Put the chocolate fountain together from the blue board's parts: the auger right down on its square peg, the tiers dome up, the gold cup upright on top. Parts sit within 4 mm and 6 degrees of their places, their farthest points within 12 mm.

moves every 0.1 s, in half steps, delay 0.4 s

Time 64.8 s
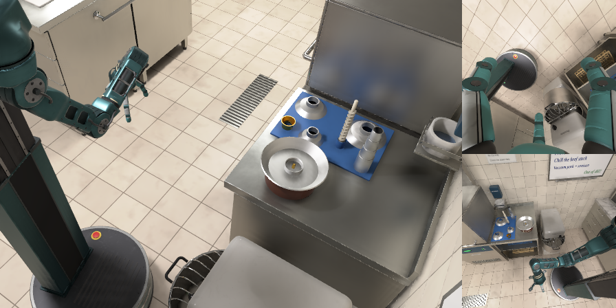C550 R417783546500600500595500468148t500416653i573542653m427542653e403745485

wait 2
R503500497500502500500
R510500491499504502500
R516502487499508502500
R522502483501510503500
R528502477501514503500
R533502470500518504500
R537502465500520504500
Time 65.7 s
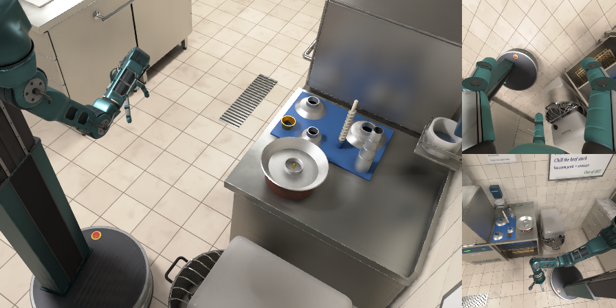C550 R418783545499600500594501466148t500416653i573542653m427542653e404745485

R541502460500522506500
R544500453500524506500
R544500446500526506500
R545502440500530506500
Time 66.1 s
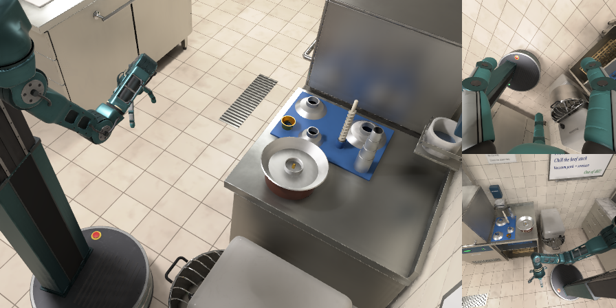C550 R425783540497600501589503455148t500416653i573542653m427542653e406746481

R544502436502532507500
R542500430501534509500
R540498423501536509500
R537498420503538510500
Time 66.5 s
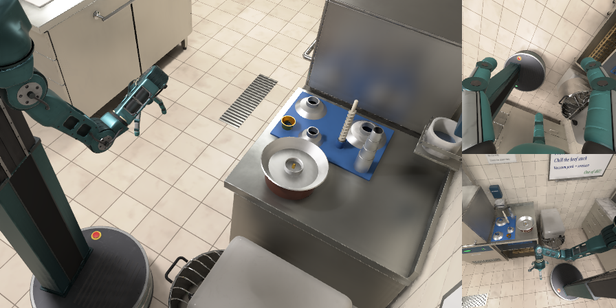C550 R434784529492600502579508439148t500416653i573542653m427542653e408748473

R533498416503540510500
R527496414503540510500
R521496412505542510500
R514494409505544510500
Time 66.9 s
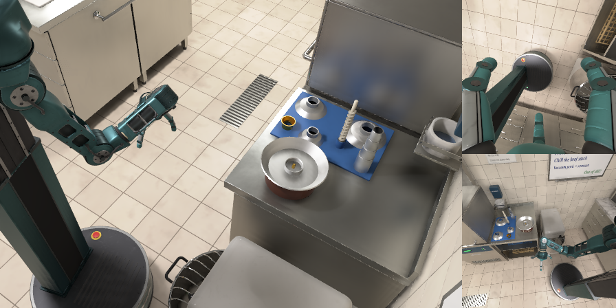C550 R442784515487599506562513422148t500416653i573542653m427542653e409751463

R507492410506544511500
R500490412506546511500
R494488416507546509500
R486486420509546510500
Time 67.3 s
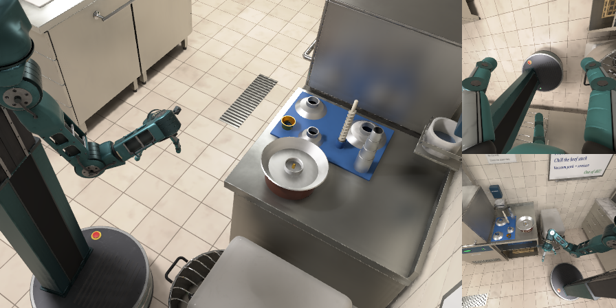C550 R449783494482597516529521407148t500416653i573542653m427542653e406754453

R481484422509546510500
R477484427509546510500
R475482432510546508500
R476480435509548505500
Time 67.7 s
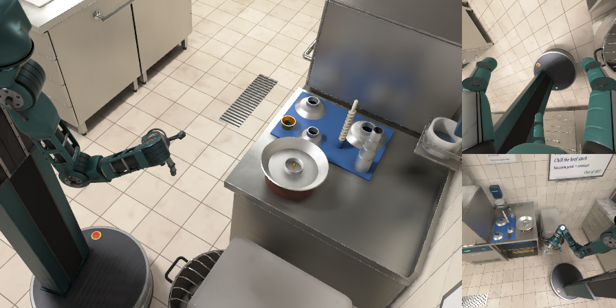C550 R449780477482594528497528404148t500416653i573542653m427542653e398756445

R478482434505548504500
R484484430501548503500
R486484426500550500500
R485486423497550501500
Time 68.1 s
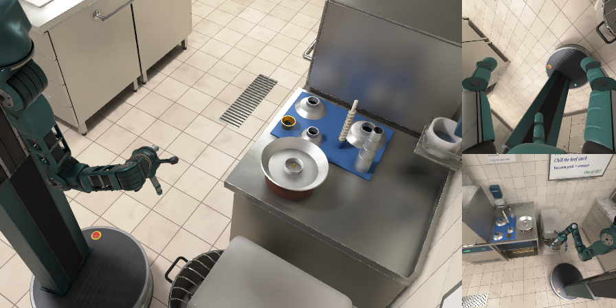C550 R444776459489590543458535416148t500416653i573542653m427542653e388757443

R482490420495550502500
R480496408492554505500
R474502396487558510500
R466504384483560515500
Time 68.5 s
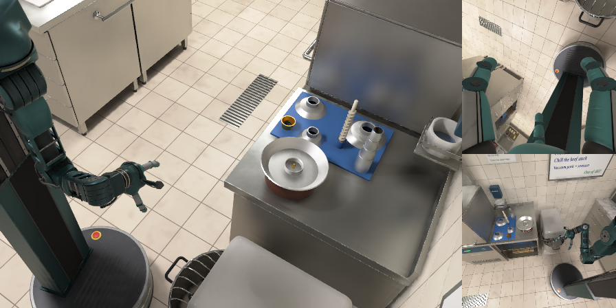C550 R440772443506589546429536439148t500416653i573542653m427542653e382757446

R455506379485560518500
R442506385486560518500
R432504394486558518500
R423500406488556519500
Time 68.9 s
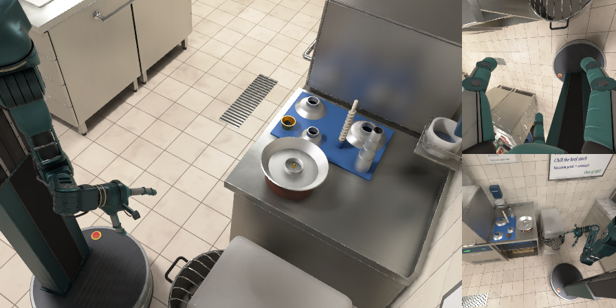C550 R436771425518591537411531468148t500416653i573542653m427542653e381757447

R417498416491554518500
R414498428492550516500
R412496438492548516500
R413496449493546517500
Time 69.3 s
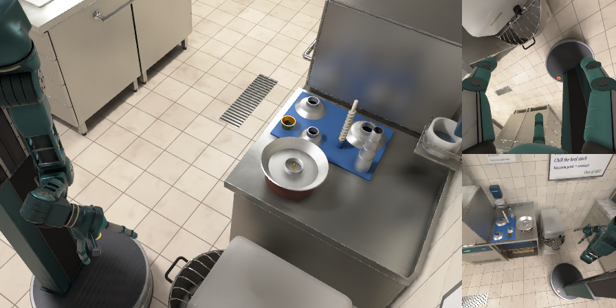C550 R422772397519597518402517514148t500416653i573542653m427542653e383757443

R415496459494542515500
R421494467495538513500
R426494476498536512500
R434494483498532512500
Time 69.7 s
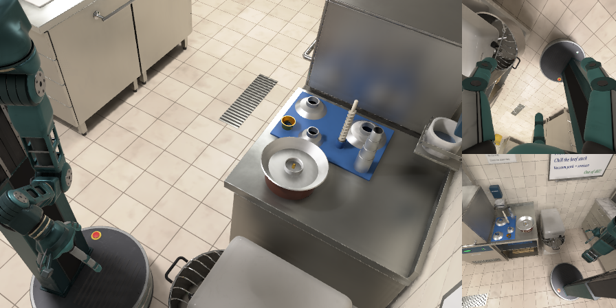C550 R405772384514599508412509546148t500416653i573542653m427542653e382757439

R440494488498526510500
R448496491499522508500
R457496494498520506500
R468496498498516506500
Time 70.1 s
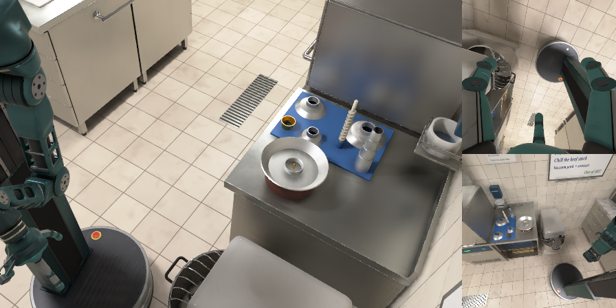C550 R385771376506600502431503573148t500416653i573542653m427542653e380757436

R477498500500510504500
R486498499501506503500
hold
R500500500
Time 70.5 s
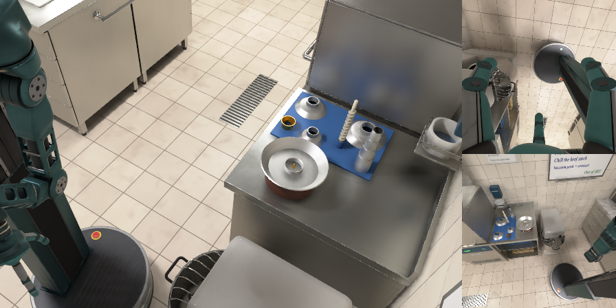C550 R374769374502600500445501583148t500416653i573542653m427542653e379757435

hold
hold
hold
B500500502
B500500508
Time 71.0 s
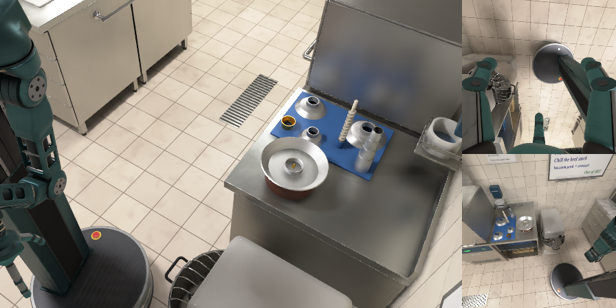C550 R371769374500600500448500585148t500416653i573542653m427542653e378757434

B500500516
B500500524
B500500531
B500500538
B500500544
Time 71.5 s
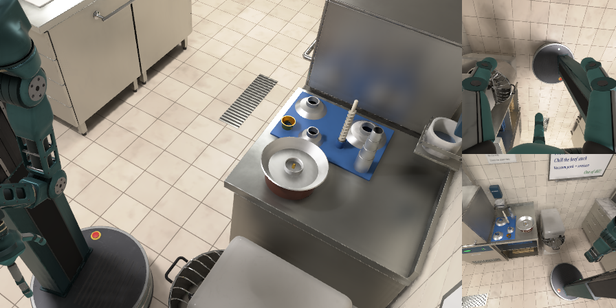C550 R372769374500600500446500584148t500416653i573542653m427542653e378757435

B500500550
R502500501 B500500556
B500500561
B500500565
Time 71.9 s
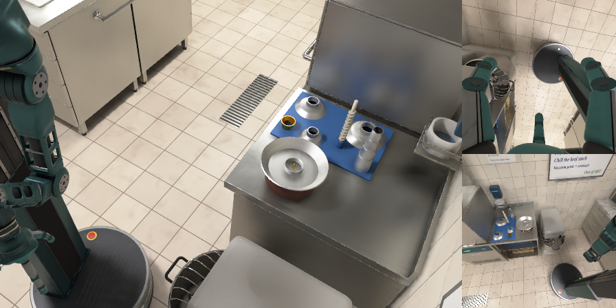C550 R379769375500600500439500580148t500416653i573542653m427542653e380757436

B500500570
B500500573
B500500577
B500500579
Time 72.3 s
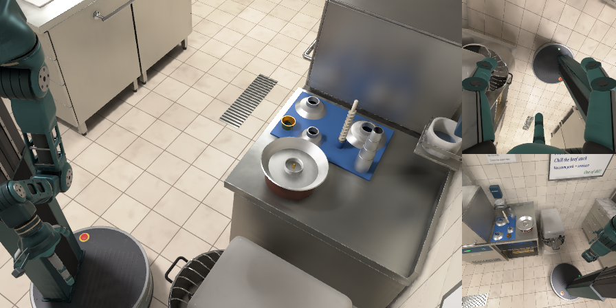C550 R394769380500600500425500566148t500416653i573542653m427542653e382757439

B500500581
B500500582
B500500583
B500500583
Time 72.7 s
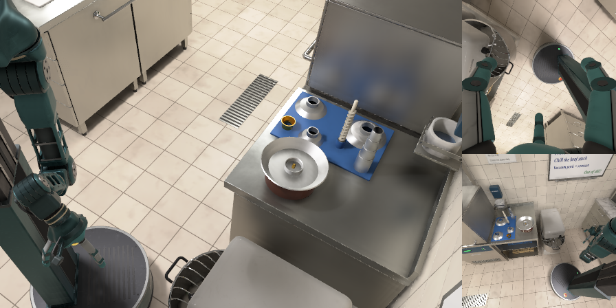C550 R410769389500600500412500548148t500416653i573542653m427542653e385757444

B500500582
B500500580
B500500578
B500500575
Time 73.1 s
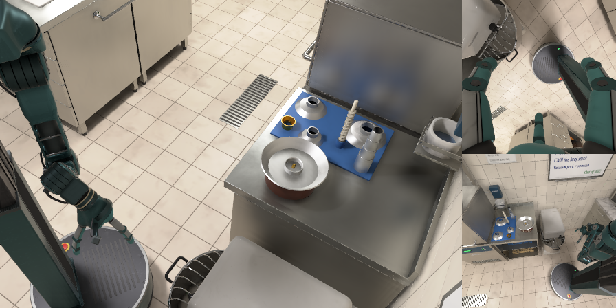C550 R424769402500600500403500524148t500416653i573542653m427542653e386757449

B500500571
B500500567
B500500563
B500500558
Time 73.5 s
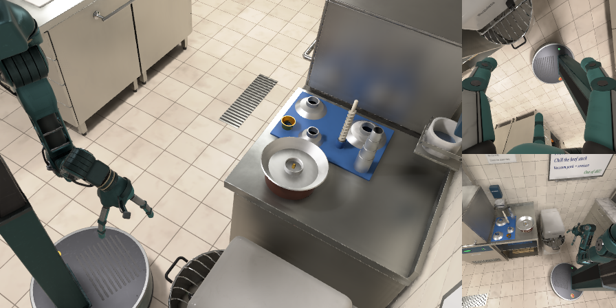C550 R434769419500600500400500500148t500416653i573542653m427542653e386757455

B500500552
B500500545
B500500539
B500500533
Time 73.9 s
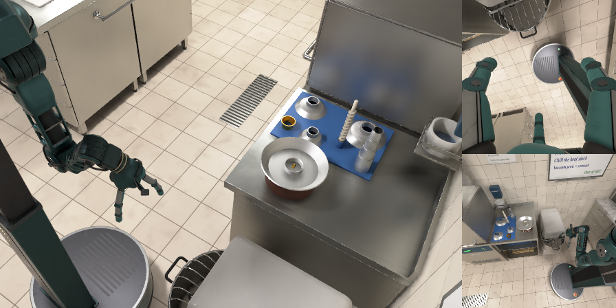C550 R439769434500600500402500479148t500416653i573542653m427542653e385757460

B500500526
R500500498 B500500518
B500500511
hold
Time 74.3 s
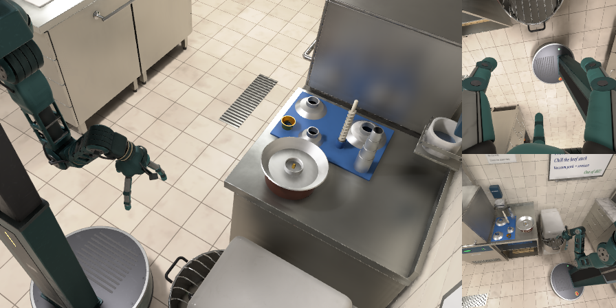C550 R441769444500600500406500466148t500416653i573542653m427542653e384757463

B503500500
B509500499
B515500499
B521500499
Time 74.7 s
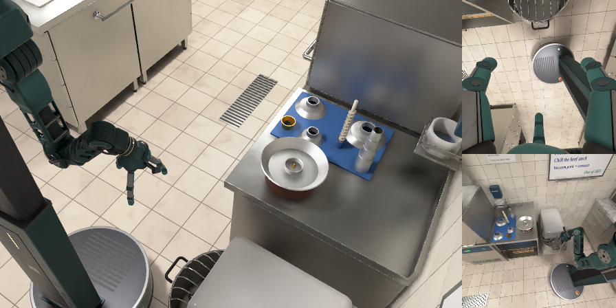C550 R441769448500600500408500462148t500416653i573542653m427542653e383757464

B526500499
B532500500
B537500500
B542500500
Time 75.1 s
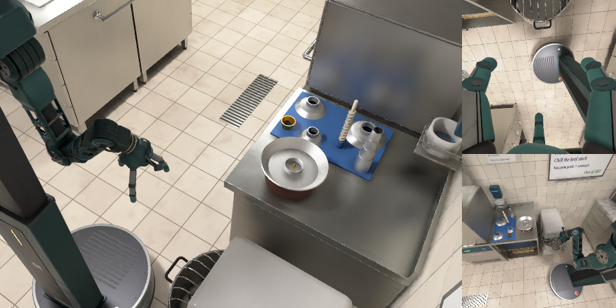C550 R443769451500600500408500462148t500416653i573542653m427542653e385757467

B546500499
B551500499
B555500499
B559500499
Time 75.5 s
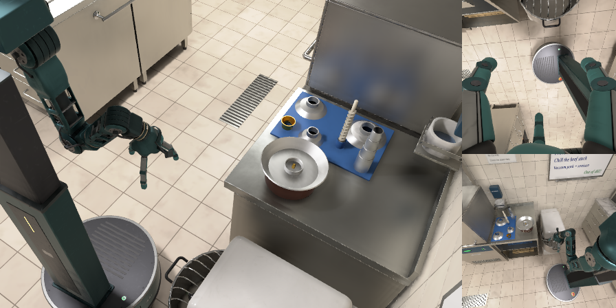C550 R449769463500600500407500462148t500416653i573542653m427542653e391757479

B562500499
B564500499
B567500499
B569500499
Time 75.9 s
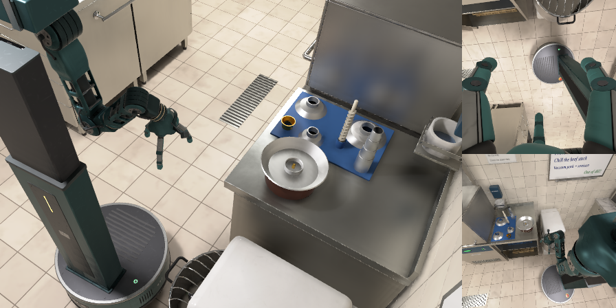C550 R461769485500600500407500462148t500416653i573542653m427542653e401757499

B571500499
B572500499
B572500499
B572500499
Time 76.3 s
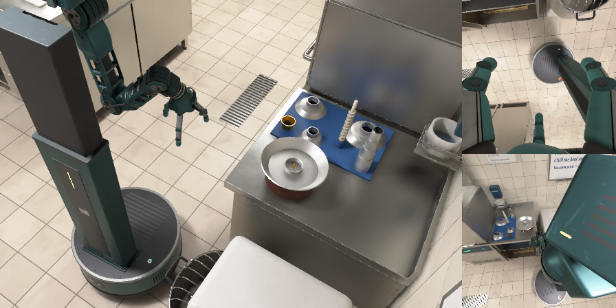C550 R475769510500600500407500463148t500416653i573542653m427542653e415757524

B572500499
B572500499
B570500499
B568500499
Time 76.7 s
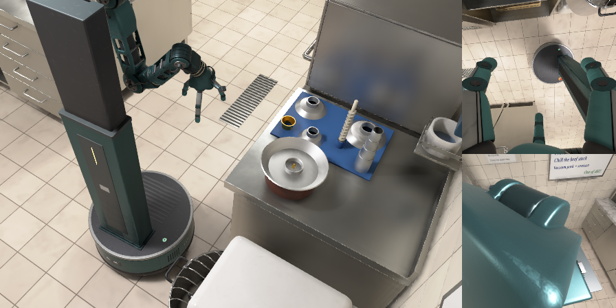C550 R490769539500600500407500463148t500416653i573542653m427542653e430757552

B565500499
B563500499
B560500500
B557500500
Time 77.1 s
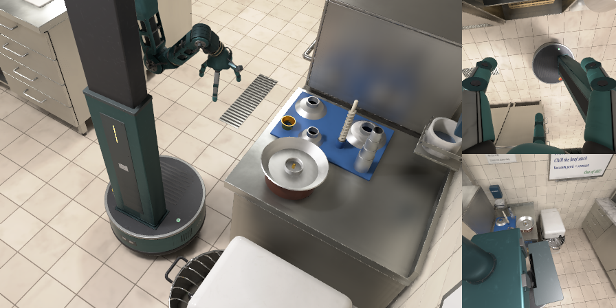C550 R505769566500600500407500463148t500416653i573542653m427542653e445757580

B553500499
B548500499
B544500499
B539500500
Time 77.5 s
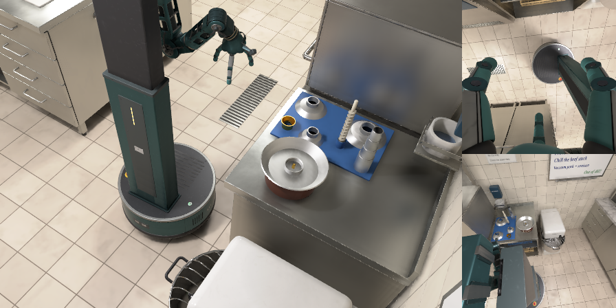C550 R518769590500600500407500463148t500416653i573542653m427542653e458757604

B534500500
B528500500
B523500499
B517500500
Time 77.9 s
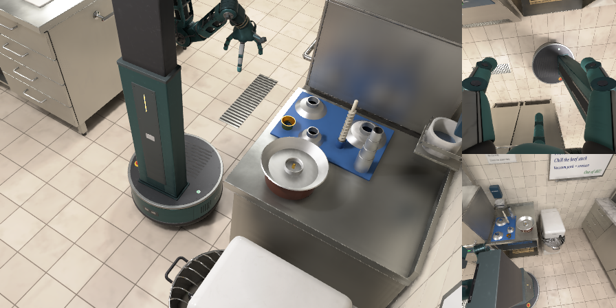C550 R528769609500600500407500463148t500416653i573542653m427542653e469757624

B512500500
hold
B502500498
B501500494
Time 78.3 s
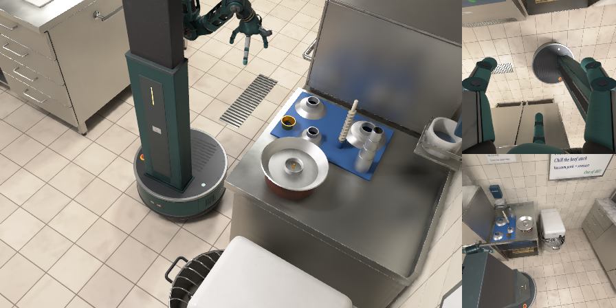C550 R534769618500600500407500463148t500416653i573542653m427542653e475757635

B503500487
B505500480
B507500474
B508500468
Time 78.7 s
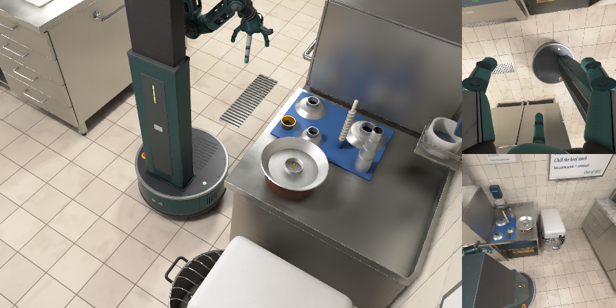C550 R535769620500600500407500464148t500416653i573542653m427542653e477757638

R500500500 B510500462
B511500456
B512499451
B514499446
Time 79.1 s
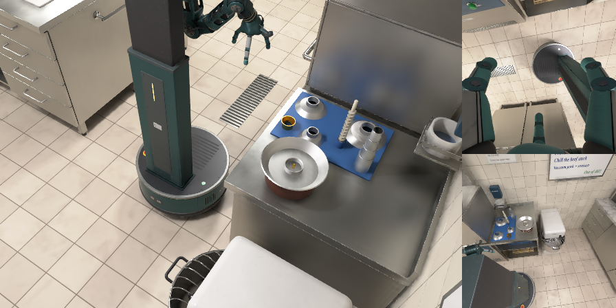C550 R536769617500600500405500470148t500416653i573542653m427542653e478757638

B515499442
R502500500 B516499438
B517499433
B518499429
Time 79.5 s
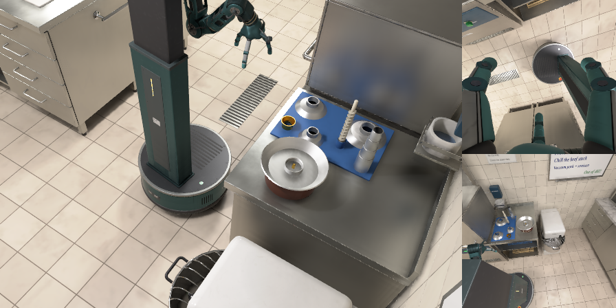C550 R536769610500600500401500484148t500416653i573542653m427542653e482757640

B519499426
B519499424
R500500500500502500500 B520498421
B521498418
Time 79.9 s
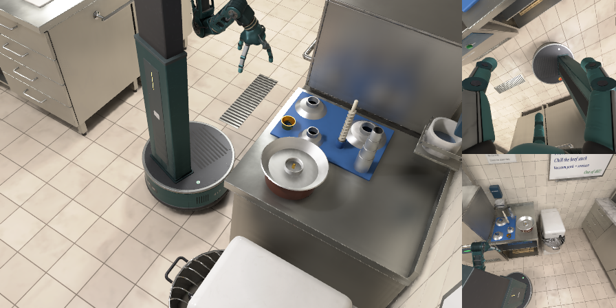C550 R536769601500600500400500503148t500416653i573542653m427542653e488757640

B521498418
B521498418
B521498417
B521498417
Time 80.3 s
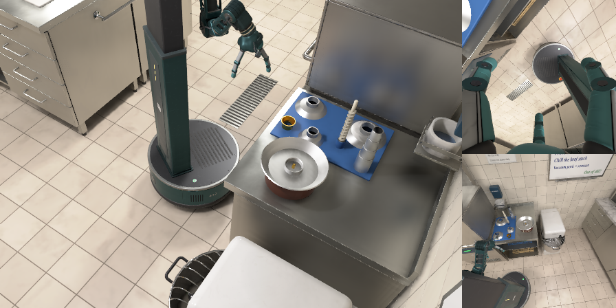C550 R532769590500600500404500528148t500416653i573542653m427542653e496757639

B521498418
B521498419
B520498420
B520498423
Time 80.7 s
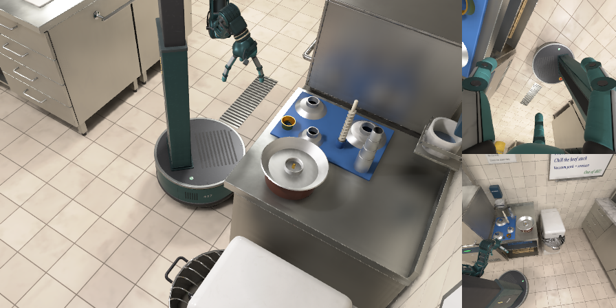C550 R526769580500600500414500552148t500416653i573542653m427542653e503757637

B519498425
B518498428
B517498432
B517498436
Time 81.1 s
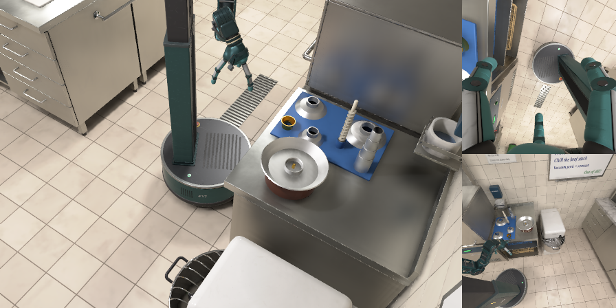C550 R518769571500600500430500571148t500416653i573542653m427542653e510757632

B516498440
B514499444
B513499449
B512499453
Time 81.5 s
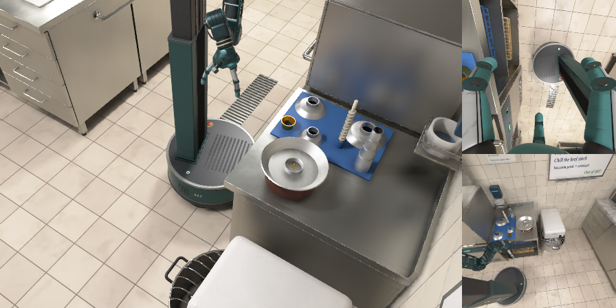C550 R509769566500600500447500585148t500416653i573542653m427542653e514757627

B510499459
B508499465
B507499470
R500500500 B506499476
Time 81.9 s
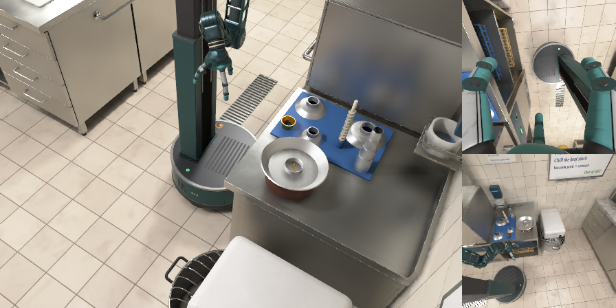C550 R502769563500600500461500592148t500416653i573542653m427542653e517757622

B504499482
R502500500500498500500 B502499489
B501499494
hold
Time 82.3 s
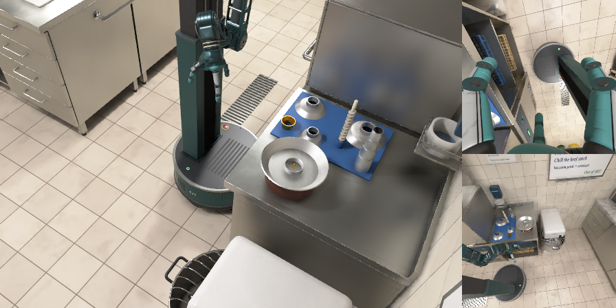C550 R497769562500600500472500596148t500416653i573542653m427542653e519757619

hold
hold
hold
B500500500 E494501
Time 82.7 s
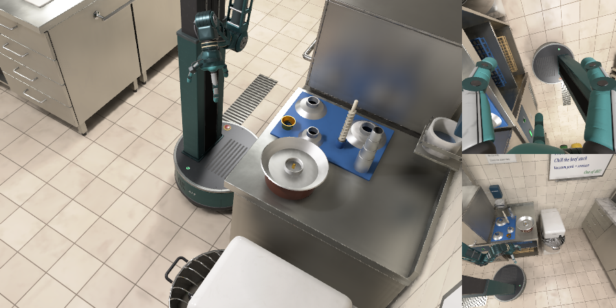C550 R496769561500600500474500597148t500416653i573542653m427542653e519757618

E474503
E442507
E409511
E381514
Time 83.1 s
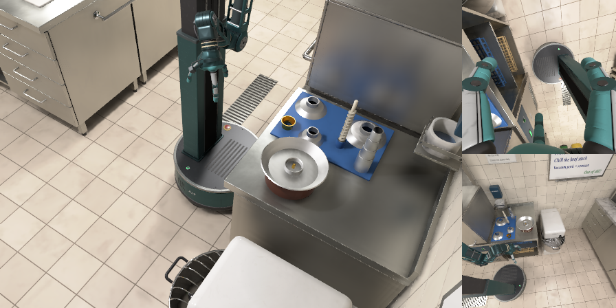C550 R495769562500600500474500597148t500416653i573542653m427542653e519757618

E366516
E364517
E376515
E400512
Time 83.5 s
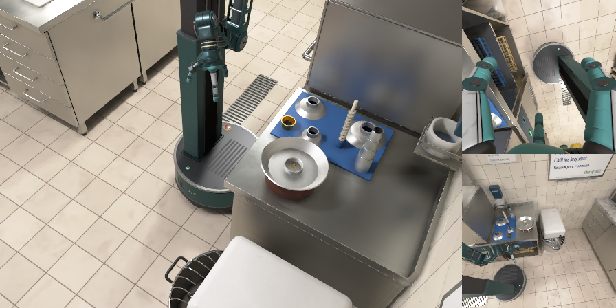C550 R495769562500600500474500597148t500416653i573542653m427542653e519757618

E435508
hold
hold
hold
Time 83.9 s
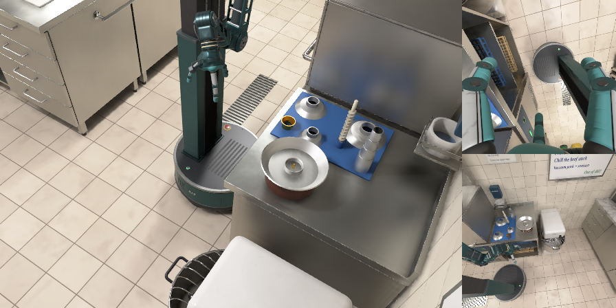C550 R495769562500600500474500597148t500416653i573542653m427542653e519757618

hold
hold
hold
hold
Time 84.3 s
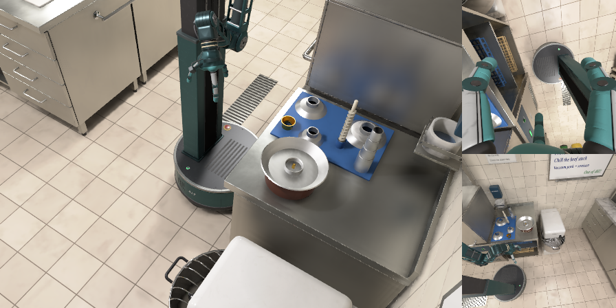C550 R495769562500600500474500597148t500416653i573542653m427542653e519757618

B505500507
B515500523
R504500498 B527501543
B533502556
B533502555
B525501542
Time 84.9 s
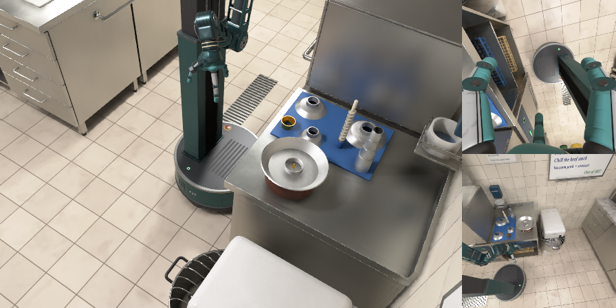C550 R497769561501600500473500596148t500416653i573542653m427542653e520757617

B513501523
hold
hold
hold
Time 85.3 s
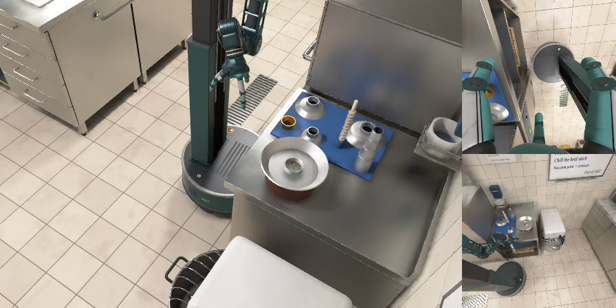C550 R521769552500600501460499592148t500416653i573542653m427542653e533757612

hold
hold
hold
hold
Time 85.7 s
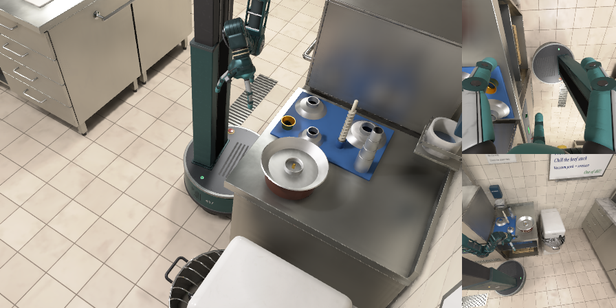C550 R523769552500600500457500590148t500416653i573542653m427542653e537757611

hold
R496500501
B500500500
R504508499e500508500
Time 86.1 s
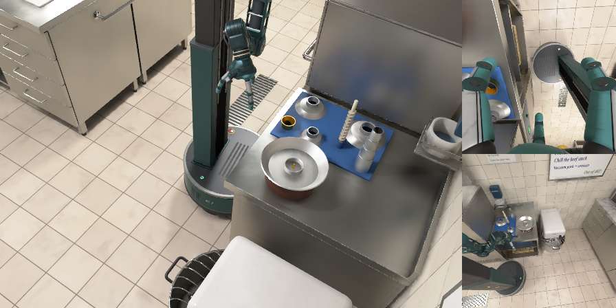C550 R524769551500600500457500591148t500416653i573542653m427542653e537757611

R503522500e500522500
R500538500e501536501
R499548501e501542504
R500550500e503544506
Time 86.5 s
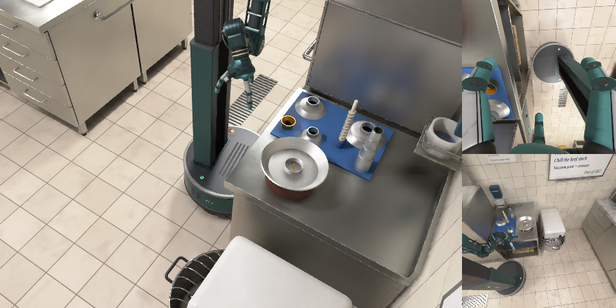C550 R523769552500600500458500591148t500416653i573542653m427542653e537757611

R500546500e501542504
R500538500e499540499
R500526500e495538488
hold
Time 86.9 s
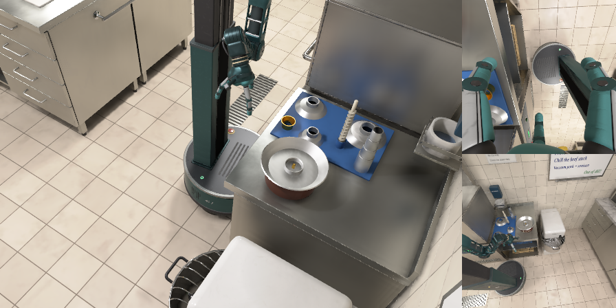C550 R524777552500600500458500591148t500416653i573542653m427542653e538763612

hold
hold
hold
hold
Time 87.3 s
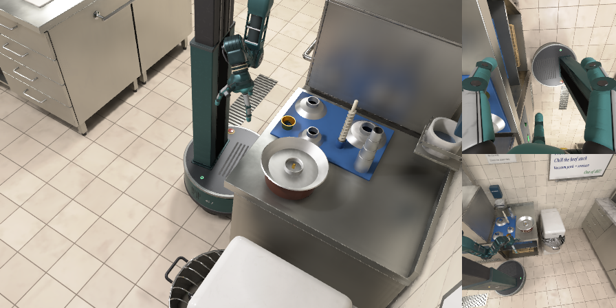C550 R524786552500600500458500591148t500416653i573542653m427542653e537773611

R510498493500496500500t500504500i497498500m503498500
R523492484500490500500t500509500i492495500m508495500
R541484470500482500500t500512500i490494500m510494500
R557480458500476500500t500510500i491495500m509495500
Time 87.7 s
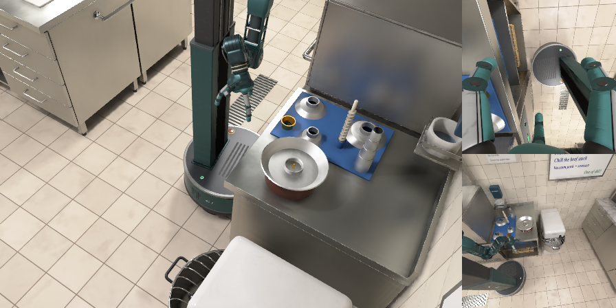C550 R524786552500600500458500591148t500416653i573542653m427542653e537773611

R573476449500474500500t500507500i491495500m509495500
R581472443500474500500t500505500i491495500m509495500
R584468441499476499500t500505500i491495500m509495500
R584466441500480497500t500506500i491495500m509495500
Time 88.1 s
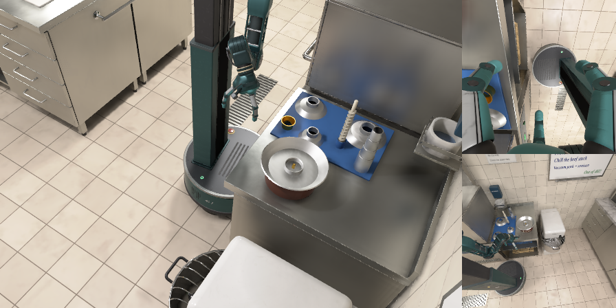C550 R529784548500600500451500587134t500424653i565538653m435538653e537772607

R583466442500484497500t500507500i490494500m510494500
R583464445499488499500t500508500i490494500m510494500
R582458448499490499500t500508500i490494500m510494500
R584456449500494500500t500508500i490494500m510494500
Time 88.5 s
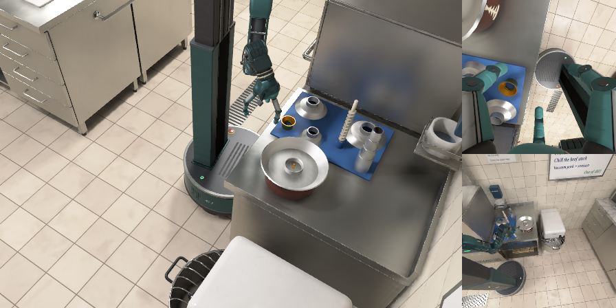C550 R548777534500600500433499575110t500434653i554531653m446531653e539769593

R582452450500496500500t500508500i490494500m510494500
R579448453t500508500i489494500m511494500
R578442457497498500500t500510500i489494500m511494500
R578436463t500512500i495497500m505497500
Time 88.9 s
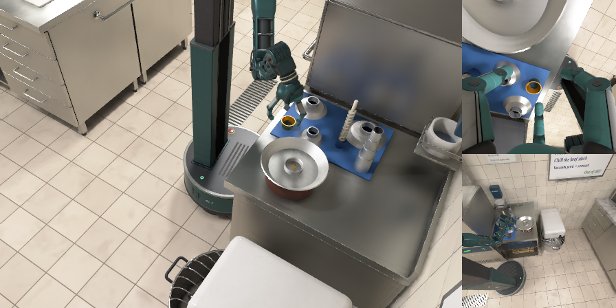C550 R567768522500600501427499568086t500443653i542524653m458524653e547762578

R576432470t500512500i495497500m505497500
R576428476499500499500t500513500
R578432487499498499500t500503499i494497498m506497498
R582440503499494499500t500509497i486492495m514492495
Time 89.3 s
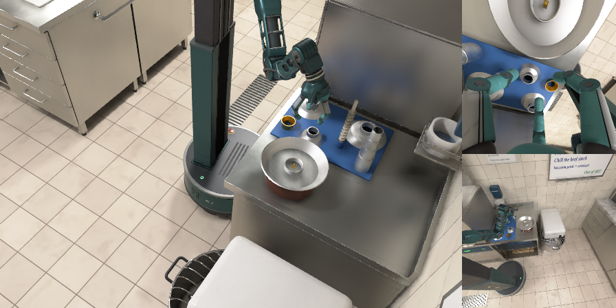C550 R584756512499600501426499567060t500454653i530517653m470517653e558751565

R588458524499488499500t500502500i499499500m501499500
R589476543499484499500t500509498i494496498m506496498
R577492551500484500500t500500501i507504502m493504502
R562504549500484500500
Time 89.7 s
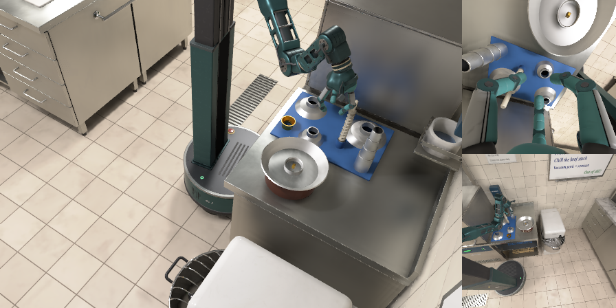C550 R602741508499600501425499566045t500466652i525515652m475514652e570737557

R537516534500488500500
R515522516
R503516503
hold
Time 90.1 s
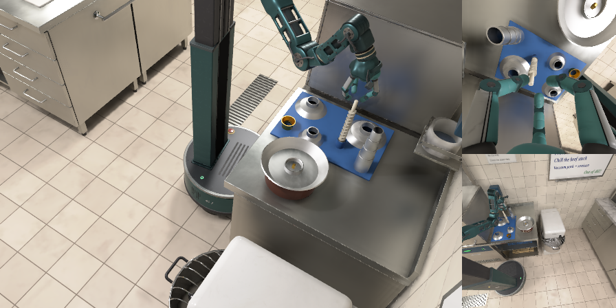C550 R620737517499600500418499557036t500472651i522513651m478512651e582731559

hold
hold
hold
hold
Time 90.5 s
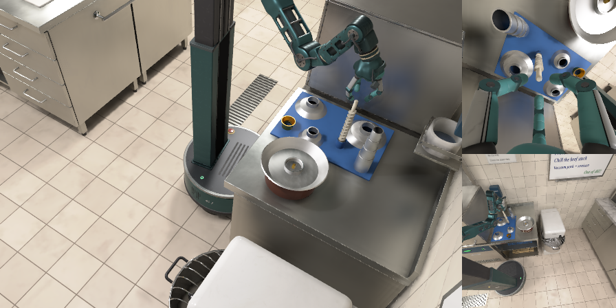C550 R623740520499600500416500554043t500470652i526515652m474515652e585734563

hold
R500508500t500504500i497498500m503498500
R503516500
R503526500t500504500i496498500m504498500
R500532500t500504500i496498500m504498500
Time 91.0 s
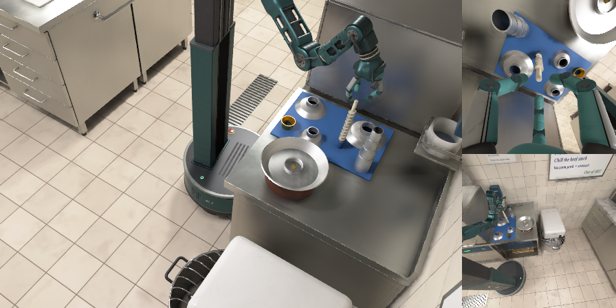C550 R623740520500600500416500554043t500470652i526515652m474515652e585734563

R500536500t500504500
R500534500t500504500i496498500m504498500
R500530500t500502499i496498499m504498499
R500520500t500509496i488493494m512493494
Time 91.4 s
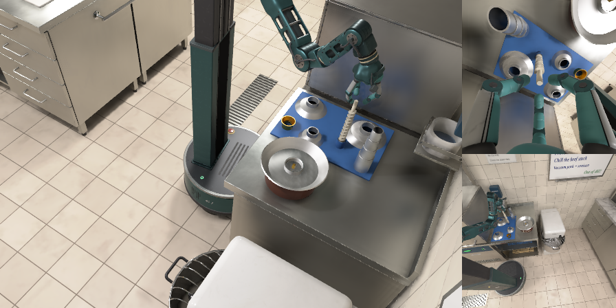C550 R624744520500600500416499554036t500474652i523513652m477513652e584736564

R499510501t500501500i498499500m502499500
R500502500t500506498i492496497m508496497
Rt500496503i505503504m495503504
R500500500t500501500i498499500m502499500
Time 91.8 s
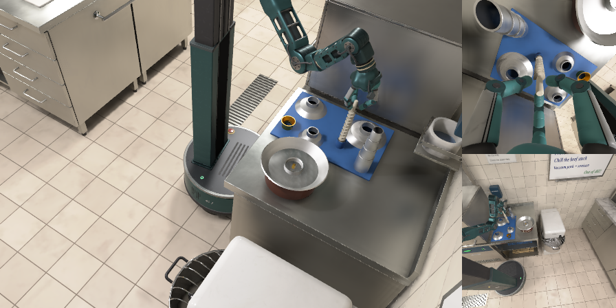C550 R624751520500600500416500554026t500478652i518511652m482511652e582741567

Rt500497502i503502503m497502503
Rt500503501i498499501m502499501
Ri498499501m502499501
Rt500504500i496498500m504498500
Rt500505500i496498500m504498500
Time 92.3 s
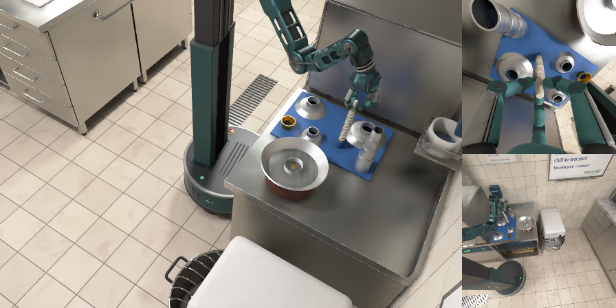C550 R624752520500600500416500554019t500481652i515508651m485508651e582741567

Rt500505500i496498500m504498500
Rt500505500i498499500m504498500
Rt500507496i490494494m510494494
Rt500515491i480488486m520489486
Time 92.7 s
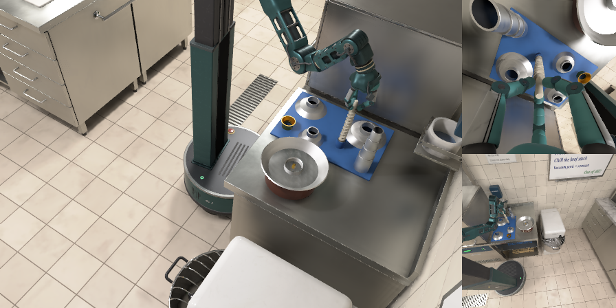C550 R624752520500600500416500554014t500484652i513507652m487507652e582741567

Rt500521486i472484478m527485478
Ri474485480m526485480
Rm525486481
Rt500519488
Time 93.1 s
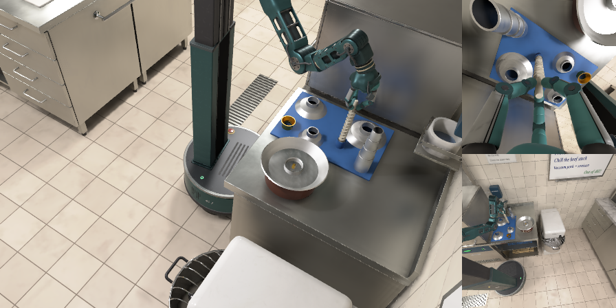C550 R624752520500600500416500554009t500487653i511507653m489506653e582741567

hold
hold
R500490500
R500478500
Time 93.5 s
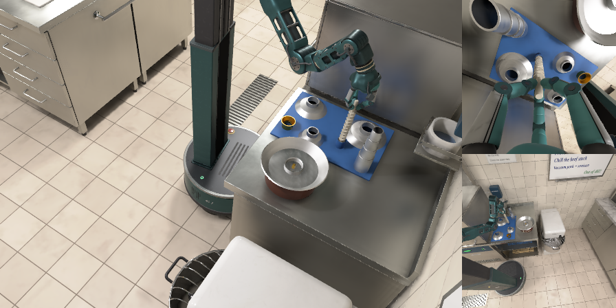C550 R624752520500600500416500554006t500488652i510506652m491505652e582741567

R500462500
R500450500
R499440499
R495440491500502500500
R485448475500504500500
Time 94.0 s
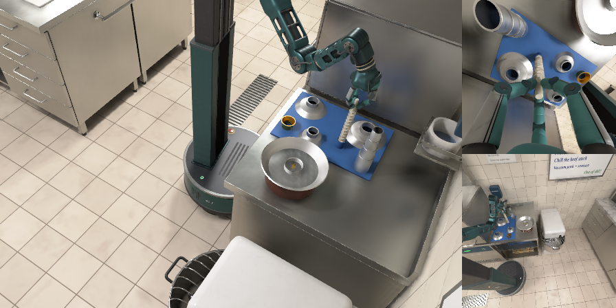C550 R624751520500600500416500554006t500488651i510506652m491505652e582740567

R474460461500508500500
R462466448500508500500
R453466440
R446466439500498500500
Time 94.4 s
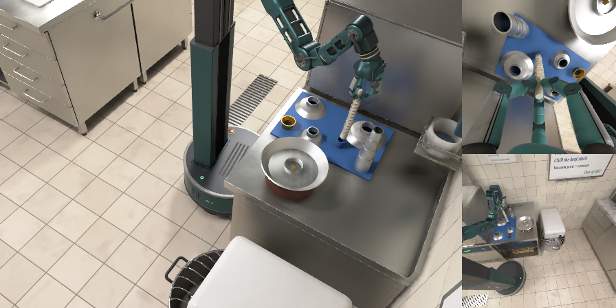C550 R623738519500600500416500554006t500488651i510506652m491505652e585732562

R441468443500494500500
R435470448499492499500
R431472452499490499500
R428480455500490500500
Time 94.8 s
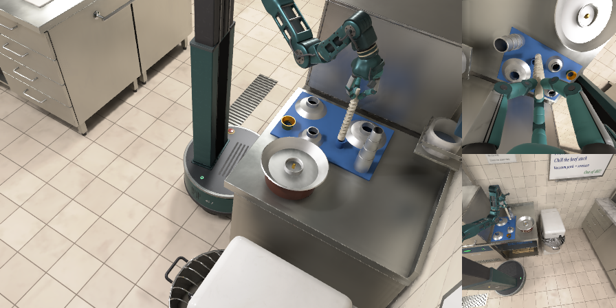C550 R615730509500600500418500558006t500488651i510506652m491505652e581724554

R427486456500490500500
R424492456500492500500
R422498458
R425502461
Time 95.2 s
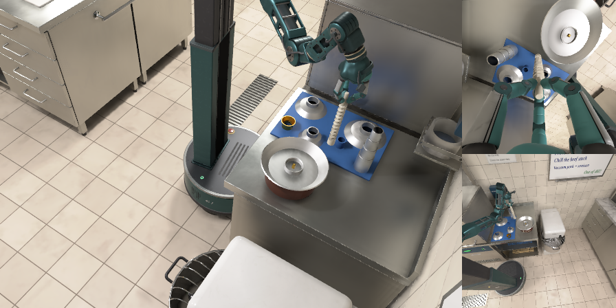C550 R601723497500600500415500553006t500488651i510506652m491505652e571716546

R431506464499504501500
R444512470499508501500
R460520477499508499500
R478522488
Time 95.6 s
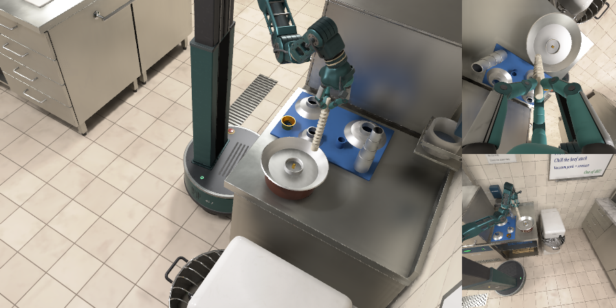C550 R585721487500600500412500548006t500488651i510506652m491505652e559711541

R493520496500502500500
R500510500
hold
hold
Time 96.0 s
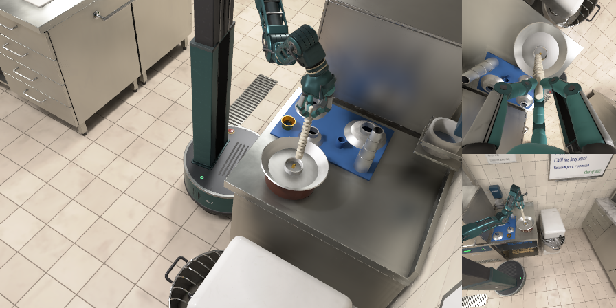C550 R572724480500600500415500552006t500488651i510506652m491505652e551709539

hold
Rm525487481
R500500500m525487481
Rm525487481
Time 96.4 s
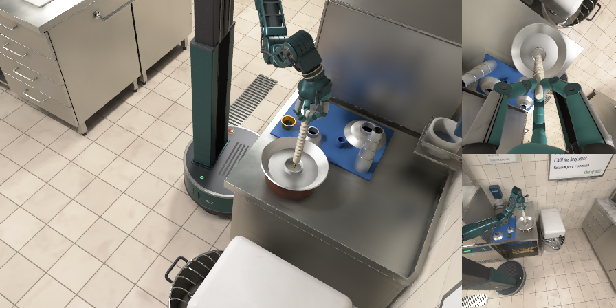C550 R571727479500600500415500553006t500488651i510506652m491505652e551711539

Rm525487481
Rm525487481
Rm525487481
R500502500m525487481
R500508500500500503500m525487481
R500516500500498503500m525487481
R501520501m525487481
R500520500501500501500m525487481
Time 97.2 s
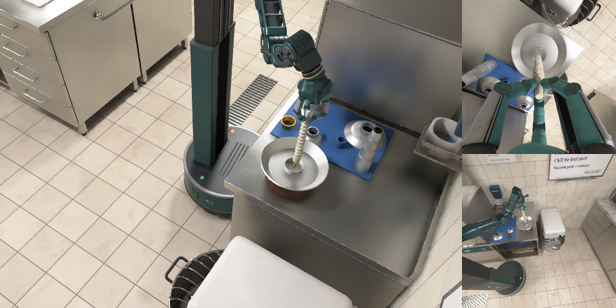C550 R571727479500600500415500553006t500488651i510506652m491505651e551711539

R500518500m525487481
R499518501i474485480m525487481
R499518501m525487481
R500516500m525487481
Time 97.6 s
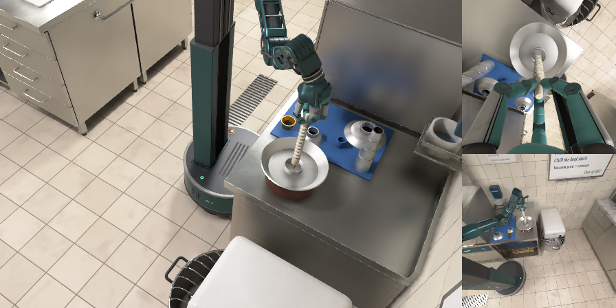C550 R571730480499600500415499552006t500488651i510506652m491505651e551713540

R500516500m525487481
R500514500m526487481
R500508500m526487481
Rm526487481
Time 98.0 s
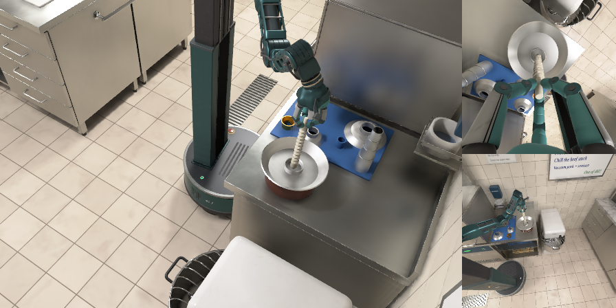C550 R571735479498600501415498552006t500488651i510506652m491505651e551716541

Rm526487481
Rm526488481
Rm526488481
Rm526488481
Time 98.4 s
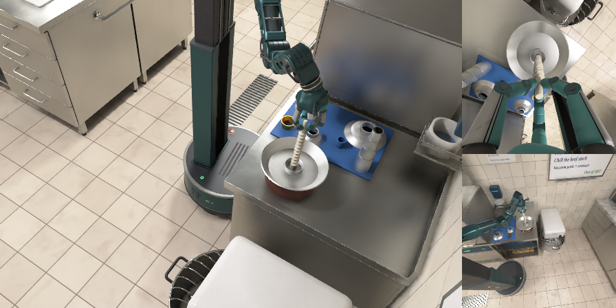C550 R571737479498600501415498552007t500487652i510506652m490506652e551717542

Rt500515492i480488486m520490486
Rt500505498i493496496m507497496
Rt500499500i501500500m499500500
Rt500499500
Rt500498500i501501500m499501500
Rt500498499i502501499m499501499
Rt500494500i505503500m494504500
Rt500494500i506504500m493504500
Rt500496501
hold
R500498500
R500488500
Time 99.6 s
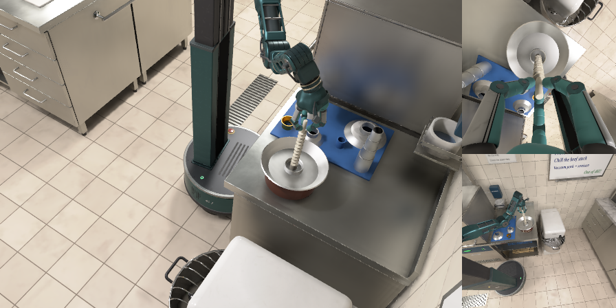C550 R571737479498600501415498552017t500482652i514508652m486508652e551717542

R501472501t500497500i503502500m497502500
R501452501t500491500i507504500m492504500
R504438504500498500500t500486500i512507500m488507500
R522442515500494500500t500483500i515509500m485509500
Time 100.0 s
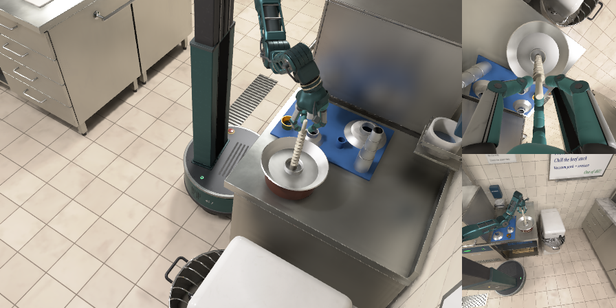C550 R571737479498600501415498552026t500479652i518511652m482511652e551717542

R544460527500490500500t500482500i516509500m484509500
R568482538500488500500t500488500
R583500548500486500500
R586522554500488500500
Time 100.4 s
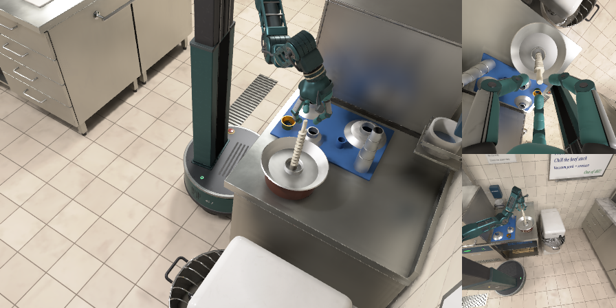C550 R572726480498600501414498551045t500469653i526515652m473515652e551711539

R582538555500490500500
R572552556500492500500
R566560556501494499500
R563562556
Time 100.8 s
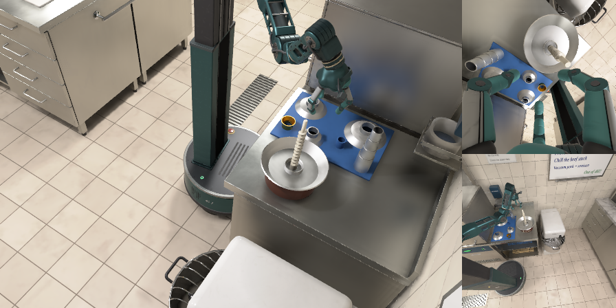C550 R585722488498600500410498544074t500454653i539523652m461523652e560711541

R563562556501498499500
R566560559
R564560560500498500500
R566560559500496500500
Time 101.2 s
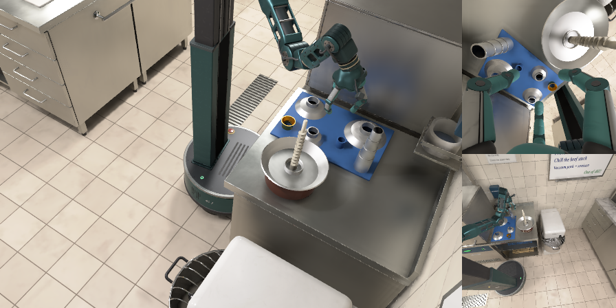C550 R603735501499600500407499538075t500454653i540523652m460523652e570724549

R566560556500496500500
R566560553499494499500
R568564549500494497500
R569566545501494499500
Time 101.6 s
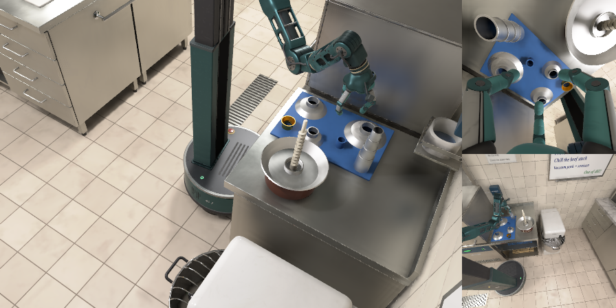C550 R617748514499600500407499536075t500454653i540523652m460523652e577736560

R568568541500494500500
R569570536499492499500
R567572531499490499500
R557568523501490499500
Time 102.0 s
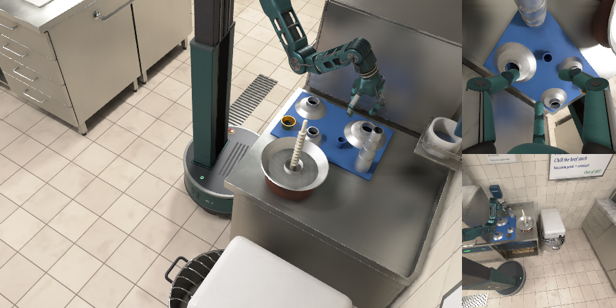C550 R630760525500600500406500533075t500454653i540523652m460523652e582744571

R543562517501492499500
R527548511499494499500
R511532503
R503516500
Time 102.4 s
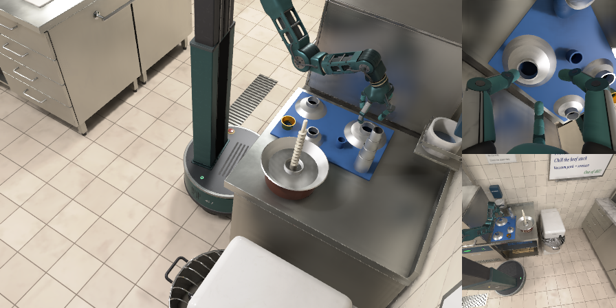C550 R647778533499600500403499526075t500454653i540523652m460523652e587748579

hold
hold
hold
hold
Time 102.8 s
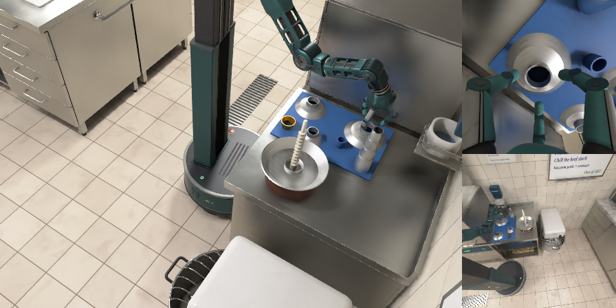C550 R652787535499600500403499523075t500454653i540523652m460523652e588748581

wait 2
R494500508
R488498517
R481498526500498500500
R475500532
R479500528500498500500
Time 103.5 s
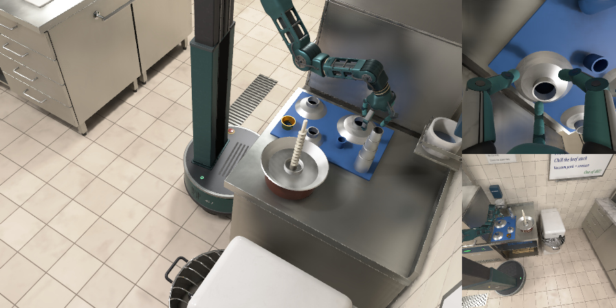C550 R652787535500600500403500523075t500454653i540523652m460523652e588749581

R485500519
R493500510
hold
hold
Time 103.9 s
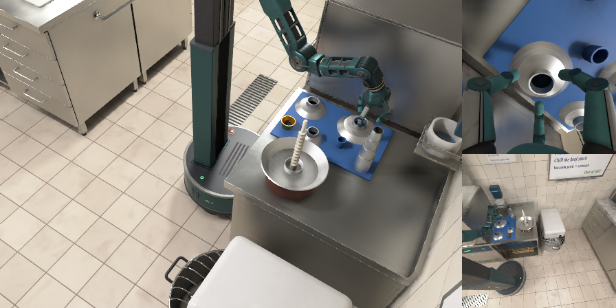C550 R648787540500600500402500522075t500454653i540523652m460523652e584753585

hold
hold
hold
hold
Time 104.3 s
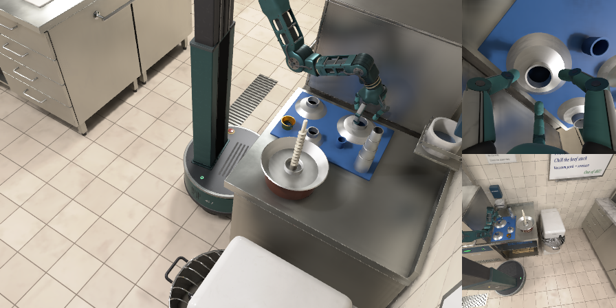C550 R646787543500600500402500521075t500454653i540523652m460523652e583755587

R500508500t500501500i499500501m501500501
R501516499t500505500i495497500m505497500
R501526499t500502500i498499500m502499500
R500530500t500503500i497498500m503498500
R500528500t500501500i500500501m501500500
R500518500t500501500i500500501
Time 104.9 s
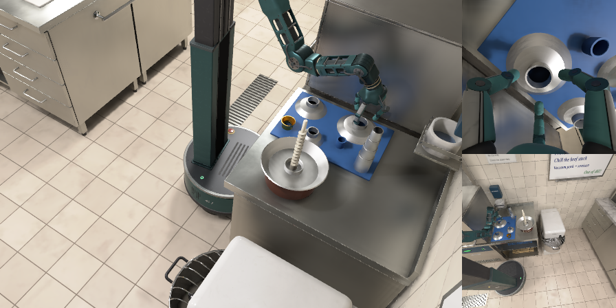C550 R646787543500600500402500521075t500454653i540523652m460523652e583755587

R500510500t500499500i501500500
Rt500499500
hold
Rt500503500i497498500m502499500
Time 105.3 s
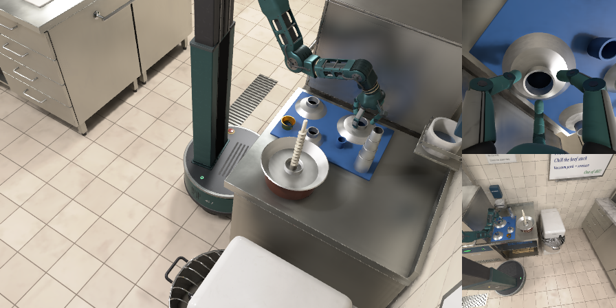C550 R646794543500600500402500521068t500458653i537521653m463521652e582756588

Rt500505500i495497500m504498500
Rt500505500
Rt500505500i495497500m504498500
Rt500505500i495497500m504498500
Rt500505500i495497500m504498500
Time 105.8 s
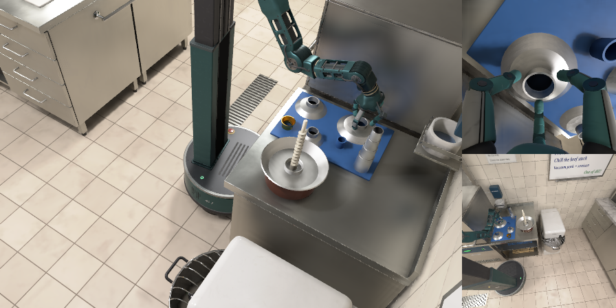C550 R646795543500600500402500521068t500457653i537521653m463521652e581757588

Rt500501500i499499500m501500500
Rt500505499i494496498m506497499
Rt500509497i488493496m511494497
Rt500512496i485491494m515491495
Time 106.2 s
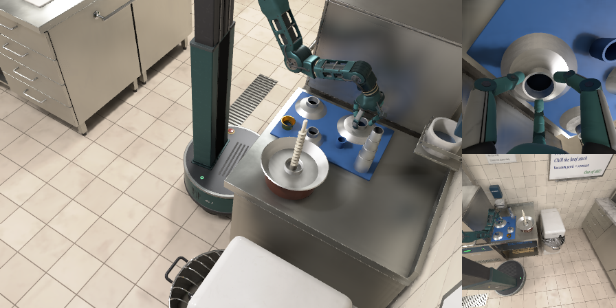C550 R646795543500600500402500521057t500464653i532518653m468519652e581757588

hold
hold
Ri486492495
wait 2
R500488500
R500476500
R503456497
R504438496
R503422489500502500500
R501410480500504500500
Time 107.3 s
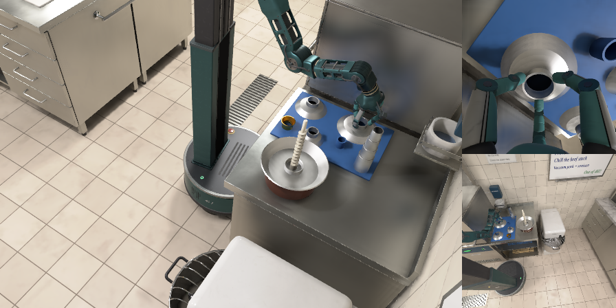C550 R646794543500600500402500521053t500466652i530517652m469518652e582756588

R497404473500506500500
R495402469501510501500
R496402466501512501500
R496400466500512500500
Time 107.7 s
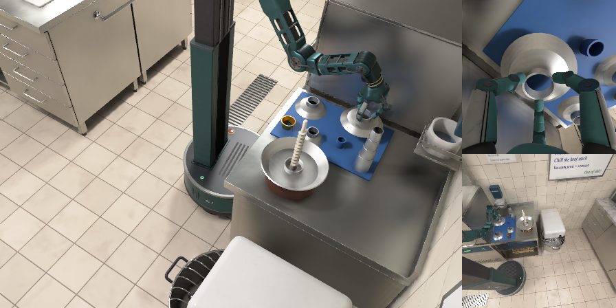C550 R647782542500600500402500522053t500466652i530517652m469518652e585753585

R494402467500512500500
R493408463500514500500
R492424450500516500500
R489444439500516500500
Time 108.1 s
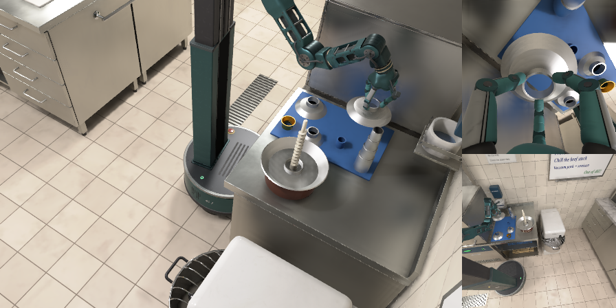C550 R647763536500600500404500528053t500466652i530517652m469518652e591742576

R487468422500518500500
R485486407500520500500
R484496403499518499500
R482502407497516500500
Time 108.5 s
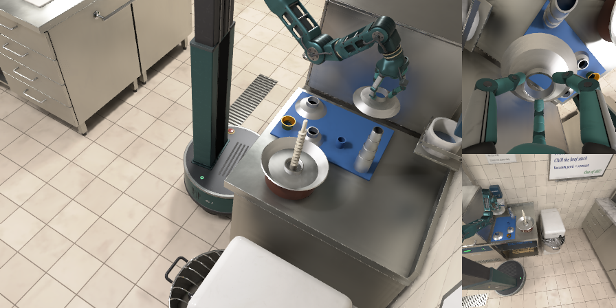C550 R645741526500600500408500539053t500466652i530517652m469518652e595728567

R486510423497512500500
R491516443499508499500
R495522469499504499500
R499522487
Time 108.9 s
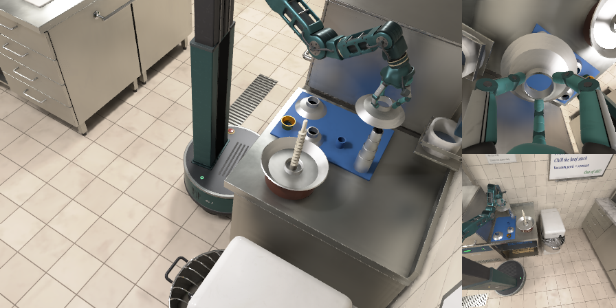C550 R642737507500600501414499551053t500466652i530517652m469518652e593716558

R500514497
hold
hold
hold
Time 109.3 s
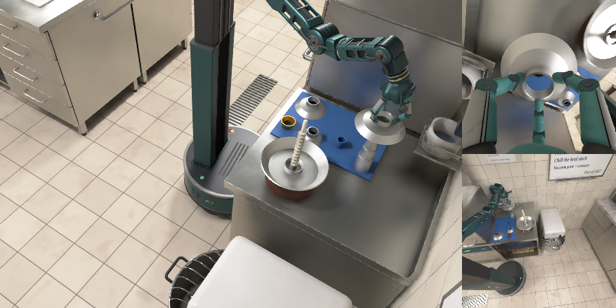C550 R639740494500600501418499557053t500466652i530517652m469518652e590708553

hold
hold
hold
R500508500
R499520501
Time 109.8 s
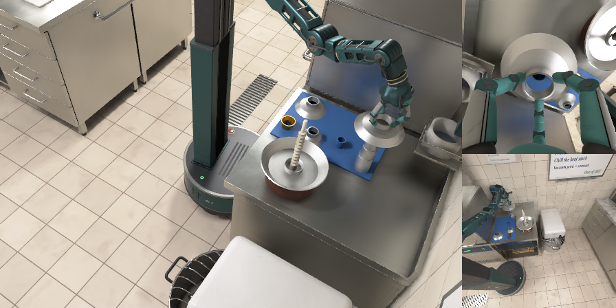C550 R639742493500600500418500557053t500466652i530517652m469518652e590709554

R499538501
R500550500
R500564500501502501500
R500570500
R501570501
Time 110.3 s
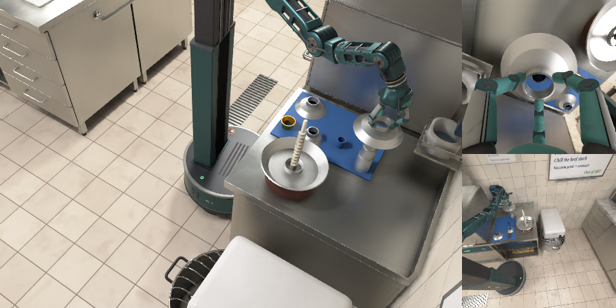C550 R639745494500600500418500557053t500466652i530517652m469518652e590711554

R501564501
R500550500
R499538501
R500530500
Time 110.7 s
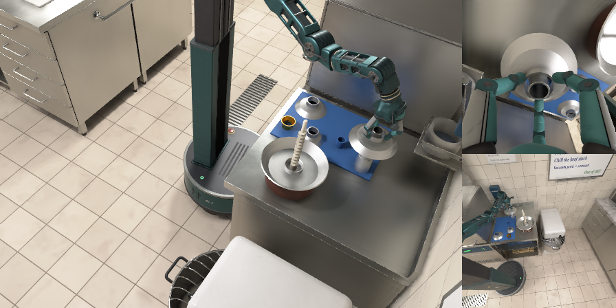C550 R639760493499600501418499558053t500466652i530517652m469518652e589717555

R499528501
R499528501
R500528500
R500522500
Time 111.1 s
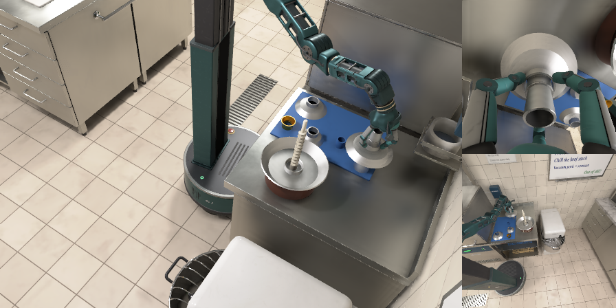C550 R639770494499600501418499558053t500466652i530517652m469518652e588721557

R500518500i486493496
R500510500
hold
hold
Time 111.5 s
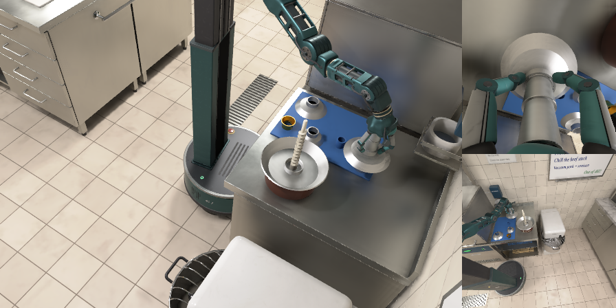C550 R639777494499600501418499558053t500466652i530517652m469518652e587723557

R500500500t500505499i493496498m507496498
Rt500499500i499500500m501500500
Ri501500500m499500500
Rt500499500i501501500m499501500
Rt500498500i502501500m498501500
Rt500496500i504503500m496502500
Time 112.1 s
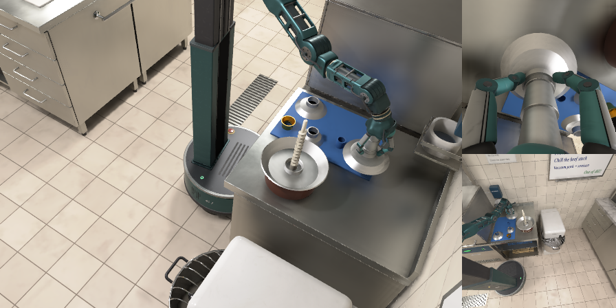C550 R639779493499600501418499558054t500465652i530517653m469518652e587723557

Rt500495500m497502500
hold
hold
hold
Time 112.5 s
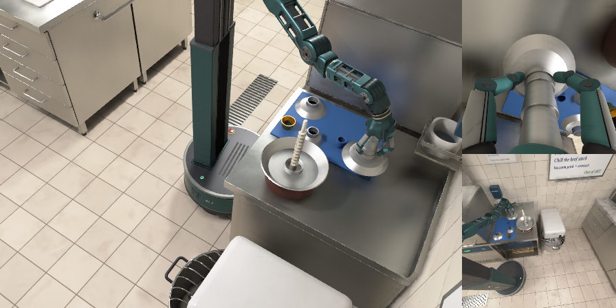C550 R639779493499600501418499558057t500464653i531518653m467519653e587723557

R500494500
R500484500
R501470501t500505500i496498500m504498500
R501458501t500506499i492495498m508496498
R501456501t500502500i498499500m502499500
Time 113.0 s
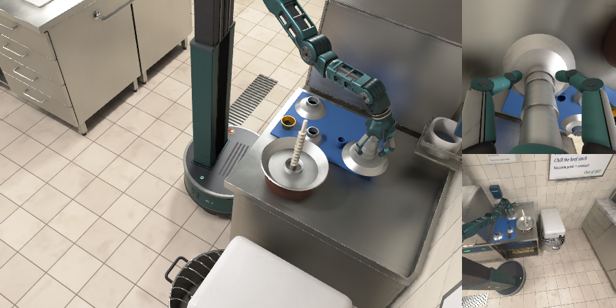C550 R639779493499600501418499558065t500459653i535520653m464521653e587723557

R499466501t500504499i495497499m505497499
R499480501t500500501i501501501m499500501
R500492500t500501500
hold
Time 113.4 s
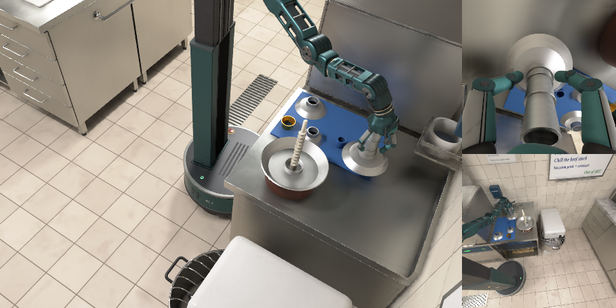C550 R639773494500600501418499558059t500462652i532519653m467519652e588722557

hold
Rt500505500i495497500m504498500
hold
Rm504497500
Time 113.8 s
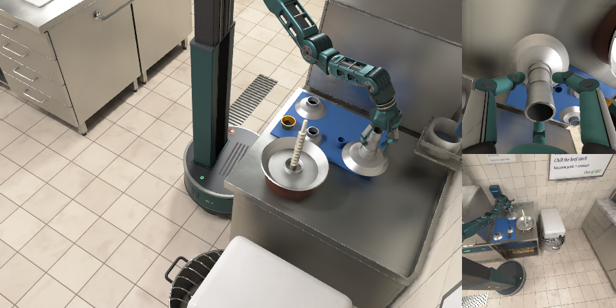C550 R639768494499600501418499558054t500464653i530518653m469518652e588721557

Rt500505500i495497500m504497500
Rt500505500i495497500m504498500
Rt500505500i499499499m504497500
Rt500501500i498499499m501500500
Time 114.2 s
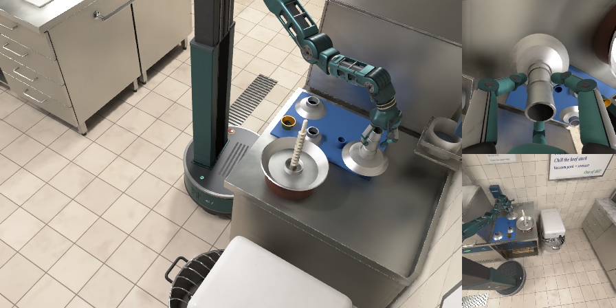C550 R639768494499600501418499558048t500468652i528516653m471517652e588721557

Rt500508497i487493495m511494496
Rt500515494i478487490m519489491
Rt500516493i477487489m521488490
hold
Ri479488490
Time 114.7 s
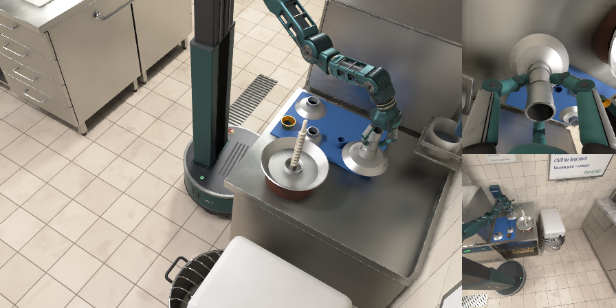C550 R639768494499600501418499558040t500472652i525514653m475514653e588721557

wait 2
R500490500
R500478500
R499460499t500516493i478487489m521488489
R494444500t500518492i475486487m524486487
R482426498499502499500t500520491i473484485m527485485
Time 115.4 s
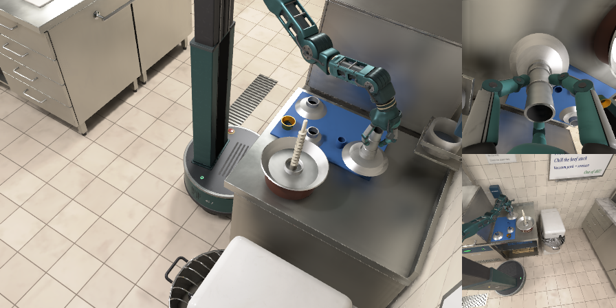C550 R639768494499600501418499558038t500474652i524514652m476514652e588721557

R468416495500504500500t500521490i472484483m528484484
R454412491500508500500
R445410488500508500500i472484484
R438410487500508500500
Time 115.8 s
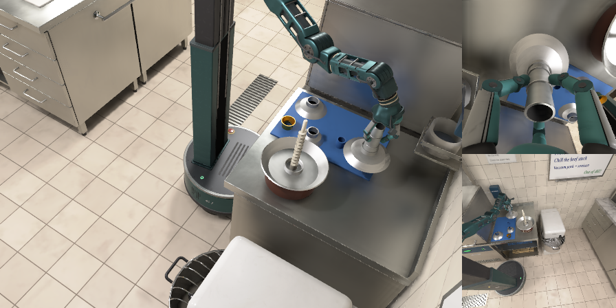C550 R639763494499600501418499558038t500474652i523514652m476514652e588719556

R438410489500508500500
R437412488501506501500
R437412488501506501500
R437414488500506500500
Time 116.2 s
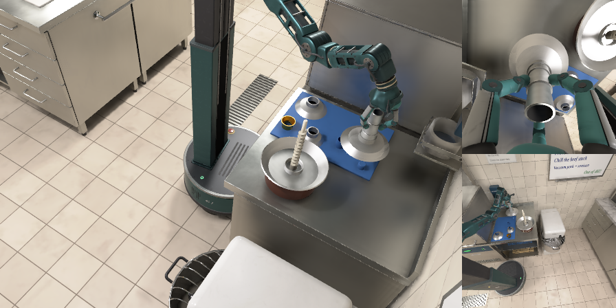C550 R630743491500600500421500561037t500474652i523513652m476514652e585715552

R437414488500506500500
R437412488500506500500
R435412489500506500500
R435414489500508500500
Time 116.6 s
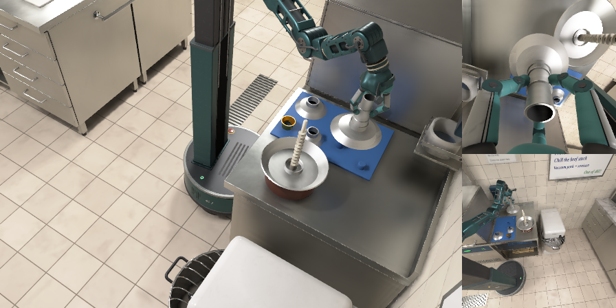C550 R616724488500600500425499566037t500474652i523513652m476514652e580707547

R434416488500508500500
R430420486500510500500
R423430485499512501500
R421450486499512501500
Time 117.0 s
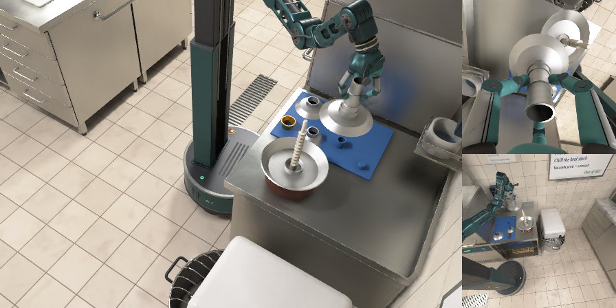C550 R604708486500600500427500569037t500474652i523513652m476514652e573694542

R425470488500512500500
R438492489500512500500
R454510491500510500500
R475518496
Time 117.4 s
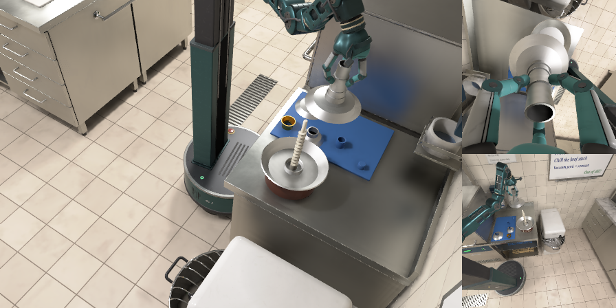C550 R589690483500600500432500574037t500474652i523513652m476514652e563679539

R492516500499502501500
R499508501
hold
hold
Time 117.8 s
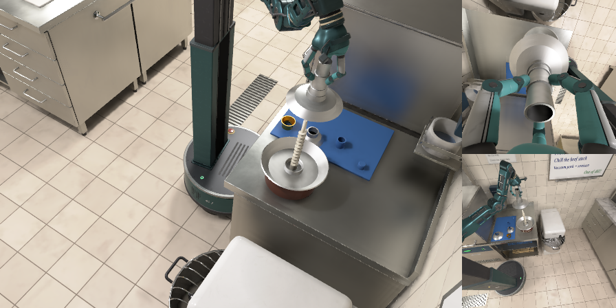C550 R573686480500600500439500579037t500474652i523513652m476514652e555678538

hold
hold
hold
hold
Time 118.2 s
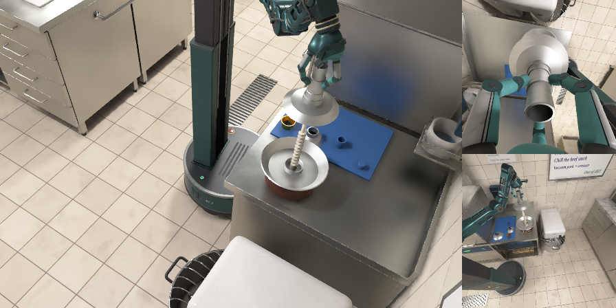C550 R571690479500600500441500580037t500474652i523513652m476514652e555681537

hold
R498494504
R500494506
hold
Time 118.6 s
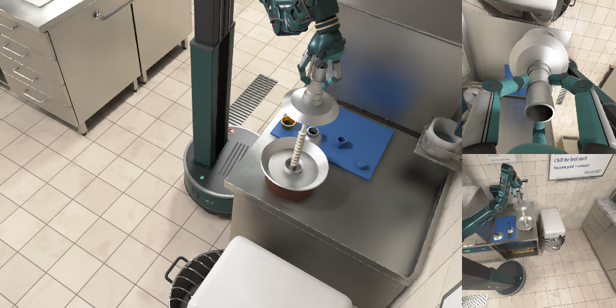C550 R571690479500600500441500580037t500474652i523513652m476514652e555681537

hold
hold
R499506501503500500500
R497520500
R497538500
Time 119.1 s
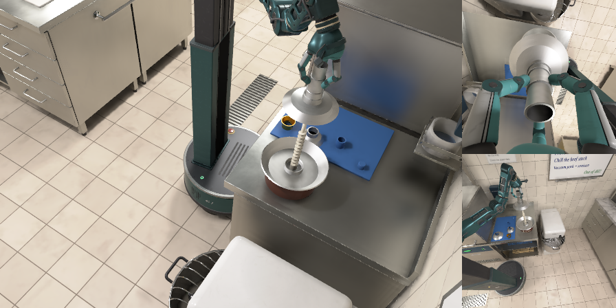C550 R571689479500600500441500580037t500474652i523513652m476514652e555681537

R497550500
R499550501
R500544503
R500542503
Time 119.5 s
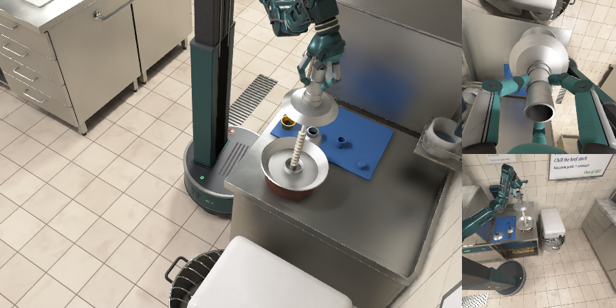C550 R571692479500600501441499580037t500474652i523513652m476514652e555683537

R500546503
R500558503
R500570503
R501580501
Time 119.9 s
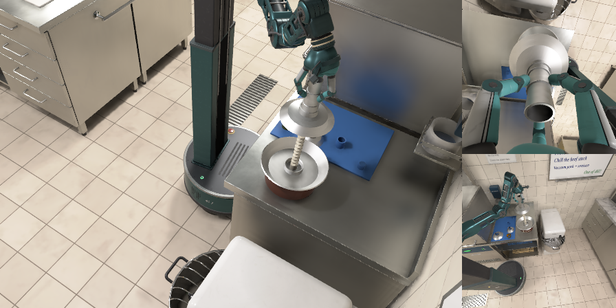C550 R571703479500600501441499580037t500474652i523513652m476514652e554694537

R500582500
R500582503
R500580503
R500570503
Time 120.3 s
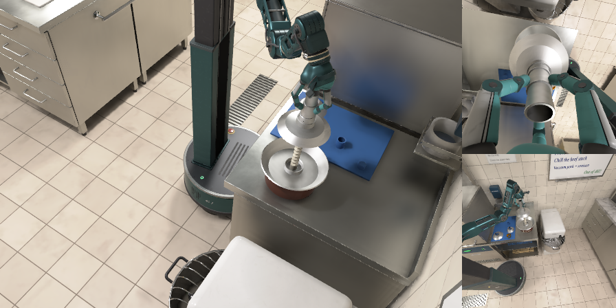C550 R571717479500600501441499580037t500474652i523513652m476514652e554706539

R499558501
R499542501
R499530501
R500522503
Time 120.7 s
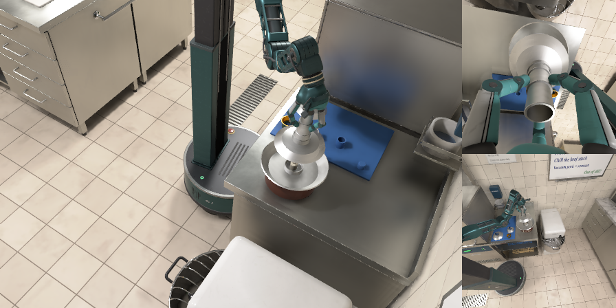C550 R571736479500600501441499580037t500474652i523513652m476514652e554720543

R500522503
R500520503
R499516501
R500506500
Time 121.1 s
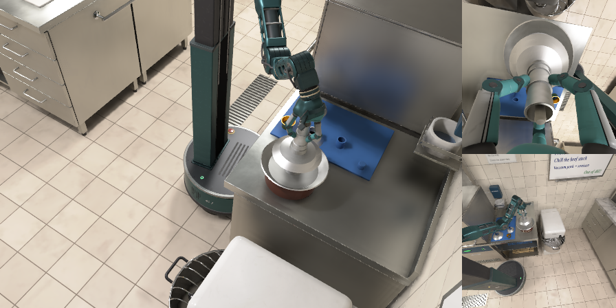C550 R571746479499600501441499580037t500474652i523513652m476514652e553727546

Ri472485485m528483483
hold
hold
R500500503t500511496i485492494m515491493
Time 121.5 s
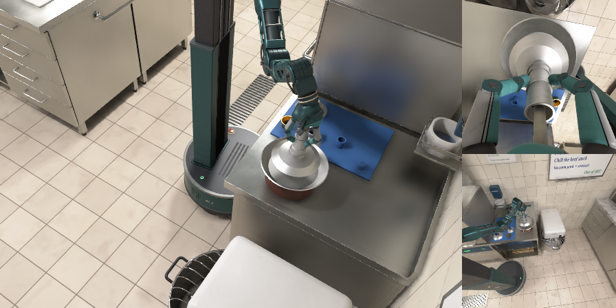C550 R571752479500600501441499580037t500474652i523513652m476514652e553730548

Rt500501500i499500500m500500501
Rt500499500i501500500m499500500
Rt500499500i501501500m499501500
Rt500498499i501501499m499501499
Rt500498499i502501499m498501499
Rt500494500i506503500m495503500
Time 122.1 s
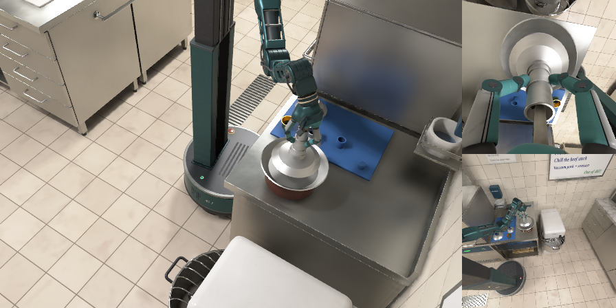C550 R571752479500600501441499580039t500473652i524514653m476514652e553730548

Rt500494500i505503500
Rt500496500
Rt500499500
R500494500
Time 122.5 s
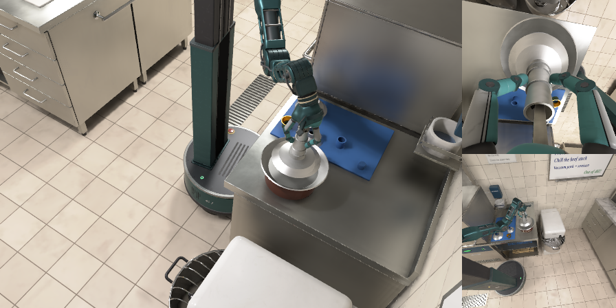C550 R571752479500600501441499580044t500470652i526515652m473515652e553730548

R500482500t500500501
R500460500t500493501i505503500m494503500
R500438500t500492500i507504500m493504500
R500420500t500493500
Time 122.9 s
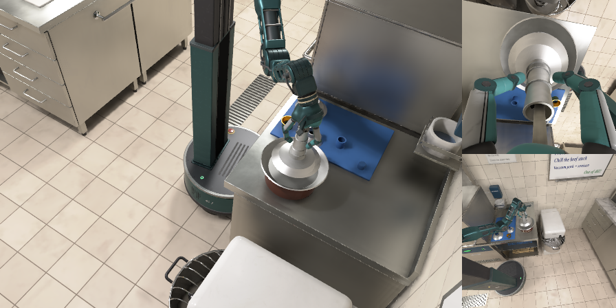C550 R571752479500600501441499580054t500465652i531518652m470518652e553730548

R500408500
R506410503
R515424510501498499500
R533446524501492499500
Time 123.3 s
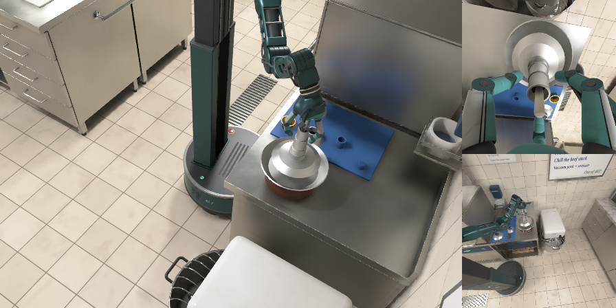C550 R571744479500600501441499580063t500460653i534520652m466520653e553726545

R555470539500486500500
R572494551500484500500
R576518555501482501500
R566542556501484501500
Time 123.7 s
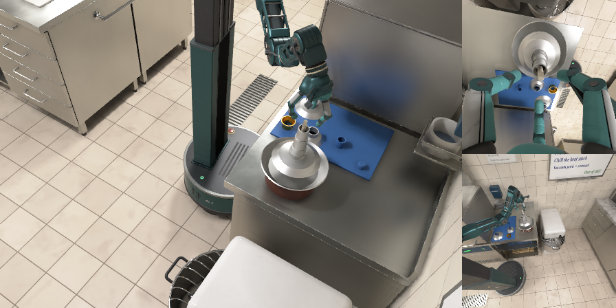C550 R573724481500600501440499580070t500457653i537522652m463522652e555714541

R549564558500486500500
R533578559500488500500
R525580559500490500500
R520578563501490499500
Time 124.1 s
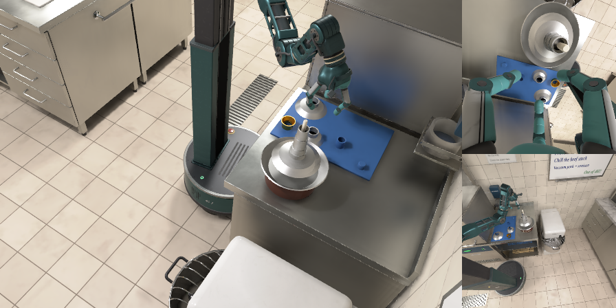C550 R588724492499600501430499571070t500457653i537522652m463522652e563716543

R519576570501490499500
R517572574500488500500
R516566578500488500500
R514562583500488500500
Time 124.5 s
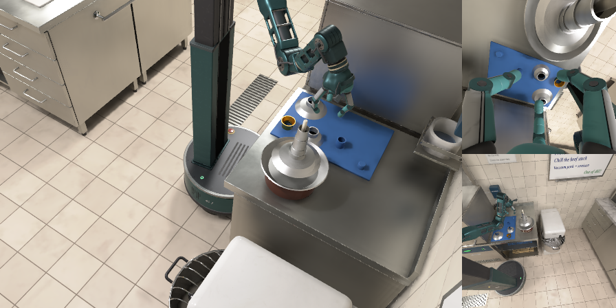C550 R595741505499600500424499565070t500457653i537522652m463522652e568733553

R511558585500486500500
R508554588501484499500
R507550592501484499500
R507548592501484501500
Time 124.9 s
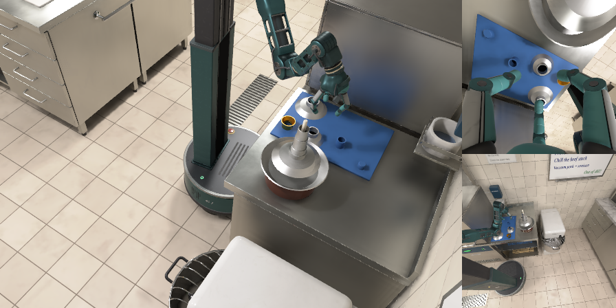C550 R599757522500600500419500558070t500457653i537522652m463522652e568749567

R504546592501482501500
R502544593501480499500
R504544595501480499500
R504544586501480501500
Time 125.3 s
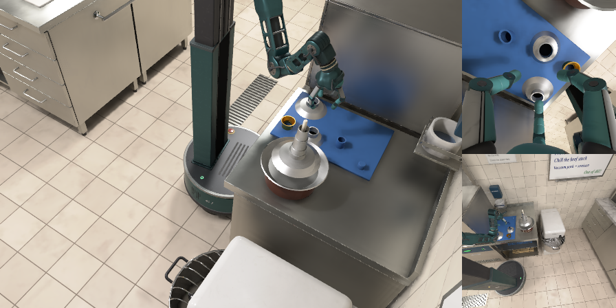C550 R601769542500600499412500548070t500457653i537522652m463522652e565762583

R502544572501482501500
R501540551501486499500
R500534527501492499500
R500522508
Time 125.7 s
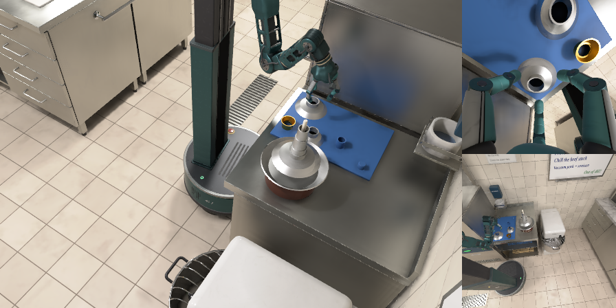C550 R602779562500600499406500534070t500457653i537522652m463522652e559770601

R500510500
hold
R500500500
hold
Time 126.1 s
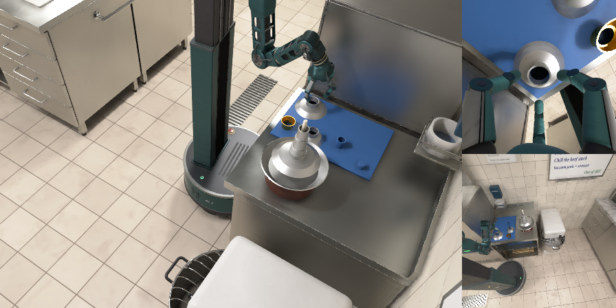C550 R602786572500600500403500526070t500457653i537522652m463522652e552773612

hold
hold
hold
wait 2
R500500497
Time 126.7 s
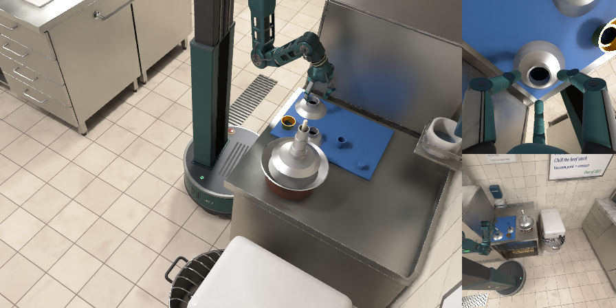C550 R602787572500600500403500526070t500457653i537522652m463522652e551773613

hold
R501500499
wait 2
R500508500t500503500i498499500m502499500
R501516499i497498500m503498500
R501526499t500506499i492495499m508495499
R501532499t500501500i499500500m501500500
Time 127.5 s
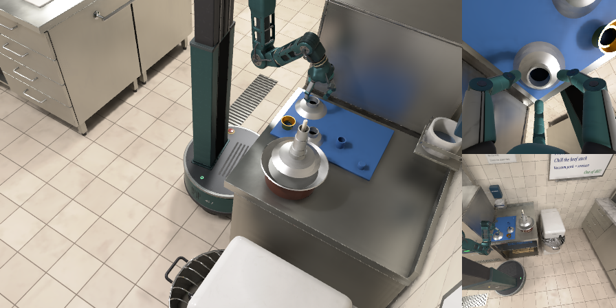C550 R602787571500600500403500526070t500457653i537522652m463522652e551773612

R500528500t500505499i495497499m505497499
R500520500t500499500i502501500m498501500
hold
R500502500
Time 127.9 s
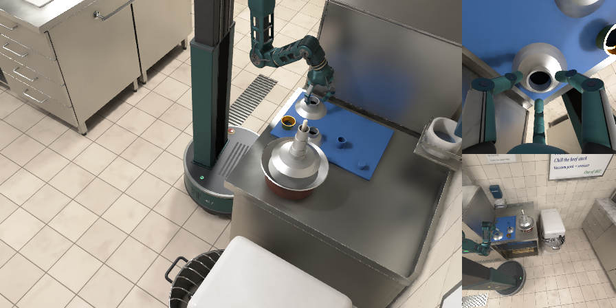C550 R602791571500600500403500526063t500460652i534520652m466520652e550773614

hold
Rt500504501i497498501m504498501
hold
Rt500504500i496498500m504498500
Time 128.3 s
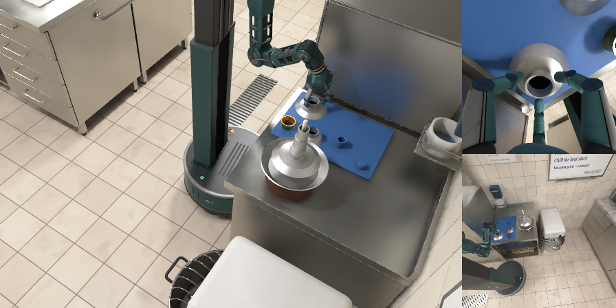C550 R603795571500600500403500526061t500461652i534519652m466519652e548773616

Rt500506500i495497500m505497500
Rt500506500i495497500m505497500
Rt500505500
Rt500501499i498499499m502499499
Rt500505498i493496497m507496497
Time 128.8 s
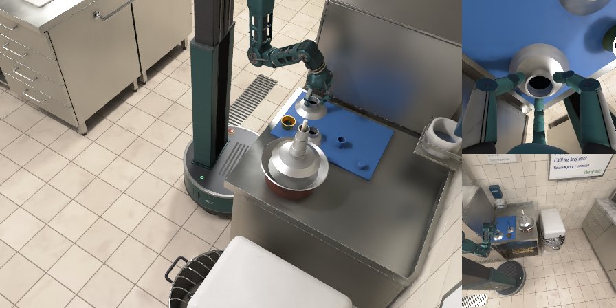C550 R603795571500600500403500526054t500465653i531518653m470517653e548774616

Rt500510497i487493495m513493495
Rt500512496i485491494m515491494
hold
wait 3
R500490500
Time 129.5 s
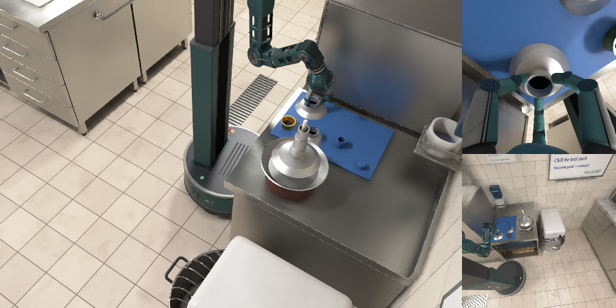C550 R603795571500600500403500526046t500470652i528516652m472516652e548774616

R499476496
R501460483500504500500
R501450469500508500500
R500444448500514500500
R501440428500518500500
R501440417501518501500
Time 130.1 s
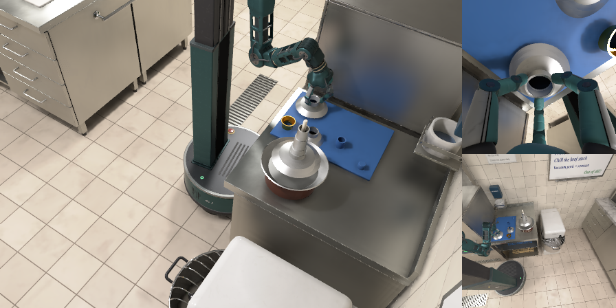C550 R602792570500600500403500526046t500470652i528516652m472516652e549773615

R502442414501518501500
R500442412499518501500
R500442412497516500500
R499444414500514500500
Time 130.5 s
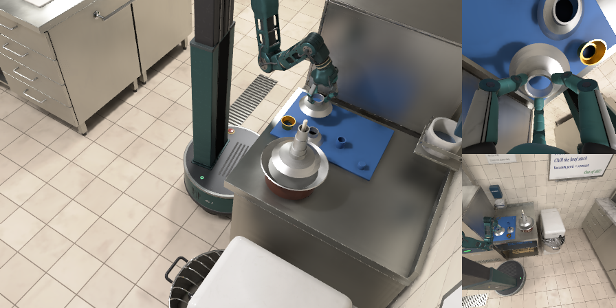C550 R603779558500600500407500537046t500470652i528516652m472516652e557770603

R499442414500514500500
R499440414497512500500
R499438416497512500500
R496434419500512500500
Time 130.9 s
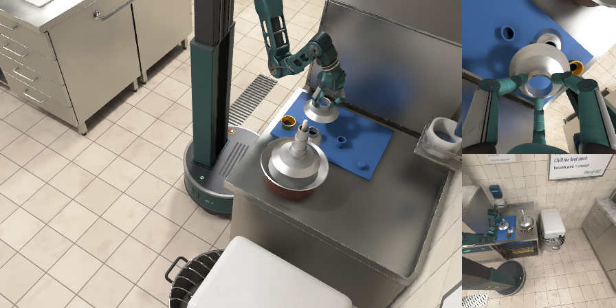C550 R603767538500600500412500548046t500470652i528516652m472516652e565762584

R493428425500510500500
R490424430497510500500
R488420434497510500500
R487416439499510499500
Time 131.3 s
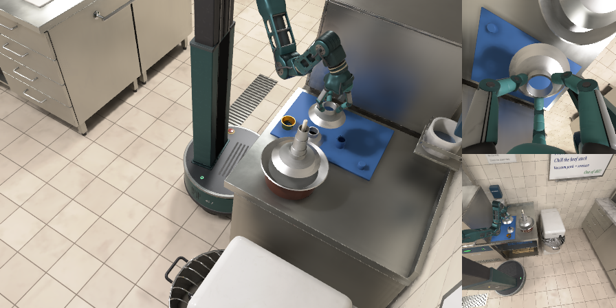C550 R602755521500600500417500556046t500470652i528516652m472516652e569749568

R484414444499508499500
R476414448499508501500
R468416451499510501500
R454430453499514499500
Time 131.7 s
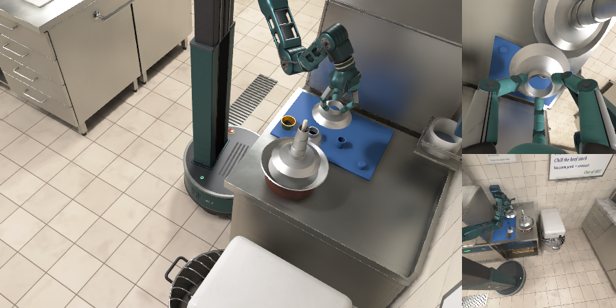C550 R600736504500600501422499563046t500470652i528516652m472516652e571733554

R439448455499516499500
R424470456500518500500
R417488457499518501500i485493495m515492494
R426504462499516501500
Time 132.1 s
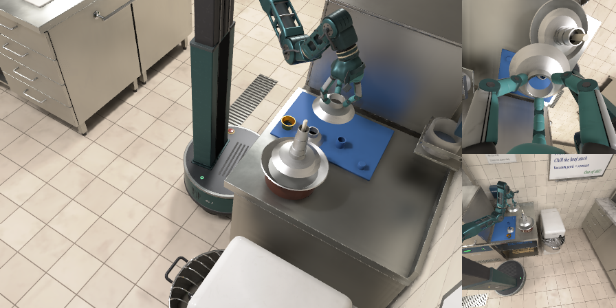C550 R594718492500600501427499568046t500470652i528516652m472516652e569714544

R444514470500512500500i485493495m515492495
R468520483500506500500i485493495m515492495
R487520495i485493495m515492495
R497512500497502500500i485493495m515492494
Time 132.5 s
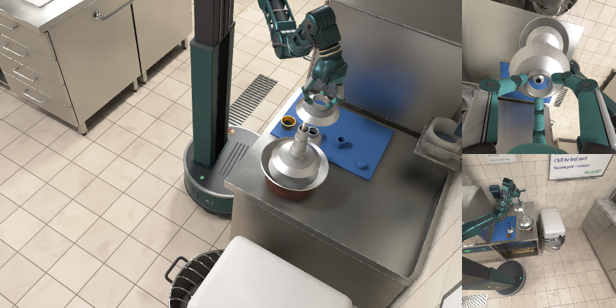C550 R577713482500600500437500578046t500470652i528516652m472516652e559705539

Ri485493495m515492494
Ri485493495m515492494
Ri485493495m515493495
Ri485493495m515493495
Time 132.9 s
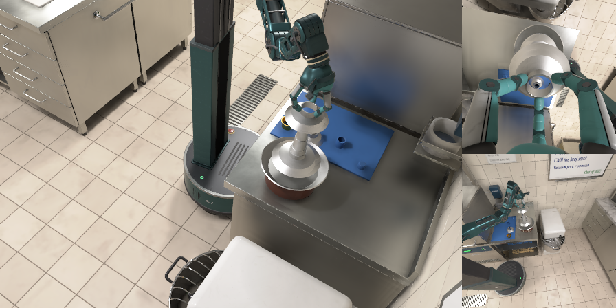C550 R571717479500600501440500580046t500470652i528516652m472516652e554706539

Ri485493495m515493494
Ri485493495m515493494
Ri485493495m515493494
R501500501i485493495m515493495
R501510501i485493495m515493495
R501522501i485493495m515493495
R500540500i485493495m515493494
R500558500i485493495m515493494
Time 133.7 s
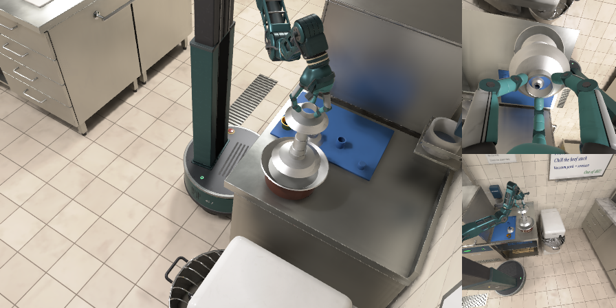C550 R571717479500600500441500581046t500470652i528516652m472516652e554707539

R500570500i485493495m515493494
R501574501i485493495m515493495
R501568501i485493495m515493495
R499558501i485494495m515493495
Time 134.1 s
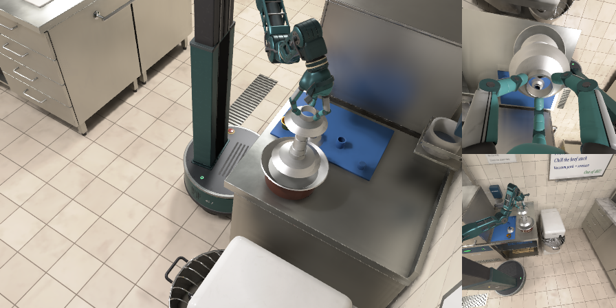C550 R571722479500600500441500581046t500470652i528516652m472516652e554711540

R499544501i485494495m515493494
R500534500i485494495m515493494
R500530500i485494495m515493494
R501530501i485494495m515493495
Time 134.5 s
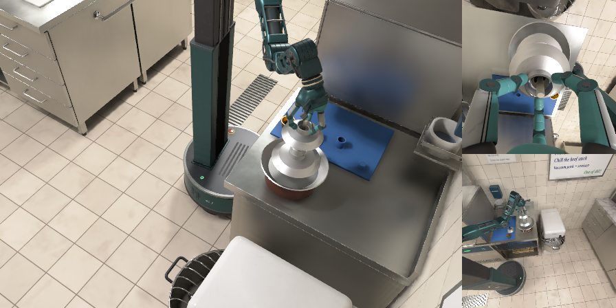C550 R571738479500600500441500581046t500470652i528516652m472516652e554722544

R501528501i485494495m515493495
R500528500i485494495m515493495
R499526501i485494495m515493495
R499522501i485494495m515493494
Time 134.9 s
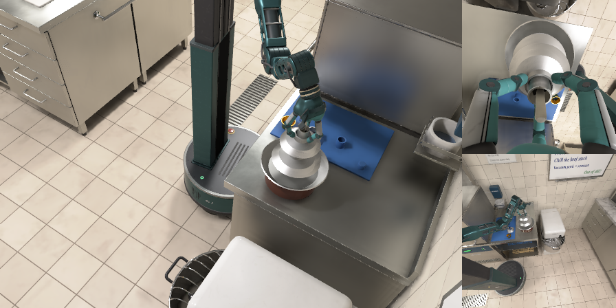C550 R571746479500600500441500581046t500470652i528516652m472516652e553728546

Ri485494495m515493494
R501502501i485494495m515493494
Ri485494495m515493495
Ri485494495m515493495
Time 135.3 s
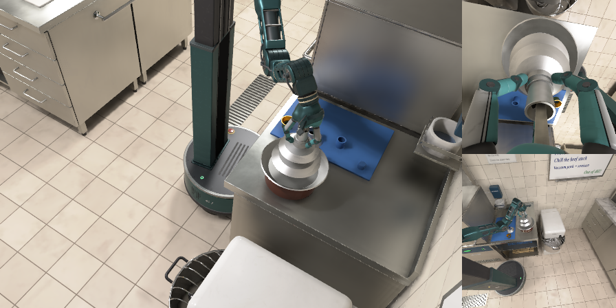C550 R571753479500600500441500581046t500470652i528516652m472516652e553731548

Ri485494495m515493495
Ri485494495m515493495
Ri485494495m515493494
Ri485494495m515493494
Ri485494495m515493494
Ri485494495m515493495
R500498503i485494495m515493495
Ri485494495m515493495
Ri485494495m515493494
Ri485494495m515493494
R500500500t500505499i492497498m508497498
Rt500501500i499500500m500500501
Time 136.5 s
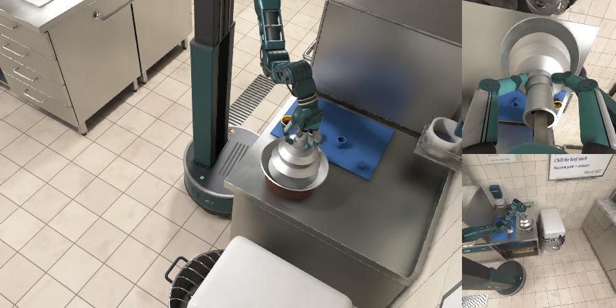C550 R571754479500600500441500581046t500470652i528516652m472516652e553732549

Rt500499500i501500500m499500500
Rt500499500i501501500m499501500
Rt500498499i502501499m498501499
Rt500498500i502501500m498501500
Rt500493500i505503500m496503500
Rt500494500i503502500
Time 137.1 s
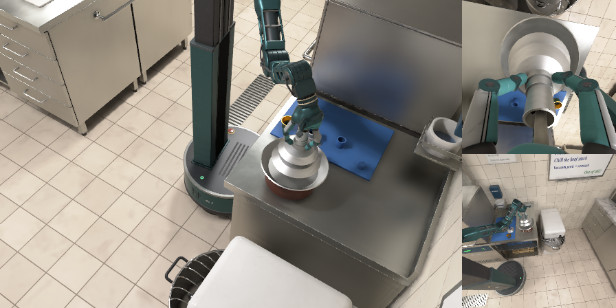C550 R571755479500600500441500581050t500468653i529517653m471517653e553732549

hold
hold
R499494501
R499480501
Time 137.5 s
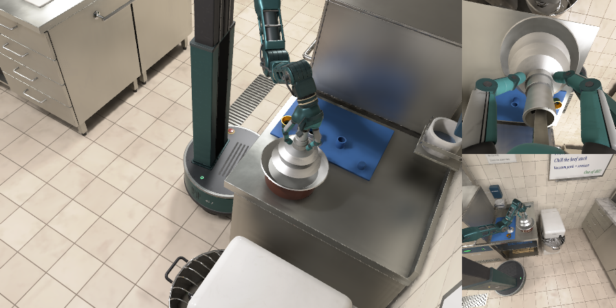C550 R571754479500600500441500581057t500463653i533519652m468518653e553732549

R500458500t500498500i502501500m498501500
R500434500
R501414501
R501400501
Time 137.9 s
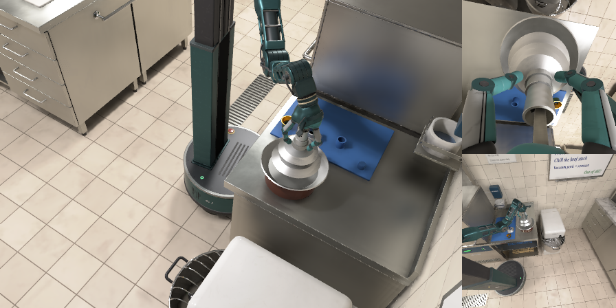C550 R571753480500600500441500581061t500460652i534519652m466519653e553732549

R506404503501498501500
R511420509
R529444522500494500500
R555466539500486500500
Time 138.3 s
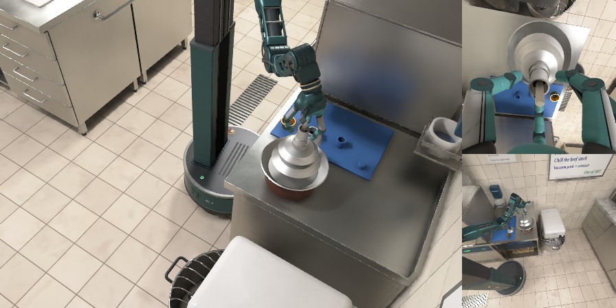C550 R571738480500600500441500581065t500459652i535520652m465520653e553725545

R570492552500484500500
R569516556500484500500
R556544554503486500500
R541572552503488500500
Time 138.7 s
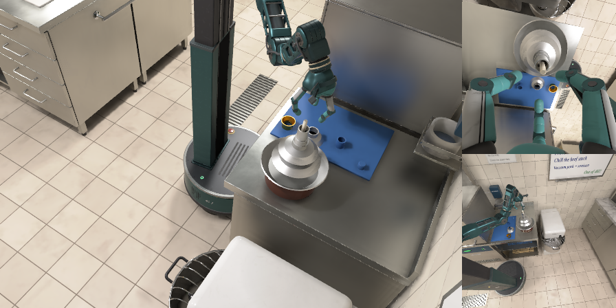C550 R574723482500600500439500579065t500459652i535520652m465520653e556713541

R525588553500490500500
R515592554500492500500
R511592558501492499500
R508590561501492499500
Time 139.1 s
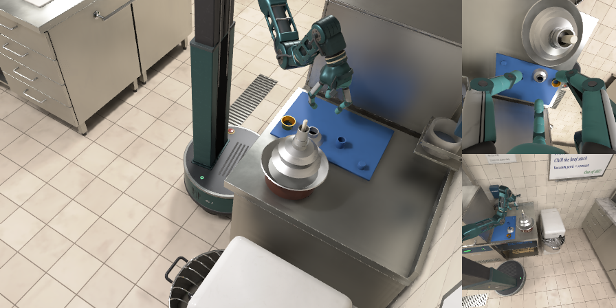C550 R590728495499600500429500571065t500459652i535520652m465520653e565720545

R508590561500492500500
R509590560500492500500
R509592557500492500500
R509592557500492500500
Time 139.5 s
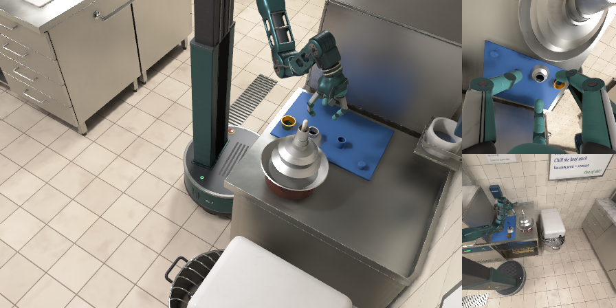C550 R593748508500600500425500566065t500459652i535520652m465520653e566739557

R507588551501492501500
R506580544501494499500
R503566530501496499500
R502546514
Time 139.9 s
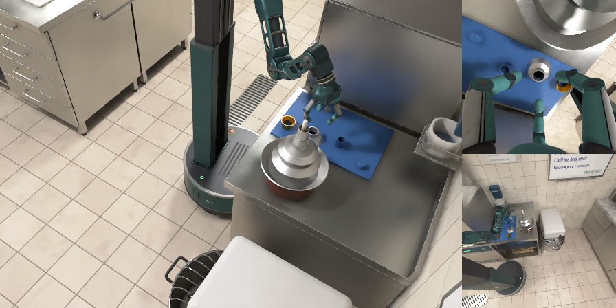C550 R595766519500600499421500561065t500459652i535520652m465520653e563756573

R501526504
R500512500
hold
hold
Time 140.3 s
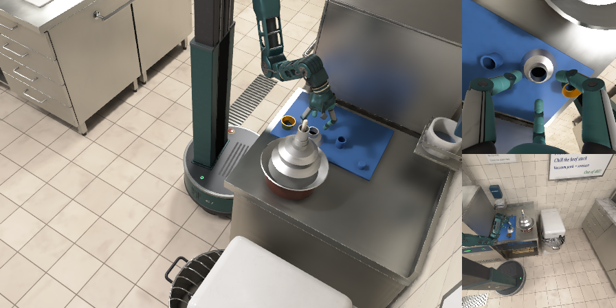C550 R596785529500600500418500558065t500459652i535520652m465520653e559765587

hold
hold
hold
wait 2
R501508499t500502500i498499500m503498500
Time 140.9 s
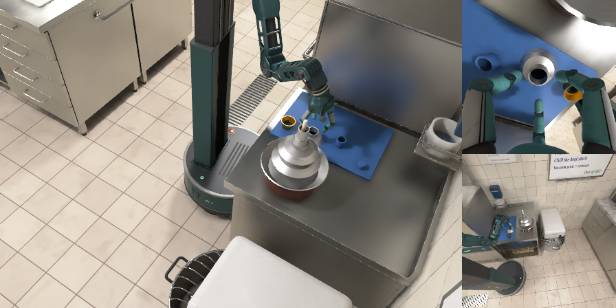C550 R596787529500600500418500558065t500459652i535520652m465520653e558766589

R503518497t500505500i496498500m504498500
R503528497
R503534497t500501500i498499500m503498499
R501532499t500506498i492495498m509495497
R500524500t500502500i498499500m503498500
R500512500t500506499i493496498m507496498
Rt500498501i503502501m496502501
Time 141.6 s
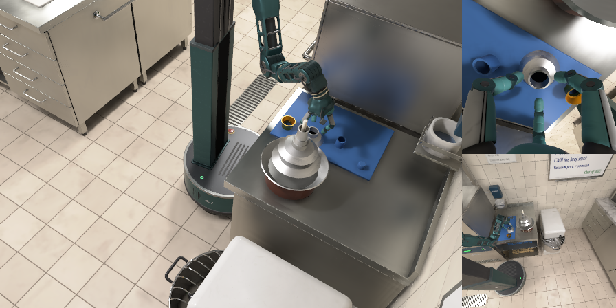C550 R596791529500600500418500558058t500463652i533519652m468519653e557766590

hold
Rt500501501i502501501m497502501
Rt500504501i501501501
Rm499501500
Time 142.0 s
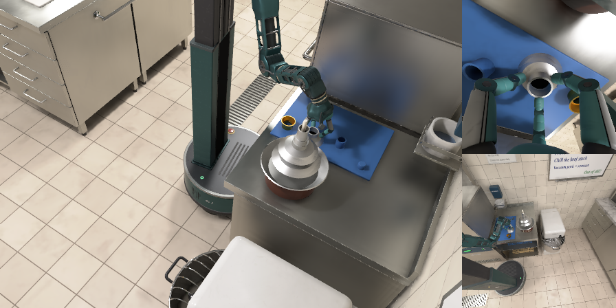C550 R597796528500600501418500558049t500466652i528516651m473516651e557767592

Rt500505500
Rt500506500
Rt500506500m499500501
Rt500501500i499499500
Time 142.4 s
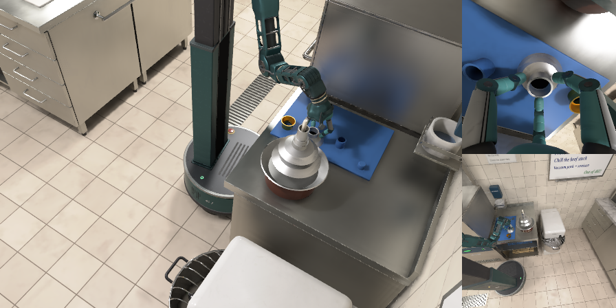C550 R597796528500600500418500558051t500467653i530517652m470517652e557767592

Rt500503498i494496498m505497499
Rt500510496i486492495m514492496
Rt500515494i480488492m520489492
Rt500514495m518490493
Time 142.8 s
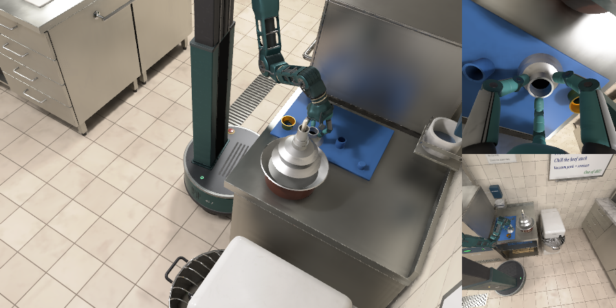C550 R597796528500600500418500558049t500472653i531518653m470518652e557767592

hold
hold
Rt500513494i483490493
hold
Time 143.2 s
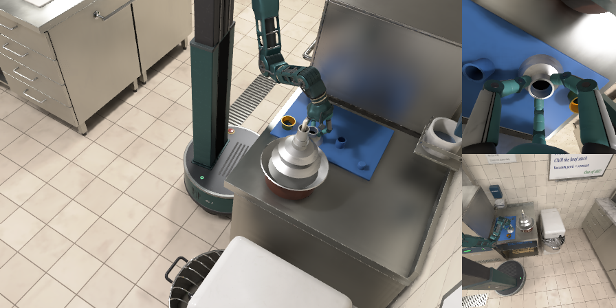C550 R597796528500600500418500558039t500477651i526515651m473515652e557767592

hold
R500488500
R500474500
R502454496
R502436490
R501418477500502500500
R498406466500504500500
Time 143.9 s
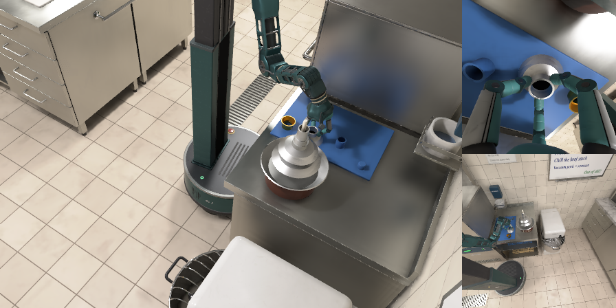C550 R597795528500600500418500558039t500477651i526515651m474515652e557767592

R497404456501506501500
R493404449501508501500
R491404446500508500500
R491406446500508500500
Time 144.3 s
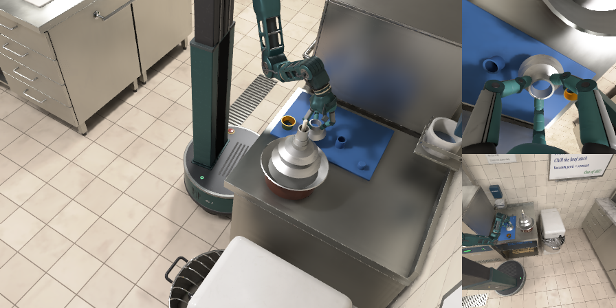C550 R597782526500600500419500558039t500477651i526515651m474515652e560763584

R492408445500508500500
R493408443500506500500
R492408445499506501500
R489406444499508501500
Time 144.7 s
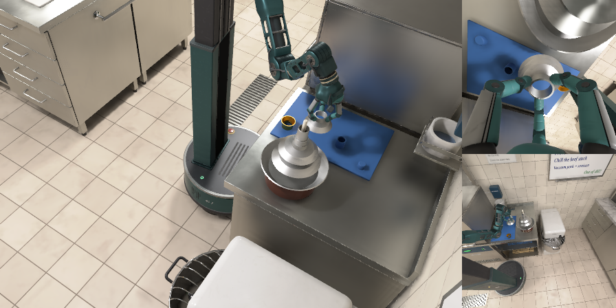C550 R596760515500600500422500562039t500477651i526515651m474515652e565751568

R489406447499508499500
R485406451499506499500
R473416454497508500500
R461428455499510501500
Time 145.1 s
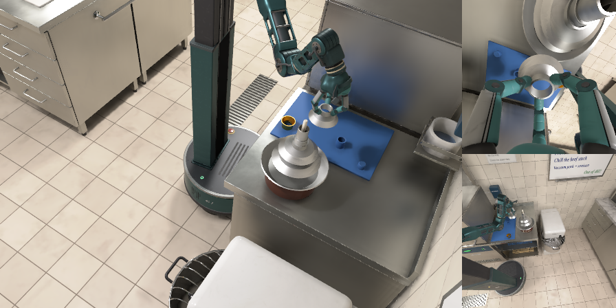C550 R594742504500600501425499566039t500477651i526515651m474515652e567733553

R442454456500514500500
R429478457499516499500
R431498461499516499500
R443510468500512500500
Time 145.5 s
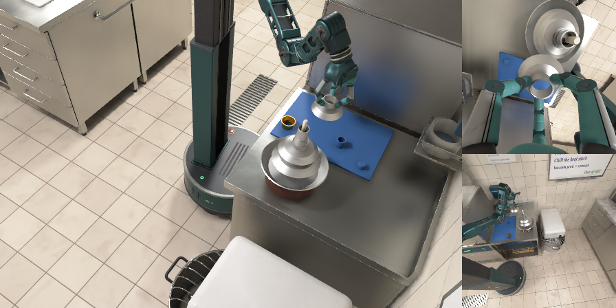C550 R590720491500600500429500571039t500477651i526515651m474515652e566714543

R467520482499508501500
R488520492
R499514499
hold
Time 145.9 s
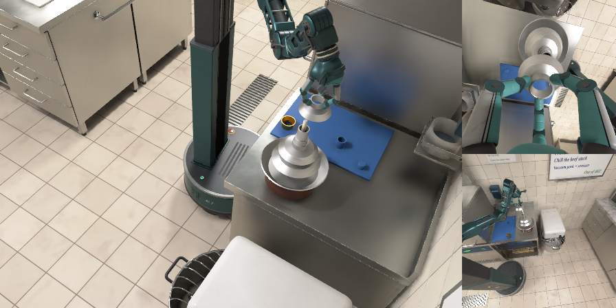C550 R576714482500600500438500578039t500477651i526515651m474515652e557705539

hold
hold
hold
hold
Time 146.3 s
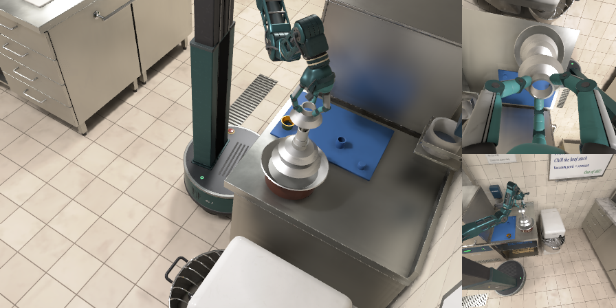C550 R571717479500600500441500580039t500477651i526515651m474515652e554707539

R501510499
R503522497501500499500
R502538496
R500552497
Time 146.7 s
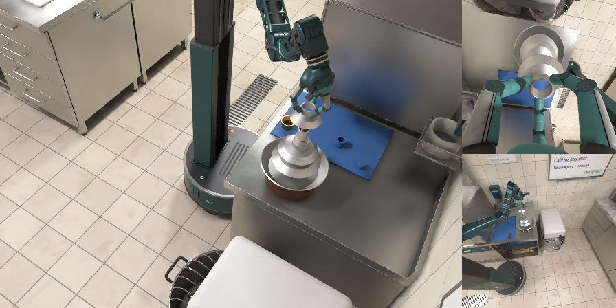C550 R571718479500600500441500580039t500477651i526515651m474515652e554708539

R500554500
R500548500
R500538500
R500532503
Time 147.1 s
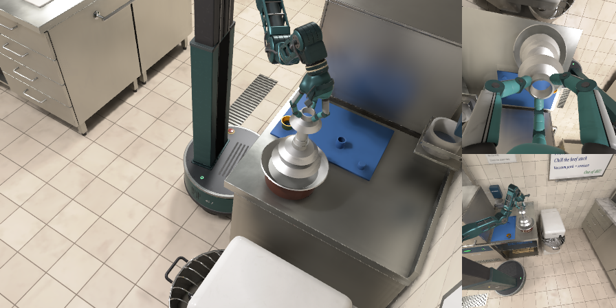C550 R572724478500600500441500580039t500477651i526515651m474515652e554710540

R500528500
R500530500
R500530500
R501528501
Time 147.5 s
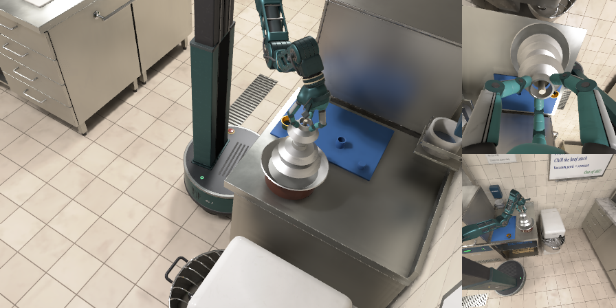C550 R572734478500600500441500580039t500477651i526515651m474515652e554718542

R500524503
R499520501
R500512500
hold
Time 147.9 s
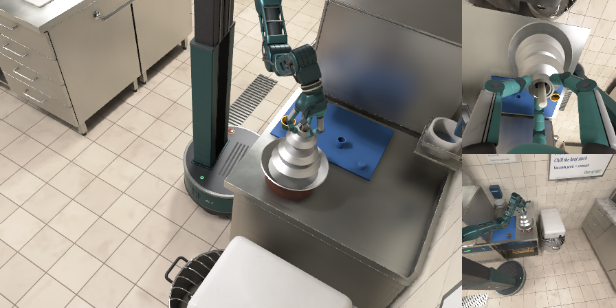C550 R572741478500600500441500580039t500477651i526515651m474515652e553723544

hold
Rt500509496i487492495m513492494
Rt500503499i496497499m505497499
Rt500499500i501500500m499500500
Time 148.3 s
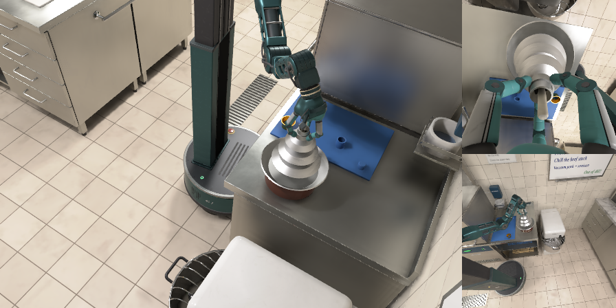C550 R572744478500600500441500580039t500477651i526515651m474515651e553725545

Rt500499500m499501500
Rt500499500i501501500m498501500
Rt500498500i502501500m498501500
Rt500493500i505503500m495503500
Rt500490500i505503500
Ri503502500m498501500
Ri500500501m501500500
hold
R500488500t500499501
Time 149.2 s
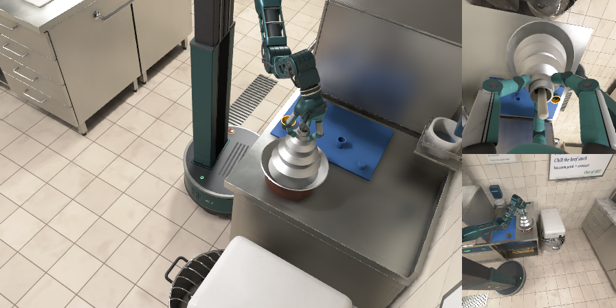C550 R572744478500600500441500580047t500473652i529517652m470517652e553725545

R500474500t500495501i503502500m497502501
R500452500t500491501i507504500m493504501
R501432501t500492500
R503422503m495503500
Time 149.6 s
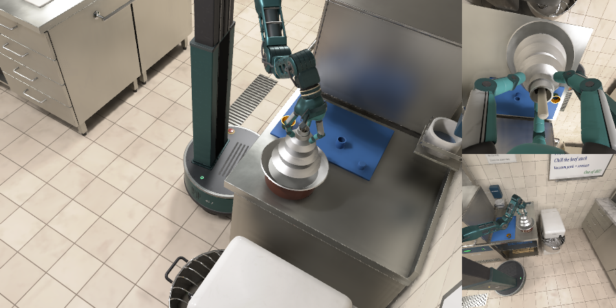C550 R572744478500600500441500580056t500465652i532518653m468518652e553725545

R508426509500498500500
R527444524500494500500
R547466538500490500500
R563488550501486501500
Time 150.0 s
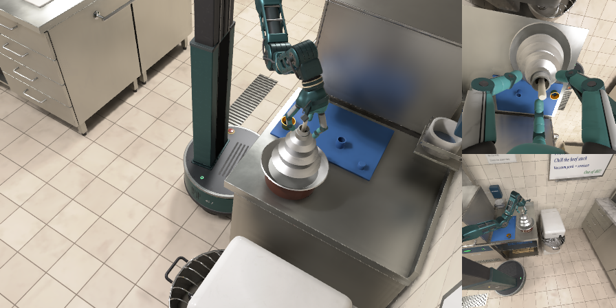C550 R572734478500600500441500580068t500457653i536521653m464521653e554719543

R569506556501484501500
R559536557500484500500
R542562554500488500500
R524578552501492499500
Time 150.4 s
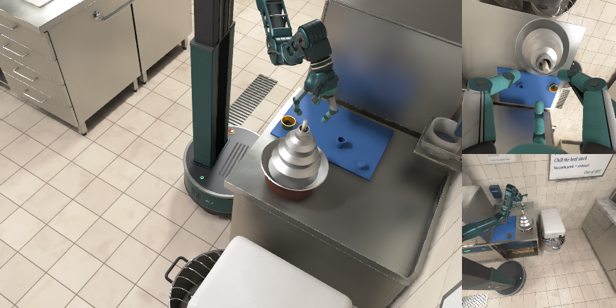C550 R576723482501600500438500579072t500456653i538522653m461522653e558713541

R510584551501494499500
R498586557500494500500
R491582561
R484578565501498501500
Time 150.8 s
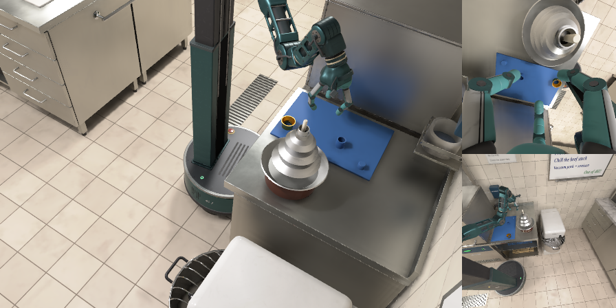C550 R589727494500600500429500571072t500455653i538522653m461522653e565723547

R475574567
R471572568
R468570568
R466568570
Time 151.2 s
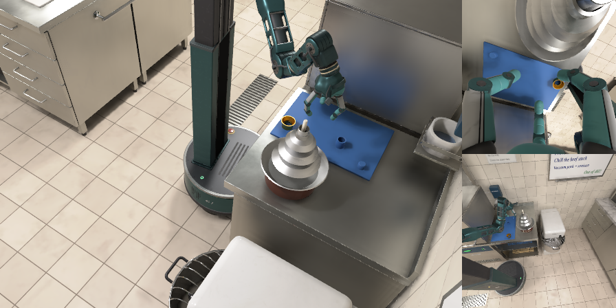C550 R590748508500600499426501567072t500455653i538522653m461522653e564742559

R468568571
R468570571
R469570567
R473566556500502500500
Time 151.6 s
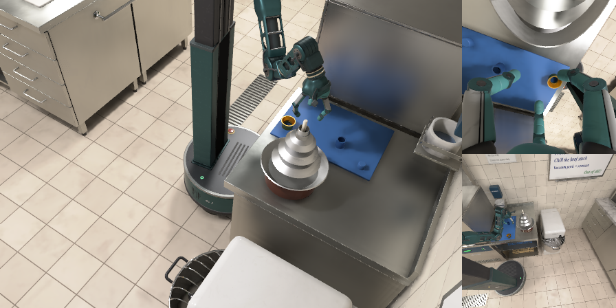C550 R585762521500600500426500567072t500455653i538522653m461522653e558758574

R480560543
R488546525
R495532510
R499516501
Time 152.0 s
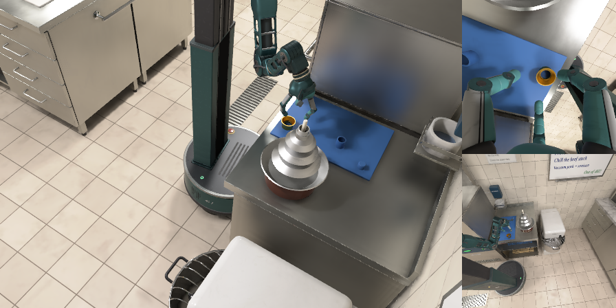C550 R577779538500600500426500567072t500455653i538522653m461522653e551769594

hold
R500500500
hold
hold
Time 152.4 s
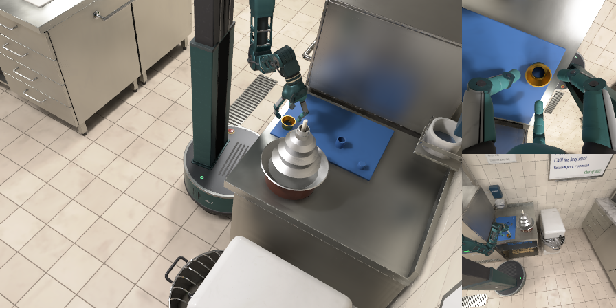C550 R574789545500600499427500568072t500455653i538522653m461522653e547772607

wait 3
R501500499
hold
R501500499
hold
hold
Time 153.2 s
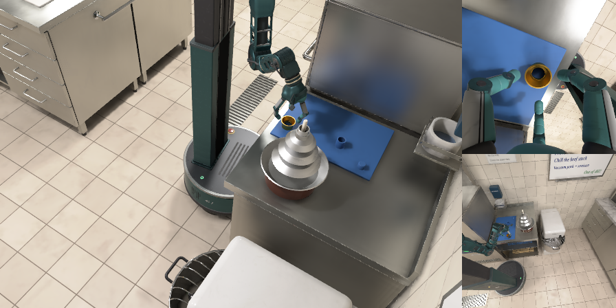C550 R574790545500600500426500568072t500455653i538522653m461522653e546773607

hold
R499508499t500501500m501499500
R500518497
R501528499
R501534499
R501536499
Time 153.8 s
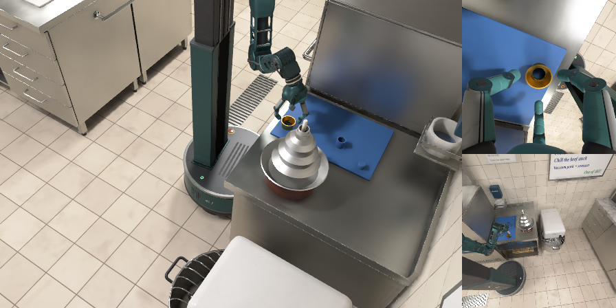C550 R574790544500600500426500568072t500456653i538522653m461522653e547772607

R501534499
R500528500
R499520501
R500510500
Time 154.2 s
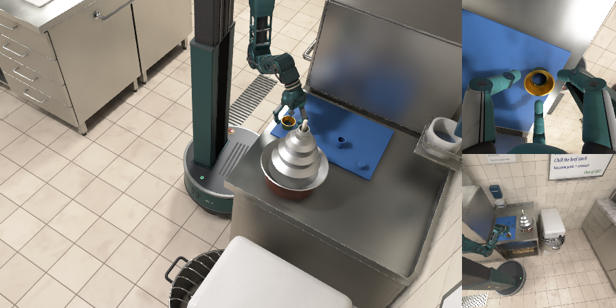C550 R574797544500600500426500568071t500456653i538522653m462522653e546773610

R500504500
hold
Rt500503500i497498500m503498500
Rt500505500i495497500m505497500
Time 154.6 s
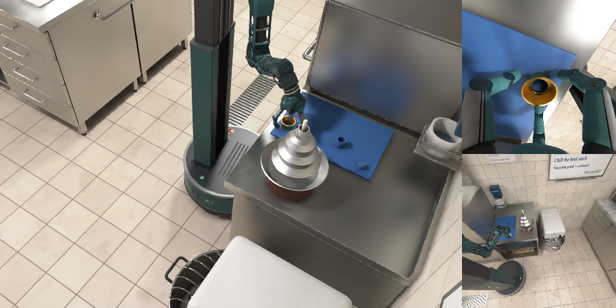C550 R574802544500600500426500568071t500456653i538522653m462522653e545773613

Rt500505500
Rt500505500i495497500m505497500
Rt500506500i495497500m505497500
Rt500506500i495497500m505497500
Rt500506500i495497500m505497500
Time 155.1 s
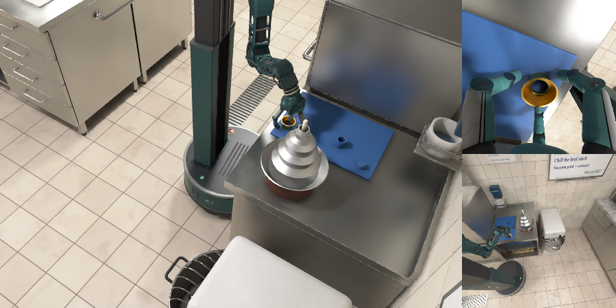C550 R574803544500600500426500568066t500459653i536521653m464521653e545773613

Rt500506500i495497500m505497500
Rt500506500i495497500m505497500
Rt500506500i495497500m505497500
Rt500506500i499500500m501499500
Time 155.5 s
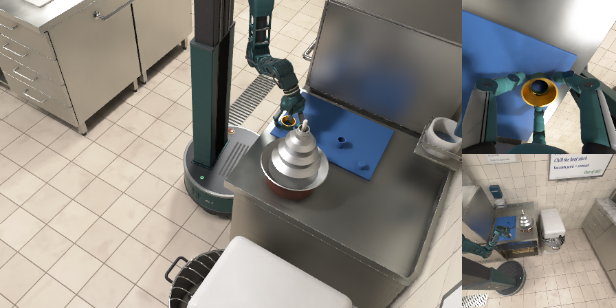C550 R574803544500600500426500568053t500466653i530518653m470517653e545773613

Rt500504499i495497498m505497498
Rt500507497i490494496m510494496
Rt500509495i485492493m515492493
Ri486492494m514492494
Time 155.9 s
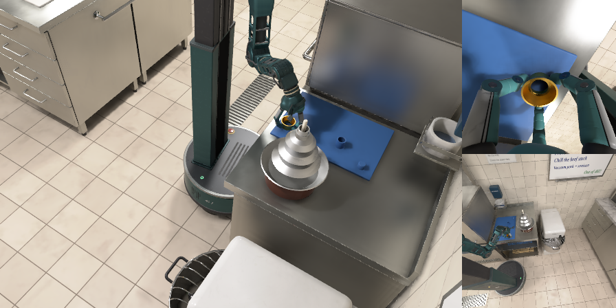C550 R574803544500600500426500568042t500472653i526515653m474515653e545773613

hold
Ri487493495m513493495
hold
hold
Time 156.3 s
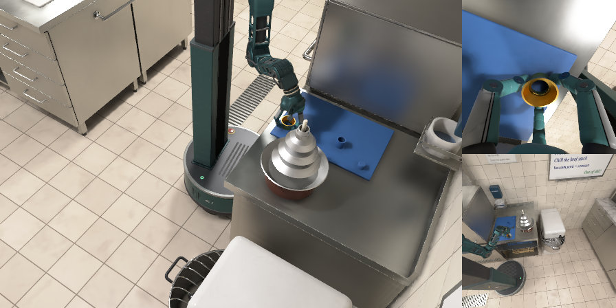C550 R574803544500600500426500568039t500474652i525514652m475514652e545773613

R500488500
R500476497
R505458490
R509442481
R517430465
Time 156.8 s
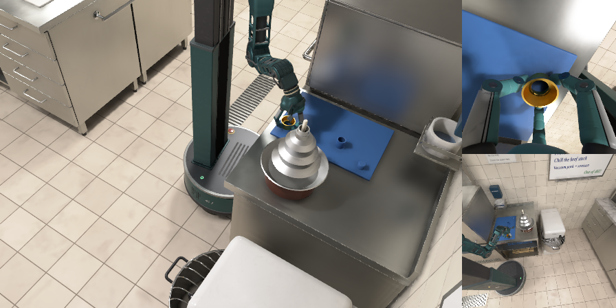C550 R574802544500600500426500568039t500474652i525514652m475514652e545773613

R524422450
R526418443
R527418442503498500500i487493495m514493495
R529418440
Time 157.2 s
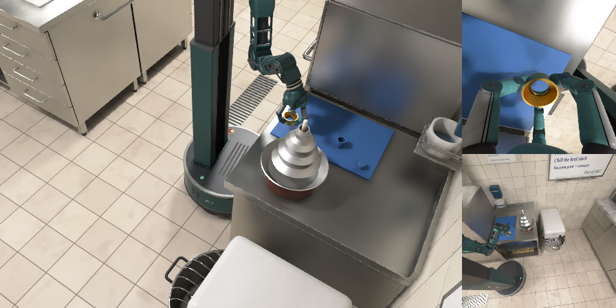C550 R576792541500600500426500568039t500474652i525514652m475514652e547772607

R529418440i486493495m514493495
R529420440t500508497i486493494m514493494
R528420439i486494494m514493494
R525420436497500500500i486494494m514493494
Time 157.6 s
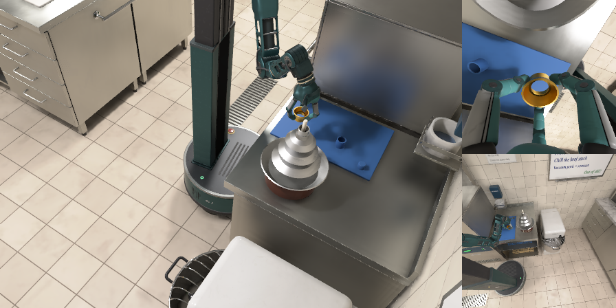C550 R582774528500600501426499567039t500474652i525514652m475514652e554765586

R521420434i486494495m514494495
R516418435499502499500i486494495m514494494
R511416438499504499500i486494495m514494494
R501414442499504499500i486494495m514494495
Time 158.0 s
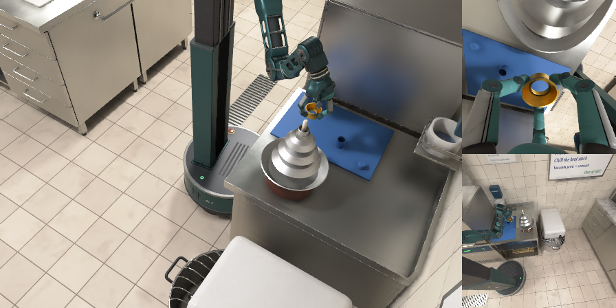C550 R588756514500600501426499567039t500474652i525514652m475514652e561752567

R489412447500506500500i486494495m514494495
R475420450499510501500i486494495m514494495
R459434450497512500500i486494495m514494495
R444458449499514499500i486494495m514494495
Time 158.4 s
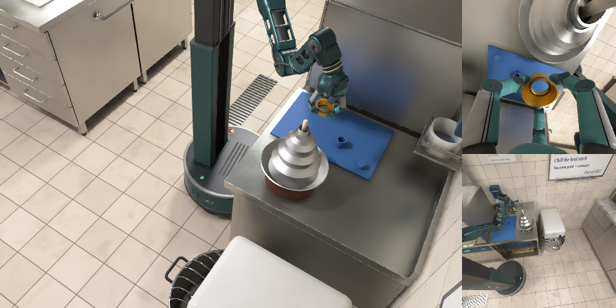C550 R591738500500600500427500568039t500474652i525514652m475514652e565734553

R432480448500516500500i486494495m514494495
R436498455500514500500i486494495m515494495
R450510464497512500500i486494495m515494495
R471518478i486494495m515494495
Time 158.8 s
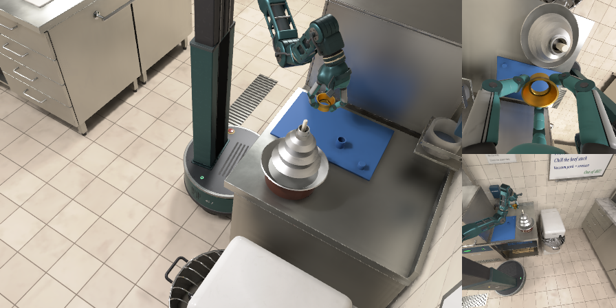C550 R584722489500600500432500574039t500474652i525514652m475514652e563717543

R489520491i486494494m515494494
R499514499500502500500i486494495m515494494
Ri486494495m515494494
Ri486494495m515495494
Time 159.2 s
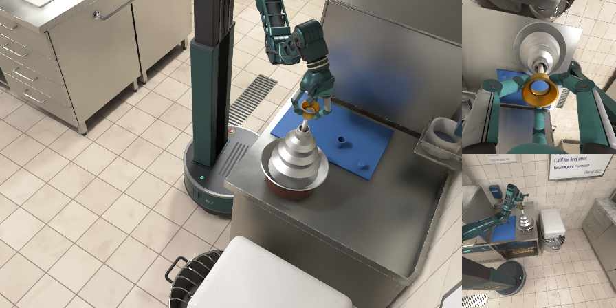C550 R572722480500600500440500580039t500474652i525514652m475514653e555711540

Ri486495495m515495494
Ri486495495m515495495
Ri486495495m515495495
Ri486495495m515495495
Ri485494495m515495494
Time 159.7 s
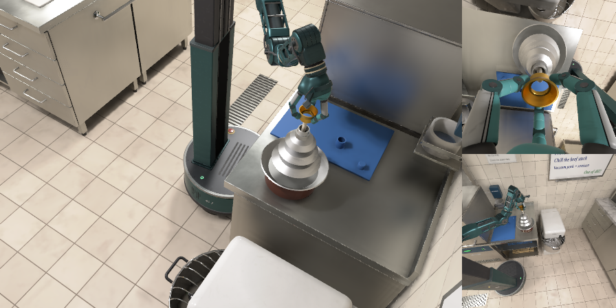C550 R571725479500600500441500581039t500474652i525514652m475514652e554713540

R500500500i485495495m515495494
R500510500501500501500t500508498i485495495m515495494
R500522500i485494495m515495495
R501538501501498501500i485494494m515495494
R501548501t500508497i485494494m515495494
R501542501i485495495m515495495
R500534500i486495495m515495495
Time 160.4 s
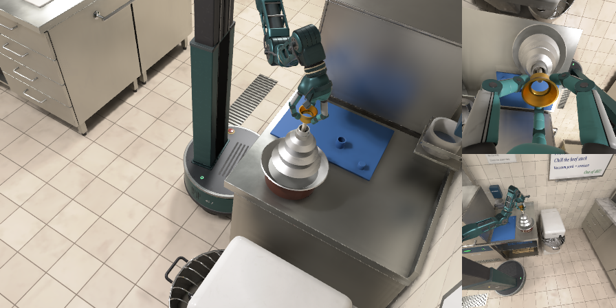C550 R571725479500600500441500581039t500474652i525515652m475514652e554713541

R500528500i486495495m515495494
R500522500i485495495m515495494
Ri485495494m515495494
Ri486495495m515495494
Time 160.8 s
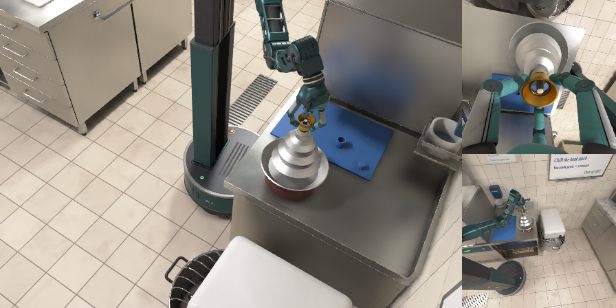C550 R571734479499600501440499580039t500474652i525514652m475514652e554719543

R499500501i486495494m515495494
Ri486495494m515495494
Ri486495494m515495494
Ri486495495m515495494
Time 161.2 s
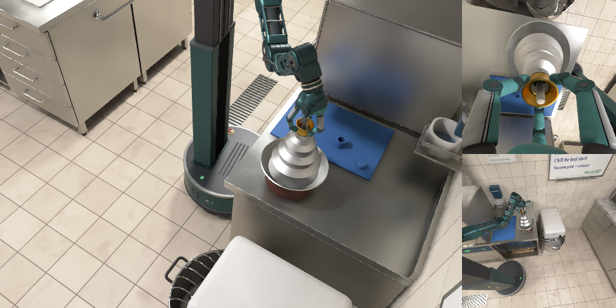C550 R571739479499600501440499580039t500474652i525514652m475514652e554722544

Ri486495495m515495494
Ri486495495m515495494
Ri486495495m515495494
R500500503i486495495m515495494
Ri486495495m515495494
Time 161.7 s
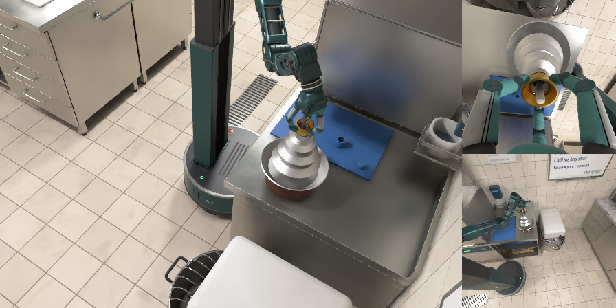C550 R571739479499600501440499580039t500473652i525514652m475514652e554722544

Ri486495495m515496494
Ri486495495m515496494
Ri486495495m515496494
R500502500t500504499i493497498m508498498
Rt500499500i499500500m500500501
Ri501500500m499500500
Rt500498500i501501500m499501500
Rt500498500i502501500m498501500
Rt500498500i502501500m498501500
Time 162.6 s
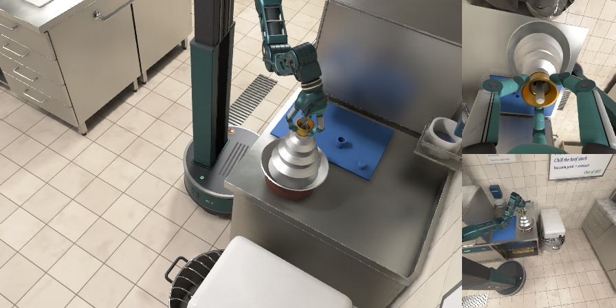C550 R571739479499600501440499580039t500473652i525515652m475514652e554723544

Rt500491500i507504500m493504500
Rt500486500i511507500m489506500
Ri509505500
hold
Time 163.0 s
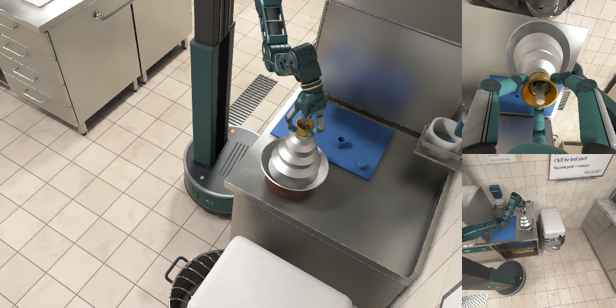C550 R571739479499600501440499580045t500470652i527516652m473515653e554723544

hold
hold
R500492500
R500482500
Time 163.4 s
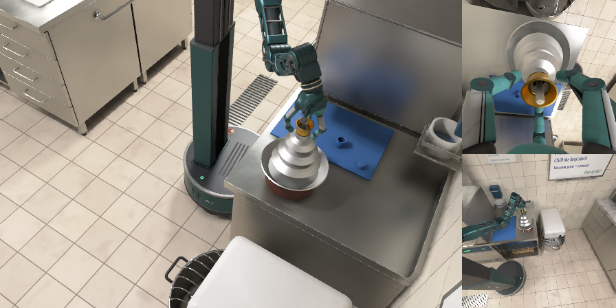C550 R571739479499600501440499580068t500457653i537521652m464521653e554723544

R500466500t500495500i505503500m495503500
R500446500t500491500i509505500m491505500
R503432503
R508426506i505503500m495503500
R527434511500498500500t500498500
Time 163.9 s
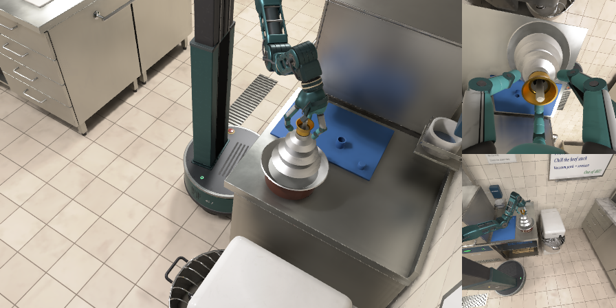C550 R571737479499600501440499580071t500456652i538522652m462522653e554721544

R547452519500490500500
R567474528500484500500
R582490533500482500500
R591498536500480500500
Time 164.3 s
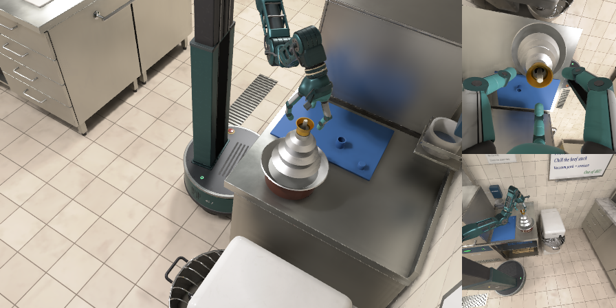C550 R572724480499600501440499580088t500448652i546526652m454526653e555712540

R593500539500480500500
R593500539500480500500
R592500537500480497500
R585500536500482497500
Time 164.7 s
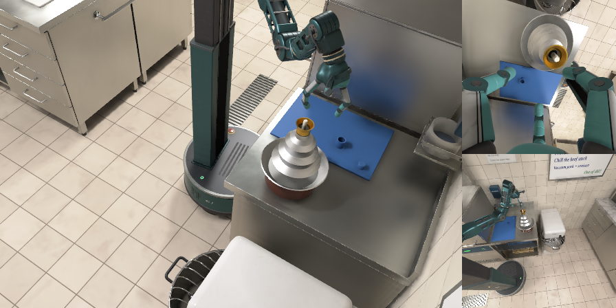C550 R585717485499600501433499574089t500447653i546527652m454527653e563708541

R574500529500484500500
R557500523500488500500
R539500516499492499500
R521500508
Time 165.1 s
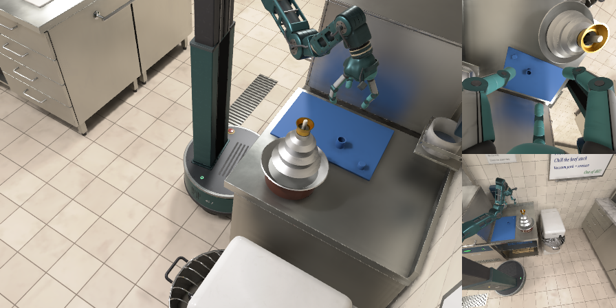C550 R606717493499600500422499562089t500447653i546527652m454527653e575708545

R506500503501498499500
hold
hold
R500500500
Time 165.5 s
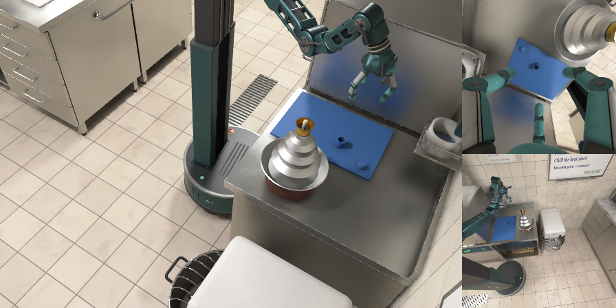C550 R619717499499600500416500555090t500447653i546527652m454527653e583707548

hold
hold
hold
hold
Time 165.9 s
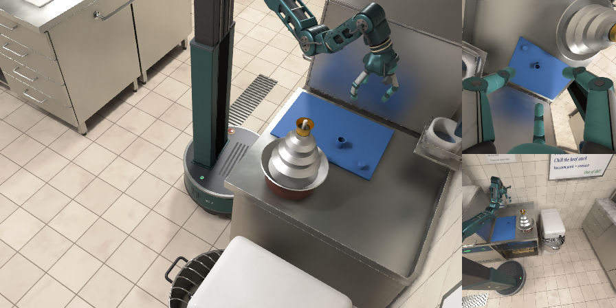C550 R620717499500600500416500554090t500447653i546527652m454527653e583707549

hold
hold
hold
hold
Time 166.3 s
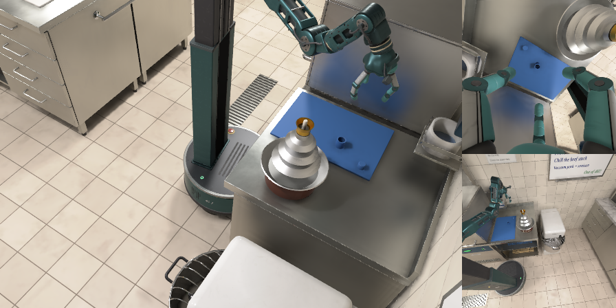C550 R620717499500600500416500554090t500447653i546527652m454527653e583707549

hold
hold
hold
hold
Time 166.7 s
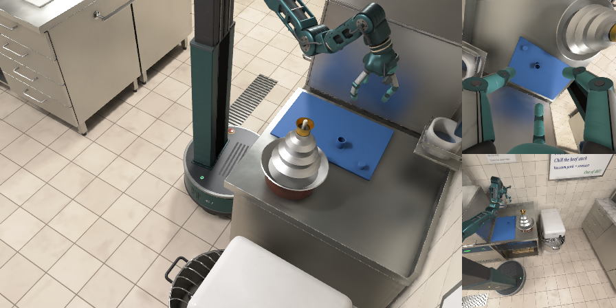C550 R620717499500600500416500554090t500447653i546527652m454527653e583707549

done
